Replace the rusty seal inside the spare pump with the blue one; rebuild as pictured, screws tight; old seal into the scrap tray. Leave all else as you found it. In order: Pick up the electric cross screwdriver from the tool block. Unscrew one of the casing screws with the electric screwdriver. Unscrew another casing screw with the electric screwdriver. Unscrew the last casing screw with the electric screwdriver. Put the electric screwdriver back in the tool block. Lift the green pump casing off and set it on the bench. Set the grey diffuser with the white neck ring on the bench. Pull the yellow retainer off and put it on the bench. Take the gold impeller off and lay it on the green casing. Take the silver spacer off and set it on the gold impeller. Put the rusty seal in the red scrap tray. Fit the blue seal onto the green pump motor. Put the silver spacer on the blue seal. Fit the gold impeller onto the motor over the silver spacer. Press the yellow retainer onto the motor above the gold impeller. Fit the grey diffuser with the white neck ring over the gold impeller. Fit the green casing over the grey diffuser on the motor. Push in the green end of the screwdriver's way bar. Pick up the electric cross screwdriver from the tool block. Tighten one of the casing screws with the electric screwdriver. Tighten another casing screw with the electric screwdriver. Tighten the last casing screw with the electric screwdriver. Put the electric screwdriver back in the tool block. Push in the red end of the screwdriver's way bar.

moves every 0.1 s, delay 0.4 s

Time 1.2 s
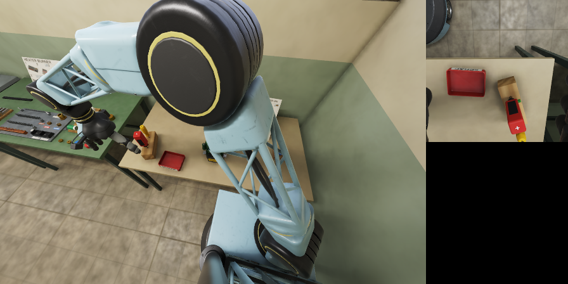C556 R395631333501600500403501524152t500408676i530590678m500590678r470590678e497523295

hold
R499504508500497500500t500503500i500497500m500497500r500497500
R498510519500494500500t500507500i500493500m500493500r500493500
R496517531500490500500t500510500i500490500m500490500r500490500
R496521537500488500500t500511500i500489500m500489500r500489500
R495522538500487501500t500509499i500490499m500490499r500490499
R495522538501487501500t500508499i500489499m500489499r500489499
R496518533501489501500t500506500i500489500m500489500r500489500
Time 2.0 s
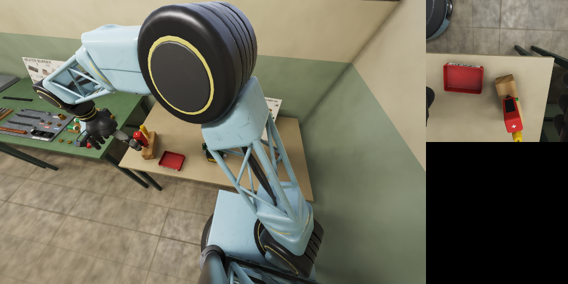C556 R394635340501600500401501515146t500414677i530583679m500583679r470583679e495526299

R498514526501492501500t500506500i500489500m500489500r500489500
R499508515500495501500t500507500i500494500m500494500r500494500
R500503506t500508500i500495500m500495500r500495500
Rt500509499i500497500m500497500r500497500
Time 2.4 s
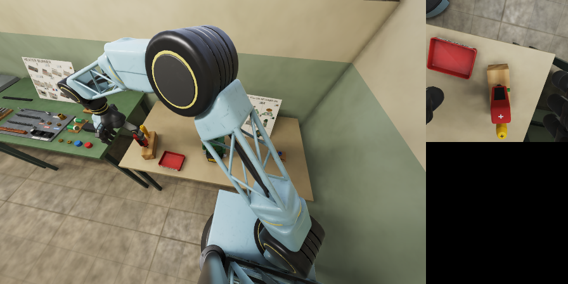C556 R392644355500600500400500497122t500424676i530570678m500570678r470570678e491535310

R500499499501500500500t500501500
Rt500511501i500491500m500491500r500491500
Rt500499500i500499500m500499500r500499500
R501501502t500503499i500499500m500499500r500499500
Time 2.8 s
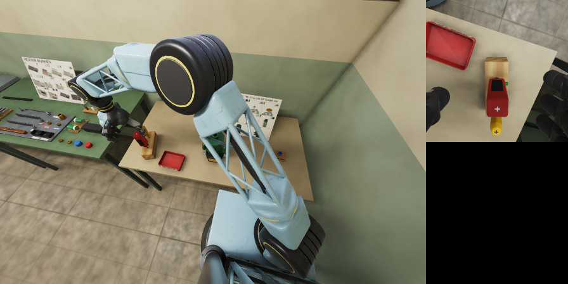C556 R392646359500600499400500493107t500432676i530562678m500562678r470562678e491537313

R499510513500499500500t500503499i500498500m500498500r500498500
R496521527500498500500t500508499i500494500m500494500r500494500
R495530534500497500500t500511500i500490500m500490500r500490500
R496533532500497500500t500512500i500489500m500489500r500489500
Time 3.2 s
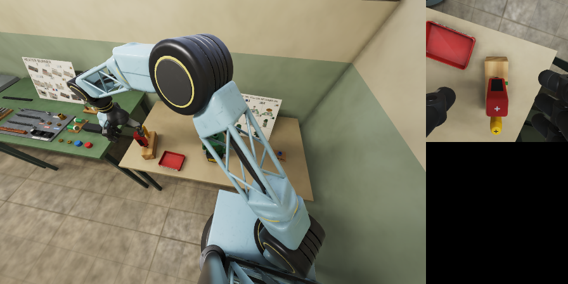C556 R392646360500600500400500493100t500436676i530559678m500559678r470559678e490537313

R499534522t500509500i500488500m500488500r500488500
R501535513t500507500i500488500m500488500r500488500
R502534505t500508500i500488500m500488500r500488500
R502533503t500510500i500488500m500488500r500488500
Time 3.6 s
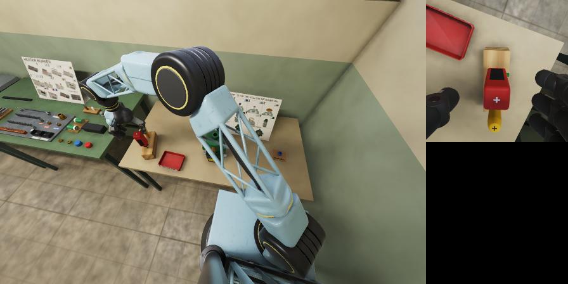C556 R390657371500600500401500489082t500445676i530550678m500550678r470550678e486548321

R502532502t500511500i500488500m500488500r500488500
R502529502t500512500i500488500m500488500r500488500
R502517501t500512500i500488500m500501500r500488500
Rt500512500i500488500r500488500
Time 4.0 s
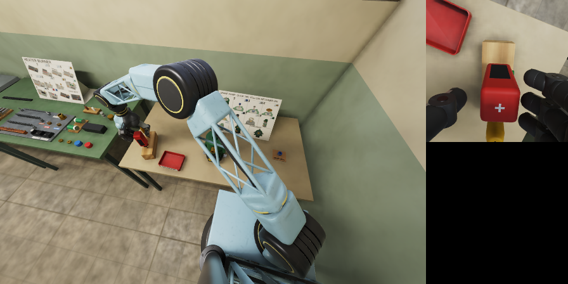C556 R390674375500600500401500489056t500455676i530535678m500535678r470535678e483555325

Rt500512500i500501500r500495500
Rt500499500r500495500
Rt500510496i500489496m500492498r500496498
Rt500520492i500480494m500485497r500490496
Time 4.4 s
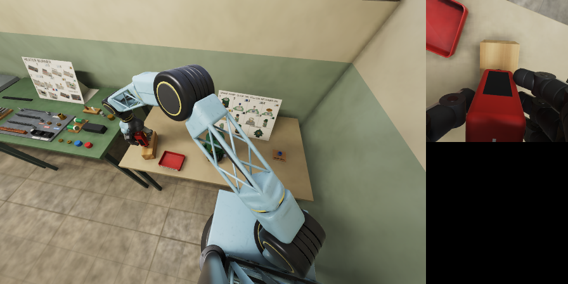C556 R391680376500600500401500489042t500467676i530526679m500533678r470521678e482558327

R500500500t500529488i500476493m500481495r500487494
Rt500526489i500478493m500484496r500490496
R501498500t500521493i500481495m500486497r500497499
R501485500t500519494m500487497r500502501
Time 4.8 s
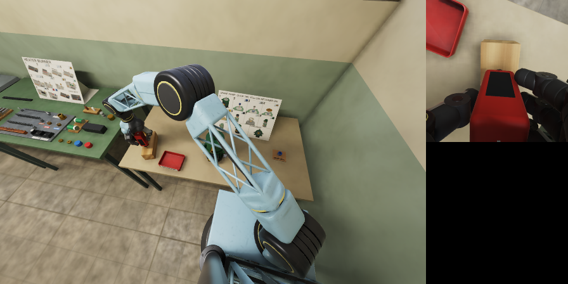C556 R391680376500600500401500489037t500470675i530527678m500531678r470516677e482558327

R501469500t500520493i500480494m500485496r500502501
R500456500t500523491i500478493m500483495r500499500
R501452500t500526489i500477492m500482495r500497499
R504454500t500528489i500476492m500481495r500496499
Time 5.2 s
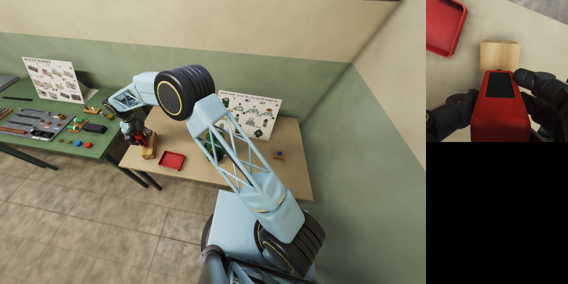C556 R391678376500600500401500489036t500472675i530527679m500531678r470508673e483557326

R510456499t500527489
R521460497
R533465496
R544471496
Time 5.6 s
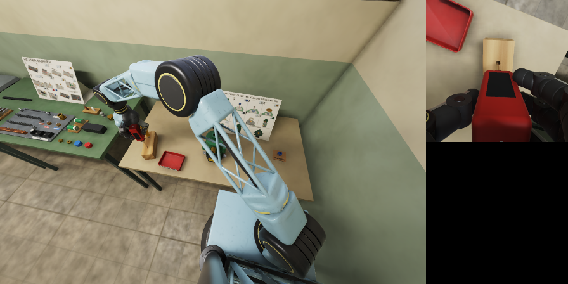C556 R392660376500600500401500489036t500472675i530527679m500531678r470507673e487549323

R549476496
R551480495
R552481495
R553481495
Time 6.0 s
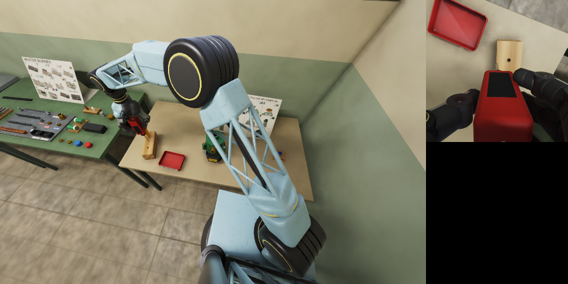C556 R404646375500600500401500489036t500472675i530527679m500531678r470505673e498536318

R552481496
R551481496
R551481495
R552481495
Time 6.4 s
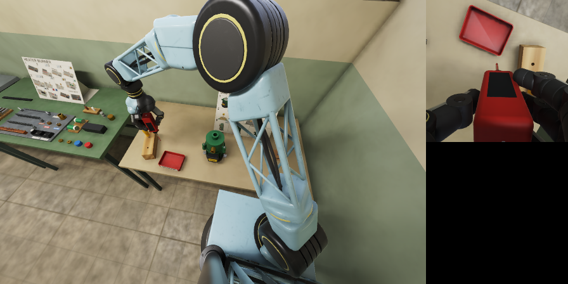C556 R426638373499600501401499489036t500472675i530527679m500531678r470505673e514523311

R552481495
R552481496
R552480496
R552480496
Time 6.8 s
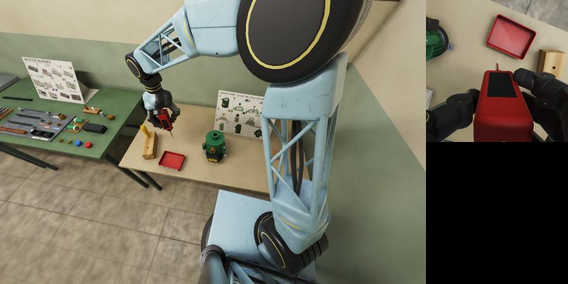C556 R447630371499600500401499488036t500472675i530527679m500531678r470505673e528514302

R551481496
R546484496
R538487497
R524494498
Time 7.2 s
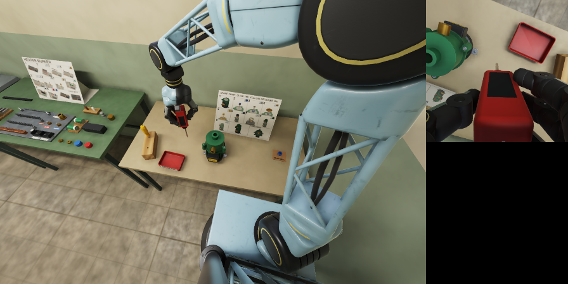C556 R469623369499600500401499489036t500472675i530527679m500531678r470505673e540506289

R511501499
R503504500
R501501500500500499500t500526490i500475491m500480494
hold
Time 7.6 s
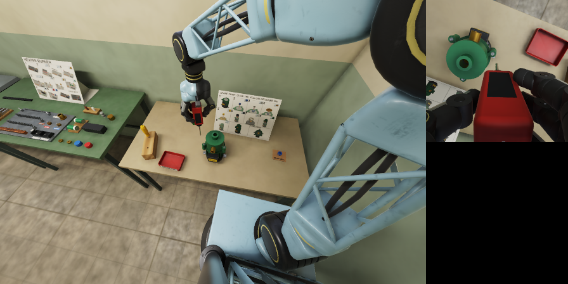C556 R485618367499600500401499489036t500472675i530527679m500531678r470505673e545503279

hold
R502515498500500501500
R504530496501500502500
R505534496501500502500
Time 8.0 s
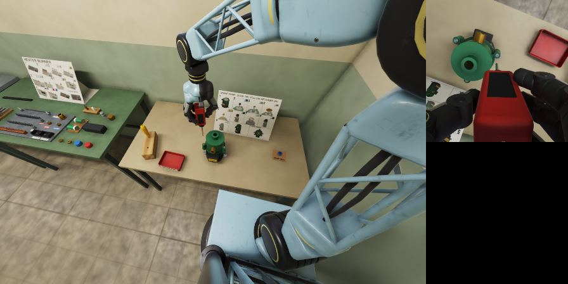C556 R485619367500600500401500489036t500472675i530527679m500531678r470505673e546503279

R503527496501500502500
R502519497
R501511499
R501504500
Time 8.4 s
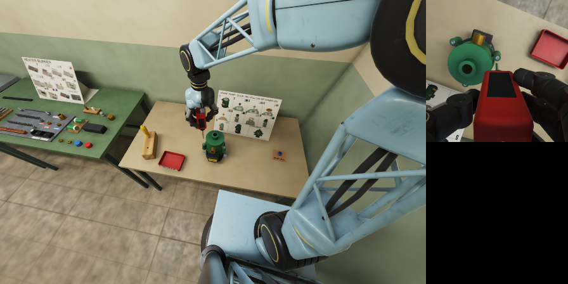C556 R487629366498600501401498489036t500472675i530527679m500531678r470505673e545504281

hold
hold
hold
R499500500
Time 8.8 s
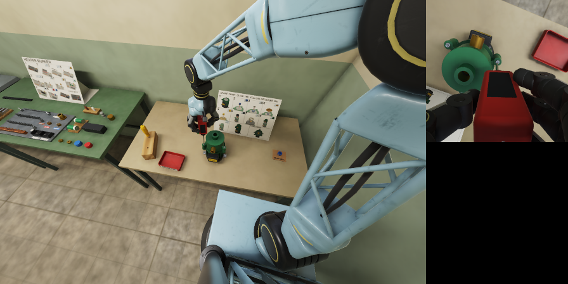C556 R487635365497600501401497489036t500472675i530527679m500531678r470505673e545504284

R498504500
R498508500
R499510500
R500510500
R500509500
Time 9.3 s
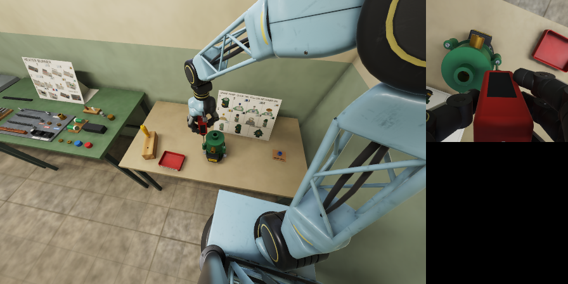C556 R487636366497600502401497489036t500472675i530527679m500531678r470505673e545504284

hold
R501507500t500527489i500478493m500481495
R501506500
hold
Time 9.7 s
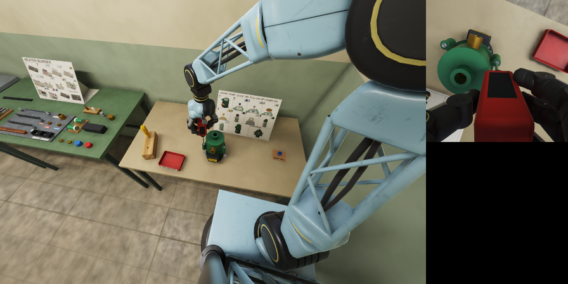C556 R486638366497600502401497489035t500473675i530527679m500531678r470505673e544505287

hold
hold
hold
R501506500
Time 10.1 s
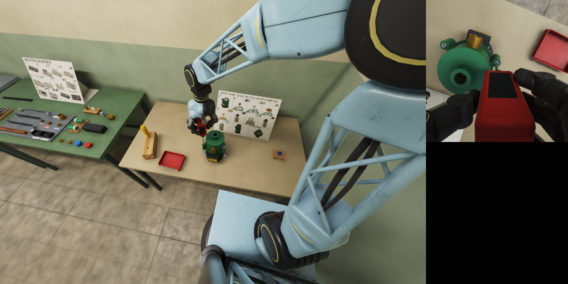C556 R486638366497600501401497489035t500473674i530528679m500532678r470505673e544505286

R501505499
hold
hold
hold
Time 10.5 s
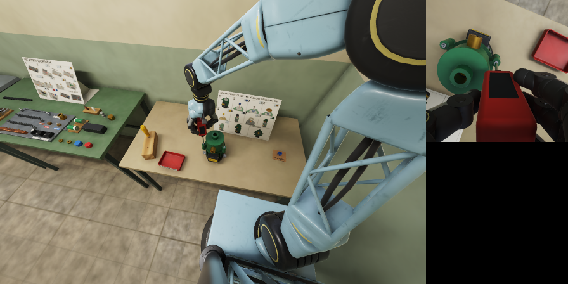C556 R486638366497600501401497489035t500473674i530528679m500532678r470505673e544505286

R500506500
hold
hold
hold
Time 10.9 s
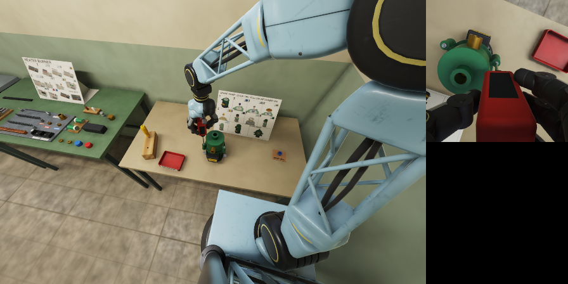C556 R486638366497600501401497489035t500473674i530528679m500532678r470505673e544505286

hold
hold
R501506500
hold
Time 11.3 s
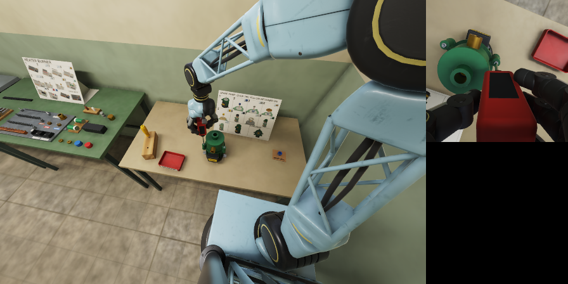C556 R486638366497600501401497489035t500473674i530528679m500532678r470505673e544505286

R501506500
hold
R501506500
hold
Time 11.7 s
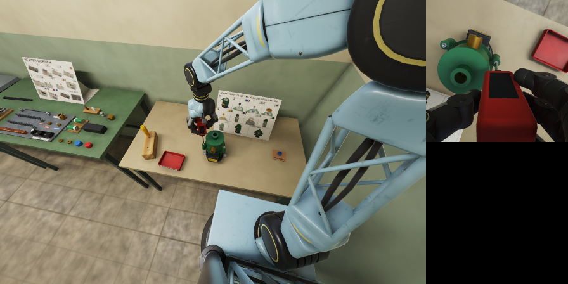C556 R486637366497600501401497489035t500473674i530528679m500532678r470505673e544505286

R501506499
hold
R499504500i500494498m500473492r500498499
R499505500
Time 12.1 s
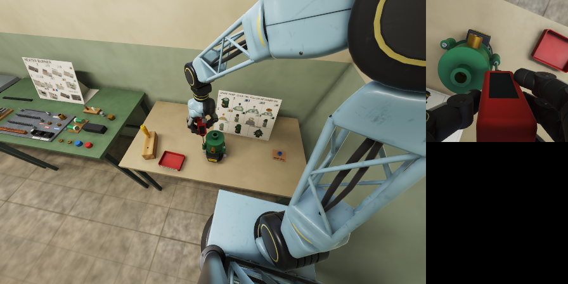C556 R486637366497600501401497489036t500474674i530527679m500533679r470505673e544505286

hold
hold
hold
R499506500
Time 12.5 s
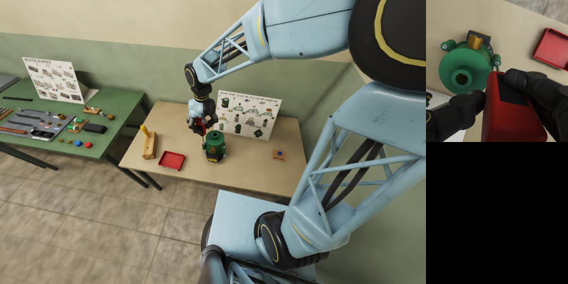C556 R486638366497600502400497492036t500476673i530517676m500536679r470505673e544505286

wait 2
R500503500500498500500
R500499500500500500500t500522491i500495499
R500494500500497500500
R500490500500494500500
R500490500500494500500
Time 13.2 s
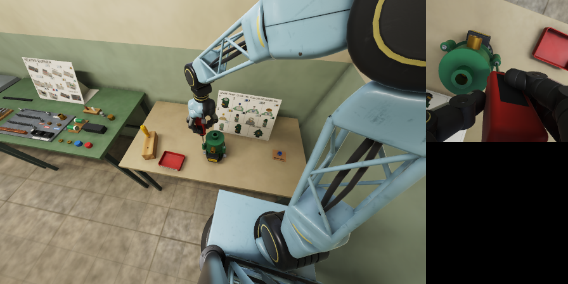C556 R486638366497600502400497493036t500477673i530517676m500536679r470505673e544505286

Rt500525489i500486494m500474493r500497499
hold
hold
R500500500
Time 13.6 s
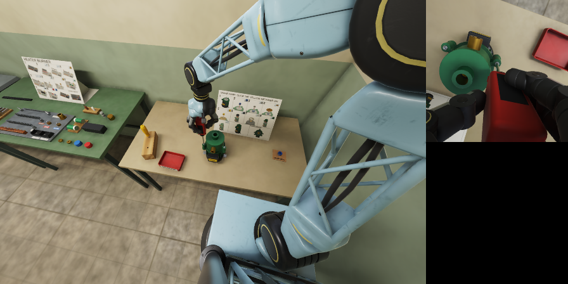C556 R486636365498600501400498491036t500477673i530517677m500536679r470506673e545505285

R500499499500499500500i500488496m500473493r500495499
R502492499
R504481499
R514472497500500501500
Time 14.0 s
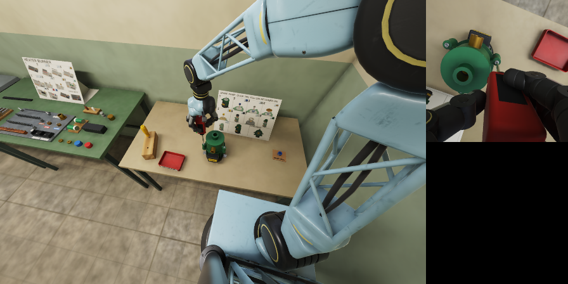C556 R486635366497600501401497489036t500477673i530516677m500536679r470506673e545504284

R527471494501500501500
R540478492501500501500
R548487491501500502500
R551499491
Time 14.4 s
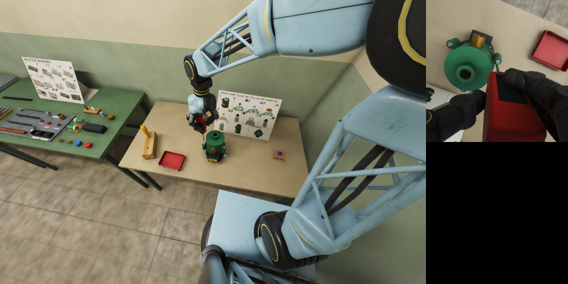C556 R489628365497600501401497488036t500477673i530516677m500536679r470506674e547503279

R551511491500500501500
R540520493500500501500
R524526496i500489495r500495497
R509524498
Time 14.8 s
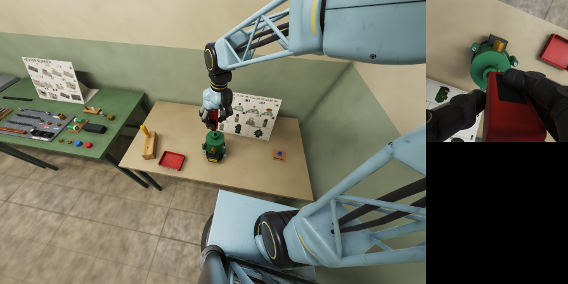C556 R507623362494600503401495488036t500477673i530516677m500536679r470506674e551500265

R502517500
R500508499
R500502499
hold
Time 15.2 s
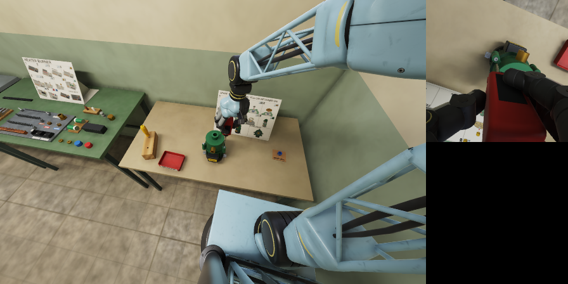C556 R519633360493600503401493488036t500477673i530516677m500536679r470505673e552500265

hold
hold
R499501500
R498504500
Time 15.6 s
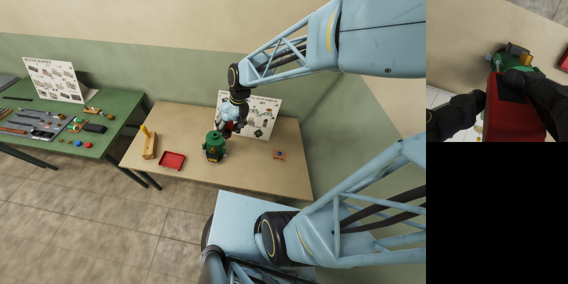C556 R519635359493600503401494488036t500477673i530516677m500536679r470505673e552501266

R498508499
R499510499
R500510499
R500508500
R500508500
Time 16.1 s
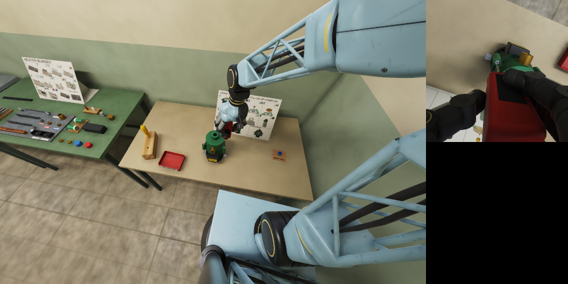C556 R518637359493600503401494488036t500477673i530516677m500536679r470505673e552501268

R500507500t500524490i500488495r500497499
R500506499
R500506499
hold
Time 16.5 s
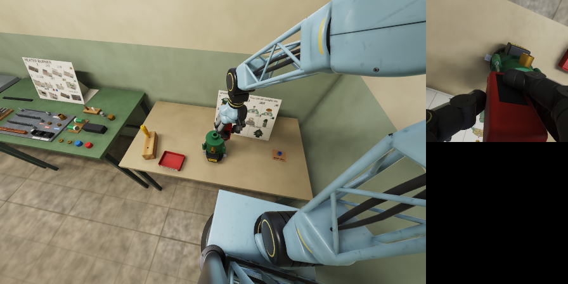C556 R518639360493600503401493488036t500478673i530516676m500536679r470506673e552501270

hold
hold
hold
R501506499
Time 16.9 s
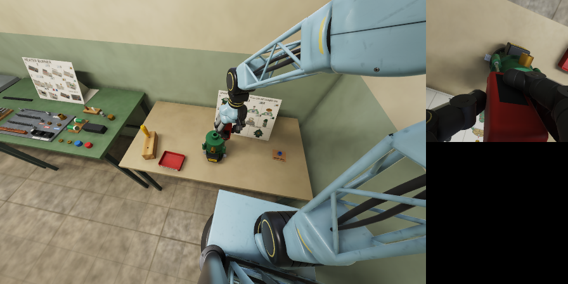C556 R518639360493600503401493488036t500478673i530516676m500536679r470506673e552501269

R501505499
hold
hold
hold
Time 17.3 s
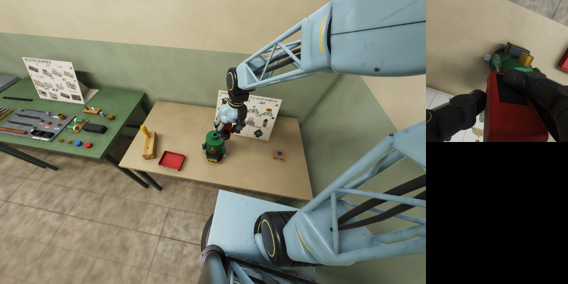C556 R518638360493600503401493488036t500478673i530516676m500536679r470506673e552501269

R500506500
hold
hold
hold
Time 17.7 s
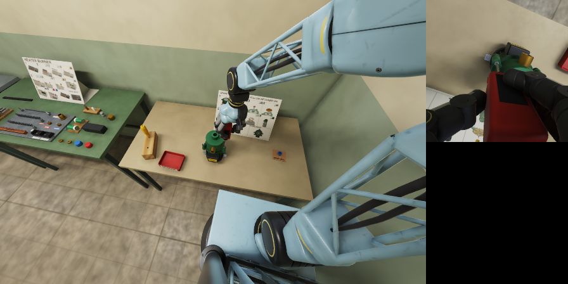C556 R518638360493600503401493488036t500478673i530516676m500536679r470506673e552501269

hold
hold
R500506499
hold
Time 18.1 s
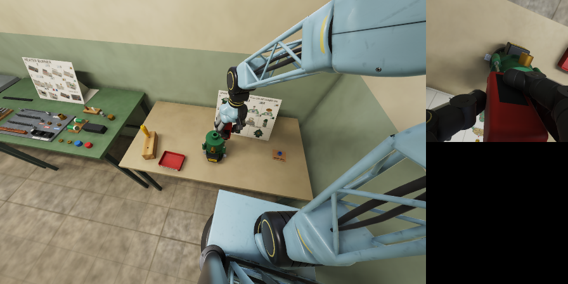C556 R518638360493600503401493488036t500478673i530516676m500536679r470506673e552501269

R500506499
hold
R500505500
hold
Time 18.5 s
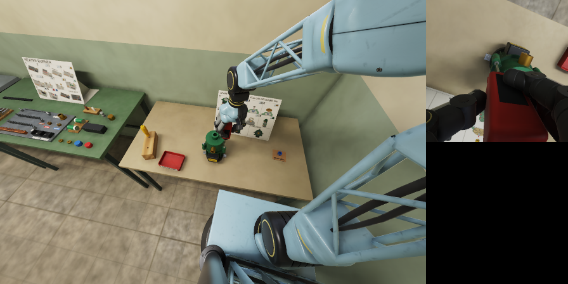C556 R518638360493600503401493488036t500478673i530516676m500536679r470506673e552501268

hold
hold
hold
R501506499
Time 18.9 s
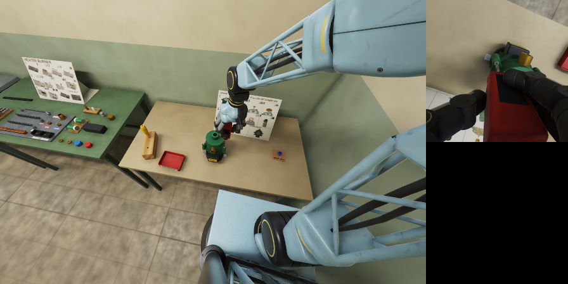C556 R518637360493600503401493488036t500478673i530516676m500536679r470506673e552501268

hold
R500505499
hold
hold
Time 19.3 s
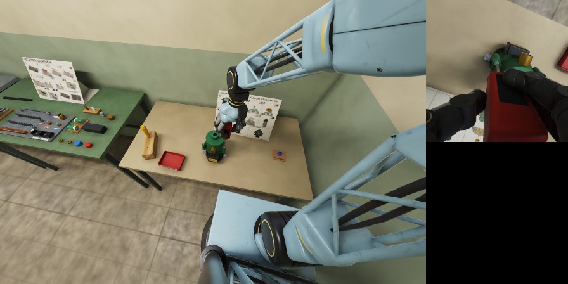C556 R518638360493600503401493488036t500478673i530516676m500536679r470506673e552501268

hold
hold
hold
hold
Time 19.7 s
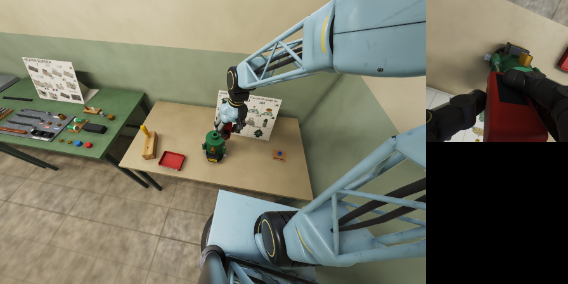C556 R518637360493600503401493488036t500478673i530516676m500536679r470506673e552501268

hold
R501506500
hold
hold
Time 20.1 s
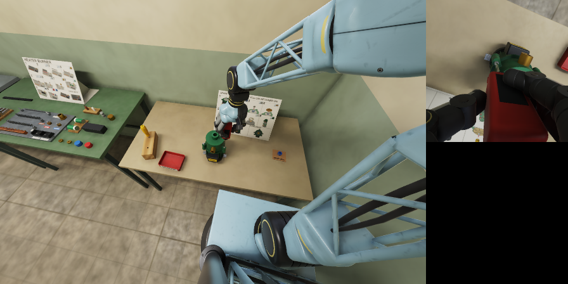C556 R518637360493600503401493488036t500478673i530516676m500536679r470506673e552501268

R500506499
hold
hold
hold
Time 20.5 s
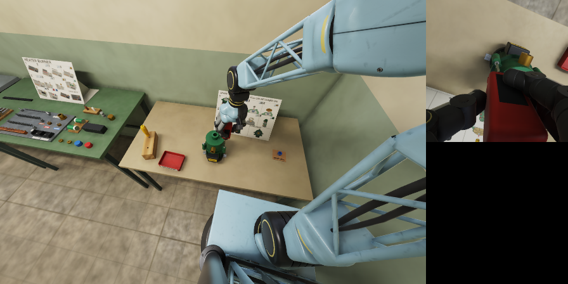C556 R518638360493600503401493488036t500478673i530515676m500536679r470506673e552501268

R500492500
R499478503
R497467510
R494466519
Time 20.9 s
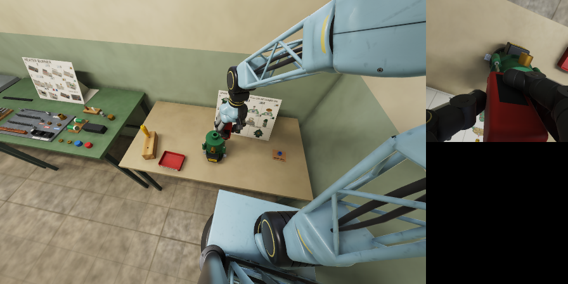C556 R518638360493600503401493488036t500478673i530515676m500536679r470506673e552501268

R489474534
R484484546
R483499552499500500500
R483513549
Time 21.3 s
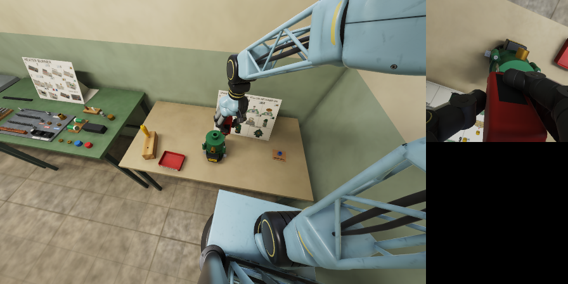C556 R517626364493600503401494488036t500477673i530516676m500536679r470506673e552500266

R488525534
R493529518
R498523505
R500514501
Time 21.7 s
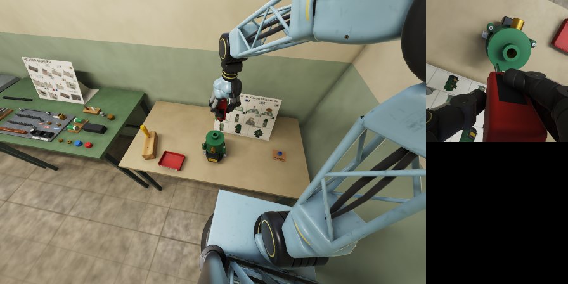C556 R510625383494600502401494488036t500477673i530516676m500536679r470506673e551504285

R501506499
hold
hold
hold
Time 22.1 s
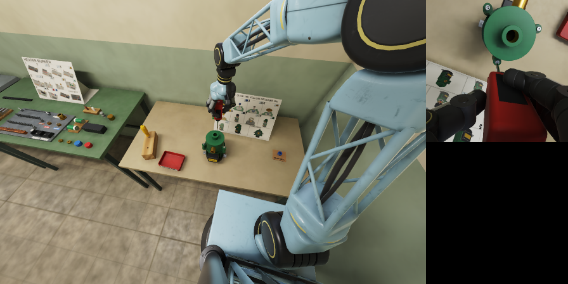C556 R508635388494600502401494488036t500477673i530516676m500536680r470506673e550507294

R499500500
R498502501
R498504501
R498506501
R499507500
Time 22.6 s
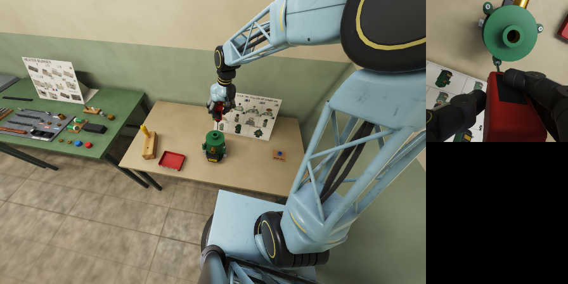C556 R508635388493600502401494488036t500477673i530516676m500536680r470506673e550507294

R500509500
R500510500
R500511499
R500509499
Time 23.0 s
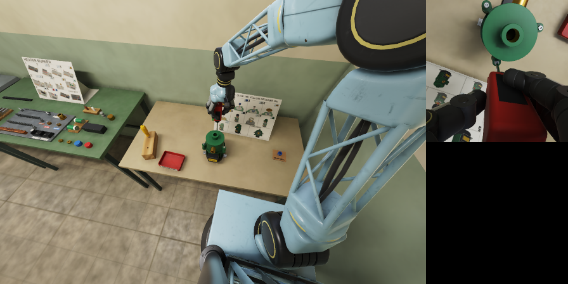C556 R507638389493600502401494488036t500477673i530516676m500536680r470506673e549508296

hold
hold
hold
R500508500
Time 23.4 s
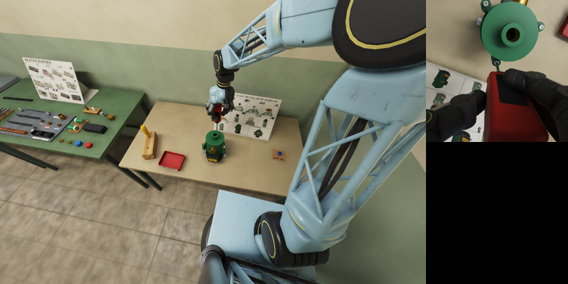C556 R507639389493600503401493488035t500478673i530515676m500537679r470506673e549508297

R500507500
hold
R500506499
hold
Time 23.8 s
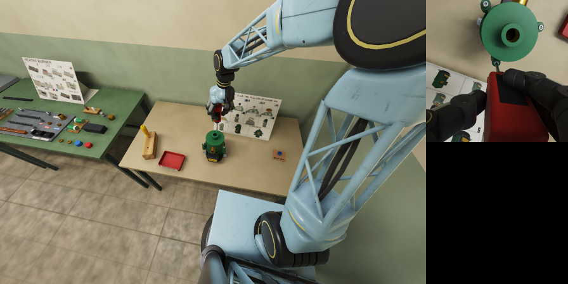C556 R507639389493600503401493488035t500478673i530515676m500537679r470506673e549508297

hold
hold
hold
hold
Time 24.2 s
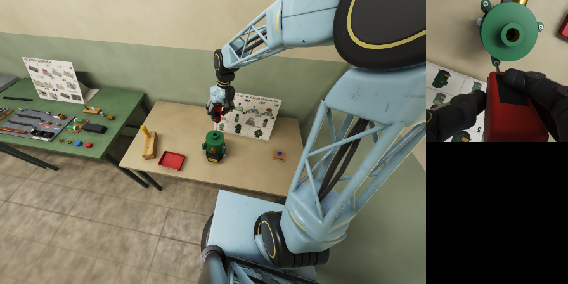C556 R507638389493600503401493488035t500478673i530515676m500537679r470507673e549508297

hold
R501506499
hold
hold
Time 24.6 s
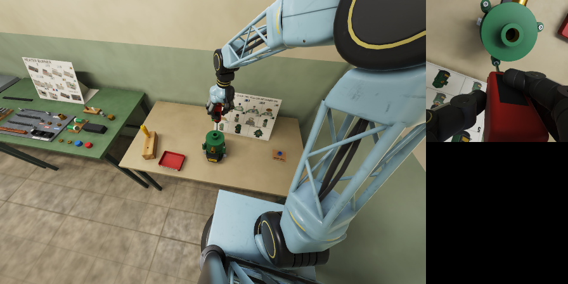C556 R507638389493600503401493488035t500478673i530515676m500537679r470506673e549508297

R500506500
hold
hold
hold
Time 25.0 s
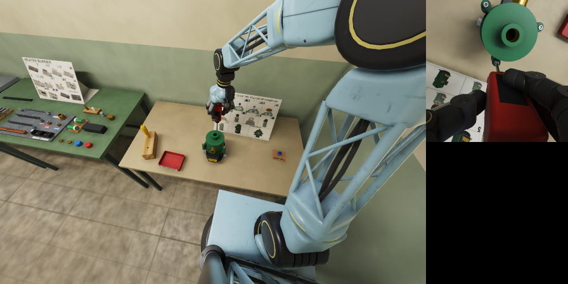C556 R507638389493600503401493488035t500478673i530515676m500537679r470506673e550508296

R500506499
hold
hold
hold
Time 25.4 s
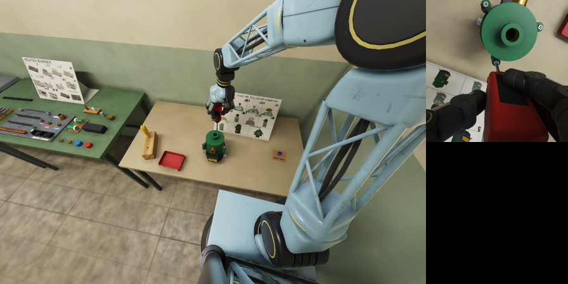C556 R507638389493600503401493488035t500478673i530515676m500537679r470506673e550508296

R500506500
hold
hold
hold
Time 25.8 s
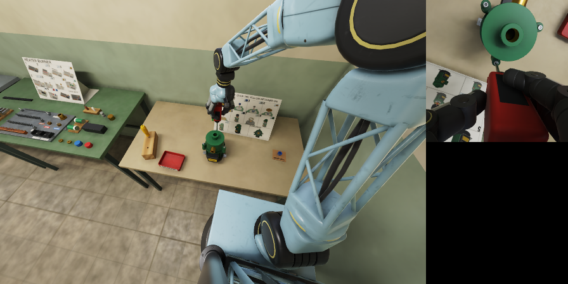C556 R507637389493600503401493488035t500478673i530515676m500537679r470506673e550508296

hold
hold
hold
hold
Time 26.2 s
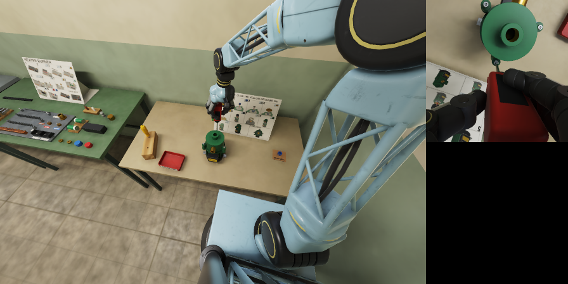C556 R507637389493600503401493488035t500478673i530515676m500537679r470506673e550508296

hold
hold
hold
hold
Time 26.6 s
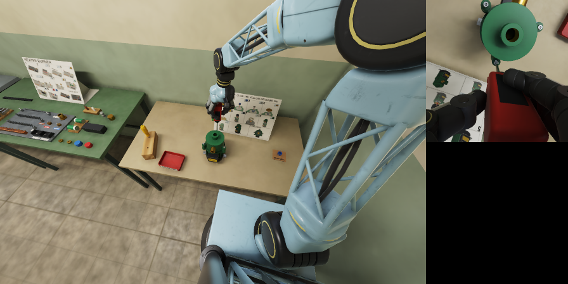C556 R507637389493600503401494488035t500478673i530515676m500537679r470506673e550508296

hold
hold
hold
hold
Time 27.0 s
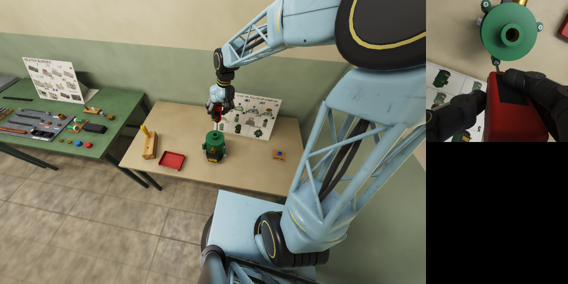C556 R507637389493600503401494488035t500478673i530515676m500537679r470506673e550508296

hold
hold
hold
hold
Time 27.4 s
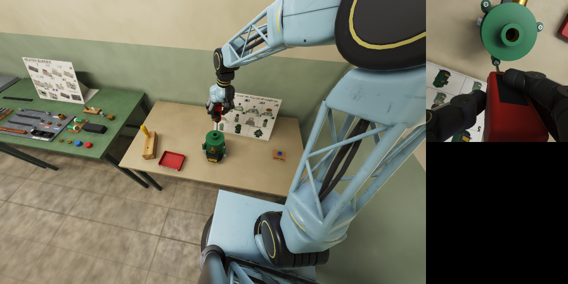C556 R507637389493600503401494488035t500478673i530515676m500537679r470506673e550508296

hold
hold
hold
hold
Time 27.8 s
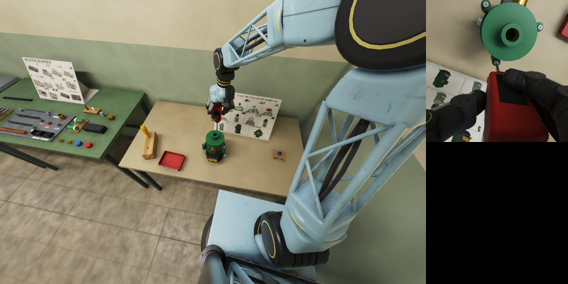C556 R507637389493600503401494488035t500478673i530515676m500537679r470506673e550508296

hold
hold
hold
hold
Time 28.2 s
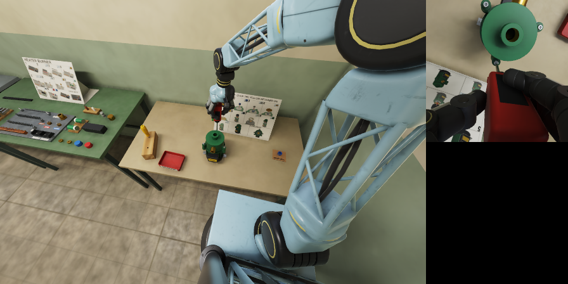C556 R507637389493600503401494488035t500478673i530515676m500537679r470506673e550508296

hold
hold
hold
hold
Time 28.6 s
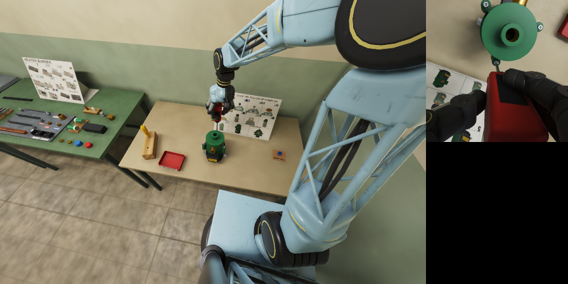C556 R507637389493600503401494488035t500478673i530515676m500537679r470506673e550508296

hold
hold
hold
hold
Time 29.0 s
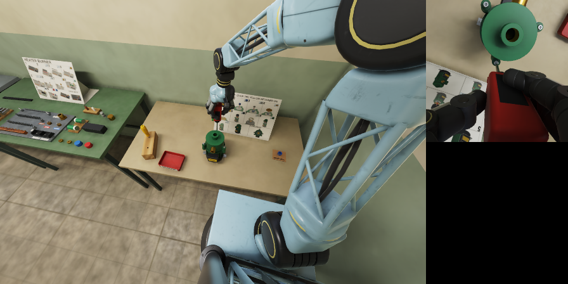C556 R507637389493600503401493488035t500478673i530515676m500537679r470506673e550508296

hold
hold
hold
hold
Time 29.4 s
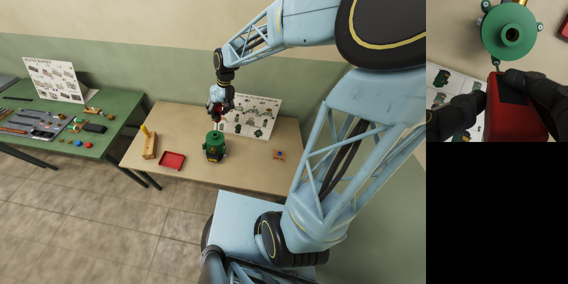C556 R507637389493600503401494488035t500478673i530515676m500537679r470506673e550508296

hold
hold
hold
hold
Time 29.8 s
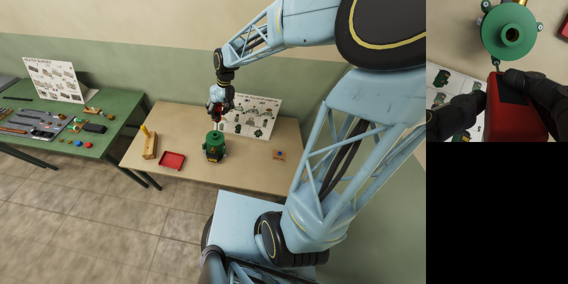C556 R507637389493600503401494488035t500478673i530515676m500537679r470506673e550508296

hold
hold
hold
R500503499
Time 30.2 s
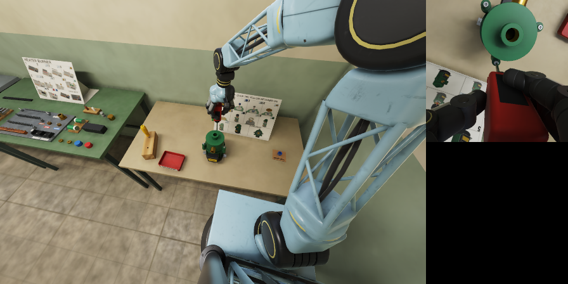C556 R507637389493600503401494488035t500478673i530515676m500537679r470506673e550508296

R500492499
R496480499
R482474497
R467478495500499500500
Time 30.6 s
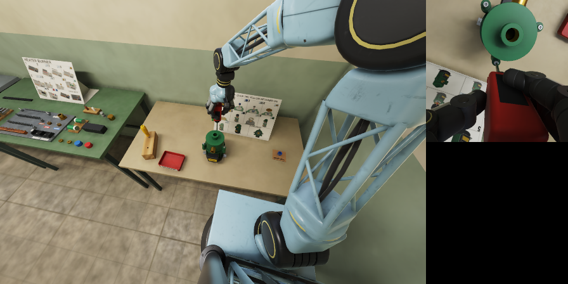C556 R507637389493600503401494488035t500478673i530515676m500537679r470506673e550508296

R454494495500498500500
R450508494500498500500
R448515493500498500500
R447516493
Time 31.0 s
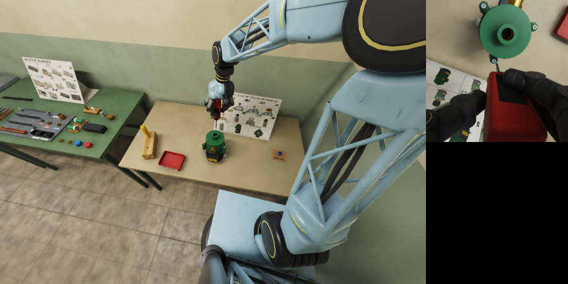C556 R502630388493600503401494488036t500477673i530515676m500536680r470506673e548507293

R447516493500498501500
R448516493500498501500
R448515493500498501500
R447515493501498501500
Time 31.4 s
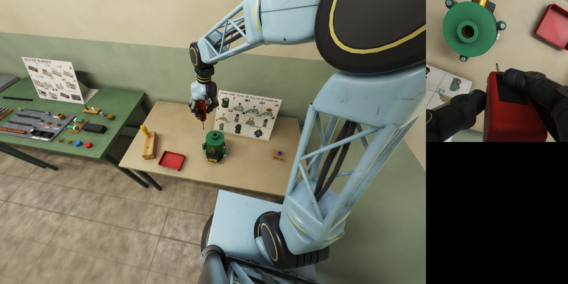C556 R481633385494600502401494485036t500477673i530515676m500536680r470506673e541510300

R447516493501498501500
R448516493500498501500
R449515493500498501500
R449515493
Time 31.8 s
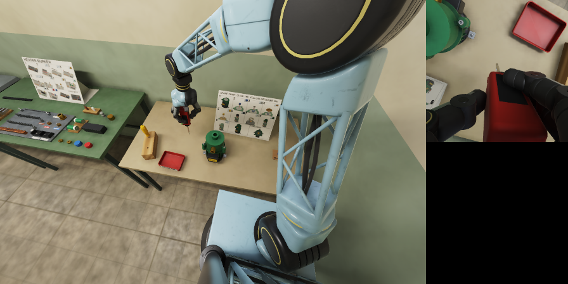C556 R459640383494600502402494483036t500477673i530515676m500536680r470506673e531516308

R448515493501498501500
R448516493
R448516494500498501500e464523508
R448515493500498501500e463524507
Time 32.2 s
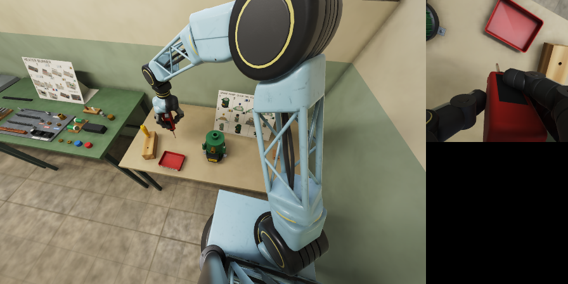C556 R437647380494600502402494480036t500477673i530515676m500536680r470506673e518524315

R448515493501498501500
R450514493501498501500
R458512495
R469508496
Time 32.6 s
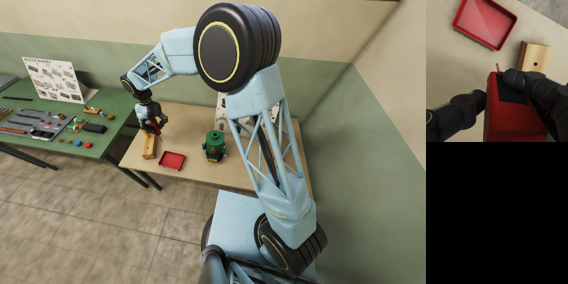C556 R415654377493600501403494477036t500477673i530515676m500536680r470506673e503534319

R485504498
hold
R501498500
hold
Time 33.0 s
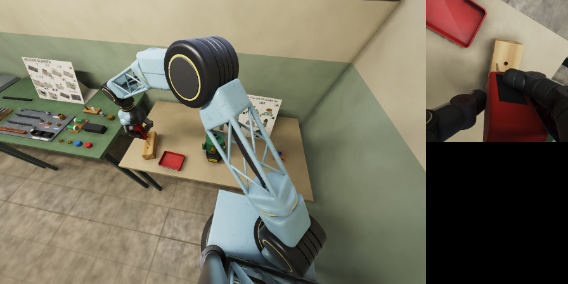C556 R396661375494600502403494475036t500477673i530515676m500536680r470506673e491544321

hold
hold
R501498500
R501498500
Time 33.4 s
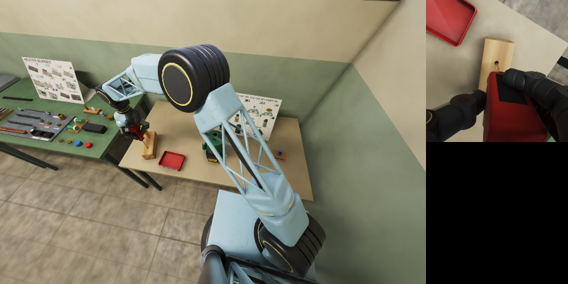C556 R393662374493600502403494475036t500477673i530515676m500536680r470506673e490544321

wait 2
R501505500500499500500
R501512501
R501517501
R500518501
R500524500
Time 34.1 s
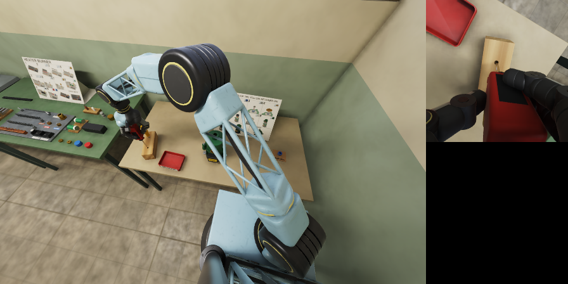C556 R393662374493600502403494475036t500477673i530515676m500536680r470506673e490545321

R500530500t500519492i500491496m500480495r500498499
R501530499t500506498i500497499m500493499r500499500
R501522499t500499500i500501500m500500501r500501500
R501511499m500501500
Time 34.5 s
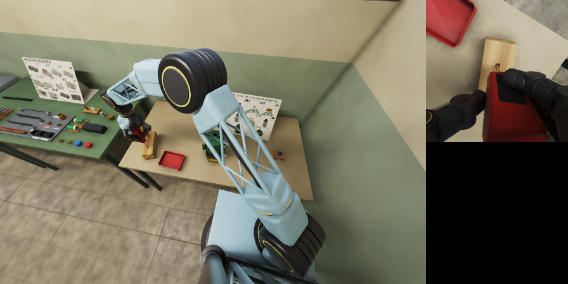C556 R393671375493600502404494474036t500477673i530515676m500536680r470506673e488548324

Rt500499500i500501500r500501500
Ri500501500m500500499r500502500
Rt500497500i500504500m500502499r500504500
Rt500491501i500512501m500505499r500513502
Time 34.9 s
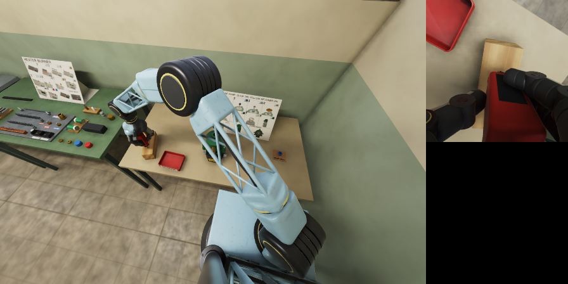C556 R393680375493600502404494474039t500476674i530516677m500538680r470507673e485552326

Rt500486502i500520501m500508499r500522504
Rt500484502i500525501m500510498r500535504
Ri500528500m500509498r500537502
Ri500523499r500532500
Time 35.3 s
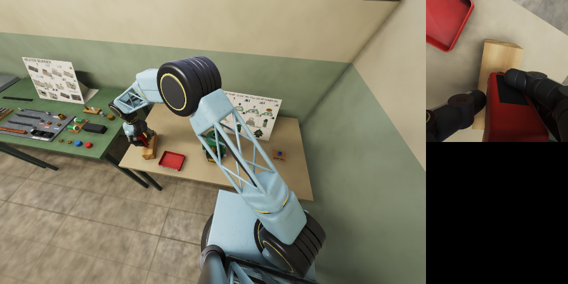C556 R393681375493600502404493474045t500473674i530519676m500541679r470511673e486552326

Rt500497500i500512500m500501500r500517500
Ri500497501m500496501r500496501
Ri500490502m500494501r500488501
Ri500490501m500494500r500487501
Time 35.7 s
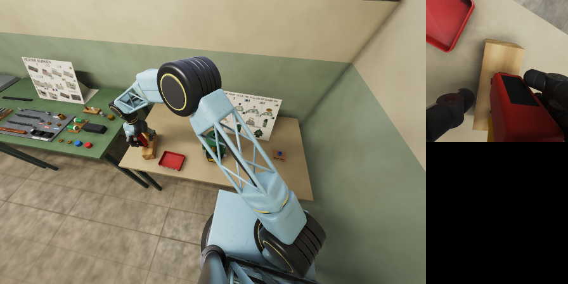C556 R393681375493600502404494474070t500459676i530547677m500552677r470548677e486552326

hold
Rm500496500
R500489500m500497500
R500471500m500497500
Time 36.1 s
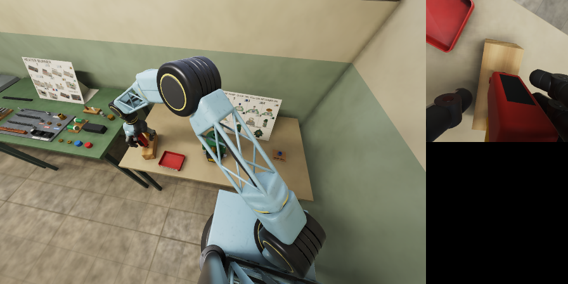C556 R393681375493600502404494474067t500458676i530543678m500548678r470544678e486552326

R501454500m500497500
R501446500m500497500
R506445500t500495500i500504500m500501500r500504500
R516448499500501500500t500492500i500507500m500506500r500508500
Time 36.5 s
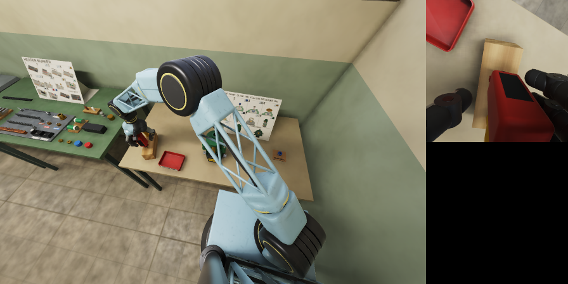C556 R393676375493600502404494474063t500458676i530541678m500544678r470541678e487550324

R532460499499503500500t500489500i500510500m500510500r500511500
R547479498499505499500t500488500i500511500m500511500r500512500
R555494499499507498500t500487500i500512500m500512500r500512500
R558500497499507498500t500487500i500512500m500512500r500512500
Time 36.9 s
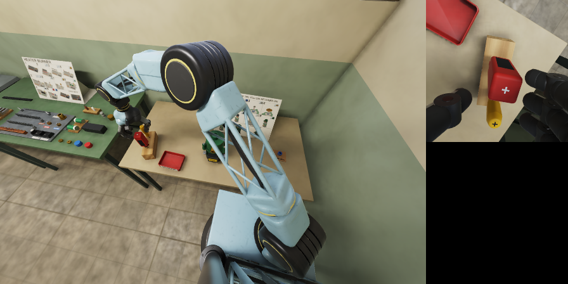C556 R396653375492600503403493475066t500455676i530544678m500544678r470543678e494540319

R558501497499506499500t500487500i500512500m500512500r500512500
R559502498499506499500t500487500i500512500m500512500r500512500
R558502498499507498500t500487500i500512500m500512500r500511500
R558502498498507498500m500508500
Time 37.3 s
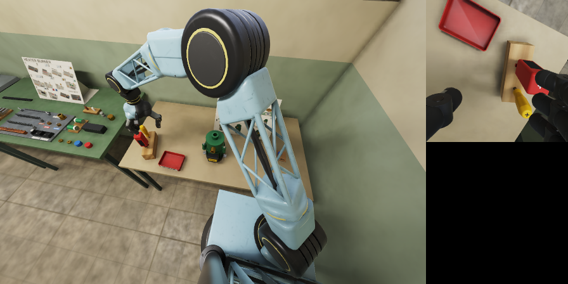C556 R417648374494600503402494483093t500441676i530557678m500558678r470558678e508528314

R558502498499506498500
R559502499499506498500
R558502498499507498500t500499500
R558502498499507499500
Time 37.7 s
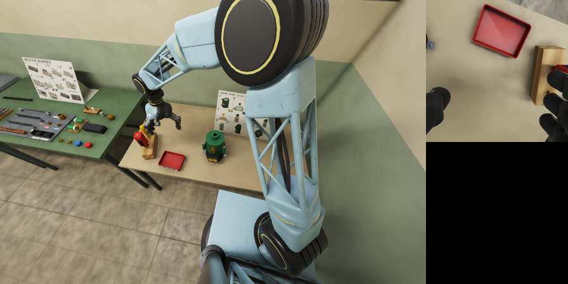C556 R442649373495600502400495493120t500428676i530571678m500571678r470571679e521519309

R558502498499506499500e520488482
R558502497499506498500
R557502497499506498500
R558502498499507498500
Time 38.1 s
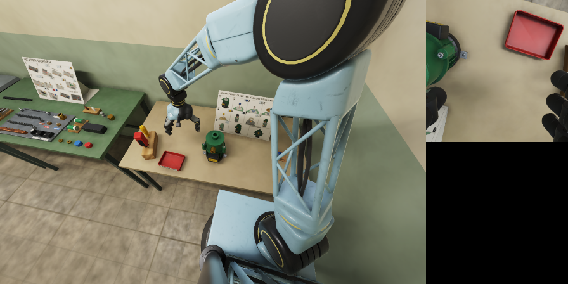C556 R469650372496600502400496504123t500426676i530572678m500572678r470572679e532513302

R553502498499506499500
R542502499499505499500
R527501500
R512500500
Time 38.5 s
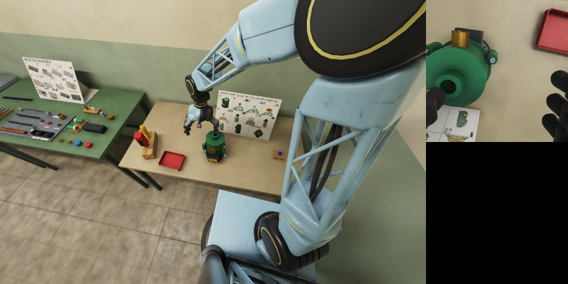C556 R491651371498600501401498512124t500425676i530572678m500572678r470572679e541508294

hold
hold
R499500500500501499500
hold
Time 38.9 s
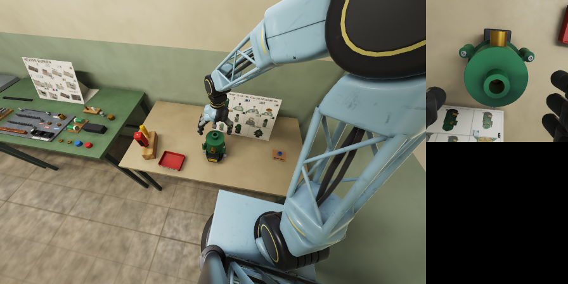C556 R503651371498600500401498516124t500425676i530572678m500572678r470572679e545507292

R500500499500500500500
R500508499500500500500
R499521499500501500500
R498531499
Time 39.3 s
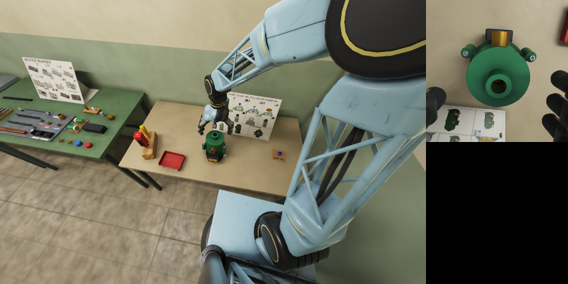C556 R503651370499600500401499517124t500425676i530572678m500572678r470572679e544507292

R499532499500501500500
R500528499t500504500i500497500m500497500r500498500
R500525499t500507500i500494500m500494500r500494500
R500519500t500511500i500491500m500490500r500491500
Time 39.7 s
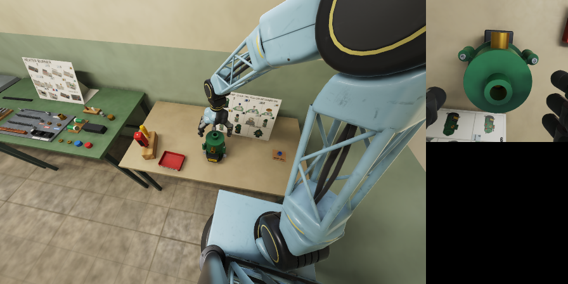C556 R503659370499600500402499518124t500425676i530572678m500572678r470572679e543509297

Rt500510500i500489500m500489500r500489500
Rt500508500i500489500m500488500r500489500
Rt500501500i500489500m500501500r500489500
Rt500493500i500489500r500489500
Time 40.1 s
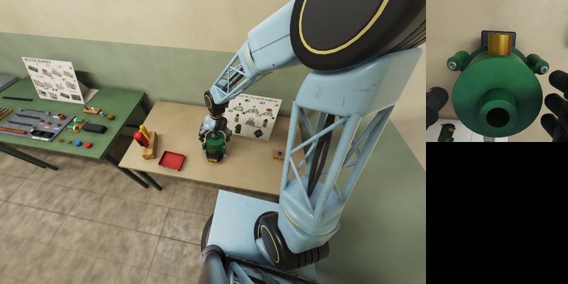C556 R503670370499600500402499518113t500431676i530567678m500567678r470567679e540512304

Rt500507501i500497500m500493501r500497500
Rt500522500i500493500m500485500r500491500
Rt500535498i500487499m500480500r500486499
Ri500486499r500485499
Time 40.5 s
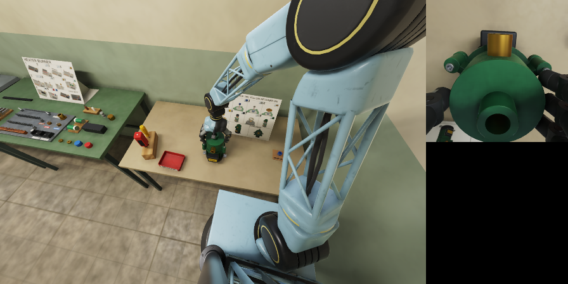C556 R502670370499600500402499518108t500433676i530555678m500565678r470557678e540513305

Rt500535496i500481498m500475499r500479498
hold
R500497500r500479498
R500492500
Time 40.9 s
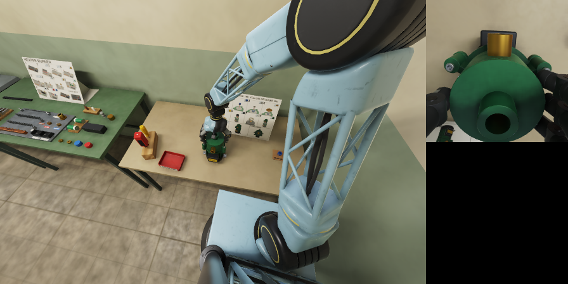C556 R502670370499600500402499519103t500437676i530553678m500563678r470556678e540512305

R501490500
hold
hold
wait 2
R500493499
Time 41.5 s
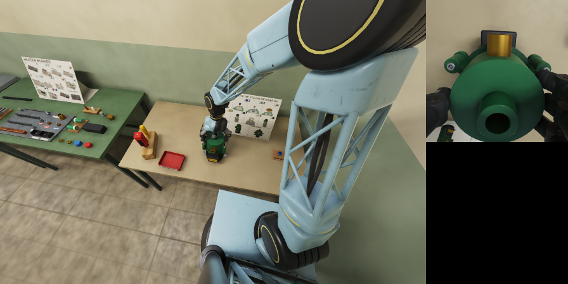C556 R503669370499600500402499519103t500437676i530553678m500563678r470556678e541512303

R500492500
hold
R500488500
R500489499
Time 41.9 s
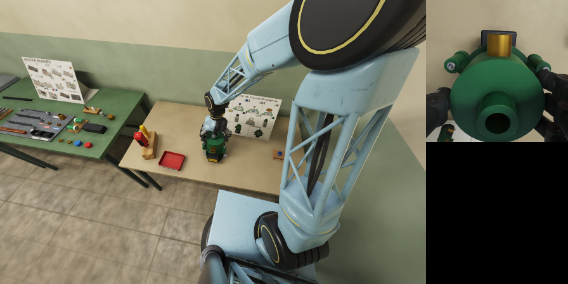C556 R503669370499600500402499518103t500437676i530553678m500563678r470556678e541512303

hold
hold
hold
hold
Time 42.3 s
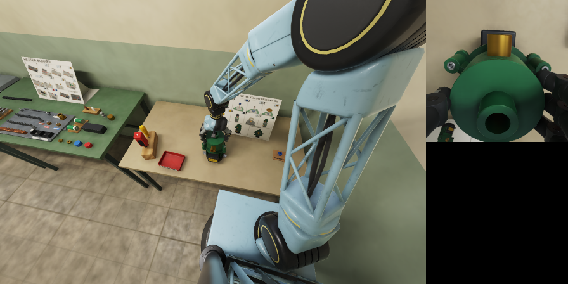C556 R502667370499600500402499518103t500437676i530553678m500563678r470556678e541511302

R501482499
R500469500
R500460500
R500459499
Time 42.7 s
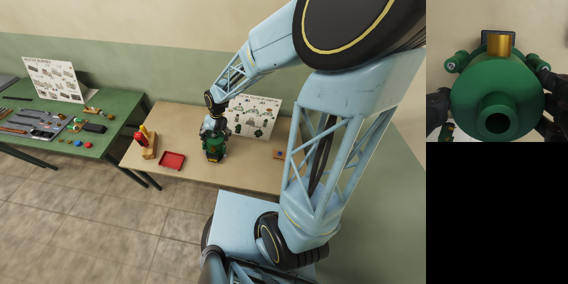C556 R502667370499600500402499518103t500437676i530553678m500563678r470556678e541511302

R500459500
R499459502
R493464507
R484473515
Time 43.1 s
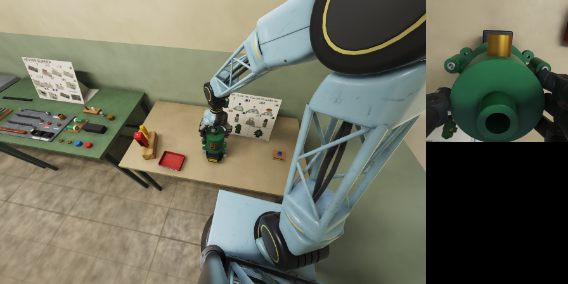C556 R502653370499600500402499518103t500437676i530553678m500563678r470556678e544508293

R474490525t500536496i500483498m500476499r500481498
R467506532
R464515535
R463516535
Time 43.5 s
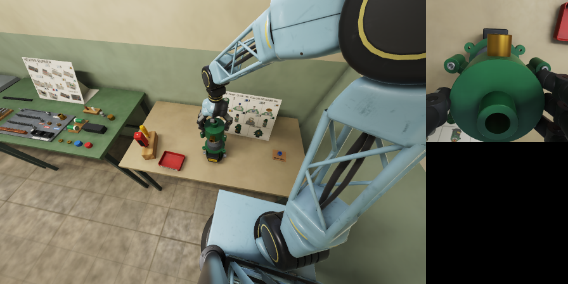C556 R499641373499600500402499518103t500437676i530553678m500563678r470555678e545506289

R464516534e476524539
R466517533e475525536
R474525525e479524531
R484534515e484522527
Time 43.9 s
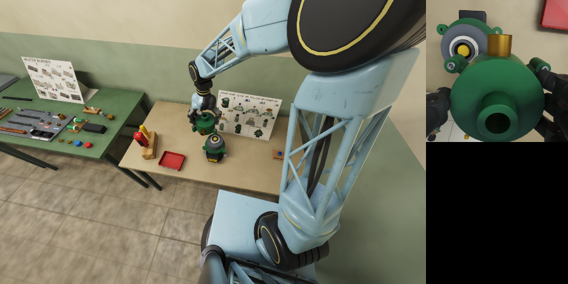C556 R485648387500600499402500519103t500437676i530553678m500563678r470556678e537514306

R494541506e488520524
R499543502e490518521
R501543499e490518520
R501543498e489519519
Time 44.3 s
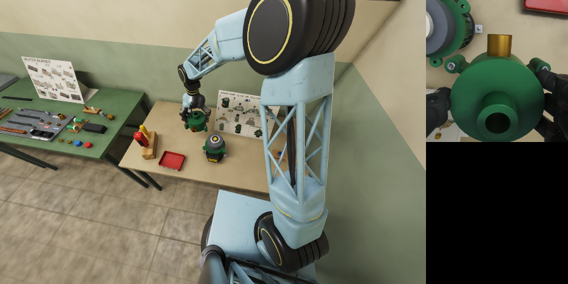C556 R474661398500600499402500518103t500437676i530553678m500563678r470556678e528525321

R500543498
R501542498
R502537499
R502535499t500527498i500487499m500482499r500485499
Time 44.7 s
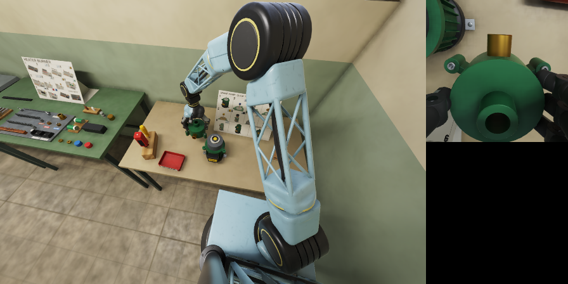C556 R473682399500600499402500519103t500437676i530553678m500563678r470556678e523533330

R500524499t500509500i500496500m500494500r500495500
R500513498t500499500i500501500m500501500r500501500
R500502498
Ri500502500m500501500r500501500
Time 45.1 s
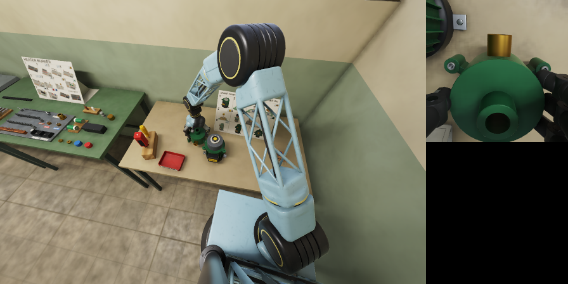C556 R473701399499600500402500519103t500437676i530553678m500563678r470556678e518543338

Rt500500501m500501500r500501500
Rt500498500i500503500m500503500r500503500
Rt500495500i500509500m500508500r500509500
Rt500492500i500515500m500510500r500514500
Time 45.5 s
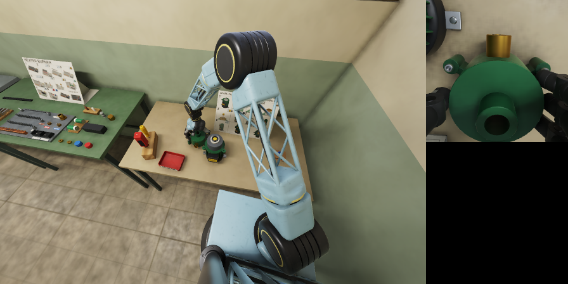C556 R473704399499600500402499519107t500434676i530554678m500564678r470558678e517545340

Rt500491500i500516500m500511500r500513500
Rt500495500m500506500r500507500
R500500500m500502500
Rm500499500
Rm500498500
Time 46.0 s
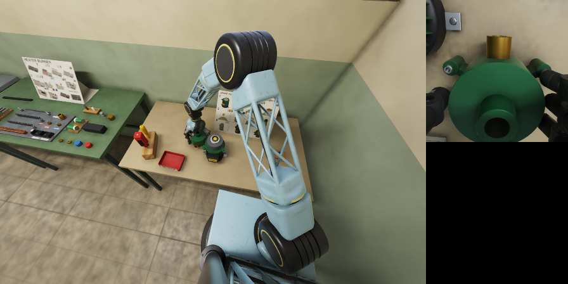C556 R473704399499600500402499518120t500429676i530565678m500572678r470568679e517545340

Rm500497500
R501491499m500497500
R502476498
R504461496
R508454493
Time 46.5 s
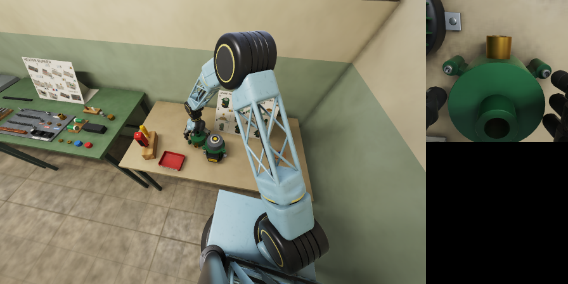C556 R473704399499600500402499518126t500426676i530572678m500575678r470572679e517545340

R512453490t500503500i500497500m500497500r500498500
R516453486t500504500i500496500m500496500r500497500
R518455483i500496500m500496500r500496500
R521458480t500503500i500496500m500496500r500496500
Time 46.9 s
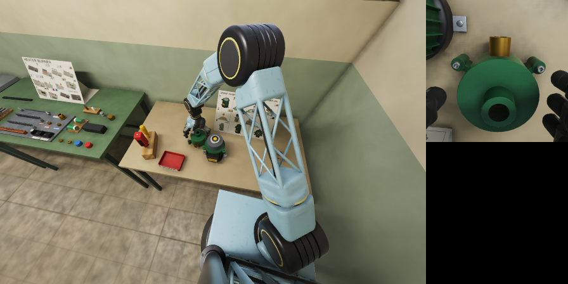C556 R474693397499600501402499518124t500426676i530573678m500573678r470572679e522536333

R525465477i500496500m500496500r500496500
R530473472499500499500t500502500
R534481468t500503500
R535485467t500502500m500498500
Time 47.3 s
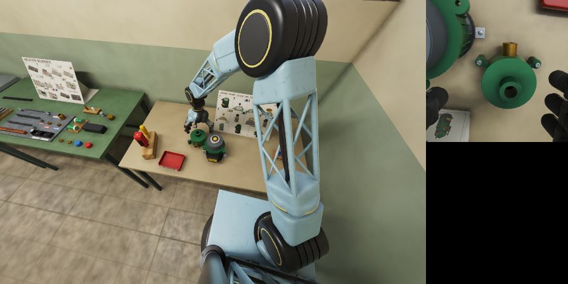C556 R480674391499600501402499518117t500429676i530569678m500569678r470569679e531523320

R532488471t500510501i500494500m500494500r500495500
R526491477t500501500i500499500m500499500r500499500
R516495485499500499500t500506500i500497500m500497500r500497500
R507498493t500497499i500503500m500503500r500502500
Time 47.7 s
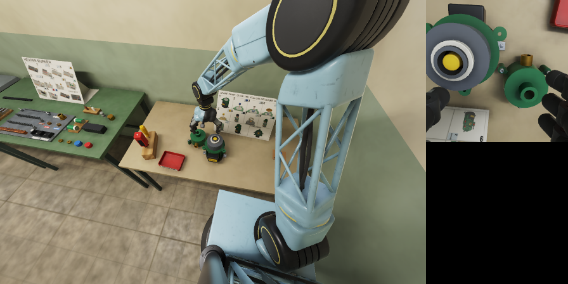C556 R493663379499600501402499518112t500431676i530566678m500566678r470567678e539513306

hold
hold
hold
hold
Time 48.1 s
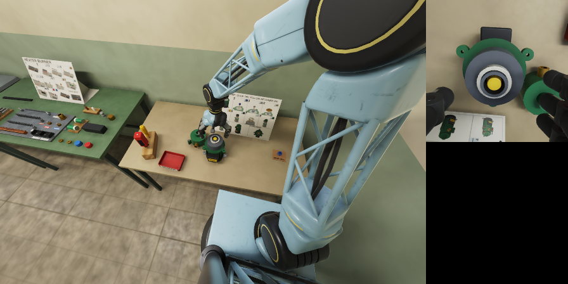C556 R502660371499600501402499518104t500435676i530563678m500563678r470564678e543509298

hold
R500499501
hold
hold
hold
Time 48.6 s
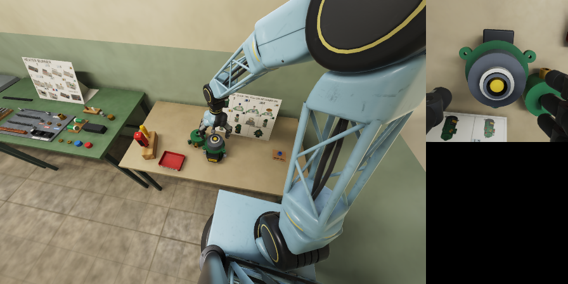C556 R502660370500600500402500518110t500432676i530565678m500565678r470566678e543510299

R501513500
R501526500e491508516
R500532501
R500529500t500504500i500499500m500499500r500499500
R501526499t500507500i500495500m500495500r500496500
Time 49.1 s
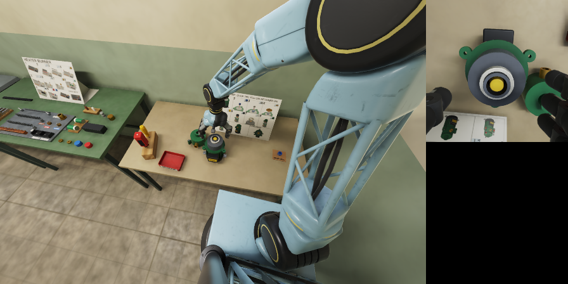C556 R502660371500600500402500518110t500432676i530565678m500565678r470566678e543510300

R501521500t500510500i500492500m500492500r500492500
R500512500t500510500i500489500m500489500r500490500
Rt500508500i500489500m500488500r500489500
Rt500501500i500488500m500488500r500489500
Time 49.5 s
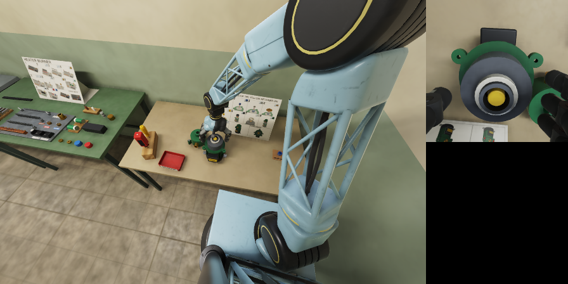C556 R503673371500600500402500518108t500434676i530565678m500565678r470565678e539515308

Rt500493500i500489500m500501500r500489500
R500500500t500501501i500499500m500498500r500499500
Rt500516500i500496500m500492500r500496500
Rt500531497i500489498m500484499r500491498
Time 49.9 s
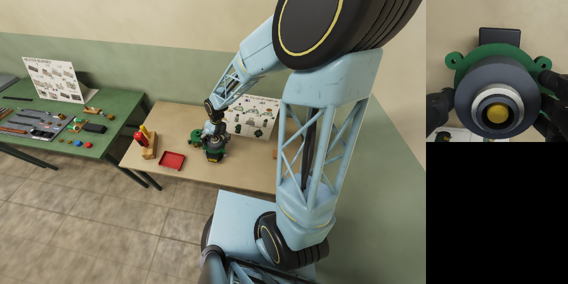C556 R503677371500600500402500518092t500442676i530553678m500557678r470554678e538516311

Rt500532495i500486498m500481498r500488498
R500497500t500534494i500480497m500475497r500484497
R500485500i500479497m500474497
R500470500
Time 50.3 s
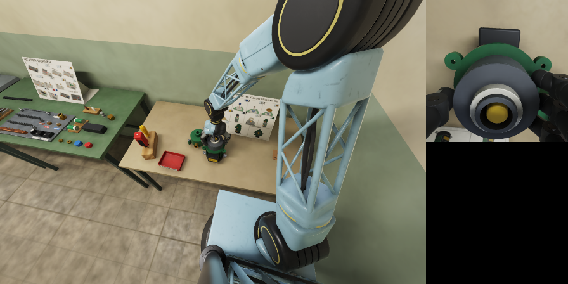C556 R503677371500600500402500518091t500442676i530549678m500556678r470548678e538516311

R500462500r500485498
R501460500
R502461501
R505464502
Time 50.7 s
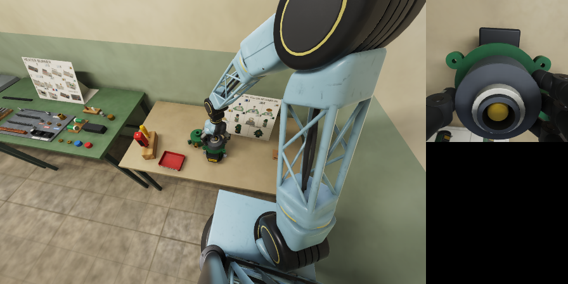C556 R503674371500600500402500518089t500444676i530548678m500556678r470546678e540513306

R517474509
R530488517
R540506522
R544521523
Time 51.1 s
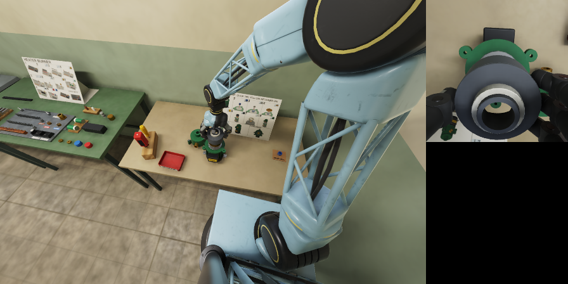C556 R503657371500600500402500518089t500444676i530548678m500556678r470546678e544508295

R543532523
R540538521
R535542519
R531546517
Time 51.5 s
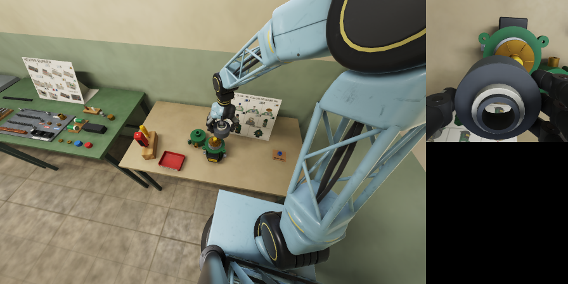C556 R516655378500600500402500518089t500444676i530548678m500556678r470546678e548509299

R527550514
R524552512
R518553509
R512553506
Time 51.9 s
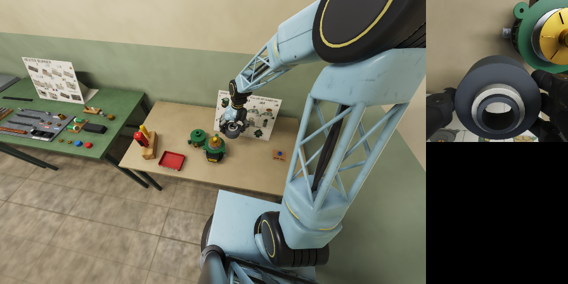C556 R532671387500600499402500518089t500444676i530548678m500556678r470546678e553517315

R506550503e494529534
R501544501t500526497i500485498m500481499r500489499
R499532500t500509500i500495500m500493500r500496500
R499520499t500499500i500501500m500501500r500501500
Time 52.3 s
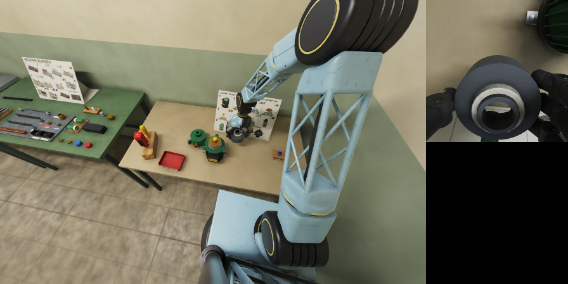C556 R541693391500600499402500518089t500444676i530548678m500556678r470546678e556529332

R499509499
Ri500501500m500501500r500501500
Rt500500501i500501500m500501500r500501500
R500500500t500498500i500503500m500503500r500503500
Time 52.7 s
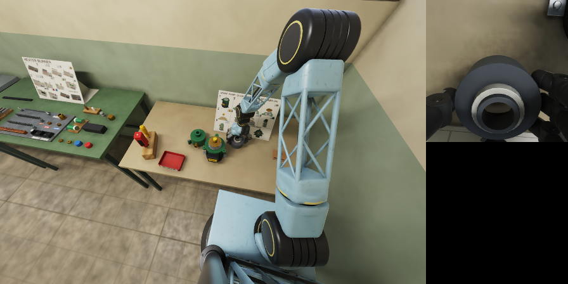C556 R542710392500600499402500518090t500443676i530548678m500556678r470546678e553538341

Rt500494500i500509500m500507500r500510500
R500498500t500490499i500515499m500509500r500516500
R500483500t500490500i500514500m500509500r500516500
R500465500t500494500i500508500m500505500
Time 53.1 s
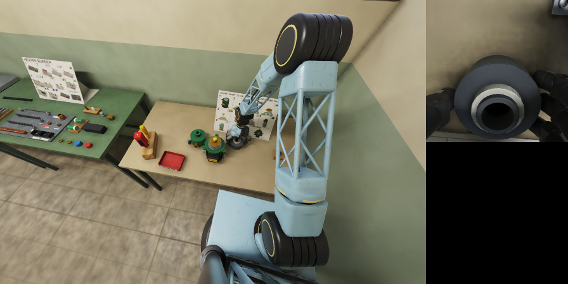C556 R542711392500600500402500518095t500441676i530550678m500559678r470548678e553538342

R497451498t500499500i500503500m500501500
R492447495t500508500i500498500m500499500r500498500
R484449491t500511500i500495500m500495500r500493500
R476452487499500501500t500513500i500491500m500492500r500490500
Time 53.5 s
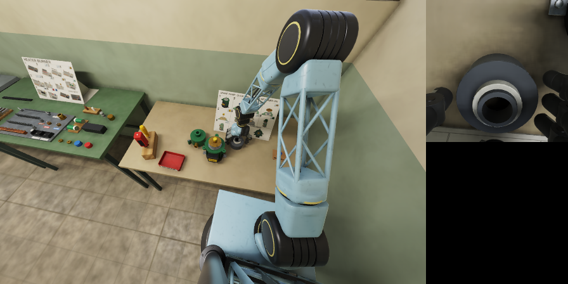C556 R542704392500600500402500518113t500431676i530565678m500568678r470564678e554534337

R469456484t500508500i500489500m500489500r500488500
R466458482500500502500t500505500i500488500m500488500r500488500
R462462479t500503500i500488500m500488500r500488500
R461465478499500502500t500504500i500488500m500488500r500488500
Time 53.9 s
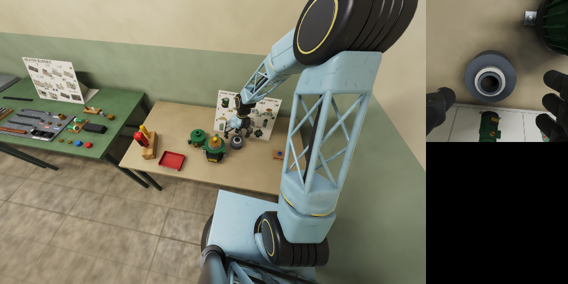C556 R536683389499600501402499518100t500440676i530561678m500564678r470560678e553521321

R456473477t500505500i500488500m500488500r500488500
R455482476499500502500t500508500i500488500m500488500r500488500
R460489479500499502500t500510500i500488500m500488500r500488500
R469492484t500511500i500488500m500488500r500490500
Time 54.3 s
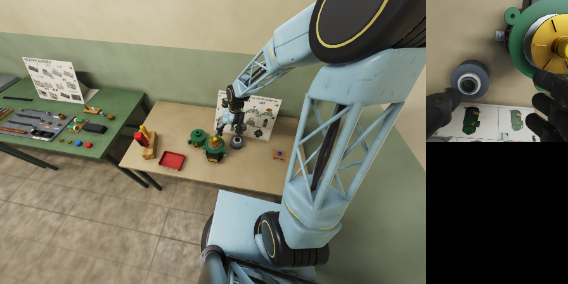C556 R520667380497600501402497518082t500445676i530547678m500550678r470546678e549512306

R483496490t500512500i500495500m500488500r500495500
R494499496t500512500i500495500m500495500r500496500
Rt500508500i500499500m500499500r500500501
Rt500507498i500494499m500496499r500495499
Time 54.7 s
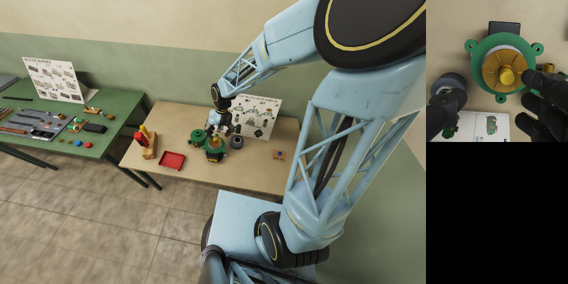C556 R504661372496600501402496517059t500454676i530533678m500537678r470532678e545509299

Rt500502500i500499500m500498500r500499500
R500502500t500504500
R501513500t500507499i500498500m500498500r500497500
R501524500t500515496i500492498m500493498r500492498
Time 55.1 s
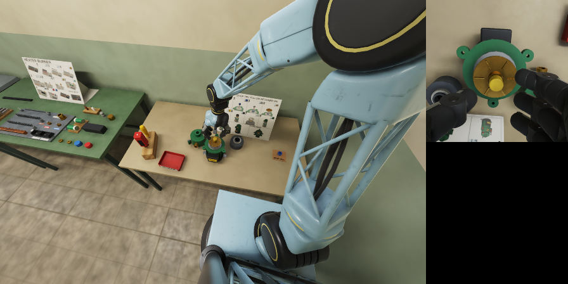C556 R503660371495600501402495517043t500465676i530529678m500531678r470529678e545509298

R501528500t500502500i500497500m500497500r500497500e492509518
R500523500t500501501i500495500m500495500r500496500
R500512499t500501502i500495501m500494501r500495501
Rt500507501i500496500m500490500r500496500
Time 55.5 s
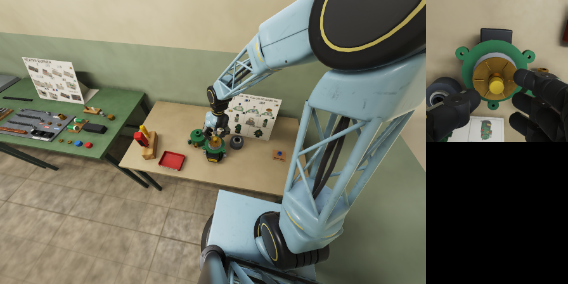C556 R503665371495600501402495517032t500472675i530526678m500527678r470525678e544511302

Rt500510500i500496500m500496500r500496500
Rt500504500i500496500m500501500r500496500
Rt500499500i500496500
Rt500508497i500497499m500493498r500497499
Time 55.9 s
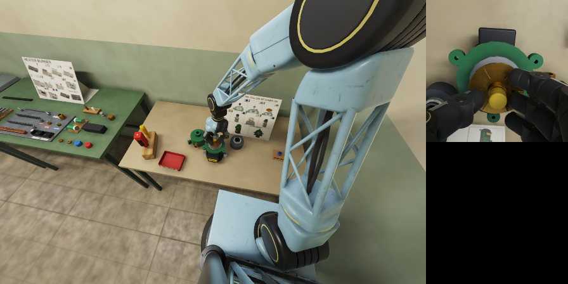C556 R503672371495600501402495517023t500475676i530520678m500521678r470520678e542513306

R500500500t500519492i500493497m500486496r500493497
Rt500530485i500488494m500481493r500487494
R500499500i500489495m500481493
R499496500t500526487i500492497m500479493r500492497
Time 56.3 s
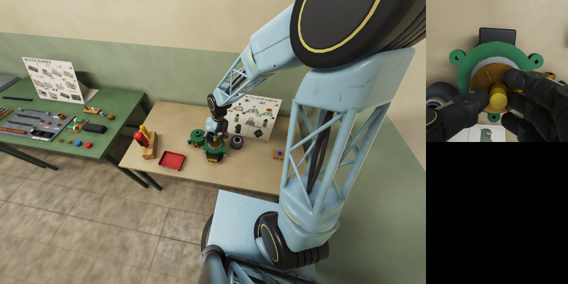C556 R503672371495600501402495517020t500479676i530516678m500522678r470516678e542513306

R498491500t500523489r500497500
R498488500t500521490i500499501r500500501
R497488500t500517492i500501501r500502501
R498494500t500511495i500503501m500479492r500503501
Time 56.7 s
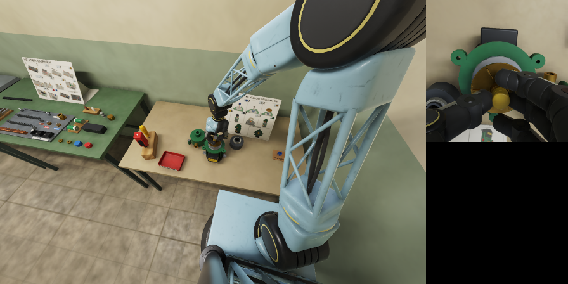C556 R503672371495600501402495517015t500484674i530505672m500523679r470504672e542513306

Rt500506498i500505502m500480493r500505502
Rt500504499i500505502m500481493r500505502
Rt500503499i500505502m500482494r500505502
R503499499t500503499
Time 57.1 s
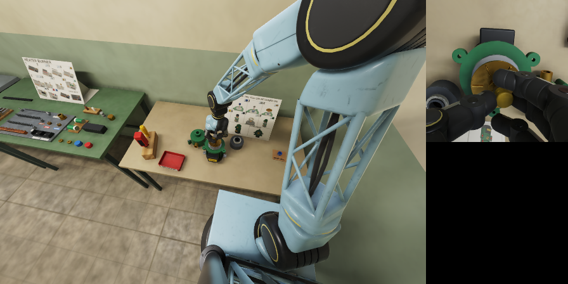C556 R503668371495600501402495517014t500488673i530504673m500526681r470505673e543511303

R517497496500500501500t500505499m500480493r500501501
R531498493t500506498
R541509490500501502500m500482494
R543523490
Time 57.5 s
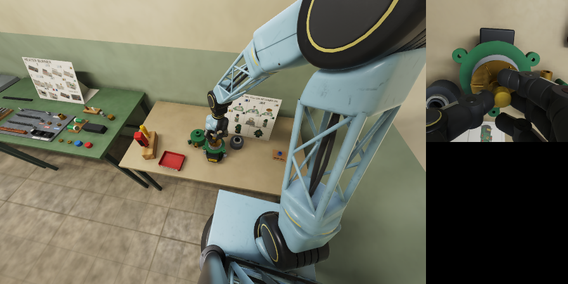C556 R503668370495600501402495517016t500485674i530510675m500524680r470510675e543511303

R542533491500500501500m500484494
R540535490500500501500t500507498m500485495r500501500
R541534490501500501500t500506498i500501501
R542533490501500501500
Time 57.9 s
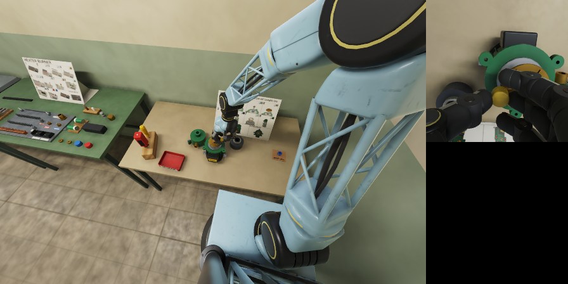C556 R518672367493600501402493518016t500483675i530510675m500522680r470510676e550510302

R541533490500500501500
R537536491500500501500t500506498
R526541493
R515543496t500505498
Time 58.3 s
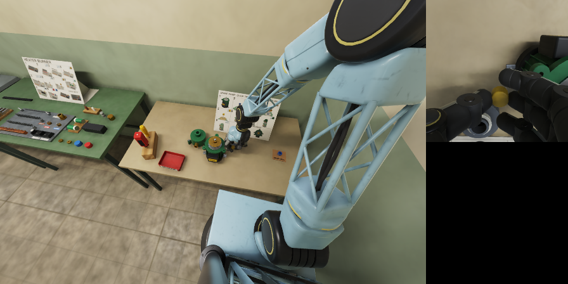C556 R535686363491600502402491518016t500483676i530511676m500522680r470511676e559515311

R506542498m500486495r500501500
R502537500501500500500t500504499m500491497
R500527500t500502499m500498499r500500501
R499516500t500501500m500501500r500499500
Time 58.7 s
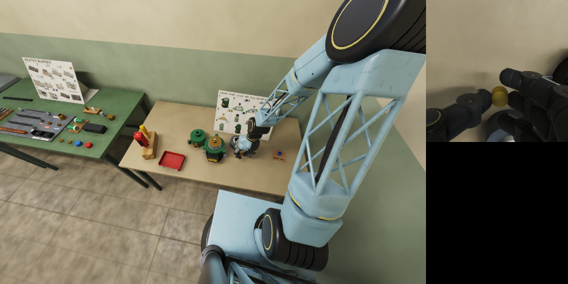C556 R547703360490599501402490518016t500483676i530511676m500522680r470511676e567524325

R499507500t500500499i500501500m500501500r500501500
R500502500t500499500i500502500
Rt500498500m500500499r500502500
Rt500495501i500504500m500503500r500504500
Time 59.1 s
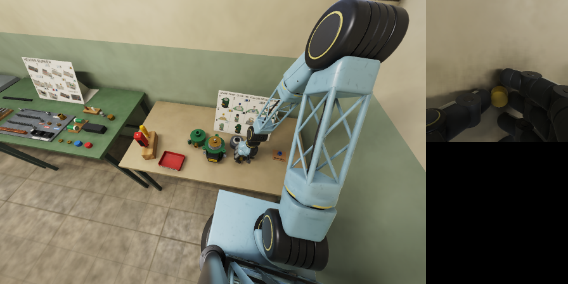C556 R547715360490599502402489518018t500482676i530511676m500524680r470512676e567533336

Rt500489501i500509501m500505499r500509501
R500498500t500484501i500513501m500508498r500513501
R499483500t500481501i500512501m500505498r500512501
R498464500t500491501i500503501m500496499r500503501
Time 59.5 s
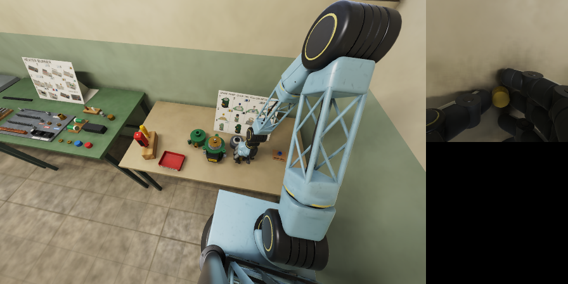C556 R547715360490599502402490518020t500482675i530513676m500525680r470513676e567533336

R494450501500502500500t500499500i500503501m500497500r500503501e492464455
R488446502499503499500t500501500i500505500m500501500r500505500e485463450
R480446505499504499500t500497500i500509500m500507500r500509500e480467451
R476448506499506499500t500492500i500511500m500511500r500511500
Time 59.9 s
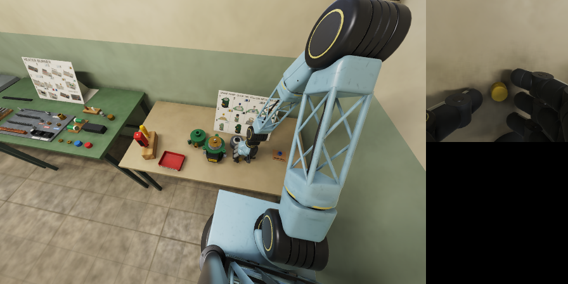C556 R547708360490599502402490518041t500467676i530526677m500530678r470526677e567528329

R468453507499508499500t500489500i500512500m500512500r500512500
R461458509499510498500t500488500i500512500m500512500r500512500
R456463511499511498500t500488500i500512500m500512500r500512500
R452467512498511498500t500488500i500512500m500512500r500512500
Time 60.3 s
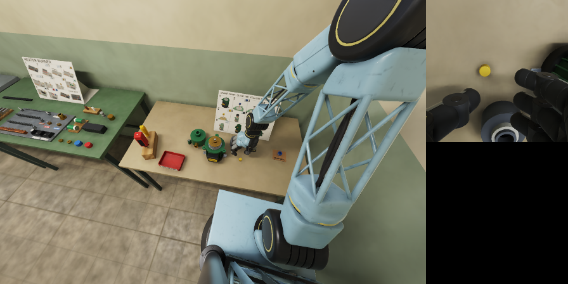C556 R540686362491600503403491524045t500465676i530533678m500533678r470532678e559514309

R449475512498512498500t500487500i500512500m500512500r500512500
R448483512498513498500t500489500i500510500m500509500r500510500
R456490511499511498500
R466494508499508499500
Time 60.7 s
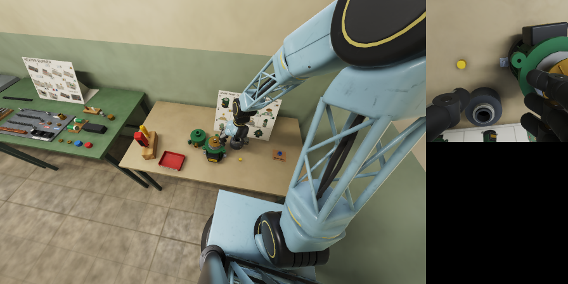C556 R523670366495600502408494539072t500452676i530546678m500548678r470546678e549509298

R481497504500505500500
R494499501500502500500
hold
hold
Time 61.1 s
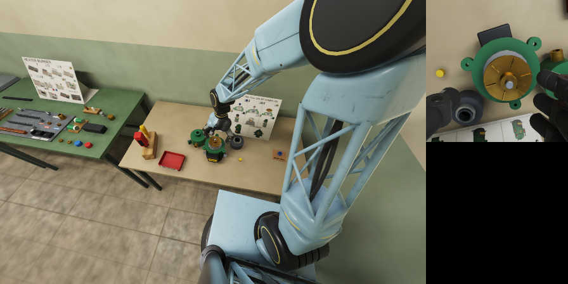C556 R504664370498600501415498553090t500442676i530556678m500556678r470556678e540510299

R501515500500499500500
R502530500500498500500t500502500i500498500m500498500r500498500
R502535500t500505500i500495500m500495500r500494500
R501528500t500509500i500491500m500491500r500491500
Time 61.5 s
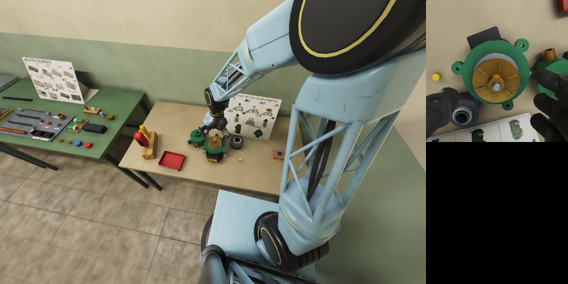C556 R502664371499600501416498554091t500442676i530556678m500556678r470556678e539510299

R500515499t500511500i500489500m500489500r500489500
R500506500t500512500i500488500m500488500r500489500
Rt500512500i500488500m500488500r500488500
Rt500512500i500489500m500501500r500490500
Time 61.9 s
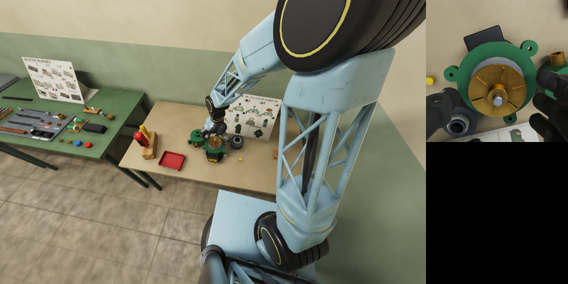C556 R503677371499600500415499553080t500447676i530550678m500550678r470550678e536515308

Rt500502500i500501500m500498500r500501500
Rt500505499i500502500m500494499r500502500
Rt500508498i500500499m500490498r500501499
Rm500491499
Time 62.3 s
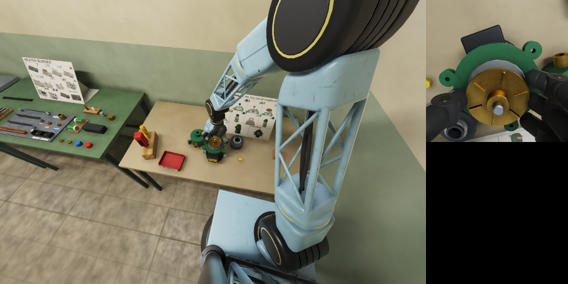C556 R503678371499600501415498553068t500455676i530538678m500546679r470538678e536516309

R500497500t500511498i500495499m500488499r500495499
R500486500
R500473500m500487499
R498466502t500511498
R495467505
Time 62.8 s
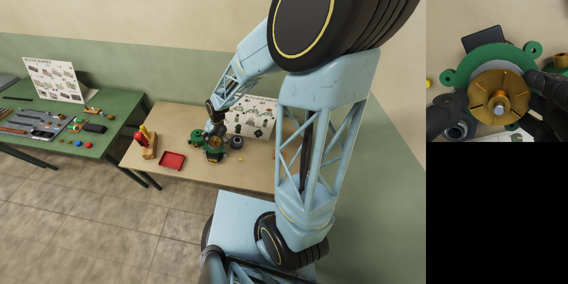C556 R503678371499600501415498553067t500456676i530539677m500546678r470539677e536515309

R485480515500495500500
R475496524500490500500
R468513531499488500500
R468523532500488500500
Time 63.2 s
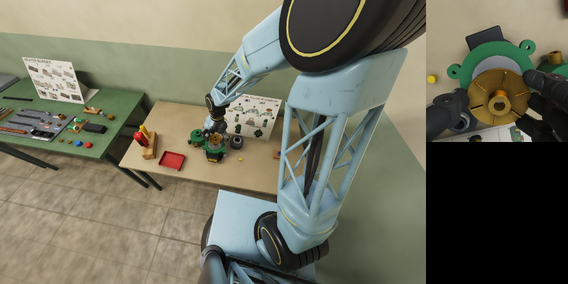C556 R502667371499600501415498553067t500456676i530538677m500546679r470535677e539511301

R469529530500489500500
R470532528501489500500
R471534528501489501500
R473532527501490501500
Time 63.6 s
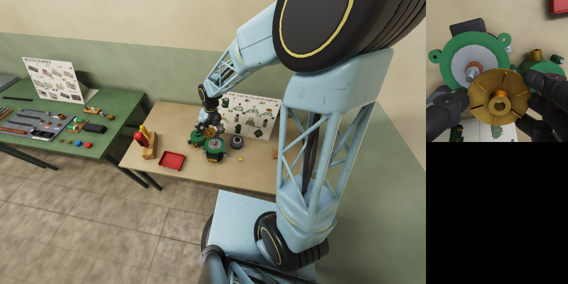C556 R490669383499600500408499539067t500456676i530538677m500546679r470535677e534518312

R478526522501492501500e483526525
R482519516501494501500
R490510508
R498503503501499500500
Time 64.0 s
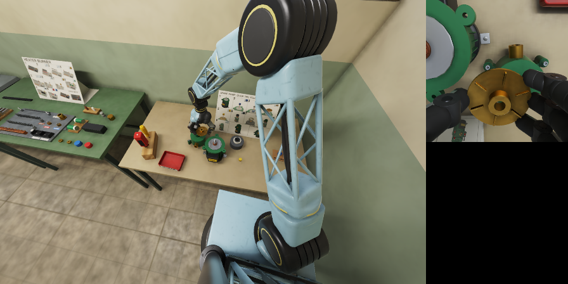C556 R480681393499600500403499526067t500456676i530538677m500546679r470535677e526531329

hold
hold
R501505501
R502511502t500508499i500498500m500490499
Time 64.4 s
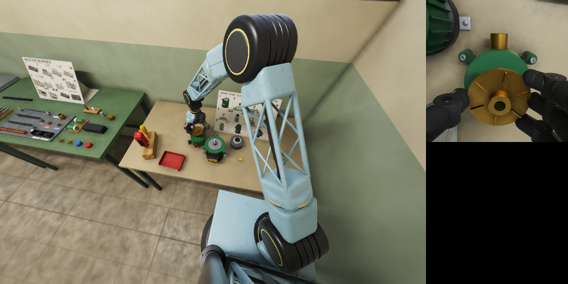C556 R473688399498600500402499519067t500456676i530538677m500546679r470535677e522537333

R501514502t500503500i500499500m500497500
R501511501t500499500i500501500m500501500r500501500
R500505500
Rt500499500i500501500m500501500r500502500
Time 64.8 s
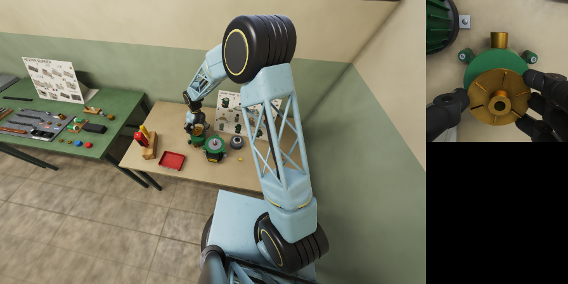C556 R473690400499600500402499519067t500456676i530538677m500546679r470535677e521538335

Rt500499500i500501500m500501500r500502500
Rt500497500i500503500m500503500r500504500
Rt500493500i500509500m500506500r500509501
R500497499t500490500i500513501m500509500r500514501
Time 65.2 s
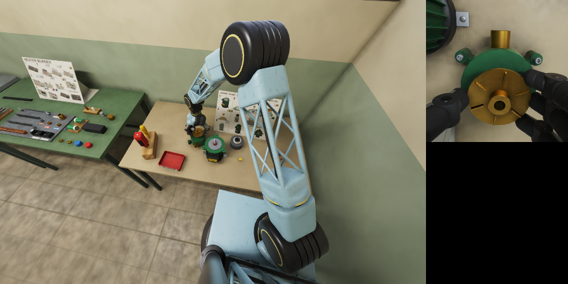C556 R474694400499600500402499519071t500454676i530539678m500548679r470537677e521539336

R501484499t500489500i500514501m500511500r500516501
R503469497i500510500m500507499r500512500
R510459491m500503499
R517459484500500501500t500502500i500498500m500499500r500497500
R524466476t500507500i500493500m500495500r500492500
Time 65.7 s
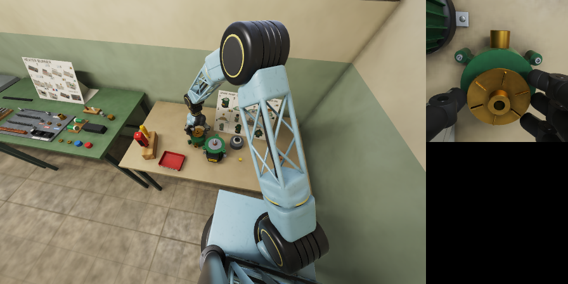C556 R474693400499600500402499519084t500448676i530549678m500555679r470547678e521538335

R530474470500500501500t500511500i500489500m500492500r500488500
R533480466t500512500i500488500m500490500r500488500
R535483466499499501500t500511500i500488500m500489500r500488500
R535484466499499501500t500511500i500488500m500488500r500488500
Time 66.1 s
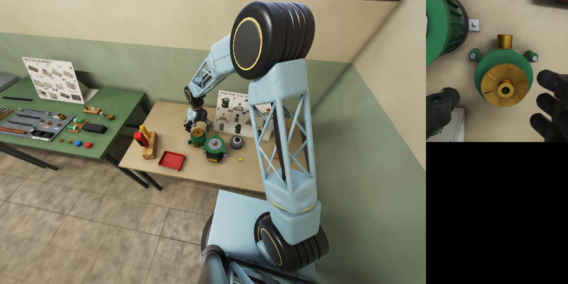C556 R480675394497600501402497519091t500444676i530553678m500559678r470552678e529526324

R533485467499500501500t500512500i500488500m500488500r500488500
R527487472t500512500i500489500m500488500r500495500
R520491480t500505500i500495500m500488500r500495500
R511496490499500500500t500506500i500496500m500489500r500496500
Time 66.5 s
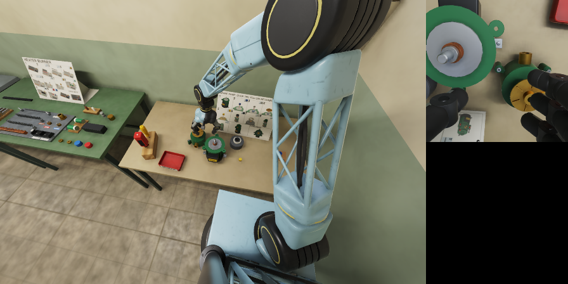C556 R492668381496600501402496517070t500455676i530541678m500548678r470540678e540515310

Rm500494500
Rt500502500m500500499r500499500
Rt500506498i500497499m500499499r500498499
R500501500t500501500i500499500m500498500r500499500
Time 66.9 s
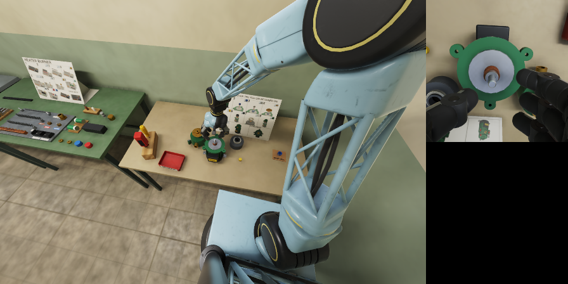C556 R503664371495600501402495518045t500466676i530530678m500534678r470531678e545510300

R499510500i500501500r500500501
R499520501i500501500r500501500
R499526501
R500526500t500502500i500498500m500498500r500498500
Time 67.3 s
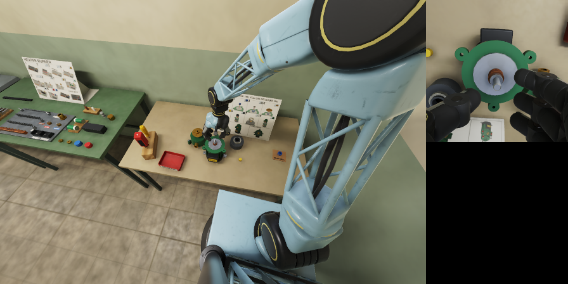C556 R503664371495600501402495518036t500470675i530527678m500530678r470528678e545510301

R500524499t500506500i500495500m500495500r500494500
R500520499t500509500i500491500m500492500r500491500
R500511500t500511500i500489500m500490500r500489500
Rt500502500i500499500m500499500r500499500
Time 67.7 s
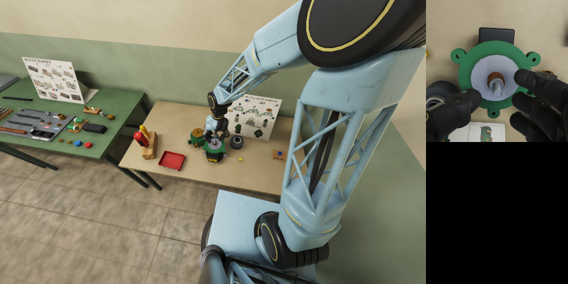C556 R503672371495600501402495518036t500469676i530528678m500528678r470529678e543514308

Rt500504498i500499499m500498499r500499499
hold
Rt500506498i500498500m500495499r500497500
Ri500498500r500498500
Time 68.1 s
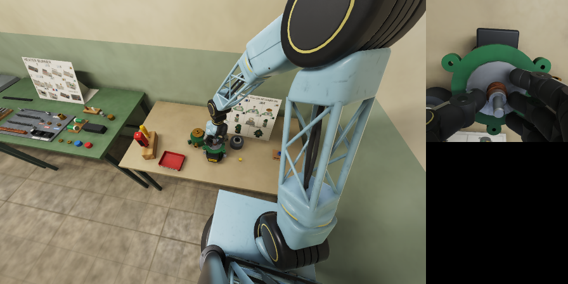C556 R503679371495600501402495518022t500477676i530519678m500522679r470519678e542516312

Rm500495499
hold
R500498500
R500487500
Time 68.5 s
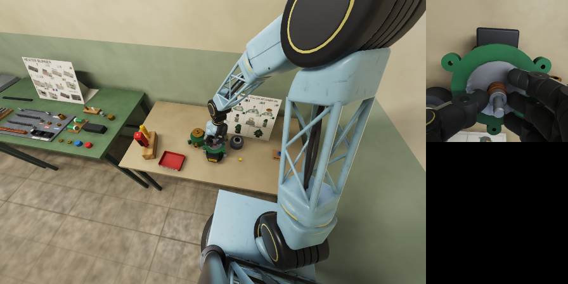C556 R503679371495600501402495518020t500478675i530520677m500522678r470519677e542516312

R500474500
R499466500i500499500m500495499r500499500
R497466502t500504499
R490474510t500505498i500498499m500494498r500498499
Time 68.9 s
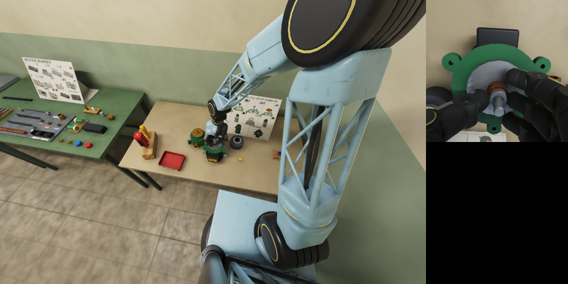C556 R503677370495600501402495518018t500479675i530519677m500521678r470518677e542515310

R482485519t500506498i500498499r500498499
R474504527m500493497e484513522
R470520531m500493498
R468528532r500499500
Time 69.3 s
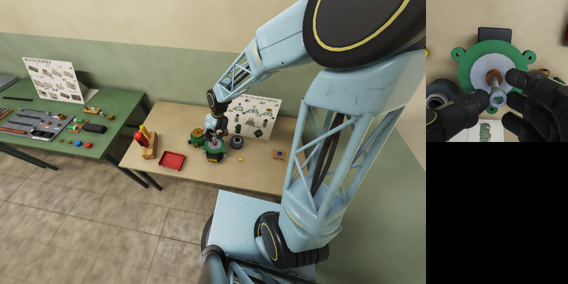C556 R501663373495600501402495518018t500480675i530518677m500521678r470517677e544511302

R468528533
R469528532t500505499
R469528531
R475524526
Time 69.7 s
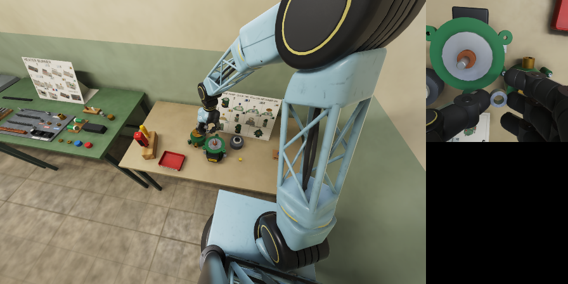C556 R489669384495600500402495518017t500481675i530516677m500521678r470516677e537518315

R481517518
R491508509i500499500m500491497r500499500
R497503503501501501500
hold
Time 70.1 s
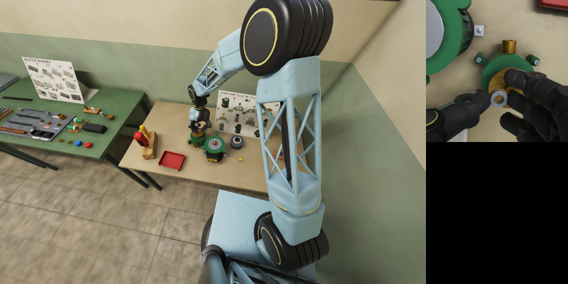C556 R477680397495600500402496518017t500481675i530516677m500521678r470516677e528531329

hold
R499506501
R499512501t500504499m500493498
R499514501t500501499m500498499
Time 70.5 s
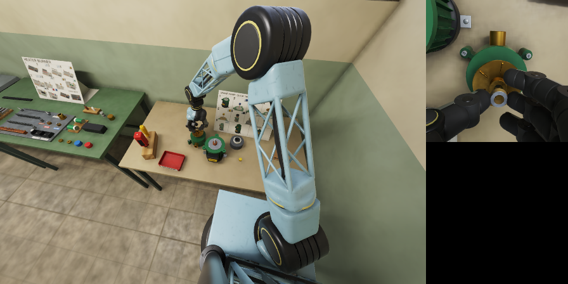C556 R474683400495600501402495519017t500481675i530516677m500521678r470515677e526533331

R500511500t500499500m500501500
R500506500i500501500r500501500
Rt500499500i500502500m500501500r500502500
Rt500499500m500501500
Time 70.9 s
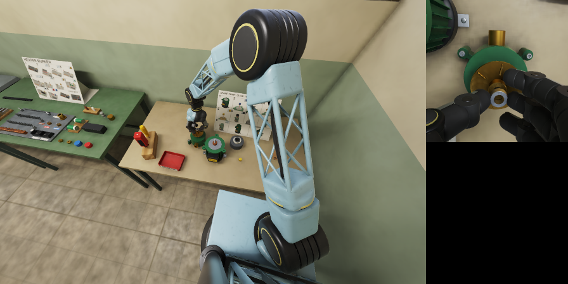C556 R474687400495600501402495519018t500481675i530516677m500521678r470515676e525535333

Rt500497500i500504500m500503500r500504500
Rt500492500i500508501m500506500r500508501
Rt500491500i500510501m500506499r500510501
R501494499m500504499r500509501
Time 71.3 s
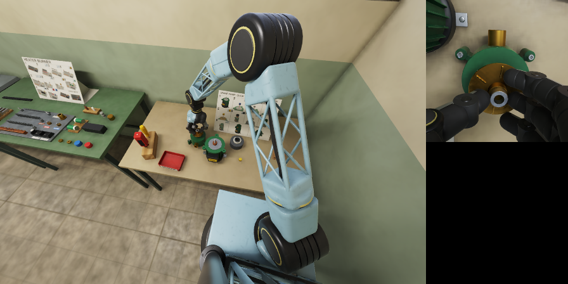C556 R474688400495600501402495519021t500479675i530517677m500523679r470516676e525536334

R502477498i500505501m500501500
R507462493
R518458482t500496500i500505500m500503500r500505500
R528464472i500504500
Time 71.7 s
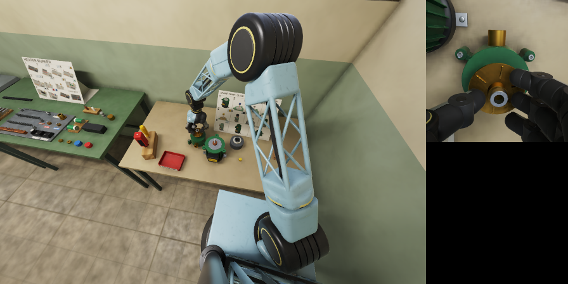C556 R474688400495600501402495519034t500471676i530526677m500529678r470525677e525536334

R535474464
R539483460m500501500
R541488459
R539489461
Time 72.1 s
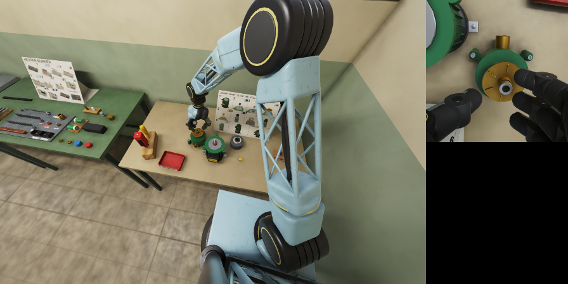C556 R480672393494600502402494519039t500468676i530530678m500531678r470530678e532524322

R532490467499499499500
R523493477
R512497489
hold
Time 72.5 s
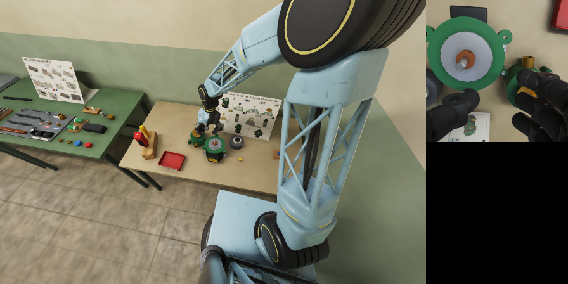C556 R496666377494600502402494519042t500467676i530531678m500532678r470532678e542513307

R500500500
hold
R500503500
R501514500
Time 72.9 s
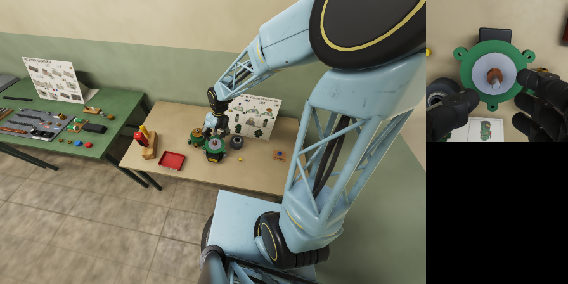C556 R503664371495600501402494518042t500467676i530531678m500532678r470532678e545510301

R501525500
R501530500
R500529499t500502500i500498500m500498500r500498500
R500525499t500505500i500494500m500494500r500495500
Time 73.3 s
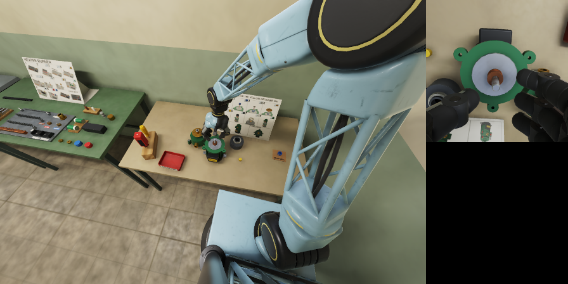C556 R503666371495600501402495518042t500467676i530531678m500532678r470532678e545511303

R499520500t500509500i500491500m500491500r500492500e491508513
R500511500t500511500i500489500m500489500r500489500
Rt500501500i500499500m500499500r500500501
Rt500503499i500499499m500499499r500499499
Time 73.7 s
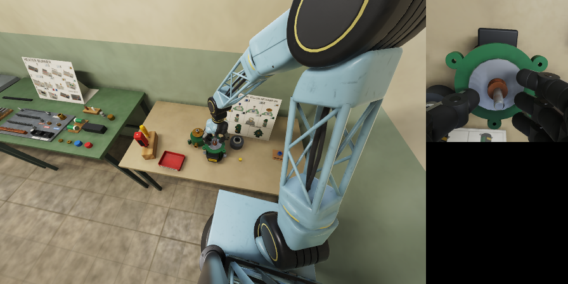C556 R503679370495600500402495518036t500469676i530528678m500529678r470529678e542516311

Rt500505498i500499499m500497498r500499499
Rt500506498
Rm500496499
Rt500505499i500498500m500495499r500498500
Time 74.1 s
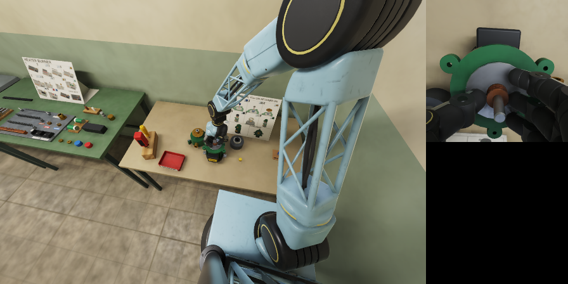C556 R503681371495600501402495518026t500475675i530523678m500525678r470525678e540517313

hold
R500496500
R500483500i500499500m500494499r500499500
R500469500t500503499m500495499
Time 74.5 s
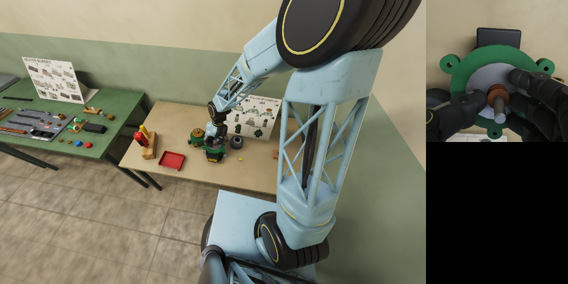C556 R503681371495600501402495518024t500477674i530521677m500524678r470522677e540517313

R500462499t500502500
R498462499
R494464499t500503499
R486471497t500505499m500494499
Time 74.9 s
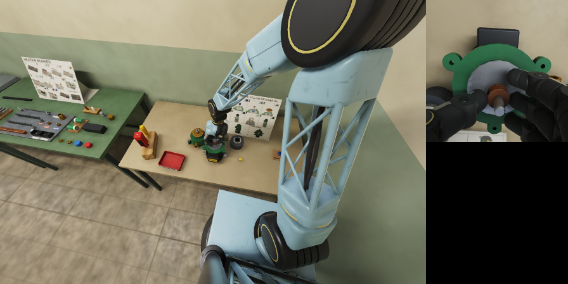C556 R503672371495600501402495518024t500477675i530519677m500524678r470521677e542514308

R470489494t500506498i500499500r500499500
R457507492t500505499
R451521491t500503499r500501500
R450526491t500501499i500501500m500495498
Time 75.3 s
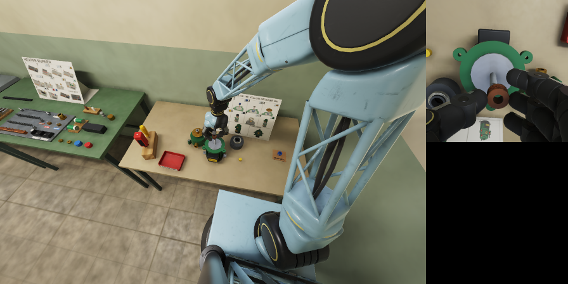C556 R500659370495600501402495518024t500477675i530519677m500524678r470520677e544509298

R450528490t500502499m500494498r500501500
R450529490t500503499
R451529489t500505499i500499500r500499500
R451528490
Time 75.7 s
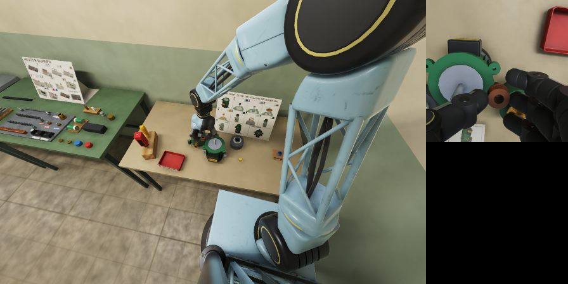C556 R481666366496600501402495518024t500477675i530519677m500524679r470521677e535513304

R450528490
R450528490t500506498i500499500m500493498r500498500
R451528490i500499500e459523507
R454526491m500492498
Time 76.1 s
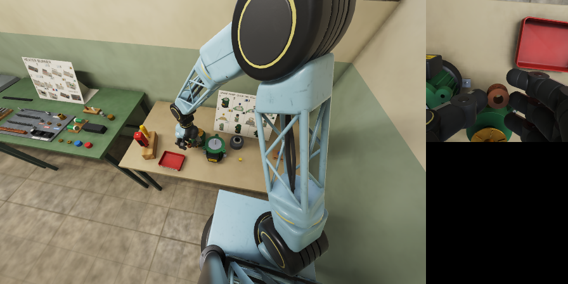C556 R460678362496600500402496518024t500477675i530519677m500524678r470520677e520521312

R462522492i500499500
R473515494
R487507497
Rt500505499
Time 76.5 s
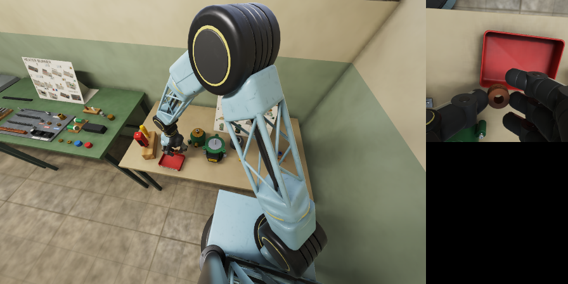C556 R439690358496600500402496518023t500478675i530518677m500524678r470519677e503531316

R500499500t500504499
R500499500500500501500t500502500i500502501m500494499r500502501
R500504500t500501500
R500519501
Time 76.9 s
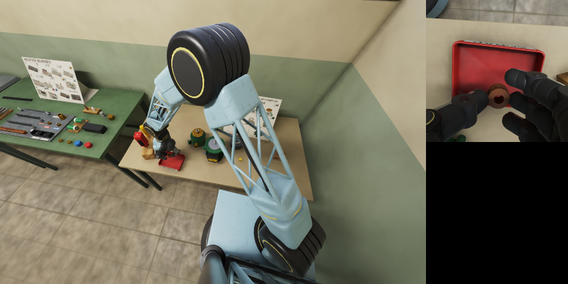C556 R432694357496600501402496518023t500478675i530517677m500524678r470519677e497535317

R499534501i500501500r500501500
R498541501
R499537500m500497499
R501527500t500501500m500499500
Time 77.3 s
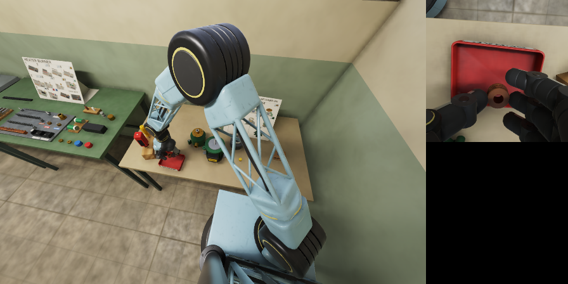C556 R432699357495600501402495518024t500476676i530519678m500524679r470520678e496537318

R501517500t500499500m500501500
R501508500i500501500r500501500
Rt500499500m500501500
Rt500498500i500502500m500501500r500502500
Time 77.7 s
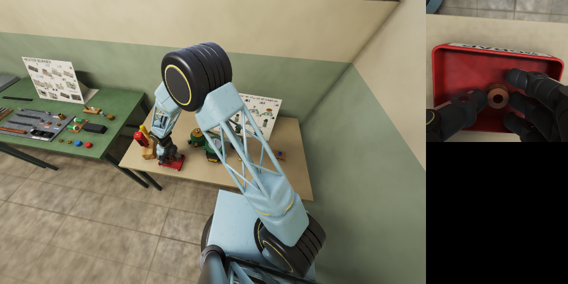C556 R432712357495600501402495518024t500476676i530519678m500524679r470520678e490547323

Rt500495500i500504500m500504499r500504500
Rt500490500i500510500m500508499r500508500
Rt500486500i500510500r500509500
R501489499t500486501m500504500
R501471499t500488501i500504500
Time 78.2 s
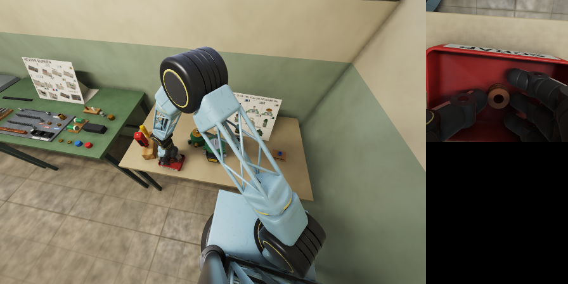C556 R432714357495600501402495518027t500476675i530520678m500526679r470522678e489548324

R507455500t500497501m500499500
R516449501t500503500
R529455503t500505500
R542464504
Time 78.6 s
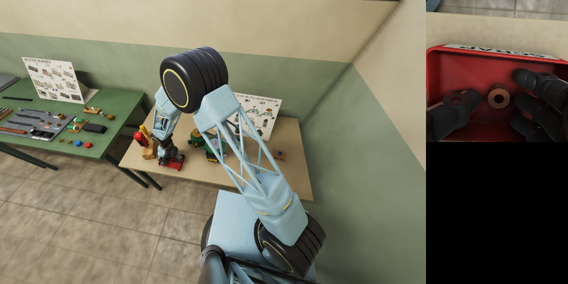C556 R432711357495600501402495518045t500464675i530530678m500533678r470530678e491544322

R551473505
R554477505
R554479504
R554479504
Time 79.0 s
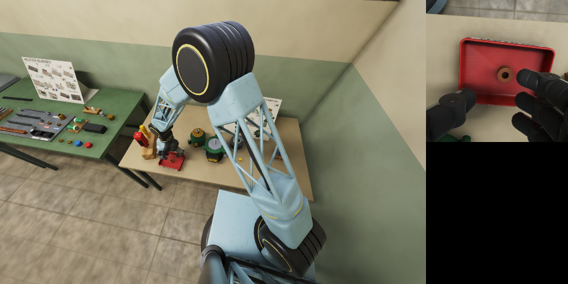C556 R443691358494600501402494518044t500465676i530531678m500532678r470531678e506530317

R554479504
R554479504
R555480505
R555480504e530484479
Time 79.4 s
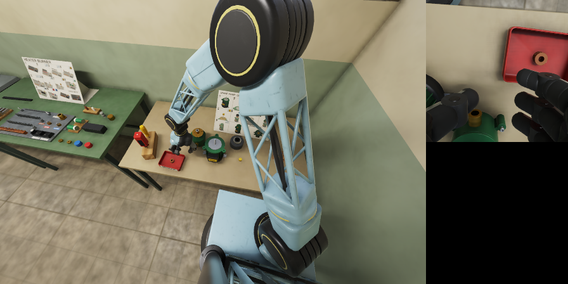C556 R462682360494600501402494518043t500466676i530531678m500532678r470531678e523520312

R554480504
R554480504
R556487505
R557496505
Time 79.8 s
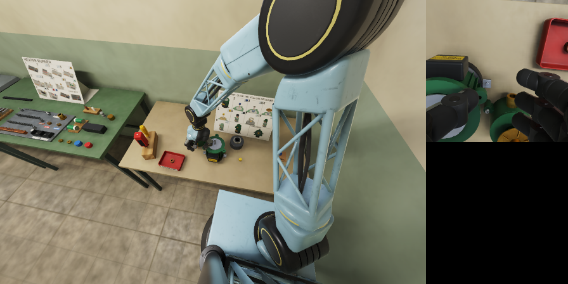C556 R488673361494600501402494518043t500466676i530531678m500532678r470531678e537513304

R556506505
R555514504
R555518504
R555519505
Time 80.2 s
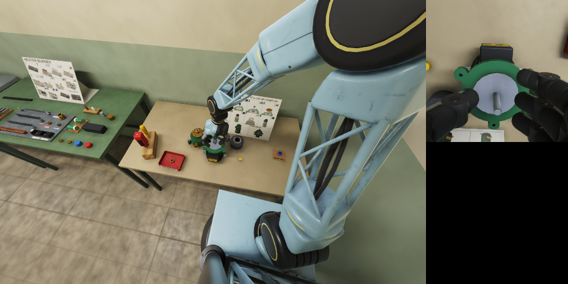C556 R508667363494600501402494518043t500466676i530531678m500532678r470531678e549508297

R555518504
R555518504
R555518504
R555518504
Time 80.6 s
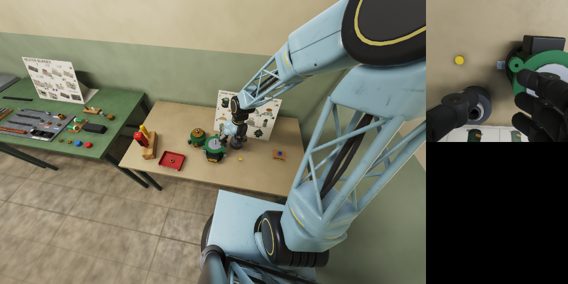C556 R531673365494600500402494518043t500466676i530531678m500532678r470531678e557510301

R555518504
R555518505
R555519505
R555519504
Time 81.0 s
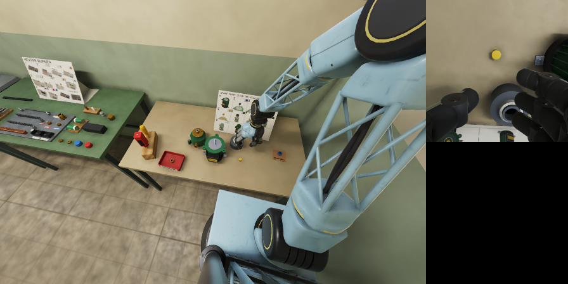C556 R554680366494600500402494518043t500466676i530531678m500532678r470531678e569513307

R555518504
R555518504
R554518504e528515510
R554518503e527516509
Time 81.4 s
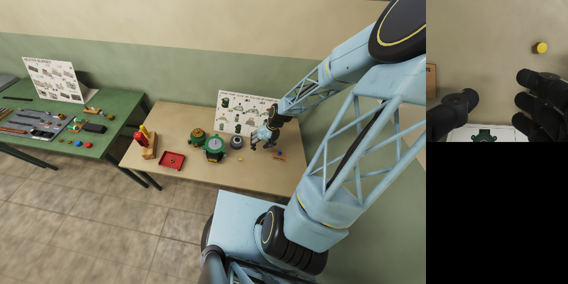C556 R577688368494600500402494518043t500466676i530531678m500532678r470531678e582519312

R548516503501501498500e526515507
R539513503e523513504
R524508502e514508503
Re504503502
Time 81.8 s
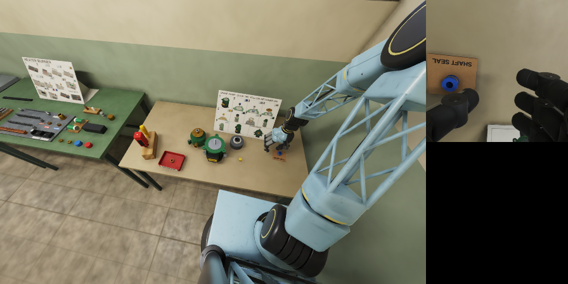C556 R600696370493600500402494518043t500466676i530531678m500532678r470531678e596526317

hold
R499499500500500500500
hold
hold
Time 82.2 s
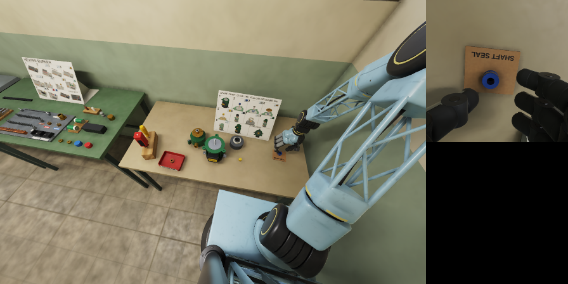C556 R614701371495600501402495519043t500466676i530531678m500532678r470531678e603530318

R501509500
R502524499
R503533498t500504500i500497500m500496500r500497500
R502531499t500507500i500493500m500492500r500493500
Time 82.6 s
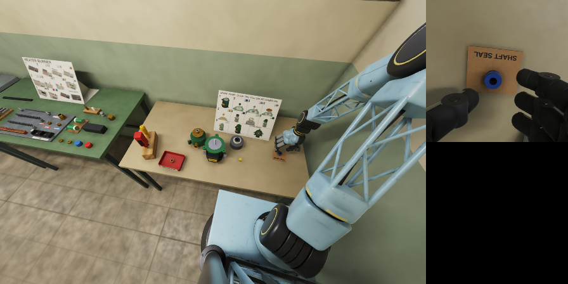C556 R614701371495600501402494518043t500466676i530531678m500532678r470531678e603530318

R501521499t500510500i500490500m500490500r500490500
Ri500493500m500493500r500494500
R499502500t500503500i500499500m500499500r500499500
Rt500506498i500498499m500497499r500498499
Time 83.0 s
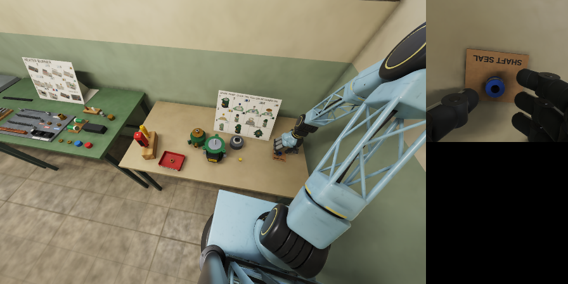C556 R615711371494600501402494519040t500467676i530530678m500530678r470530678e607537324

Rt500508497i500497499m500496498r500497499
Rt500508498i500497499
hold
Rt500505499m500495499
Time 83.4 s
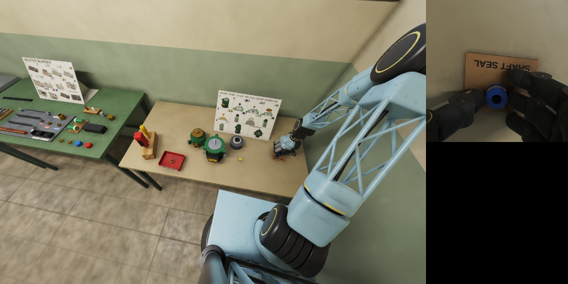C556 R616714371495600501402495518026t500474676i530523678m500524678r470523678e607539326

Ri500499500m500493499r500499500
R491495500
R479485499
R465477499t500505499i500499500r500499500
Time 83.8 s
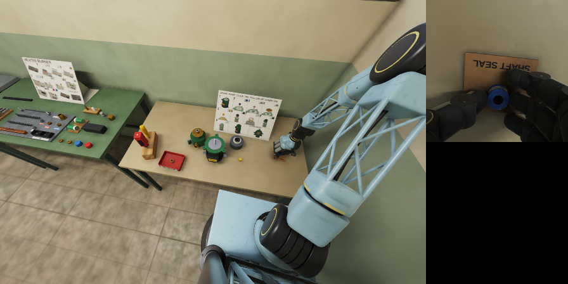C556 R615714371495600501402495518024t500478675i530520677m500524678r470520677e607539326

R455475499
R450477500500500501500m500492498
R449478500i500499500r500499500
R449478499
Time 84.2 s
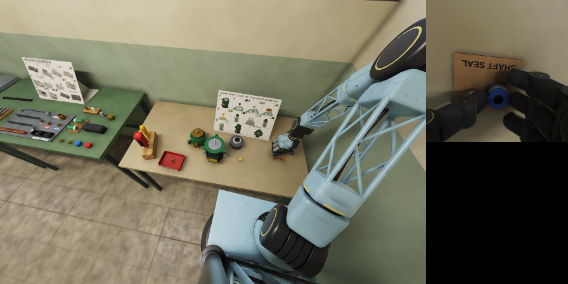C556 R607709371495600501402495519023t500477675i530520677m500524679r470520677e602534324

R449478499500500501500e467483490
R449479499500499502500e468484489
R449479499e470485488
R449478499
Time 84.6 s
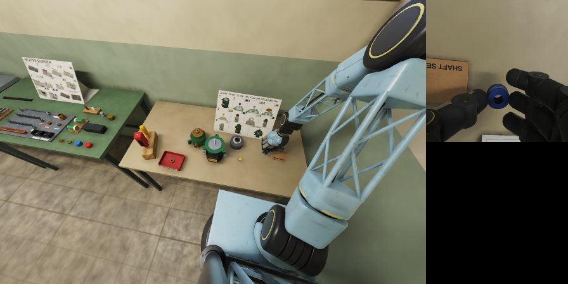C556 R586700370494600502402494519023t500478675i530519677m500524679r470519677e587526321

R449478500500500501500
R449478499
R449479499499500502500
R449478499
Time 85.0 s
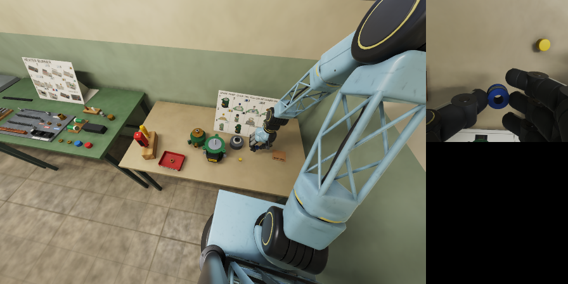C556 R565691370493600502402493518023t500477675i530518677m500524679r470518677e573519315

R449478499
R449478500500500501500
R449478500
R450478500500500502500
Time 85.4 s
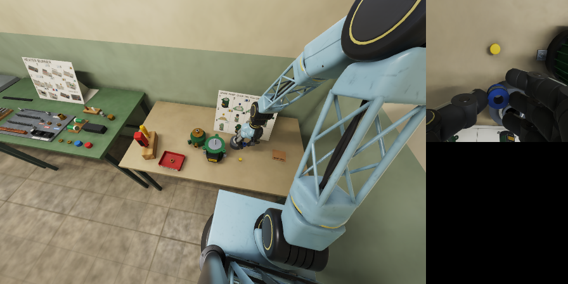C556 R543681370492600501402492518023t500477675i530518677m500524679r470518677e562514309

R449478499
R453480499
R459483499500500501500
R471491499
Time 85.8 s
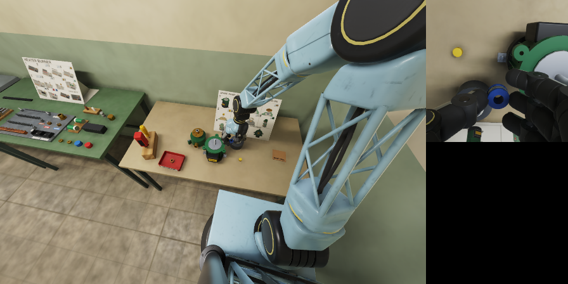C556 R522672369491600502402491518023t500477675i530518677m500524679r470518677e553511303

R485499500
R495504500m500491497
hold
hold
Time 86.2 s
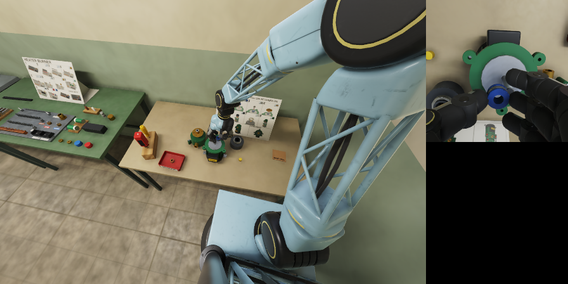C556 R505665369491600502402490518023t500478675i530518677m500524679r470518677e548510300

R500500500
hold
R499501501
R499503502500500499500
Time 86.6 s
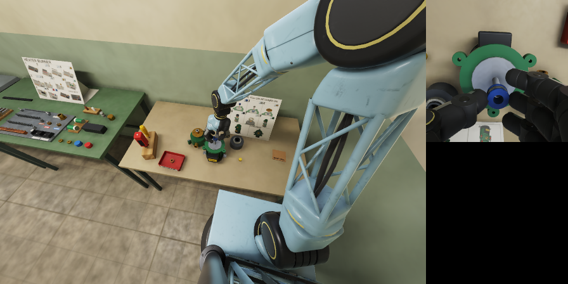C556 R504666369490599502402490518023t500477675i530518677m500524678r470518677e547510301

R499504503499500499500
R499504503
R500503503
R500502502
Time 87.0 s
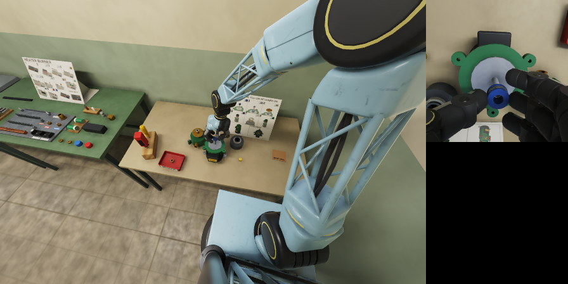C556 R503667370491600502402490518023t500477675i530518677m500524678r470518677e547511302

R500502501
R500502500
R500502499
hold
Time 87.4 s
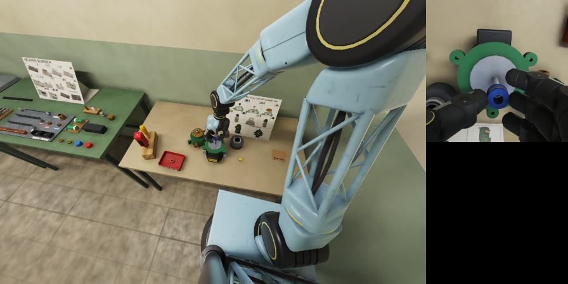C556 R503668371491600501402491518023t500477675i530518677m500524678r470518677e546512304

hold
R500501500
R500509500
R500517500
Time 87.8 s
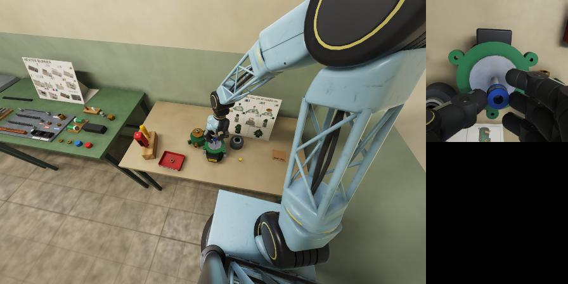C556 R503669371491600501402491518023t500477675i530518677m500524678r470518677e546512305

R500521500
R500520500t500504499m500493498
R500517500t500501500m500498500
R500513500t500499500m500501500
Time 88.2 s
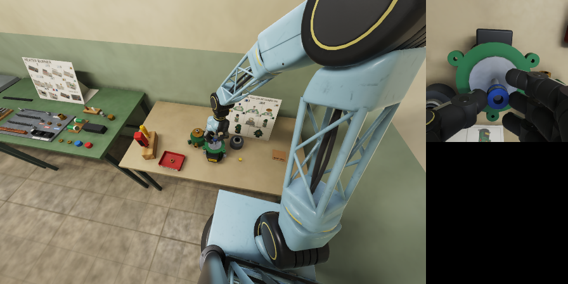C556 R503674371491600501402491518023t500477675i530518677m500524678r470518677e545513307

R500508500i500501500r500501500
R500505500t500499500i500502500m500501500r500502500
Rt500498500m500501500
Rt500496500i500504500m500503499r500504500
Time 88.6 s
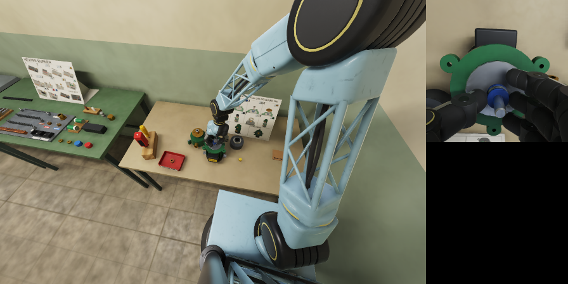C556 R503680371491600501402491519025t500476676i530518677m500524679r470518677e544517313

Rt500490501i500508500m500507499r500508500
Rt500487502i500510501r500510501
Rt500485502m500504500
Rt500484503i500505501r500505501
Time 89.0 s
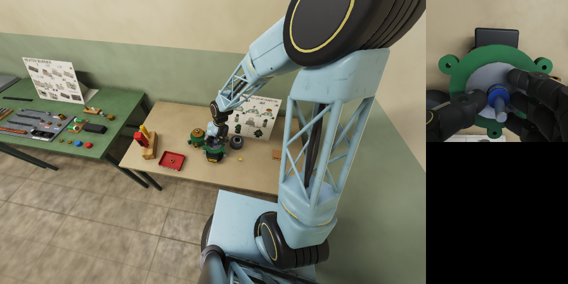C556 R503681371492600501402492519026t500476674i530520677m500526679r470520677e543517314

R502497499t500485503
R502483499t500486503r500502500e502492484
R499469502t500500501i500498500m500497500r500498500e503487476
R491461508e503488477
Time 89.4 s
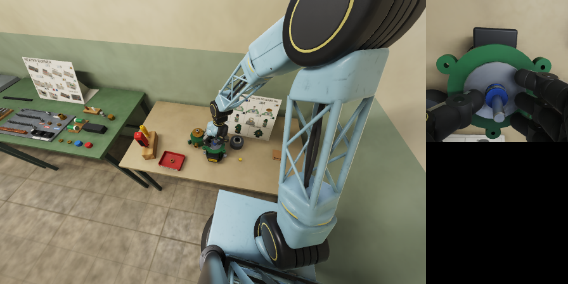C556 R502681371491600501402491518038t500470674i530530678m500532678r470530678e543517314

R483468517500500499500t500506499m500497500e498495491
R473487526t500507499e489507511
R466503533t500503499
R464511536500500499500t500501500
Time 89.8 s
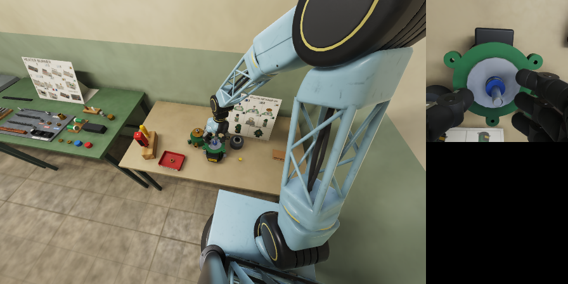C556 R501670372491600501402491518045t500462677i530529678m500530678r470529678e544513306

R464511536500500498500t500503500
R464511534i500499500m500499500r500499500
R467511532t500501500i500500501m500500501r500500501
R474509526501500500500t500501500m500501500
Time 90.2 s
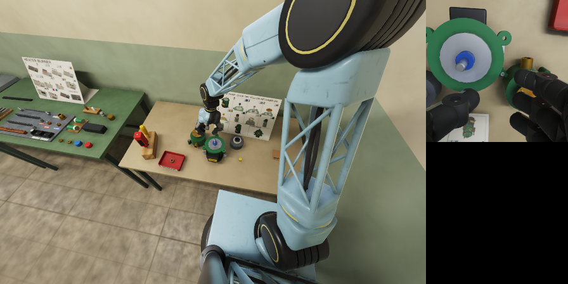C556 R489668385493600501402493518038t500467676i530528678m500529678r470528678e538518314

R483505517m500501500
R492502508501500500500m500500499
R498500502r500500499
Ri500500499
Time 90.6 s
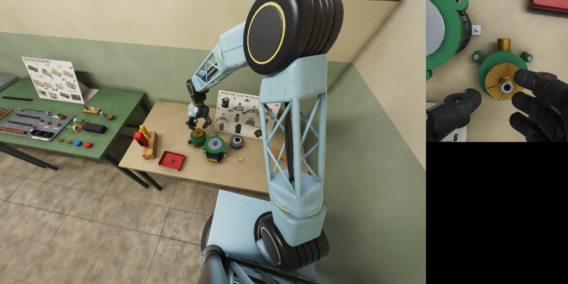C556 R475672398495600500402495518037t500469676i530528678m500529678r470528678e529528326

hold
R500504499
R500514499
R500524500
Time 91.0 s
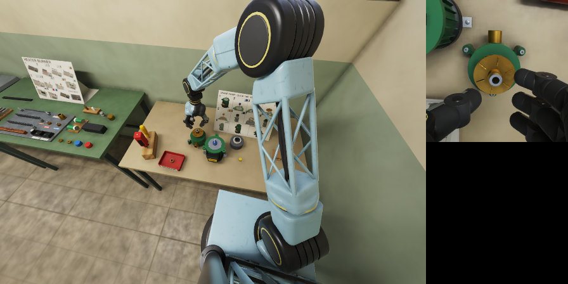C556 R473673400495600501402495518036t500469676i530528679m500529678r470528678e528529327

R500527501
R501525500t500503500i500498500m500498500r500498500
R501521500t500506500i500495500m500495500r500494500
R500516500t500509500i500491500m500492500r500491500
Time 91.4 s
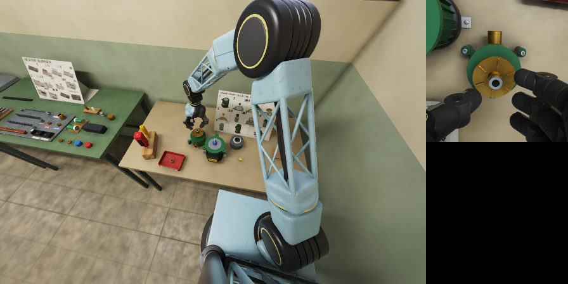C556 R473680400495600500402495518036t500469676i530528678m500529678r470528678e527531329

R500508500t500511500i500489500m500490500r500489500
Rt500501500i500500501m500501500r500501500
Rt500504499i500499500m500499500r500499500
Rt500506497i500499499m500498499r500499499
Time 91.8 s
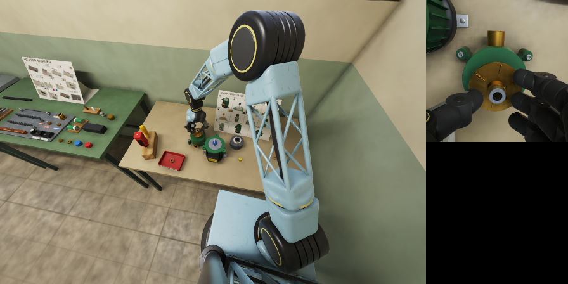C556 R473687400495600500402495518028t500473676i530524678m500525678r470524678e525536334

Rt500509497i500495498m500494499r500494499
Rr500495499
Rm500494499
Rt500504499i500499500
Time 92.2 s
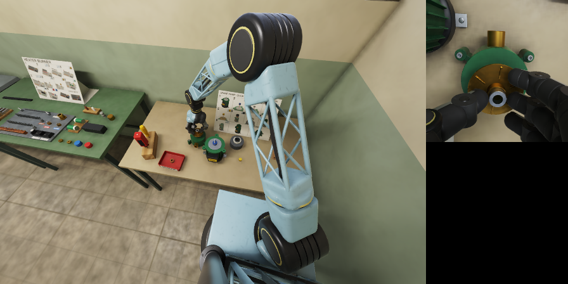C556 R473688400495600501402495518020t500479675i530521678m500522678r470521678e525536334

R502494498m500493498
R506479494
R513467486i500499500
R525467475500500501500t500505499m500493498
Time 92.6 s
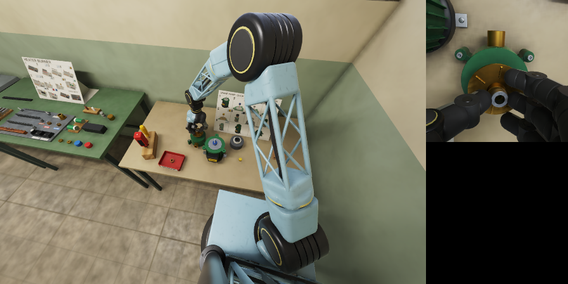C556 R473688400495600501402495518018t500482674i530517676m500523678r470516677e525536334

R533473467500500502500
R537476463500500502500m500492498r500499500
R537477462500500502500
R537479462i500499500
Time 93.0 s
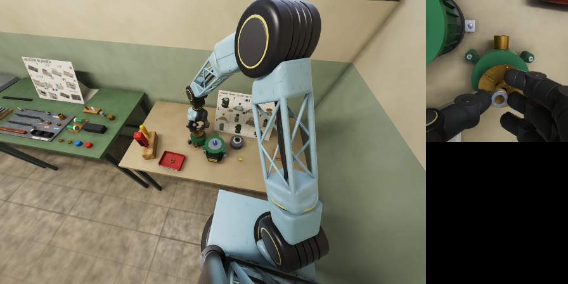C556 R479677394494600501402494518018t500481675i530516677m500522678r470516677e531527326

R536483464499500501500r500499500
R531491469499500501500
R523500477
R511507489
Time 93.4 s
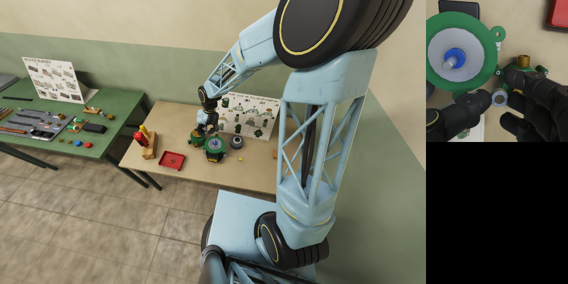C556 R494668379491600503402491518017t500481675i530516677m500522678r470515677e542515309

R503509497499500500500
hold
hold
hold
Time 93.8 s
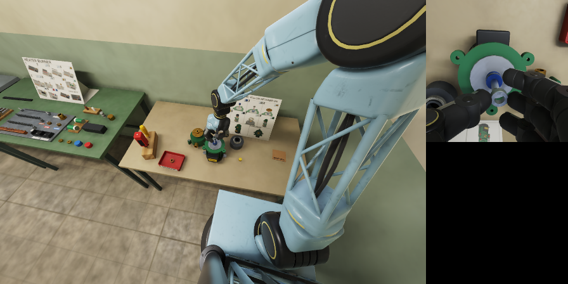C556 R503666369490599502402489518017t500481675i530515676m500522678r470514677e547510301

hold
R499503503
R499505504499500500500
R499505504m500491497
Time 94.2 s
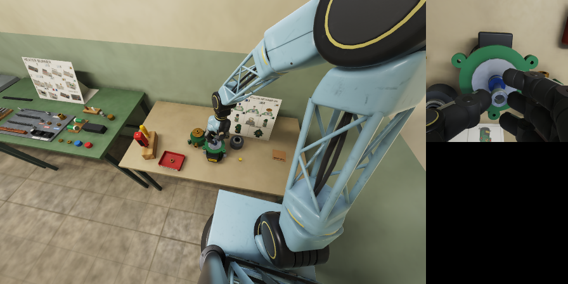C556 R504668369490599502402490518017t500481675i530515676m500522678r470514677e548511302

R500503503
R500503502
R500503502
R500502501
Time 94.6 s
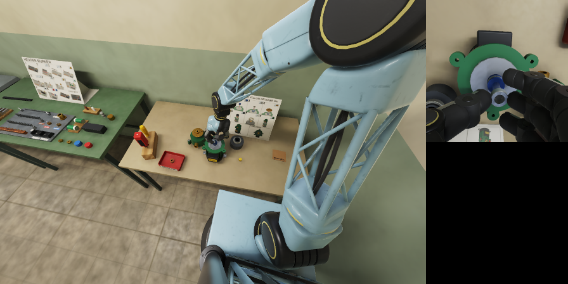C556 R503669370490599501402490519017t500481675i530515676m500522678r470514677e547512304

R500501500
hold
hold
hold
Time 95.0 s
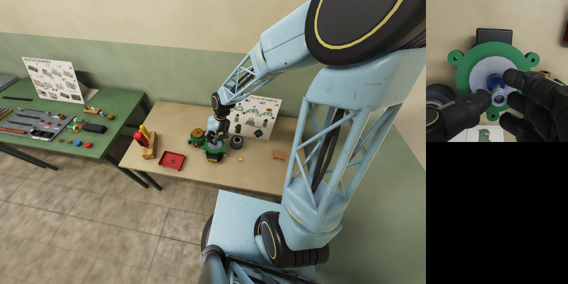C556 R503670371490599501402490519017t500481675i530515676m500522678r470514677e547513306

R500509500
R500518500t500504499m500493498e494506513
R500520500t500501500m500498500e494507514
R500515500t500499500m500501500e496506510
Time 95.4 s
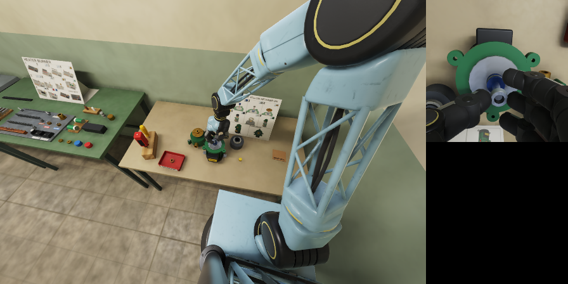C556 R503671371490599501402490519017t500481675i530515676m500522678r470514677e547513306

Ri500501500r500501500e499503505
R500503500i500502500m500501500r500502500
Rt500499500m500501500
Rt500497500i500504500m500503500r500504500
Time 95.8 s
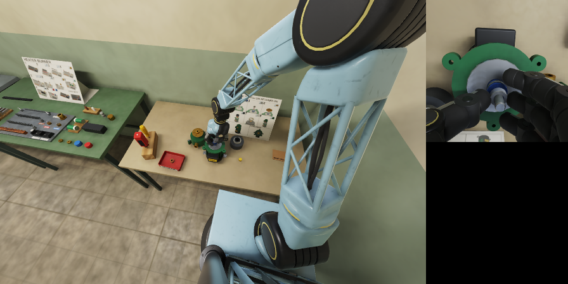C556 R503678371490599501402490519019t500480676i530515676m500522679r470514677e545515311

Rt500491500i500508501m500507500r500509501
R500498499t500488500i500510501m500507500r500511501
R500484500i500509501m500504500r500509501
R500468501t500498500i500503501m500498500r500503501
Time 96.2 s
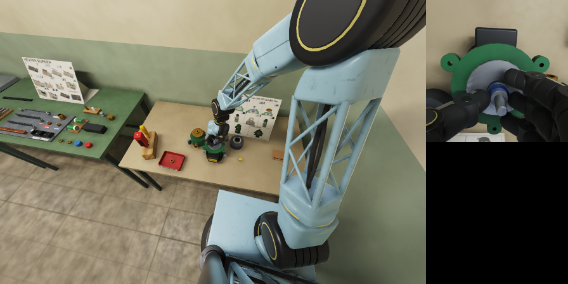C556 R503679371490599501402490519022t500479676i530517676m500524679r470517677e545516312

R493460507t500499500i500504500m500500499r500503500
R484463515500500499500t500496500i500506500m500504499r500506500
R473485525499500498500t500492500i500510500m500509500r500509500
R467508531499500497500t500489500i500511500m500511500r500511500
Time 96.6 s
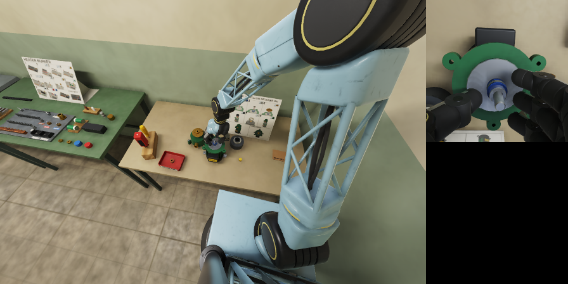C556 R503672371490599501402490518037t500469676i530527678m500530679r470527678e546513307

R464523535499500497500t500488500i500512500m500512500r500512500
R464526534500500497500t500488500i500512500m500512500r500512500
R465525533501500497500t500488500i500512500m500512500r500512500
R466525532501500497500t500487500i500512500m500512500r500512500
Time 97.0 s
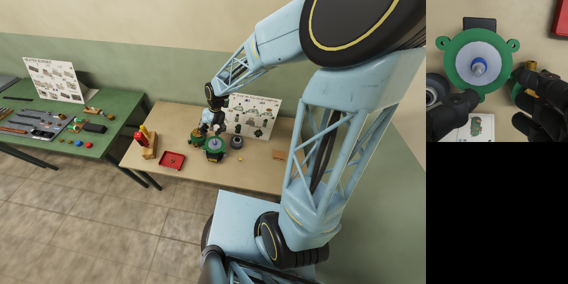C556 R494665380492600500402492519049t500463676i530535678m500536678r470534678e542515310

R471521528t500488500i500511500m500511500r500512500e472526525
R478516520501500499500t500491500i500508500m500507500
R488509511
hold
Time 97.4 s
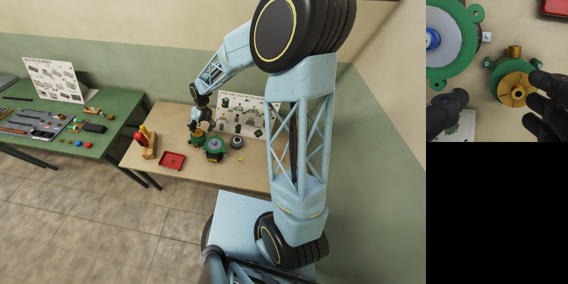C556 R479675394497600500402497519076t500450676i530549678m500549678r470548678e530527325

hold
hold
R500515500500501500500
R500529500500502500500t500502500i500498500m500498500r500498500
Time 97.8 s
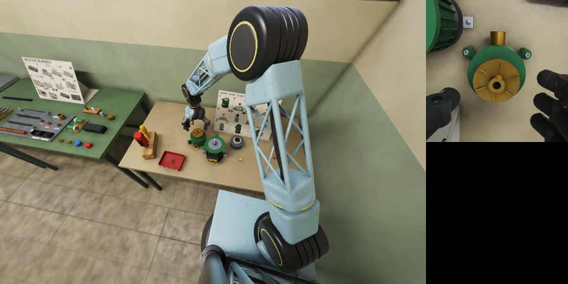C556 R473680400499600500402499519091t500442676i530556678m500556678r470556678e524533330

R500535500500502500500t500505500i500494500m500495500r500495500
R500528500t500509500i500491500m500491500r500491500
R501516499t500511500i500489500m500489500r500489500
Rt500512500i500488500m500488500r500488500
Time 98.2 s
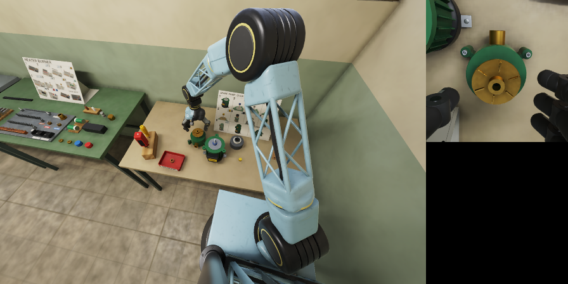C556 R473686400498600500402498520091t500442676i530556678m500556678r470556678e522536333

Rt500512500i500488500m500488500r500488500
R501500500t500500499i500499500m500499500r500499500
Rt500503500i500502500m500498500r500501500
Rt500506499i500501500m500495499r500501500
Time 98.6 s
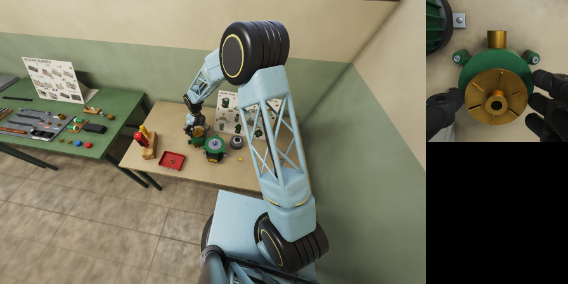C556 R473694400498600500402498521070t500452676i530545678m500545678r470545678e521539336

Rt500510499i500498500m500493499r500498500
hold
R501497499t500511498i500495499m500490499r500495499
R506485493i500495499r500495499
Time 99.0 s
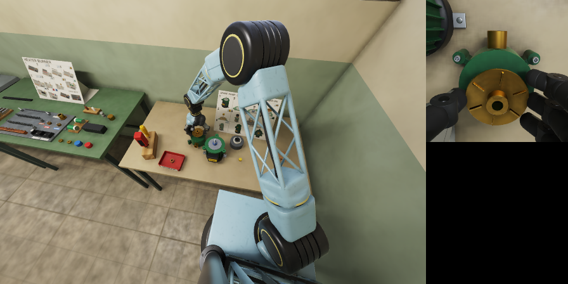C556 R473694400498600500402498521068t500454676i530541678m500545678r470542678e521539336

R513472486m500488498
R522463478t500510499i500497500m500486498
R528463471500499500500r500498500
R531466468
R532468466
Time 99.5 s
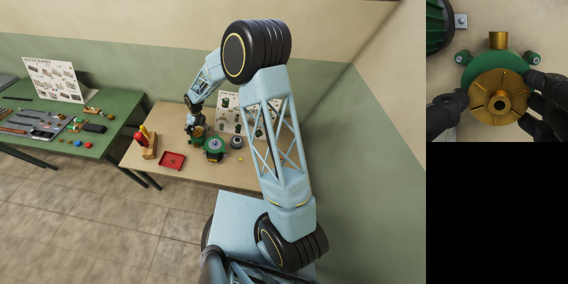C556 R475690398498600500402498521067t500456675i530538677m500547679r470537677e524535332

R533472465
R533476465499499500500
R531485468
R527495473
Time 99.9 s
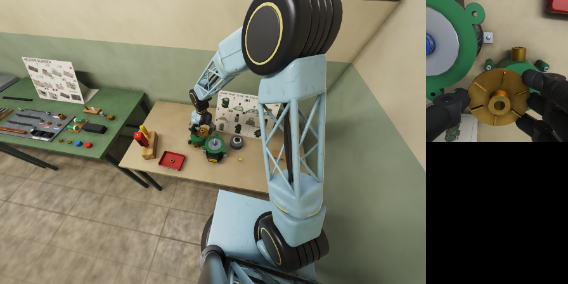C556 R486675386498600502402498520067t500456676i530537678m500546678r470536677e534520317

R517504482
R507507492
R502505498
hold
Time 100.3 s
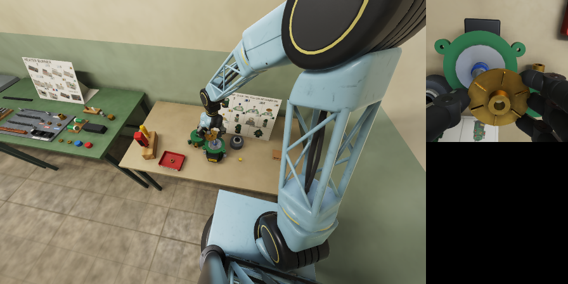C556 R499667372497600502402497519067t500456676i530537678m500546678r470536677e542512304

hold
hold
R500502502498500500500
R501504504496500501500
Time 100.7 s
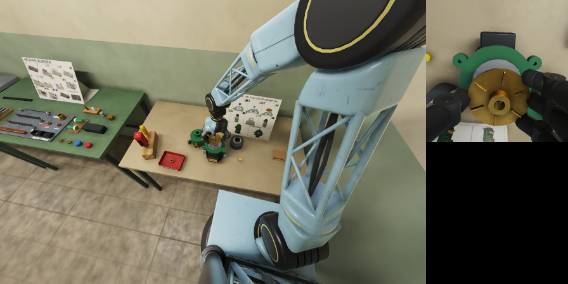C556 R503669369498600501402498519067t500456676i530537678m500546678r470536677e542512303

R501505504
R501504503
R500502501
R500502502
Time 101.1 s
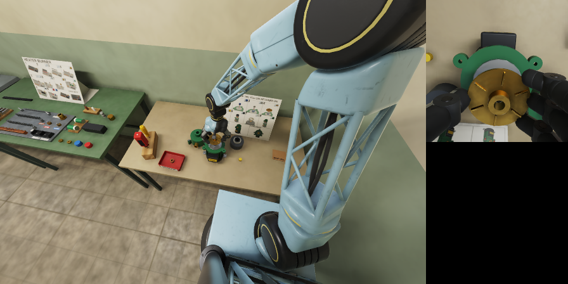C556 R503670369498600499402498519067t500456676i530537678m500546678r470536677e543513306

R500502501
R500502500
hold
hold
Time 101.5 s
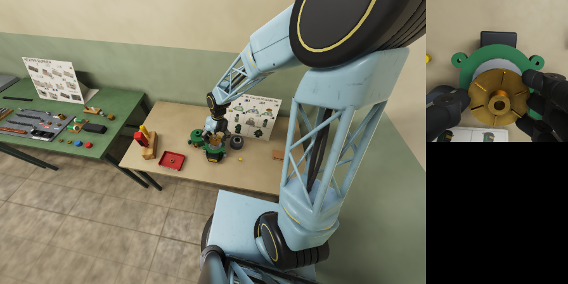C556 R503672371497600497402497519067t500456676i530537678m500546678r470536677e543514308

hold
R500505500
R500512500t500508499m500489499
R500514500t500503500i500499500m500496500r500499500
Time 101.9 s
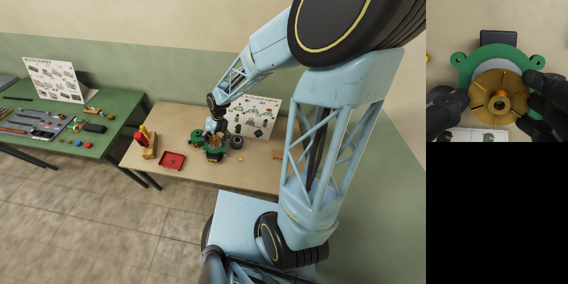C556 R503673371497600497402497519067t500456676i530537678m500546678r470536677e543514309

R500510500t500499500i500501500m500501500r500501500
hold
Rt500499500i500502500m500501500r500502500
Rt500499500m500501500r500502500
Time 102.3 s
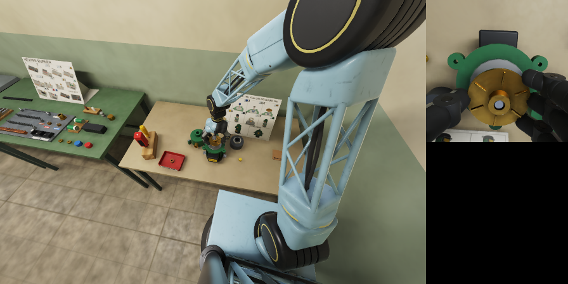C556 R503677371497600497402498519067t500456676i530537678m500547679r470536677e542516311

Rt500497500i500503500m500503500r500504500
Rt500493500i500509500m500507500r500509500
Rt500490500i500513501m500509500r500514501
Rt500489500i500515501m500511500r500516501
Ri500511500m500507499
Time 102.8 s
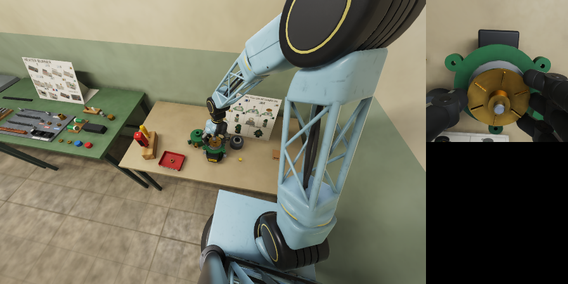C556 R503678371497600497402497519072t500454676i530539678m500549679r470538677e541516312

R501498500
R501484500m500500499
R503468499m500498500
R520468494m500497500
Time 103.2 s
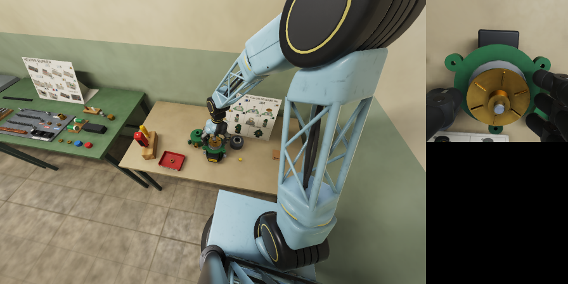C556 R503678371497600497402497519093t500443676i530554679m500559679r470554678e541516312

R539482490501499501500t500501500i500498500m500498500r500499500
R549502488t500505500i500495500m500495500r500495500
R550518488t500508500i500491500m500493500r500492500
R546530489501500500500t500511500i500489500m500490500r500489500
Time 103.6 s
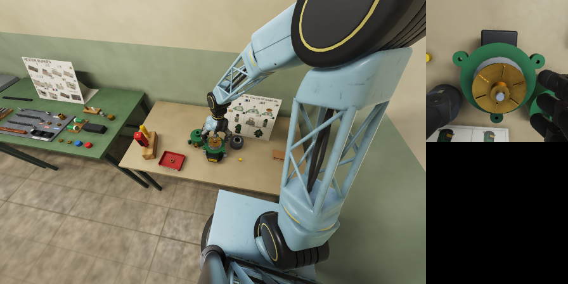C556 R506668370497600498402497519094t500442676i530556678m500559678r470556678e545512304

R543536490t500511500i500488500m500489500r500489500e511508516
R542538489501500500500t500511500i500488500m500488500r500488500e511511522
R540539490501500500500t500512500i500488500m500488500r500488500
R535542491501500500500t500512500i500488500m500488500r500488500
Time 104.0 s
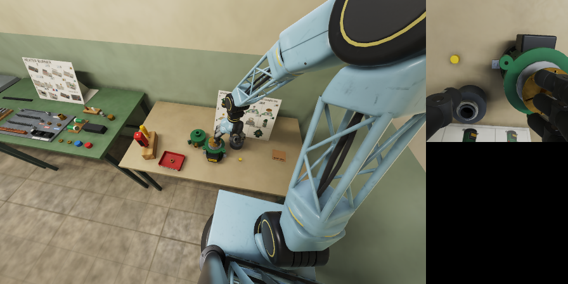C556 R526673365495600499402496518081t500448676i530549678m500552678r470549678e553510302

R527545493t500512500i500490500m500488500r500494500
R515541495t500505500i500495500m500490500r500494500
R506533498t500506500i500497500m500495500r500496500
R502519499t500502499i500499500m500501500r500498499
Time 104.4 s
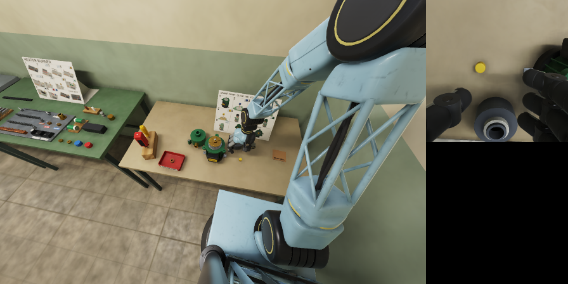C556 R542690361494600500402494518055t500460676i530535678m500538678r470535679e559516313

R500507500t500506499i500497500m500499500r500497499
Rt500501500i500499500m500499500r500499500
Rt500505499i500498500m500497500r500497500
R500501500t500500501i500501500r500500501
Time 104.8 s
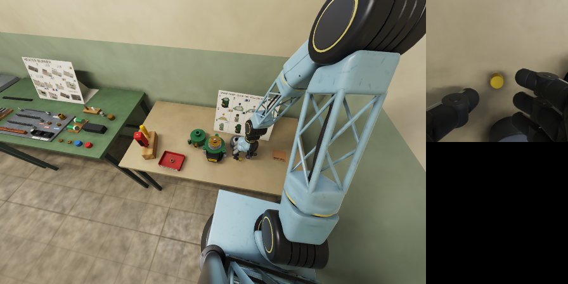C556 R547704360495600500402495518039t500467676i530529678m500530678r470530678e561524326

R499511500m500499500
R498523500t500500501i500499500m500499500r500499500
R499527500t500504500i500495500m500496500r500495500
R500524500t500508499i500491500m500492500r500491499
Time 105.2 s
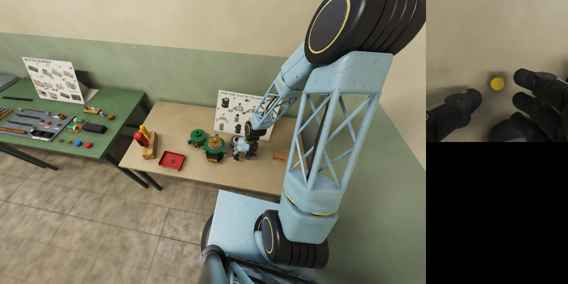C556 R547704360495600500402495518035t500471675i530528678m500529678r470527678e560525326

R500514499501500500500t500511500i500489500m500490500r500489500
Rt500506500i500495500m500490500r500495500
Rt500504500i500495500m500495500r500495500
Rt500501500i500499500m500499500r500499500
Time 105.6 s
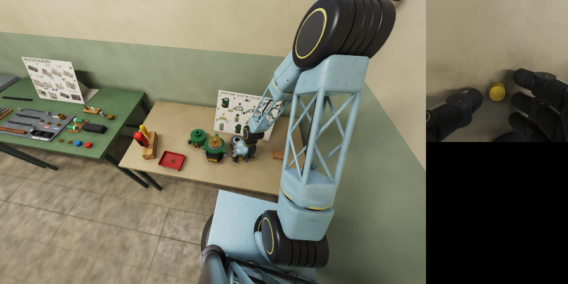C556 R546714360495600500402495518029t500473676i530524678m500525678r470524678e559532335

Rt500506498i500497499m500498499r500497499
Rt500510496i500496498m500495498r500495498
Rt500513495i500495498m500494497r500494498
Rt500511496m500493497
R500499500i500497499m500491497
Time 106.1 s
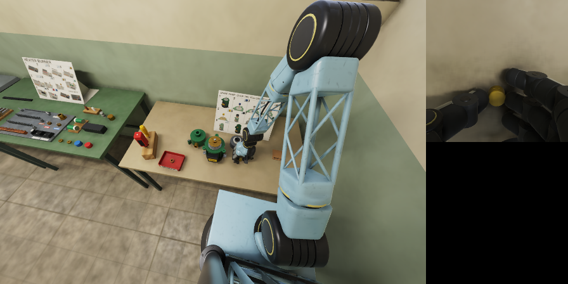C556 R546715360495600501402495518018t500478676i530517678m500519679r470517678e557533336

R498486501m500489497
R494470501t500505498i500499500
R490457502t500501500i500502501m500490498r500502501
R486453503500500501500m500491497
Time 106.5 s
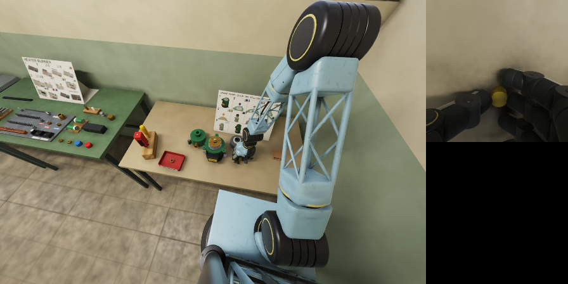C556 R546715360495600501402495518015t500483674i530513676m500522678r470512676e558533336

R480453505t500503499m500491497
R475455505t500506498i500499500r500500499
R469459507500500501500t500507497m500491497r500499499
R465463508500500502500t500509497i500498499r500498499e488485472
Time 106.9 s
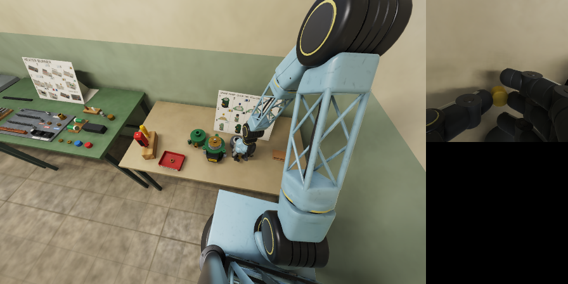C556 R543702360495600501402495518016t500482675i530513676m500521679r470512677e558522322

R463465508t500510497m500490497r500498500
R462466508499500502500t500509497
R460469508500500502500i500498500m500488496
R459472509500501502500t500508497m500487496r500498500
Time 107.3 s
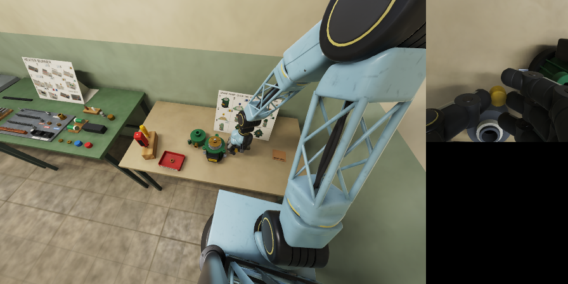C556 R532684363494600502402493518016t500481675i530513677m500520678r470512676e554513307

R461478508500500502500
R468485507t500507498r500499500
R480495505t500508497
R490502503500500501500t500507498r500501500
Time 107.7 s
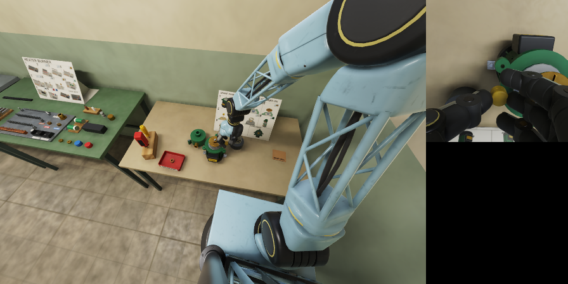C556 R513669367491600502402491518015t500483675i530511676m500521679r470510676e549509300

R497504501t500503499i500502501m500490497r500503501
R500502500t500502500i500503501m500491497
Rr500503501
hold
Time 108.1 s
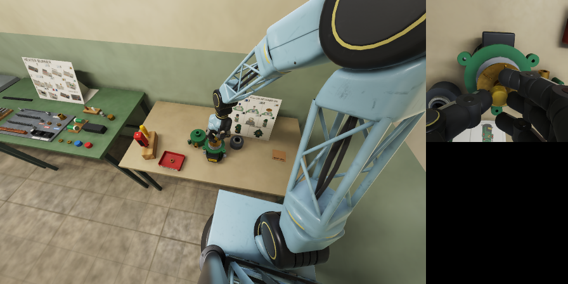C556 R504665369491600502402490518015t500482675i530510676m500521679r470509676e547510300

hold
R499502501500500499500
R498504503500500498500
R498505503m500493498
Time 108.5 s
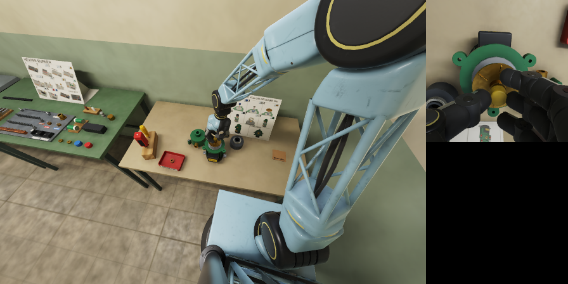C556 R504666369490599502402490518016t500481676i530512677m500520679r470512677e547510300

R500504503
R501502502
R500502502
R500502501
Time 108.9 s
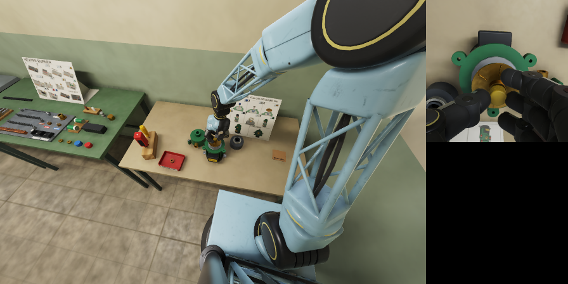C556 R503667370492600502402491518016t500480676i530513677m500520679r470513677e546511302

R500502500
hold
hold
hold
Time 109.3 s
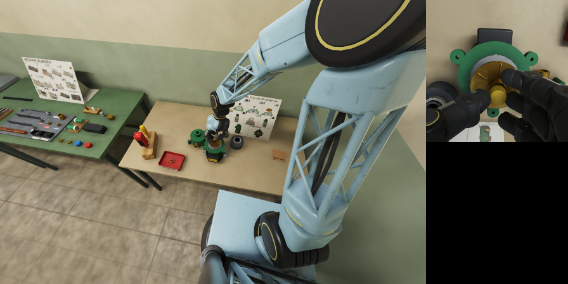C556 R503668371492600502402491518016t500480676i530513677m500520679r470513677e545511303

R500502500t500502499m500496499
R500503500t500501500m500499500
R500503500t500499500m500501500
Rt500499500i500501500r500501500
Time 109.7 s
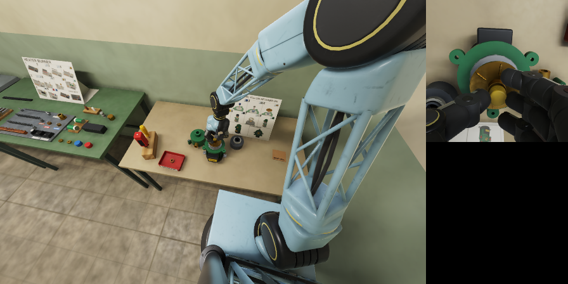C556 R503669371492600502402491518016t500480676i530513677m500520679r470513677e545512304

Rt500498500i500502500m500501500r500502500
Rt500498500i500503500m500501500r500503500
Rt500495500i500505500m500505500r500505500
R500497500t500493500i500510501m500507500r500510501
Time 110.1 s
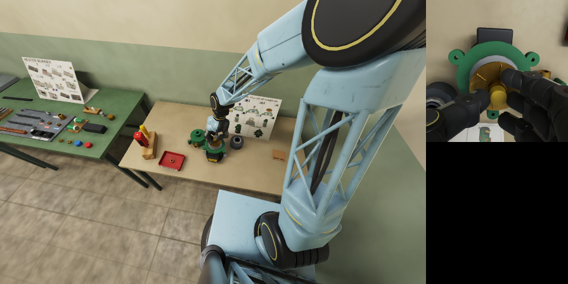C556 R503670371492600502402491518019t500480676i530513677m500522679r470513677e545512304

R499489500t500491499i500512501m500508499r500512501
R496483500i500510501m500505499r500510501
R489486501m500501499r500506500
R482493503t500498500i500503500r500503500
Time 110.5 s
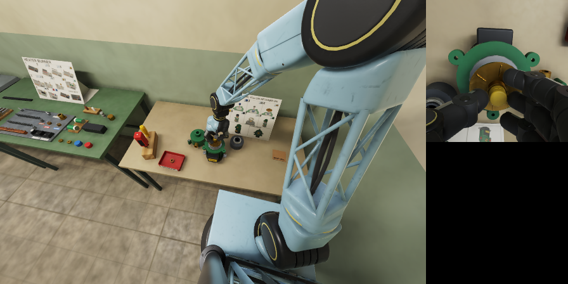C556 R503669370492600502402491518029t500474677i530520677m500527679r470520678e545512304

R481500503
R485503503
R492506501
R498508500
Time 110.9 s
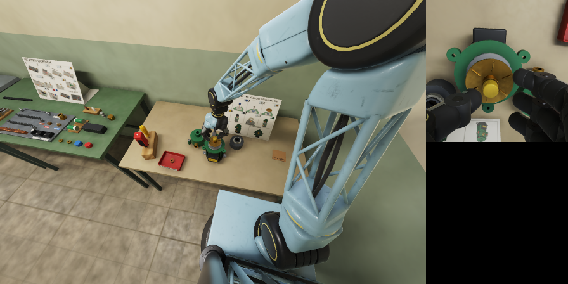C556 R499664371492600502402491518037t500469676i530528678m500529678r470528678e544511302

R501509500
R500512500
hold
R498508500t500498502
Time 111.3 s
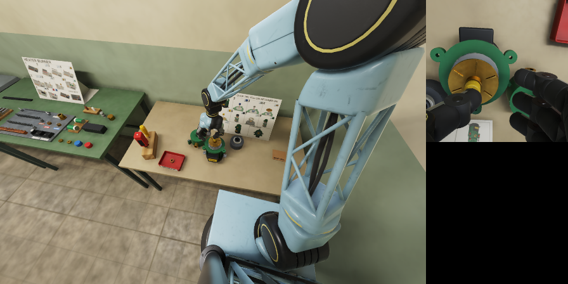C556 R495666372492600502402492518036t500470675i530528678m500529678r470528678e542512304

R498499500500500502500
R499493500t500497502
R500493499t500498502
Rt500500501
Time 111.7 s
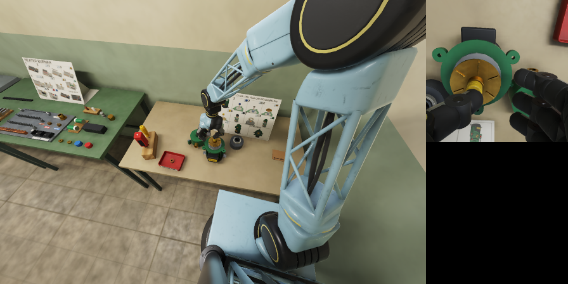C556 R495666372494600502402493518035t500471674i530528678m500529678r470528678e541512305

Rt500501500
Rt500501499
R505499502t500499499i500502500m500501500r500502500
R517497507500500499500t500495499i500505500m500505500r500506500
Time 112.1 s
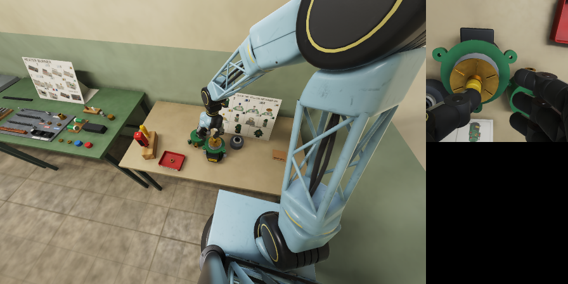C556 R495664372492600502402492518038t500468677i530528678m500529678r470528678e542511303

R530497513t500492500i500509500m500508500r500509500
R541499517499500498500t500489500i500511500m500511500r500511500
R546503520499500497500t500488500i500512500m500512500r500511500
R547508521t500487500i500512500m500512500r500512500
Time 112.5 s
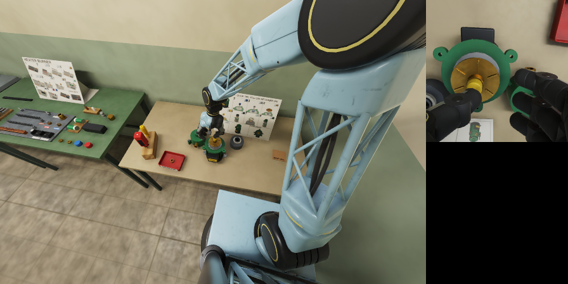C556 R498664373492600502402492518039t500468676i530530678m500530678r470530678e544511303

R547513519500500497500t500487500i500512500m500512500r500512500
R547517518500500497500t500487500i500512500m500512500r500512500
R543522518500500497500t500487500i500512500m500512500r500512500
R540528518t500487500i500512500m500512500r500512500
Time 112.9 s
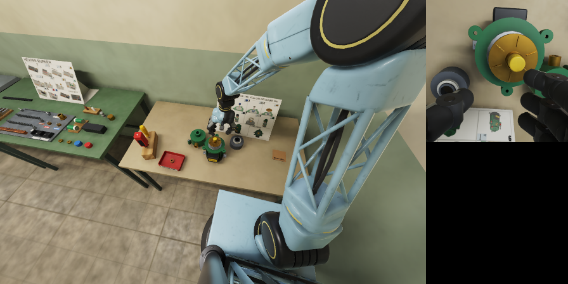C556 R518666382495600501402495518067t500454676i530545678m500545678r470544678e550512306

R536533516500500498500t500487500i500512500m500512500r500512500
R527539511500500498500e502520530
R516541506
R506536503
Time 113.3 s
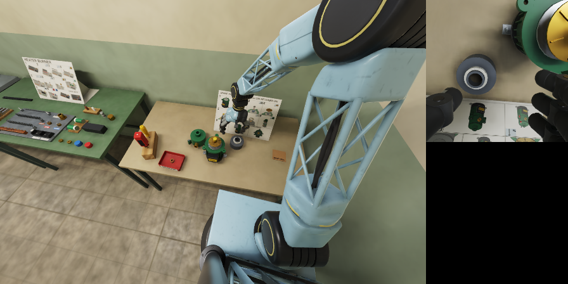C556 R534674389498600500402498518092t500442676i530557678m500557678r470557678e555517315

R502526501
R500513500
R499504499
hold
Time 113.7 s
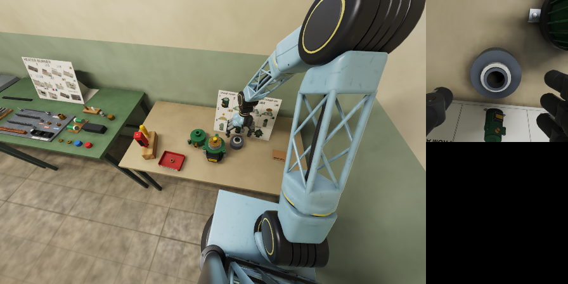C556 R542690392499600499402500518108t500433676i530565678m500565678r470565678e557526327

hold
R500513500
R500526499
R500532499
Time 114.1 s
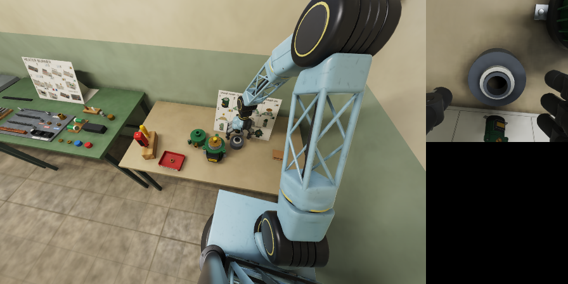C556 R542693392500600500402500518109t500433676i530565678m500565678r470565678e556527330

R500529499t500503500i500499500m500499500r500499500
R500526499t500507500i500495500m500495500r500496500
R500522500t500510500i500492500m500492500r500492500
R500513500t500511500i500489500m500489500r500489500
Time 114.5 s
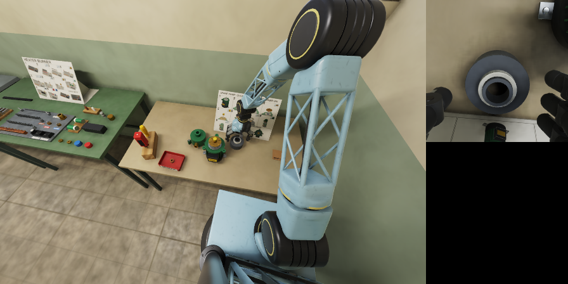C556 R542702391500600500402500518109t500433676i530565678m500565678r470565678e555532335

Ri500488500m500488500r500489500
Rt500494500i500488500m500495500r500489500
Ri500489500m500501500r500489500
Rt500508500i500497500m500495500r500497500
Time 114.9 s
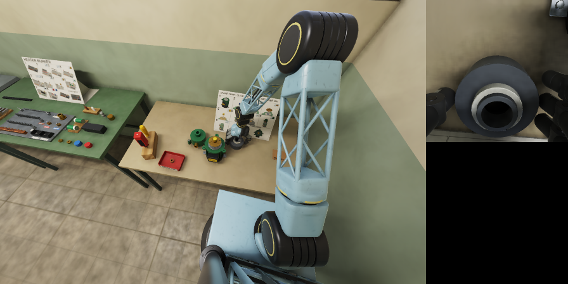C556 R542711391500600500402500518094t500441676i530558678m500558678r470558678e554538341

Rt500527498i500490499m500485499r500490499
Rt500539494i500485498m500478498r500485498
Ri500483497m500477497r500484497
R500496500t500534494i500482497m500475497r500483497
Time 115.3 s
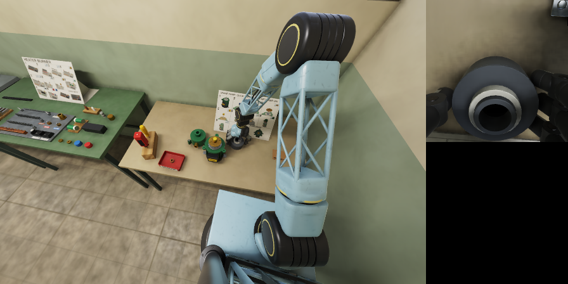C556 R542711391500600500402500518096t500437676i530546678m500556678r470546678e554538341

R500482500
R500465499
R496453497
R491450495
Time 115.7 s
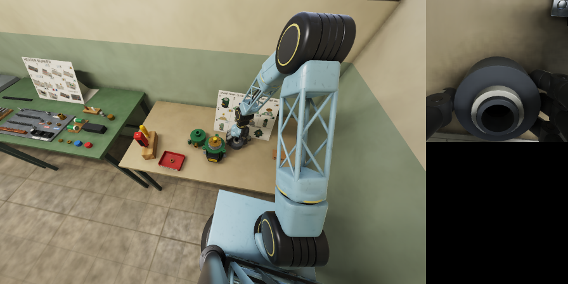C556 R542710391500600500402500518089t500443676i530546678m500555678r470546678e554538341

R483451491
R477452487
R471453485
R468455484
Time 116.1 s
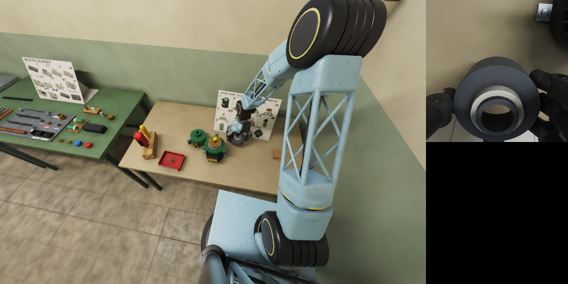C556 R540694391500600501402499518089t500443676i530546678m500555678r470546678e555527329

R466457482e485480464
R465459481
R460465479
R458473478
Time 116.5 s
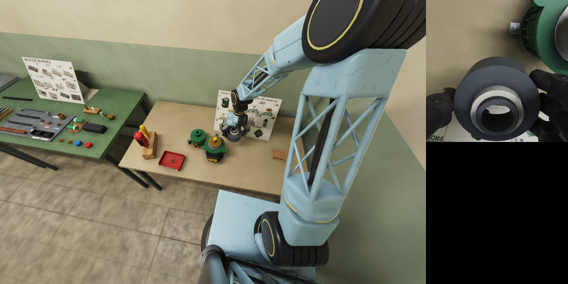C556 R529674385500600501402500518089t500443676i530546678m500555678r470546678e552516313

R459483478
R464491481
R477500488
R489505495
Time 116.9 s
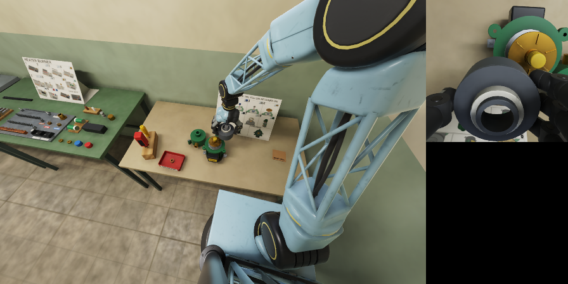C556 R513659376500600501402500518089t500443676i530546678m500555678r470546678e546510299

R497505499
hold
hold
hold
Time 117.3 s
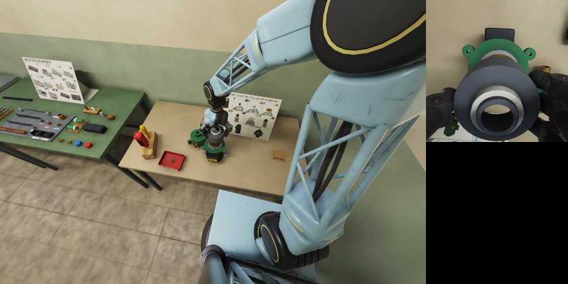C556 R503658371500600500402500518089t500443676i530546678m500555678r470546678e543509297

R501506500
R500513500499500500500
R500517500
R500519500
R500523499
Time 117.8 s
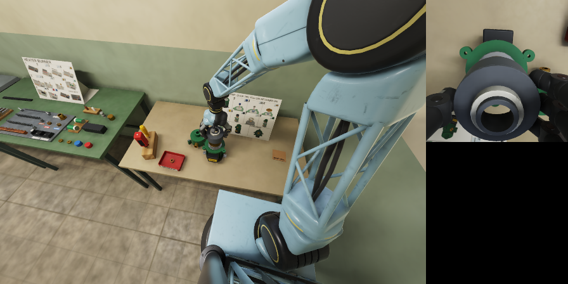C556 R502659371500600500402500518089t500443676i530546678m500555678r470546678e543509298

R500526500
R500525500
R500520499
R500514500
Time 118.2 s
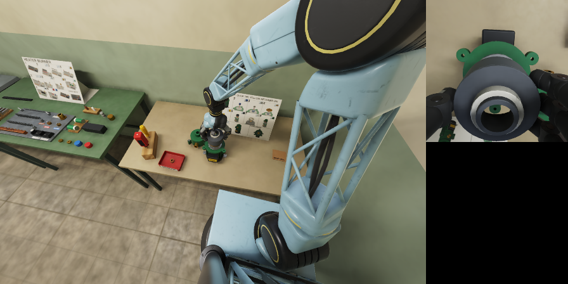C556 R502667371500600499402500518089t500443676i530546678m500555678r470546678e541512305

R500510500
R501505500
hold
hold
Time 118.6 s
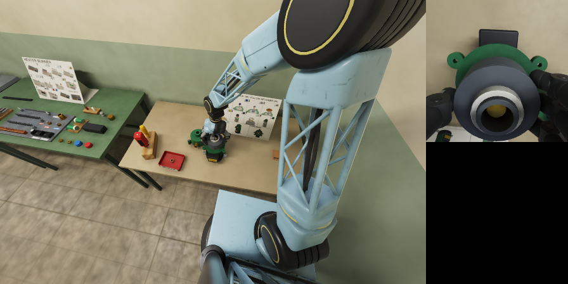C556 R502677370500600499402500518089t500443676i530546678m500555678r470546678e539516311

R501501500t500518499i500491499m500488500r500492499
R501499500t500500501i500499500m500500501r500499500
Rt500499500i500501500m500501500r500501500
hold
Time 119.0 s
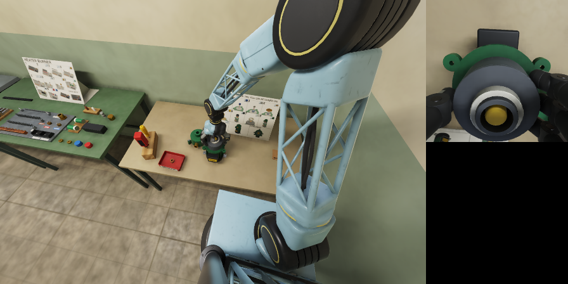C556 R502678371500600499402500518089t500442676i530546678m500555678r470545678e539516311

Rt500500499i500501500m500501500r500501500
Ri500501500r500501500
Rt500496500i500505500m500505500r500505500
R500496500t500492500i500514500m500507500r500514500
R500481500t500488500i500520500m500510500r500519500
R498465501t500500501i500506500m500499500r500506500
R491460509t500501500i500502500m500499500r500502500
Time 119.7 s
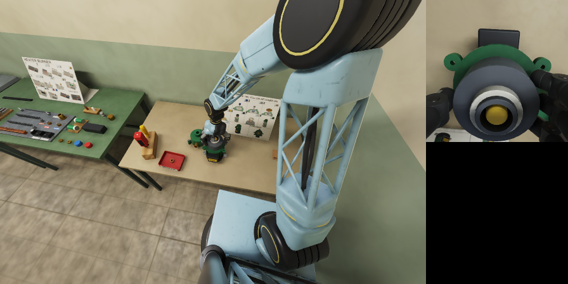C556 R502678371500600499402500518095t500440675i530548678m500558678r470548678e539516311

R481468519t500499500i500501500m500501500r500501500
R470489530t500494500i500506500m500507500r500507500
R464508536500500500500t500490500i500510500m500511500r500510500
R462520539t500491500i500509500m500509500r500510500
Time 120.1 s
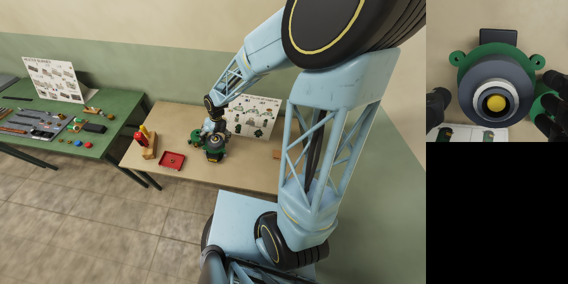C556 R502668371500600500402500519108t500432676i530562678m500564678r470562678e541512304

R463525538501500501500m500505500
R468533532t500498500m500501500r500503500
R473540527t500501500
R479537521t500501500
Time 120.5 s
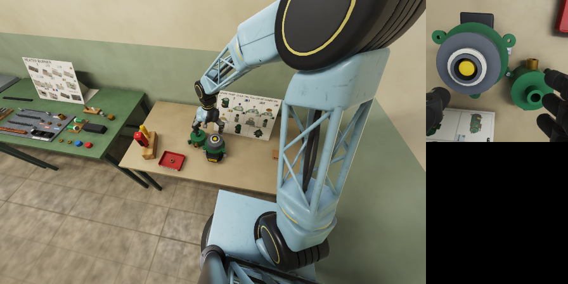C556 R489665384500600499402500518119t500428676i530568678m500570678r470568678e535519315

R485529515
R492516507
R498506502
hold
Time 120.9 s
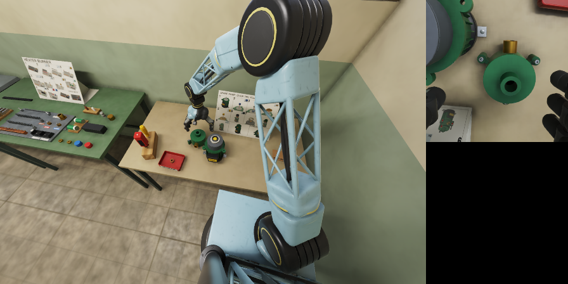C556 R476679397500600499402500519124t500425676i530572678m500573678r470572678e526532330

hold
R499514499e494506504
R499528498e490513510
R499535498500499500500e489517513
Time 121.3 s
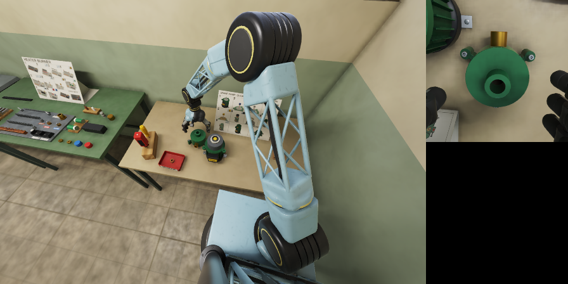C556 R473685400499600500402499519124t500425676i530572678m500573678r470572678e524535333

R499532499t500502500i500499500m500499500r500499500
R500527499t500505500i500495500m500496500r500495500
R500523500t500508500i500492500m500492500r500492500
R501514500t500511500i500489500m500490500r500489500
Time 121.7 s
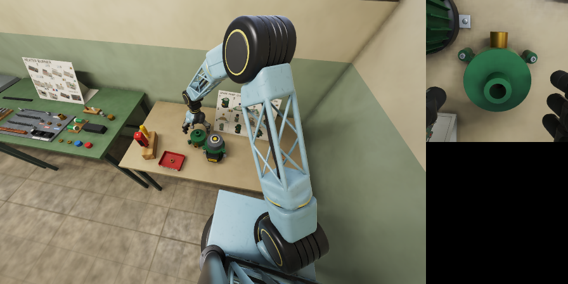C556 R473694399499600500402499518124t500425676i530572678m500573678r470572678e521540336

Rt500509500i500489500m500489500r500489500
Rt500507500i500489500m500489500r500488500
Rt500493500i500488500m500501500r500488500
Rt500501501i500499500m500497500r500499500
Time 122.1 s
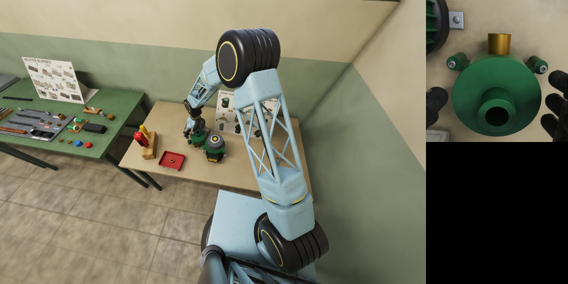C556 R473704399499600500402499518111t500432676i530565678m500566678r470565678e518545340

Rt500516501i500496500m500490500r500496500
Rt500531499i500490499m500483500r500488499
Rt500532498i500486499m500482500r500485499
Rt500534496i500480498m500475499r500478498
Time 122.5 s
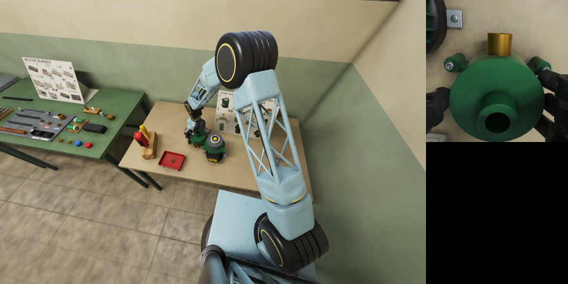C556 R473703399499600500402499518109t500431676i530554678m500564678r470556678e518545340

Rt500535496i500480498m500474499
R500499500
R500496500
R500491500
R500484500
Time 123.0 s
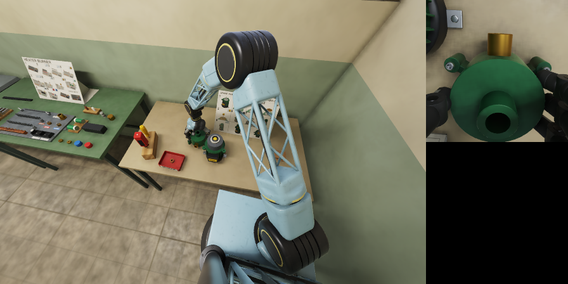C556 R473704399499600500402499518103t500436676i530553678m500563678r470555678e518545340

R500474500
R500459500
R501444500
R503437498
R504438496
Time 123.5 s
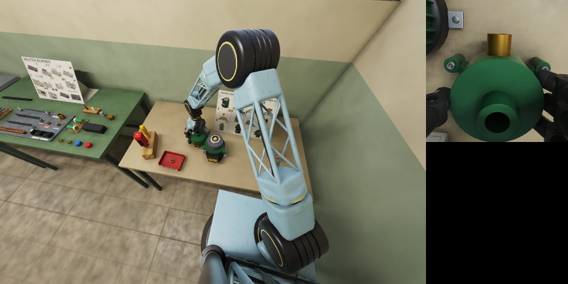C556 R473700399499600500402499518103t500436676i530553678m500562678r470555678e519543338

R506440493
R510439491
R515439486
R519443481
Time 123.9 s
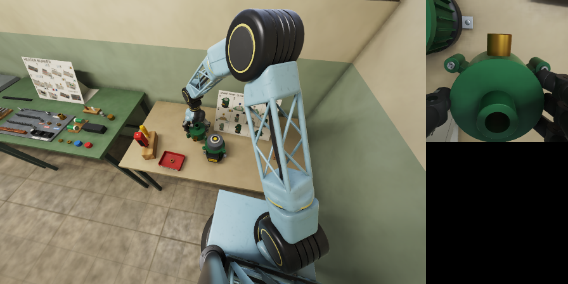C556 R474675398499600500402499518103t500436676i530553678m500562678r470555678e525531328

R526454473
R534466467
R540479461
R540489461500501500500
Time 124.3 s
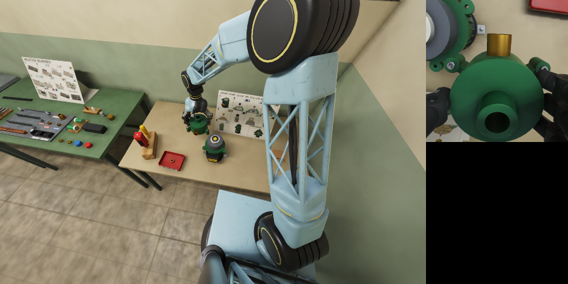C556 R479656393499600501402499518103t500436676i530553678m500562678r470555678e533519314

R535495465
R527496473
R517499484
R508502492499500499500
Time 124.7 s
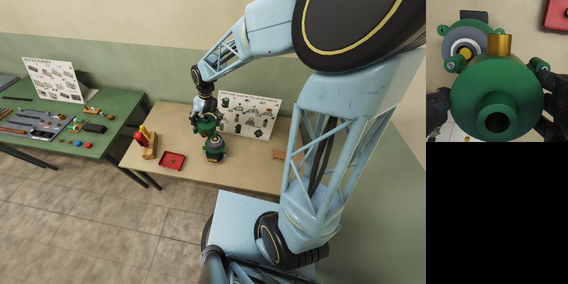C556 R494648378498600501402498518103t500436676i530553678m500562678r470555678e542509297

hold
hold
hold
hold
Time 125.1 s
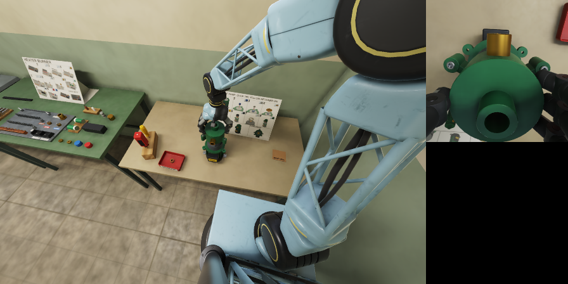C556 R502650370499600501402499518103t500436676i530552678m500562678r470555678e545506291

hold
R500501500499500500500
R500507500
R500511501499500500500
R500511500
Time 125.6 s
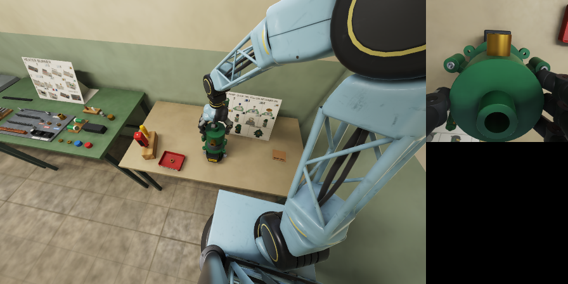C556 R502650370499600500402499518103t500436676i530552678m500562678r470555678e545507291

R500514499
R500518499
R500519500
R501517500e492508513
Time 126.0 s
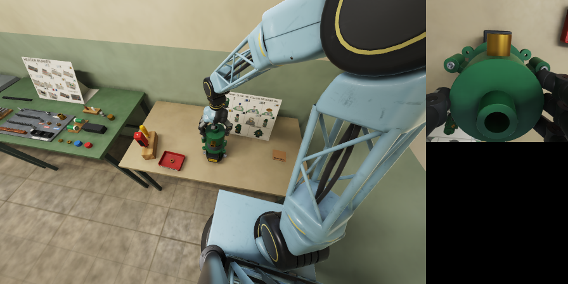C556 R502655370499600499402499518103t500436676i530552678m500562678r470555678e544508296

R501512499
R500507498
R500503499
R501502500
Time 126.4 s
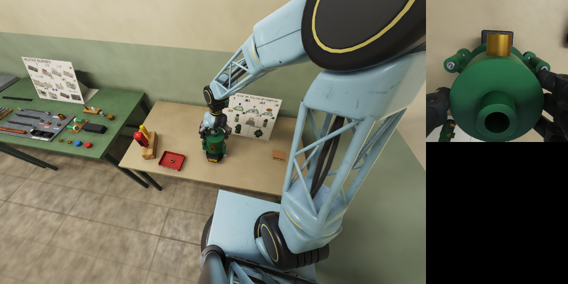C556 R502666370499600499402500518103t500436676i530552678m500562678r470555678e542512303

R501501500
hold
hold
R500504500t500519500i500491500m500488500r500490500
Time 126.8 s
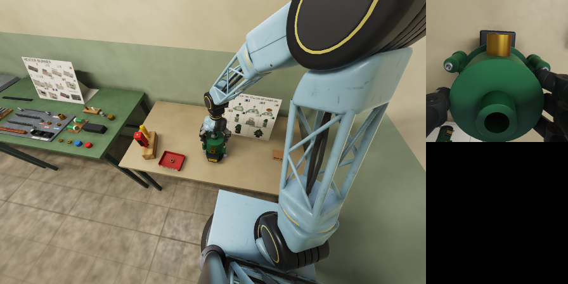C556 R502670370499600499402499518103t500436676i530552678m500562678r470554678e541513305

R500502500t500499500i500499500m500499500r500499500
Ri500501500m500501500r500501500
Ri500501500m500501500r500501500
Rt500501500i500501500m500501500r500501500
R501501499t500500501i500501500m500501500r500501500
Rt500496500i500505500m500505500r500505500
Rt500493500i500513500m500509500r500513500
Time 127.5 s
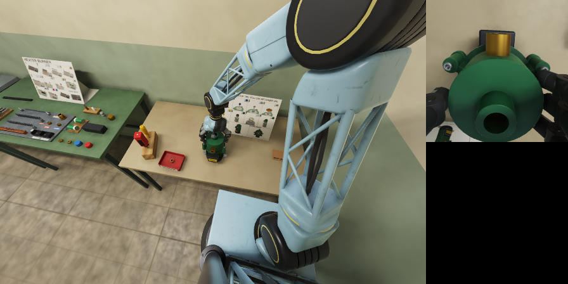C556 R502670370499600499402499518107t500433676i530554678m500564678r470556678e541513306

Rt500492500i500518500m500512500r500518500
R500490500t500493500r500513500
R500472500t500497500i500507500m500504500r500505500
R492460499t500511500i500493500m500494500r500493500
R476462497500499500500t500511500i500488500m500489500r500489500
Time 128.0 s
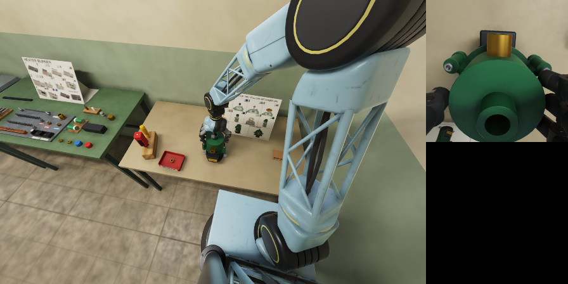C556 R502670370499600499402499518118t500429676i530562678m500570678r470564678e540513306

R459474496499497500500t500506500m500488500r500489500
R448487495499496500500t500501500i500497500m500490500r500496500
R444495494500496500500t500503500i500498500m500495500r500496500
R443498494500496500500t500497500i500498500m500499500r500499500
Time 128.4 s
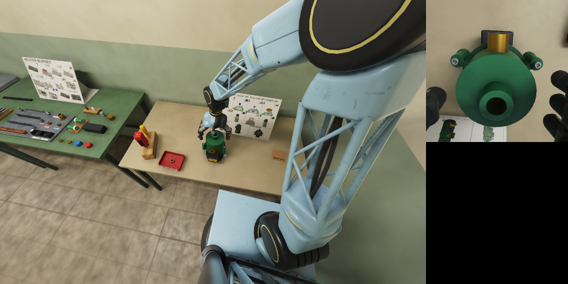C556 R500659370499600500402499518120t500430676i530569678m500573678r470570678e542509297

R443499494500496500500t500509500i500492500m500493500r500492500
R442499495500496500500t500499499i500499500m500498500r500499500
R442499494500496500500t500503499i500501500
R443498494501496501500
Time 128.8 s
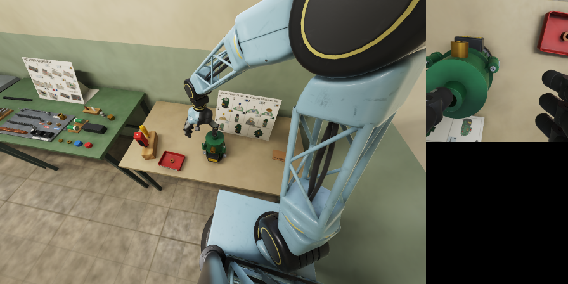C556 R475653368500600499401500512105t500434676i530561678m500562678r470562678e534511300

R444498494501496501500
R443498494500496501500t500501500
R442499494500496501500
R443499494501496501500
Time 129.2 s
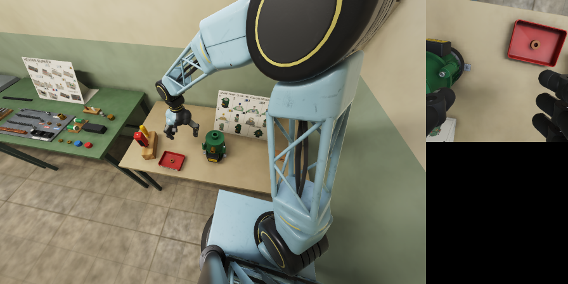C556 R454653365500600499400501507100t500436676i530559678m500560678r470560678e523516305

R444498494501496500500e466519505
R444498494500496500500e465521505
R443499494500496501500
R443499494501496501500
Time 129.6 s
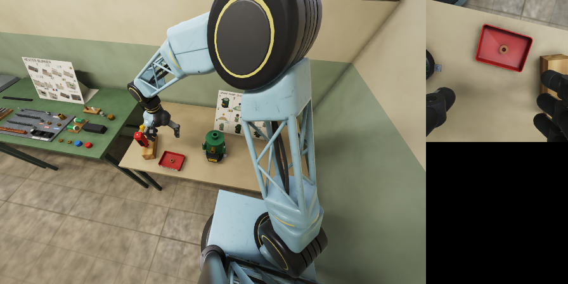C556 R430652363500600499400500501100t500437676i530560678m500560678r470560678e511523310

R449498495501497501500
R459499496501497501500
R474499498
R489499498
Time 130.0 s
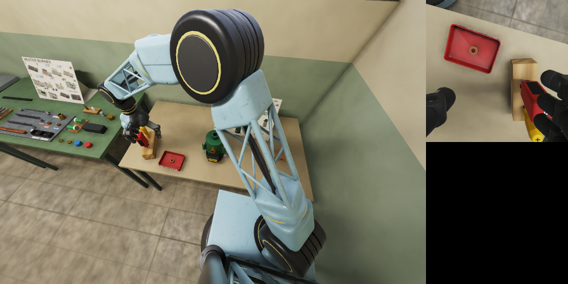C556 R406651361500600499400500496100t500437676i530560678m500560678r470560678e496533312

hold
R501500500
hold
R501503508
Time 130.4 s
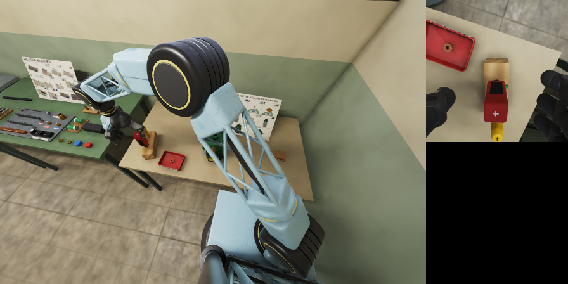C556 R391651359500600500400500492100t500437676i530560678m500560678r470560678e488539313

R502508523
R502519533500501498500
R502532532500501496500
R500542522500500493500
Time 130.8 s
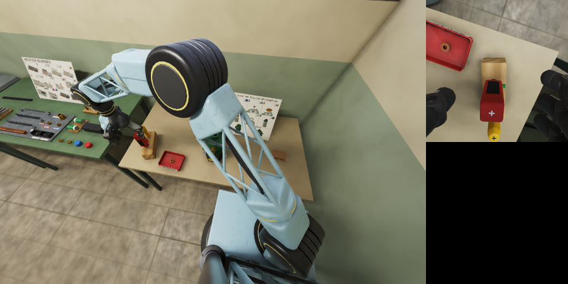C556 R391651359500600500400500492100t500437676i530560678m500560678r470560678e488540313

R500546511501500490500
R500546504502500487500
R500542501502500484500
R501534502502500484500
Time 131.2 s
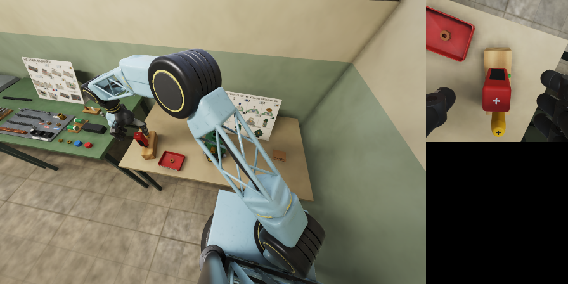C556 R391661371504600500400504493100t500437676i530560678m500560678r470560678e482551321

R501527503502500487500
R504516501501500491500
R508507501
R510502501
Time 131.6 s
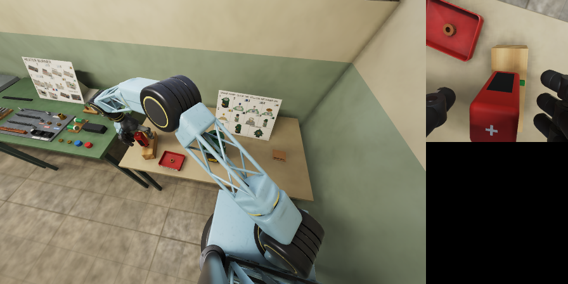C556 R392681374526596501404526493100t500437676i530560678m500560678r470560678e468570322

R511500501
R509500500
hold
hold
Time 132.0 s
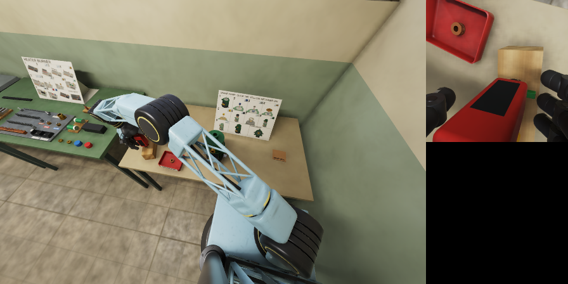C556 R394685375534594502406534494100t500437676i530560678m500561678r470560678e465575321

hold
hold
R493494499500500502500
R486490499500501505500
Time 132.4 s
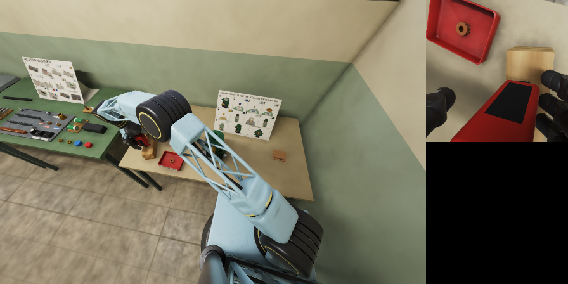C556 R397685375534594502406534494101t500437676i530560678m500561678r470560678e466573322

R488488499500501511500
R495490500499500515500t500502500i500498500m500498500r500499500
R500489502499500517500t500506500i500495500m500494500r500495500
R500490501499500517500t500509500i500491500m500491500r500492500
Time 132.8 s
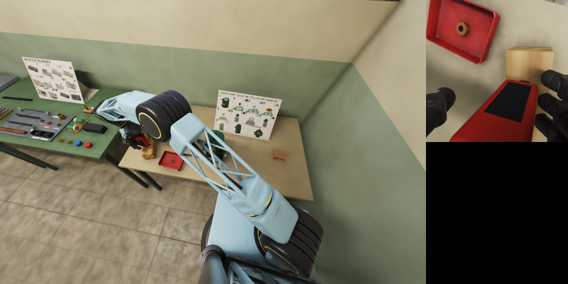C556 R395684375532595502406532494100t500437676i530560678m500561678r470560678e466573321

R500492501499500514500t500511500i500489500m500489500r500489500
R500493500499500510500t500509500i500488500m500489500r500488500
R500496500499500506500i500488500m500488500r500488500
Rt500506500i500488500m500488500r500488500
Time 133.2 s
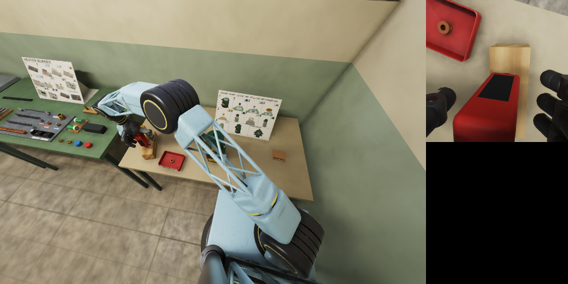C556 R391680375512599501401512494095t500440676i530558678m500558678r470558678e476560324

Rt500508500i500488500m500488500r500488500
Rt500511500i500488500m500488500r500488500
Rt500512500i500488500m500488500r500488500
Rt500512500i500488500m500488500r500488500
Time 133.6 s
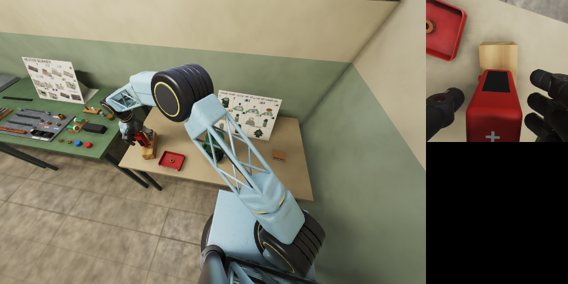C556 R391678375500600500400500494070t500449676i530542678m500543678r470543678e482556325

Rt500512500i500488500m500488500r500488500
Rt500512500i500489500m500501500r500489500
Rt500508500i500500499m500502500r500494500
Rt500503499i500496499m500496499r500498499
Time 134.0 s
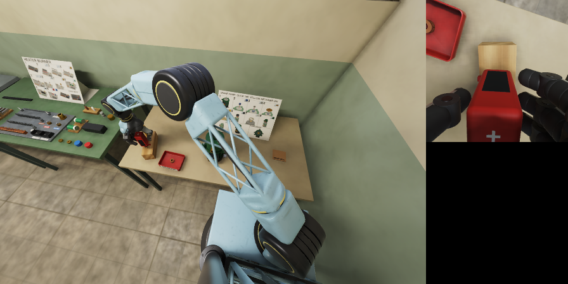C556 R391678375500600500400500494048t500460676i530530678m500531678r470531678e482556325

Rt500514495i500489496m500487497r500494497
Rt500524490i500481494m500480494r500489495
Rt500531487i500479493m500479493r500486495
Rr500490496
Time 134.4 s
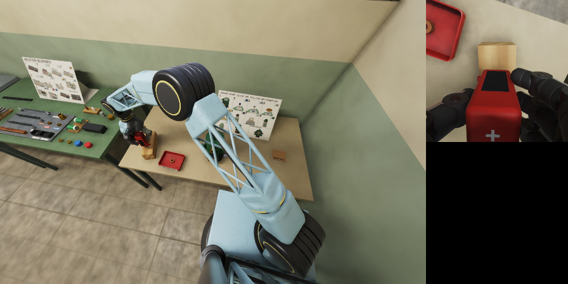C556 R391678375500600500400500494039t500467677i530526679m500530679r470520678e482556325

Rm500478493
Rt500529489i500479493
hold
hold
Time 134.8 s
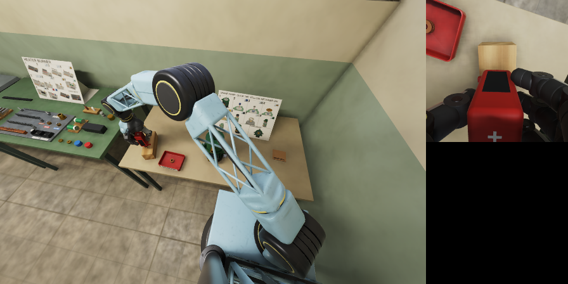C556 R391678375499600500400499494036t500469675i530525679m500528678r470509674e482556325

R501499500
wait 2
R501482500
R501465500
R501452500
R503451499
R508453499
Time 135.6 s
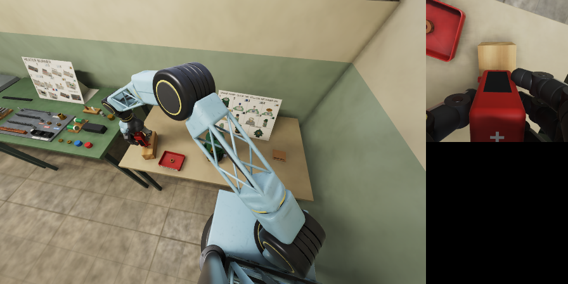C556 R391678375499600500400499494035t500470675i530525679m500529679r470506672e483555325

R517456498
R532464497
R545474496500500499500
R554482495
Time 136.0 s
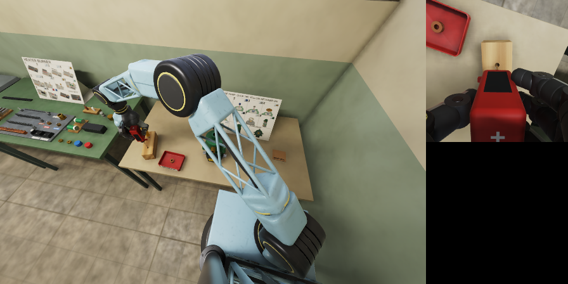C556 R392659375499600500400499494035t500470675i530525679m500529679r470506672e488546321

R556486494
R557487494
R557487494
R556488494
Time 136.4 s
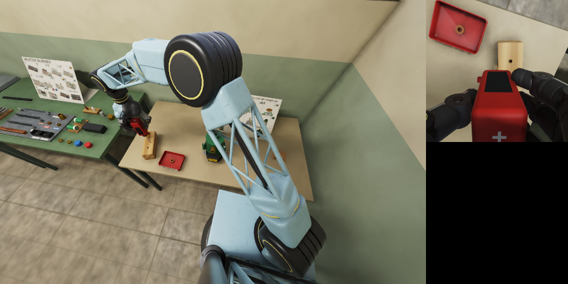C556 R406646373500600501400500494035t500470675i530525679m500529679r470506672e501533316

R556488494
R556488495
R557488495
R557488494
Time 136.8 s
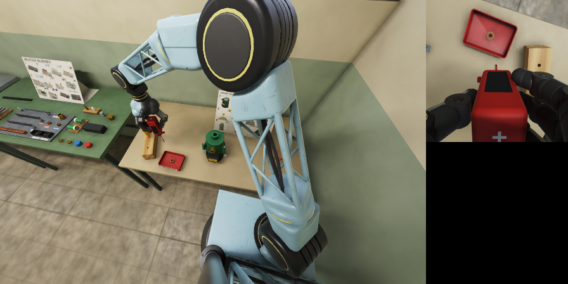C556 R433641371499600501400499494035t500470675i530525679m500529679r470506672e517520309

R556488495t500527490i500478492m500476492r500500501
R556487494
R555488495
R550489495
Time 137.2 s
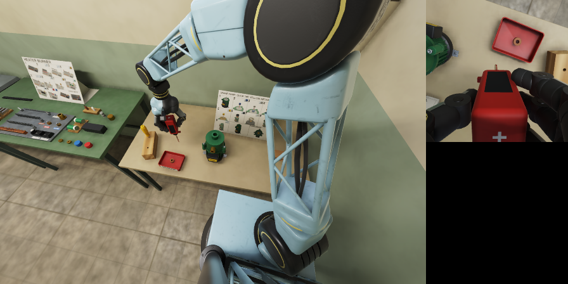C556 R454637369499600501400499494035t500470675i530525679m500529679r470506672e532511298

R542492497
R526498498
R512503499
R503504500
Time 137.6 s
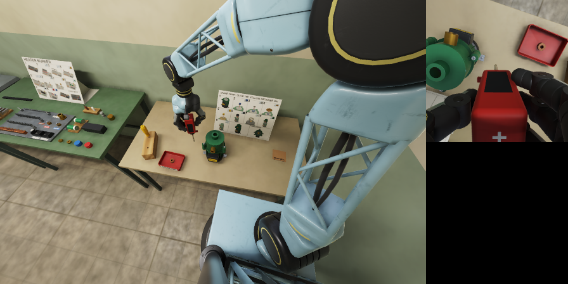C556 R477632366499600500400499494035t500470675i530525679m500529679r470506673e542505286

hold
hold
hold
hold
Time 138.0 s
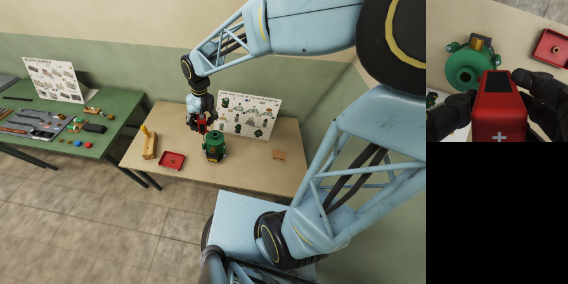C556 R486632365499600500400499494035t500470675i530525679m500529679r470506673e544504283

hold
hold
R499499500
hold
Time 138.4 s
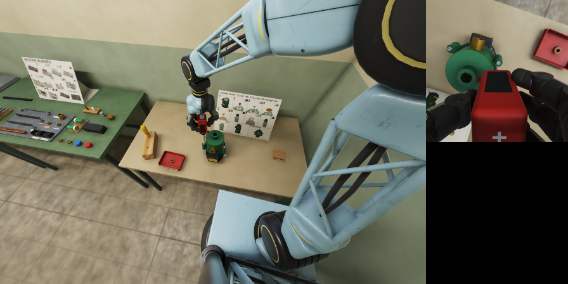C556 R487632365500600500400500494035t500470675i530525679m500529679r470506673e544504284

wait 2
R499500499
R496503498
R495506498
R497507499
R500508500
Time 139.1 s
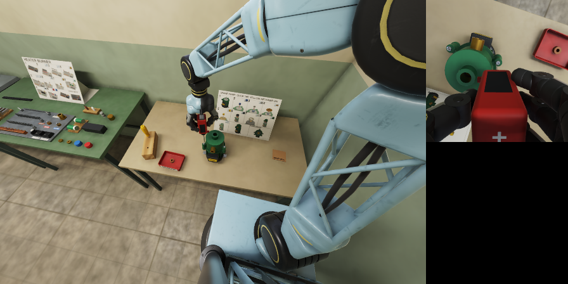C556 R486632365500600500400500494035t500470675i530525679m500529679r470506673e544504284

R501509500
R500511500
R500510500t500529488i500480493m500478493
R501509500
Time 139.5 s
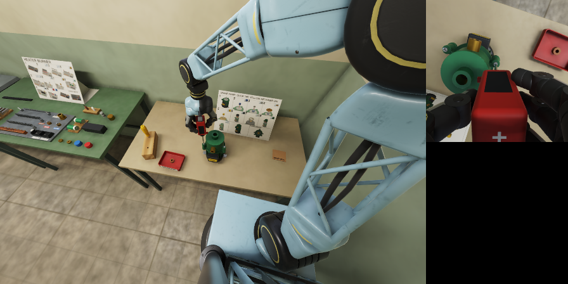C556 R485635365500600500400500494035t500470675i530525679m500529679r470506673e543505286

hold
hold
hold
hold
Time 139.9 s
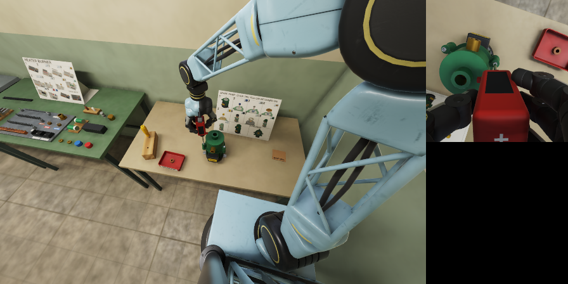C556 R484636365500600500400500494035t500471674i530526679m500530679r470506673e543505287

R501507499
hold
hold
R502506500
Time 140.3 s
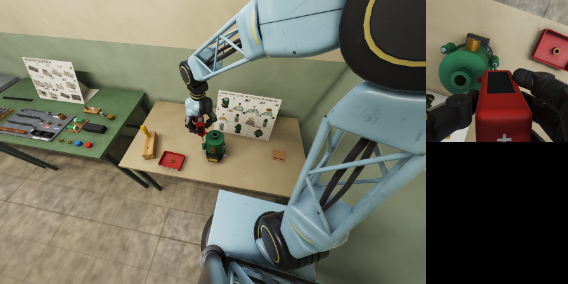C556 R484636365499600500400499494035t500472674i530527679m500530679r470506673e543505287

hold
R501506500
R501506500
R501507500
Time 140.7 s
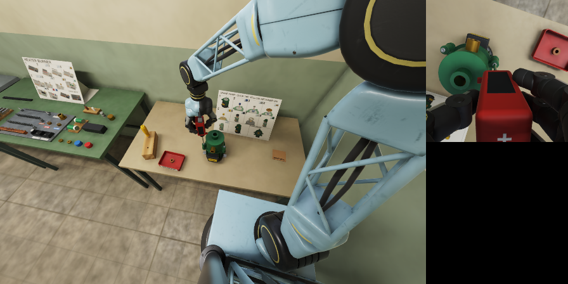C556 R484636365499600500400499494035t500472674i530527679m500530679r470506673e543505286

hold
hold
hold
hold
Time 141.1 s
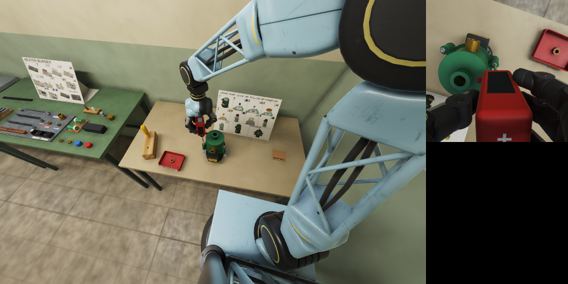C556 R484636365499600500400499494035t500472674i530527679m500530679r470506673e543505287

hold
R501506500
R502507500
hold
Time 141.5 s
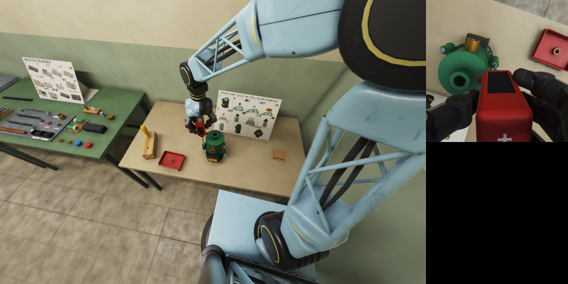C556 R484637365499600500400499494035t500472674i530527679m500530679r470506673e543505287

hold
hold
hold
hold
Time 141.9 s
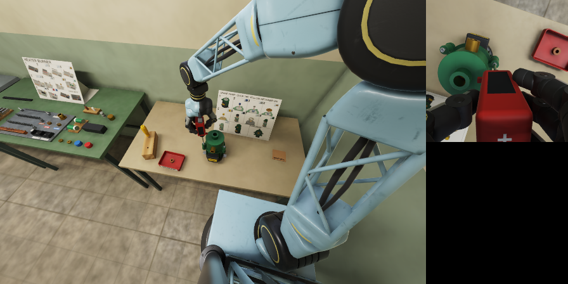C556 R484637365499600500400499494035t500472674i530527679m500530679r470506673e543505287

hold
R501506499
hold
R501507499
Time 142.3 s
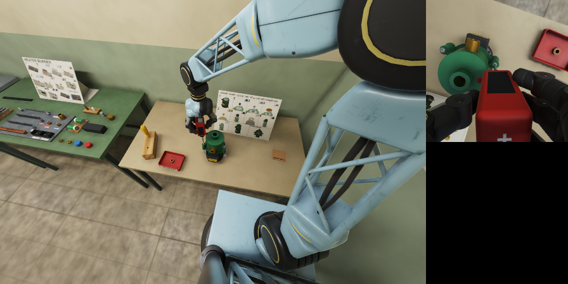C556 R485637365499600500400499494035t500472674i530527679m500530679r470506673e543505287

Rt500526490i500482495m500475493
hold
hold
R502503499500499499500
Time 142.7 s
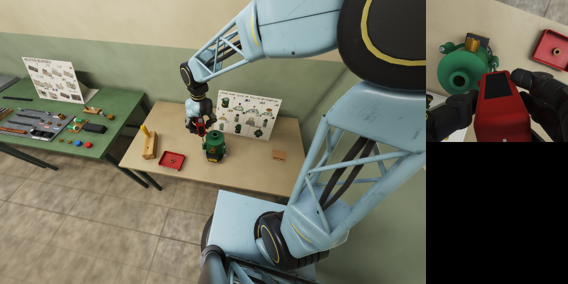C556 R484637365499600500400499493036t500472674i530524678m500532679r470506673e543505287

R502499499500497499500
R502488500
R504475499
R514469498
R526474496500501500500
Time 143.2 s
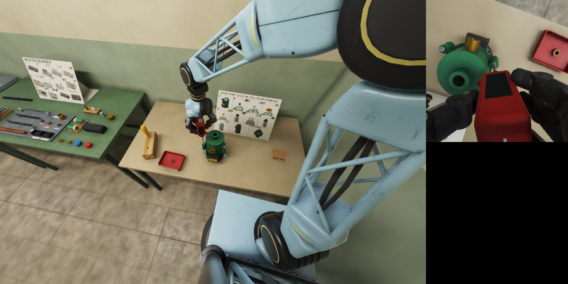C556 R484637365499600499401499490036t500472674i530525678m500531679r470506673e543505287

R540484496499502500500
R549494494498502500500
R553499492498502500500
R550502493498503500500
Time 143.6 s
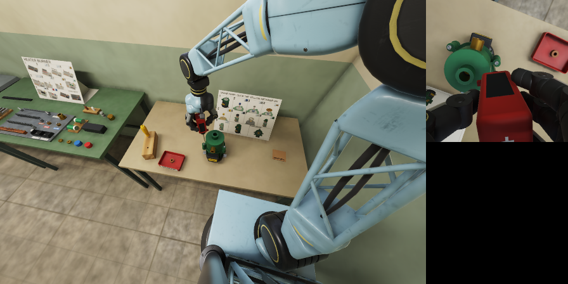C556 R488628364500600500401500489036t500473674i530525679m500532679r470506673e546503279

R536509495
R520516498
R507516499
R502511499
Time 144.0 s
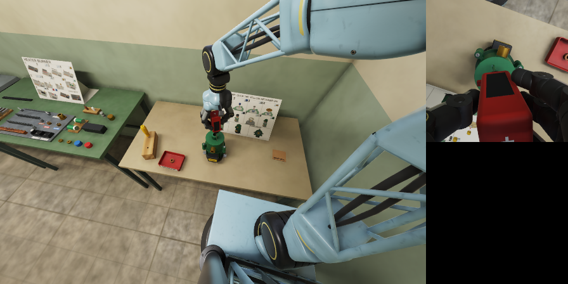C556 R508625362499600498400498492036t500473674i530525679m500532679r470506673e551501269

R501505499
R500501500
hold
R500499500
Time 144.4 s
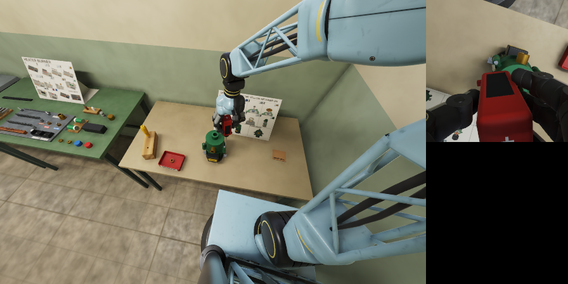C556 R516632360499600497400499494036t500473674i530525679m500532679r470506673e551501270

hold
R500496499500500503500
R500494499500500506500
R501497499
R501503500
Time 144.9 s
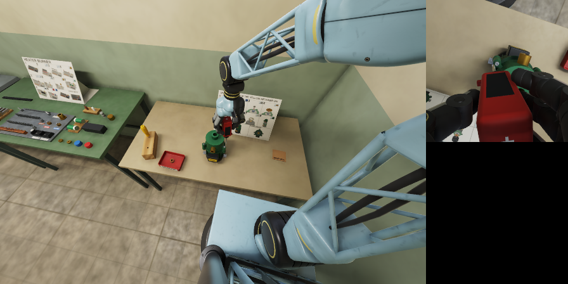C556 R516632361499600497400499494036t500473674i530525679m500532679r470506673e551501271

R500504500
hold
hold
hold
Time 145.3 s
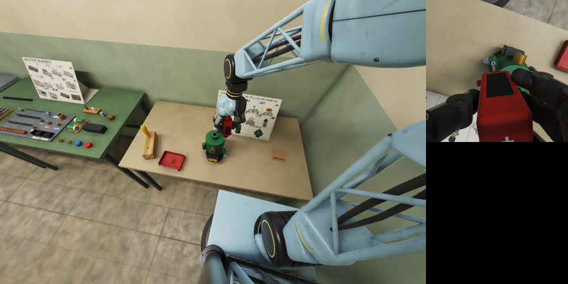C556 R516632360494600497400494494036t500473674i530525679m500532679r470506673e552501270

R500500500
R500503500
R499507500
R499510500
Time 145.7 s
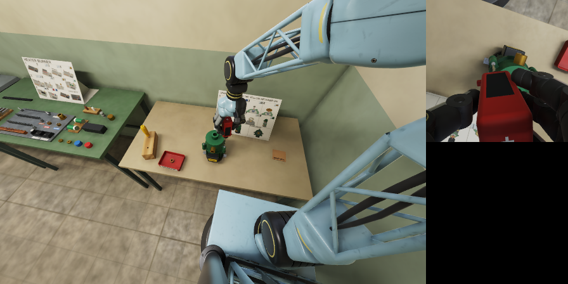C556 R516633360494600497400494494036t500473674i530525679m500532679r470506673e552501270

R499511499
R500510499
R500510499
R500508500i500479493m500475493
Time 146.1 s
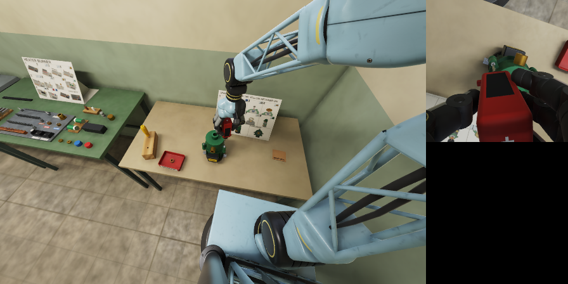C556 R516635360494600497400494494036t500473674i530525679m500532679r470506673e552501272

R501507500
hold
hold
hold
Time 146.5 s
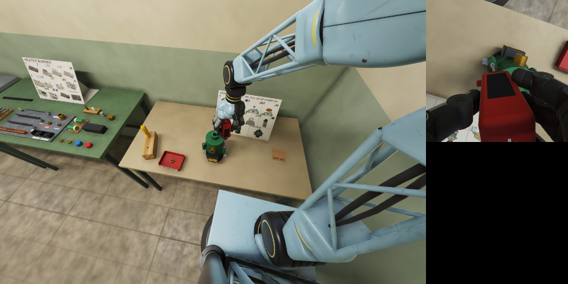C556 R515636361494600497400493494035t500473673i530525679m500532679r470506673e552501273

hold
hold
hold
hold
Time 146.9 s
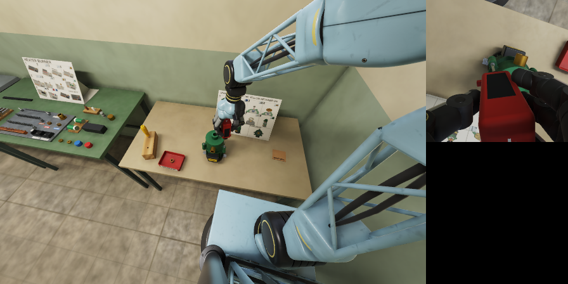C556 R516636361493600497400493494036t500473673i530525679m500532679r470506673e552501273

R500506499
hold
hold
R500506499
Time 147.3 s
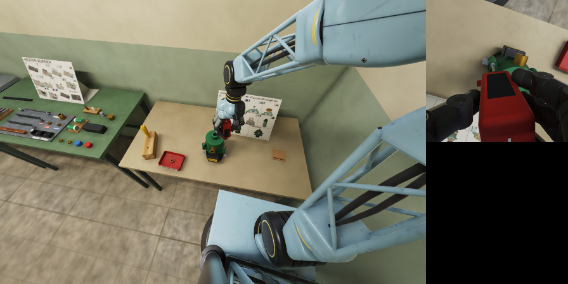C556 R516636361493600497400493494036t500473673i530525679m500532679r470506673e552501273

hold
R500506499
R501506500
hold
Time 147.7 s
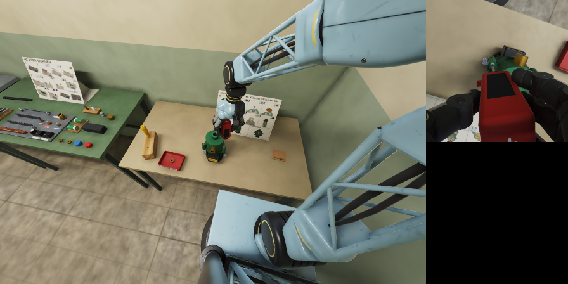C556 R516636360494600497400493494036t500473673i530525679m500532679r470506673e552501273

hold
R500506499
hold
hold
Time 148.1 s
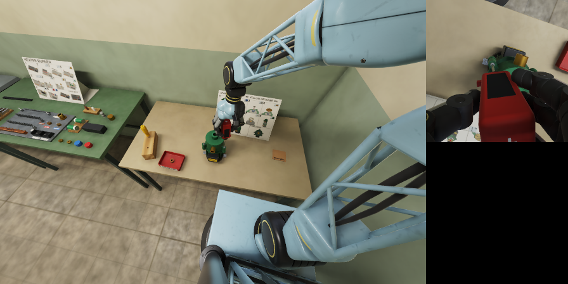C556 R516637361494600497400493494036t500473673i530525679m500532679r470506673e552501273

hold
hold
R500506499
hold
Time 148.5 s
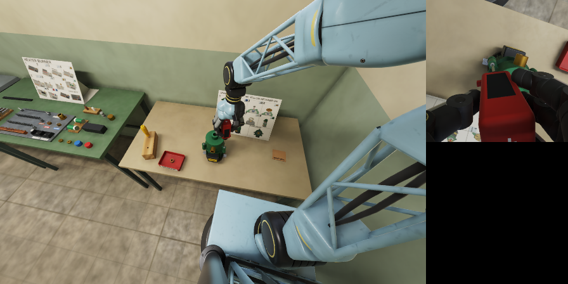C556 R516637360494600497400493494036t500473673i530525679m500532679r470506673e552502273

hold
R500506499
hold
R500506499500502500500
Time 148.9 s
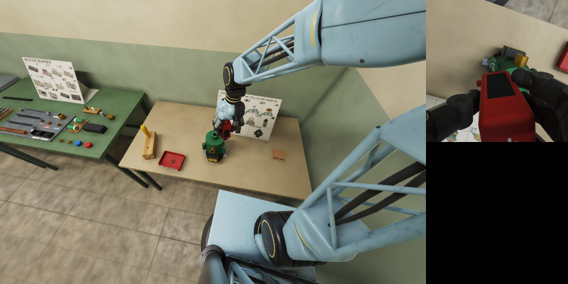C556 R516637360494600497400493493036t500473674i530525679m500532679r470506673e551502273

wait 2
R500503499500499500500
R500499499500497500500
R500487500
R499474502
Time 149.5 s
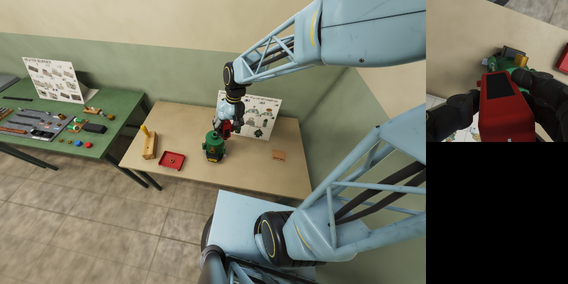C556 R516637361493600497401493492036t500473674i530525679m500532679r470506673e551502273

R497466509
R495468519500501500500
R490474534500502500500
R486483544500502500500
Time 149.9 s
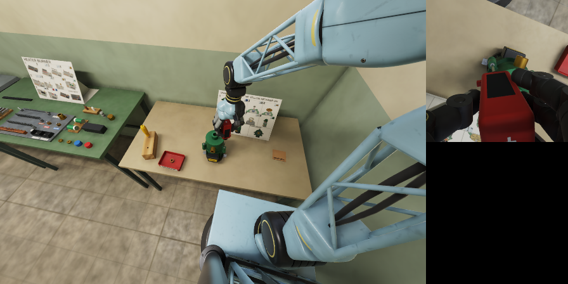C556 R516634360493600497401493489036t500473674i530525679m500532680r470506673e552501270

R484499550500502500500
R485513548500502501500
R489522535501502501500
R494525520
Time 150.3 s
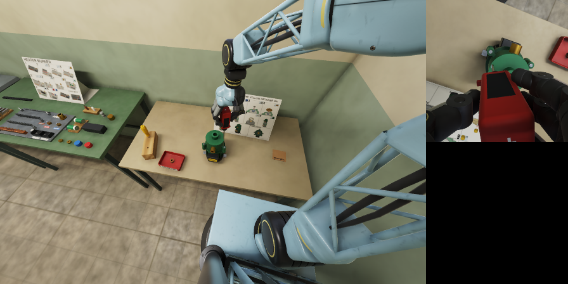C556 R512622371493600497401493491036t500473674i530525679m500532680r470506673e551502277

R498520507
R500513502
R501505499
R500501499500500500500
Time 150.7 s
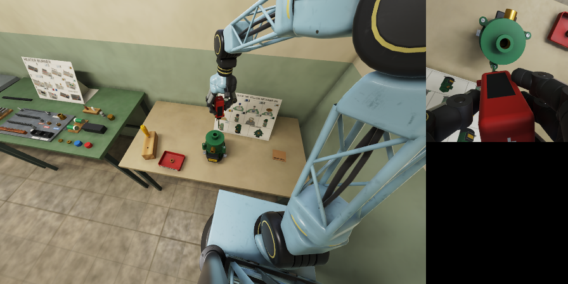C556 R507628387493600497400493494036t500473674i530525679m500532680r470506673e550507294

R500499499
hold
hold
R498501500
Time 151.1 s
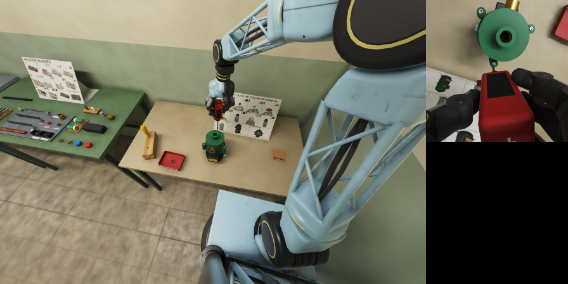C556 R507633389493600498400493494036t500473674i530525679m500532680r470506673e549508296

R496504501
R497507501
R499508500
R500509500
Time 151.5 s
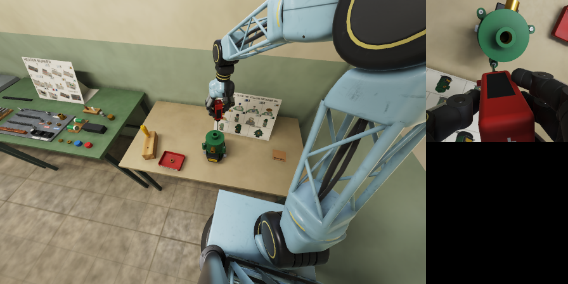C556 R506633389493600497400493494036t500473674i530525679m500532680r470506673e549508297

R499510500
R500511499
R500510499
hold
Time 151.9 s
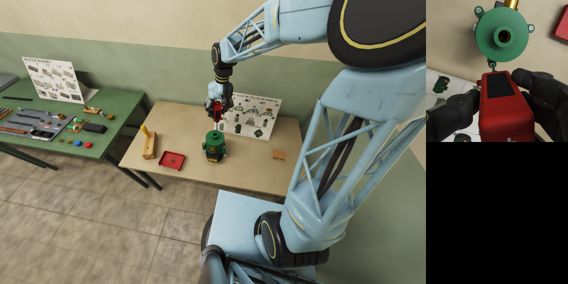C556 R505636389493600497400493494036t500473674i530525679m500532679r470506673e549509298

R501509500
hold
hold
hold
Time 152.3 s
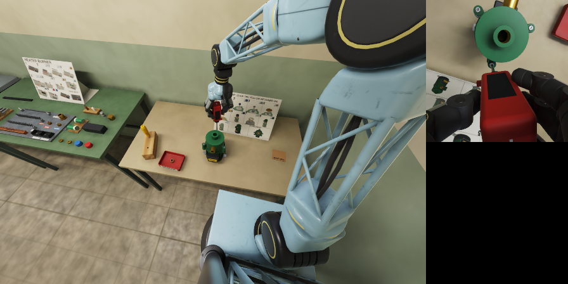C556 R505636389493600497400493494035t500474673i530525679m500533679r470506673e549509299

hold
hold
R500507499
R500506499
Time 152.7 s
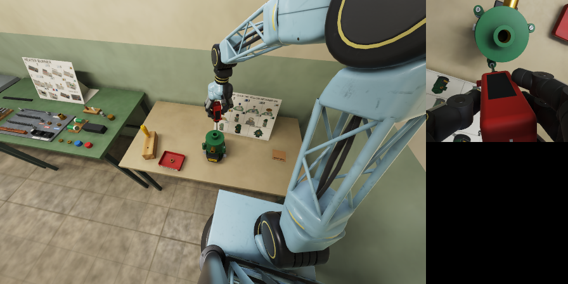C556 R505636390493600497400493494036t500474673i530525679m500533679r470506673e549509299

hold
R500507500
hold
hold
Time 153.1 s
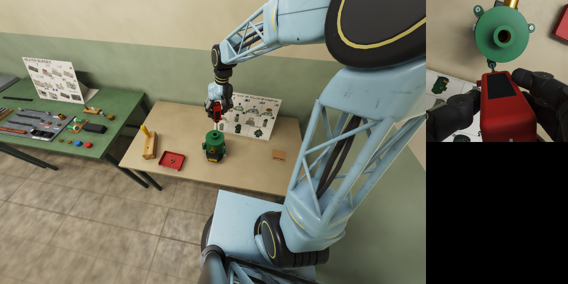C556 R505636389493600497400493494036t500474673i530525679m500533679r470506673e549509299

R501507499
hold
hold
hold
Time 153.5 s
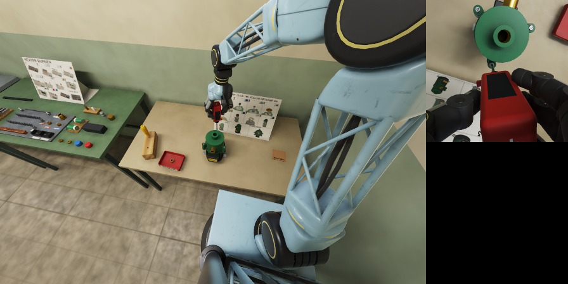C556 R505637389493600497400493494036t500474673i530525679m500533679r470506673e549509299

hold
hold
R500507499
hold
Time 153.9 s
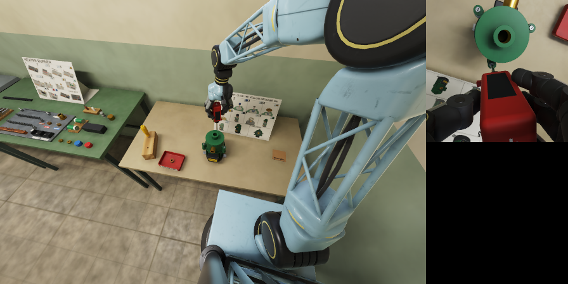C556 R505637389493600497400493494036t500474673i530525679m500533679r470506673e549509299

hold
hold
R500507499
hold
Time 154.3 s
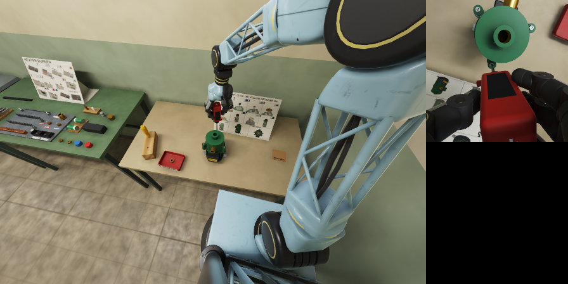C556 R505637389493600497400493494036t500474673i530525679m500533679r470506673e549509299

hold
R500507499
hold
hold
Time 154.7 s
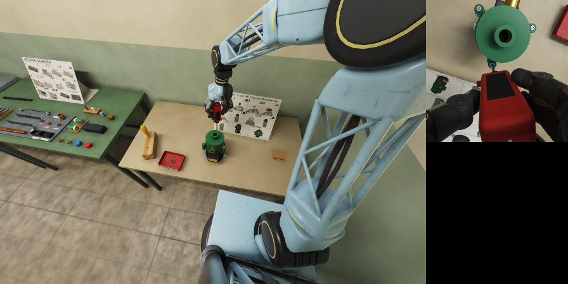C556 R505637390493600497401493492036t500474673i530525679m500533679r470506673e549509300

R500504499500500500500
R500500499500498500500
R500488499500498500500
R498475499
R490468498
R479476497500502500500
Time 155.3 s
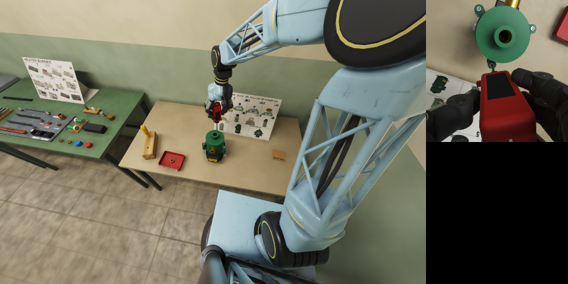C556 R505637389493600497401493490036t500474673i530525679m500533680r470506673e549509299

R463492496500502500500
R451504494500502500500
R446512493
R445516493500502501500
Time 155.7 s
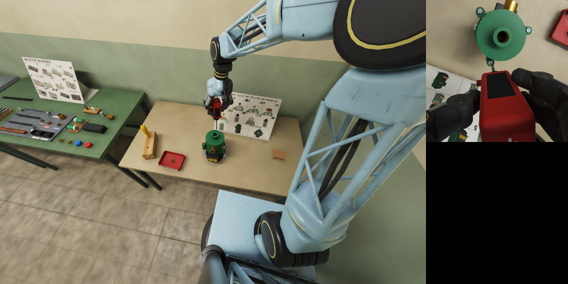C556 R502628389493600497401493489036t500473674i530525679m500532680r470506673e548508295

R446516493
R447516492500502501500
R447516493
R446516493501502501500
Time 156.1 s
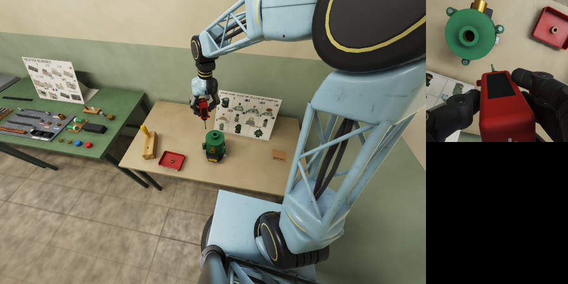C556 R479631386493600497401493492036t500473674i530525679m500532680r470506673e541511301

R446515493501502501500
R447515492
R447516493500502501500
R447516493
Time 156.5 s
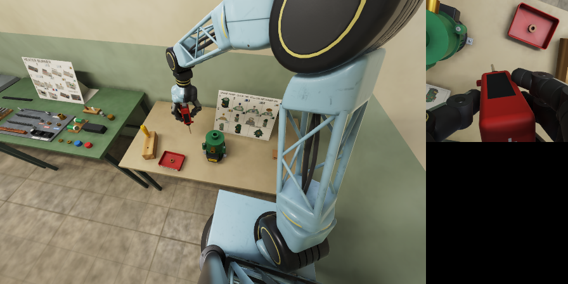C556 R460638383493600497400493494036t500473674i530525679m500532680r470506673e531516308

R446516493501502501500
R447515493501502501500e464520508
R447515493e463521506
R447515493501502501500
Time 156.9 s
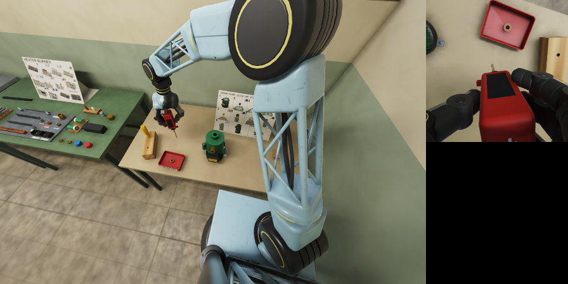C556 R437645380493600498400493498036t500473674i530525679m500532680r470506673e518524315

R447516493
R449515493500502501500
R457512494
R469509496501501502500
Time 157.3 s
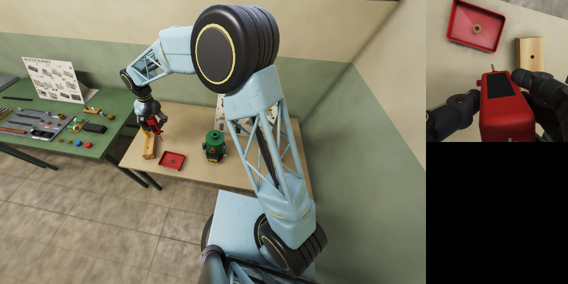C556 R414652378493600498400493500036t500473674i530525679m500532680r470506673e502534318

R483504498
hold
hold
hold
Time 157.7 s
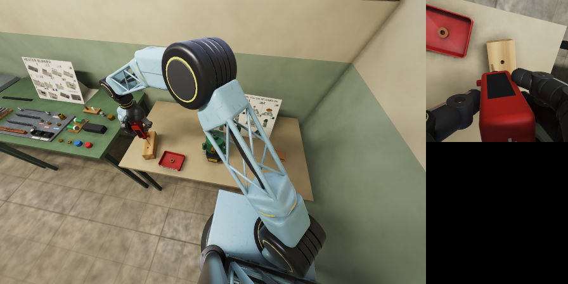C556 R394658375493600498400493502036t500473674i530525679m500532680r470506673e490544320

hold
hold
R501505500
R501512500
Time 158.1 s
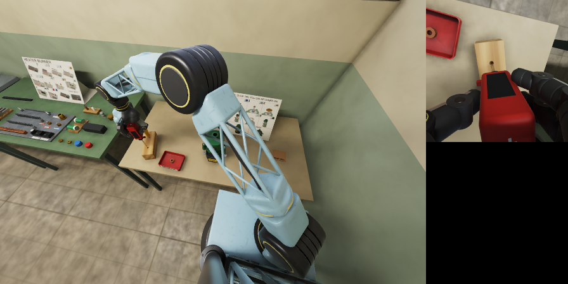C556 R391659375491600499400491503036t500473674i530525679m500532680r470506673e489545320

R501517500
R501517500
R501523499
R501530500t500520493i500485495m500481495
R500530500t500507498i500495499m500493499
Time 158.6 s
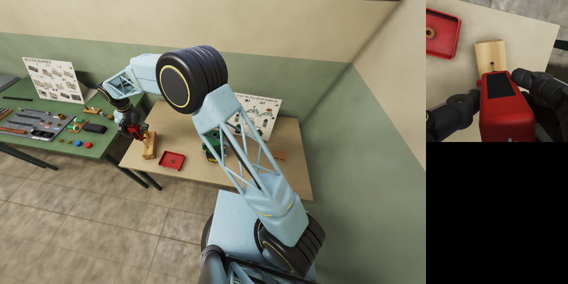C556 R392663375491600499400491503036t500473674i530525679m500532680r470506673e488546321

R500522500t500499500i500501500m500501500
R501509499r500501500
R501502500r500502500
Rt500500499i500500499m500501499
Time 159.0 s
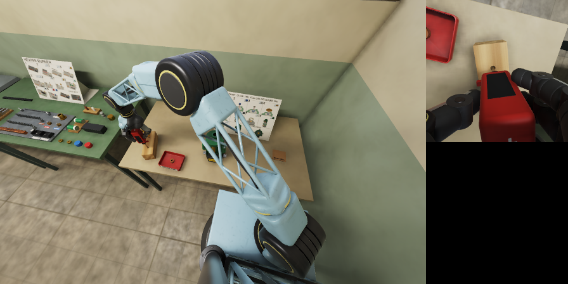C556 R392674375491600499400491503036t500473674i530525679m500532680r470506673e485551324

Rt500498499i500502499m500503499r500504500
Rt500492500i500508499m500506499r500512502
Rt500485501i500513499m500506499r500521504
Rt500485502i500513499m500507499r500525504
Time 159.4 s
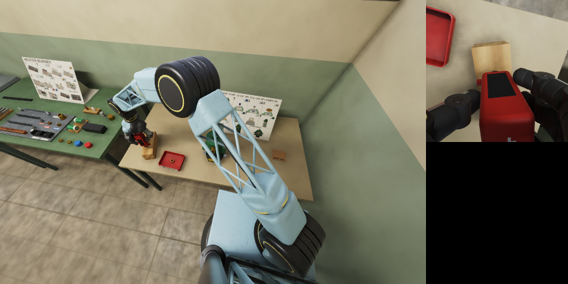C556 R392678375491600499400491503040t500471674i530527680m500534680r470507673e485552324

Rt500485501i500511499m500508499r500526503
Rt500487501i500510500m500510500r500522502
Rt500487501i500510500m500511500r500519501
Rt500487501i500511500m500511500r500515500
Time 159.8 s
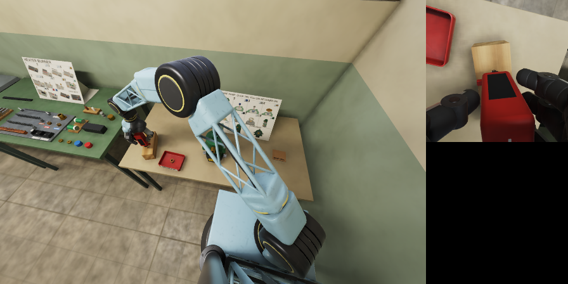C556 R392678375491600499400491503057t500460675i530538678m500541679r470525676e485552324

Rt500487500i500512500m500512500r500513500
Rt500489500i500511500m500510500r500511500
Rm500506500r500508500
Rt500497500m500502500
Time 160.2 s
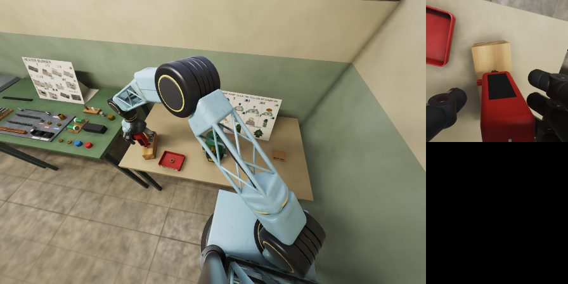C556 R392678375491600499400491503084t500445676i530550678m500552678r470549678e485552324

R500501499500499501500t500501500
R499505499500498505500
R498509499500496510500
R497513498500495514500
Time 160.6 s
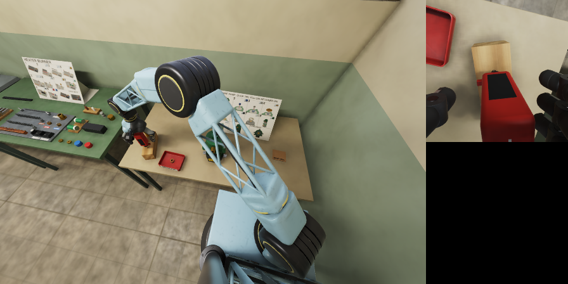C556 R392678375491600499400491503102t500436676i530560678m500561678r470559678e485552324

R496513499500494515500
R496511499500495513500
R496508499500496509500
R494504498500498505500
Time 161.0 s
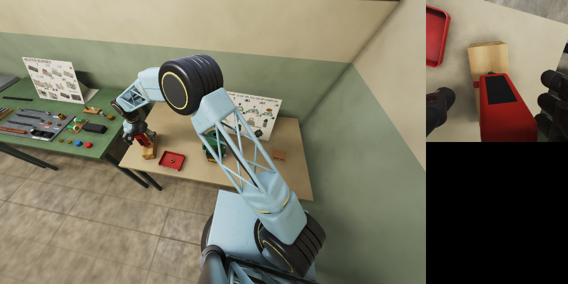C556 R391681375482598499402482499101t500437676i530560678m500561678r470560678e490551328

R492501498
R491500500
R492500500
hold
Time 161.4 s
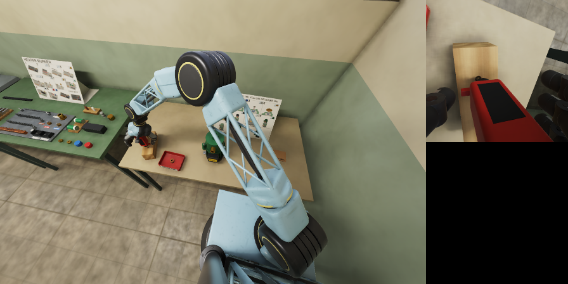C556 R388685374467594498406467492101t500437676i530560678m500561678r470560678e495553334

R498500499t500502500
hold
hold
R506495500500500497500
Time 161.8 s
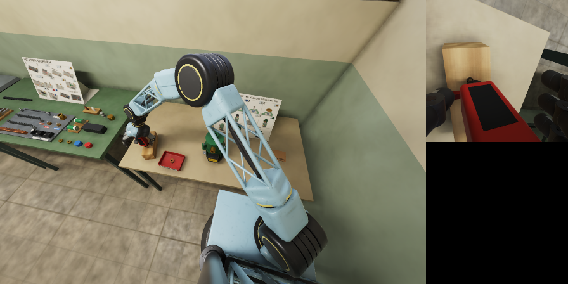C556 R385686374466594497406466492102t500436676i530560678m500561678r470560678e493554334

R512489500500499493500
R513476500501498489500
R510466501502498486500
R506458501502498485500
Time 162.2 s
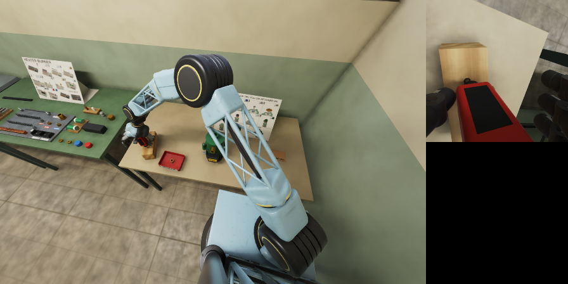C556 R385686373467594497406467492100t500437676i530560678m500561678r470560678e493553333

R504454500501499486500
R502451500501499488500
R500450500501500489500
R499450500501500492500
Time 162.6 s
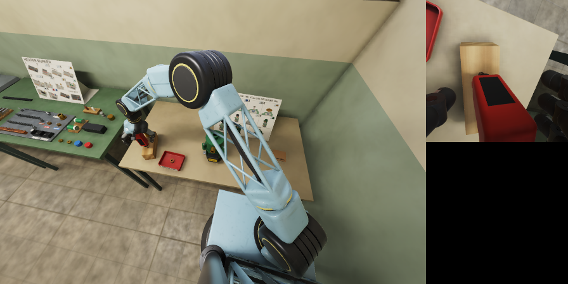C556 R390675374482598498402482489100t500437676i530560678m500561678r470560678e490548326

R499453499
R501460500
R501471500
R500485500
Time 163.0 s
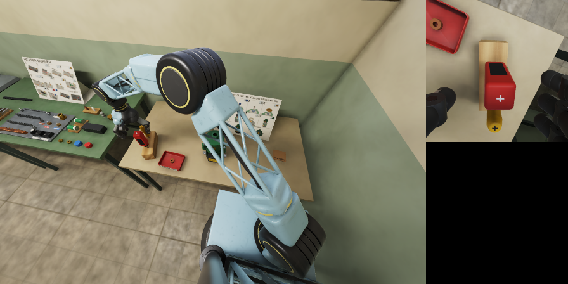C556 R391652374498600500401498488100t500437676i530560678m500561678r470560678e487545320

hold
hold
R500500500
hold
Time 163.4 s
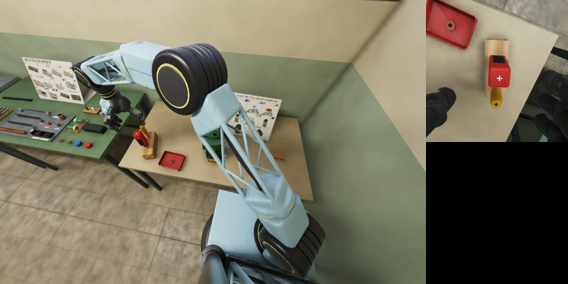C556 R391640374499600500401499488100t500437676i530560678m500561678r470560678e489542318

hold
hold
hold
hold
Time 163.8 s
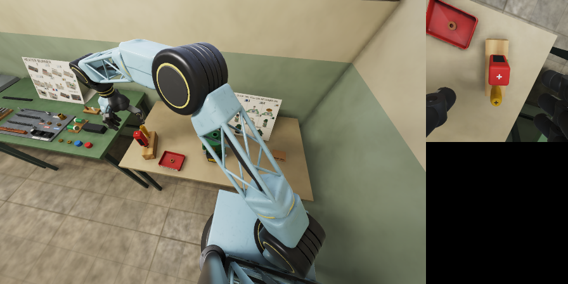C556 R391639374500600500401500488100t500437676i530560678m500561678r470560678e488543318

hold
hold
hold
hold
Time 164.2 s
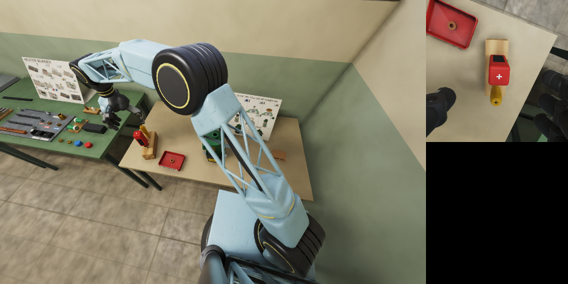C556 R391640374500600500401500488100t500437676i530560678m500561678r470560678e488543318

done
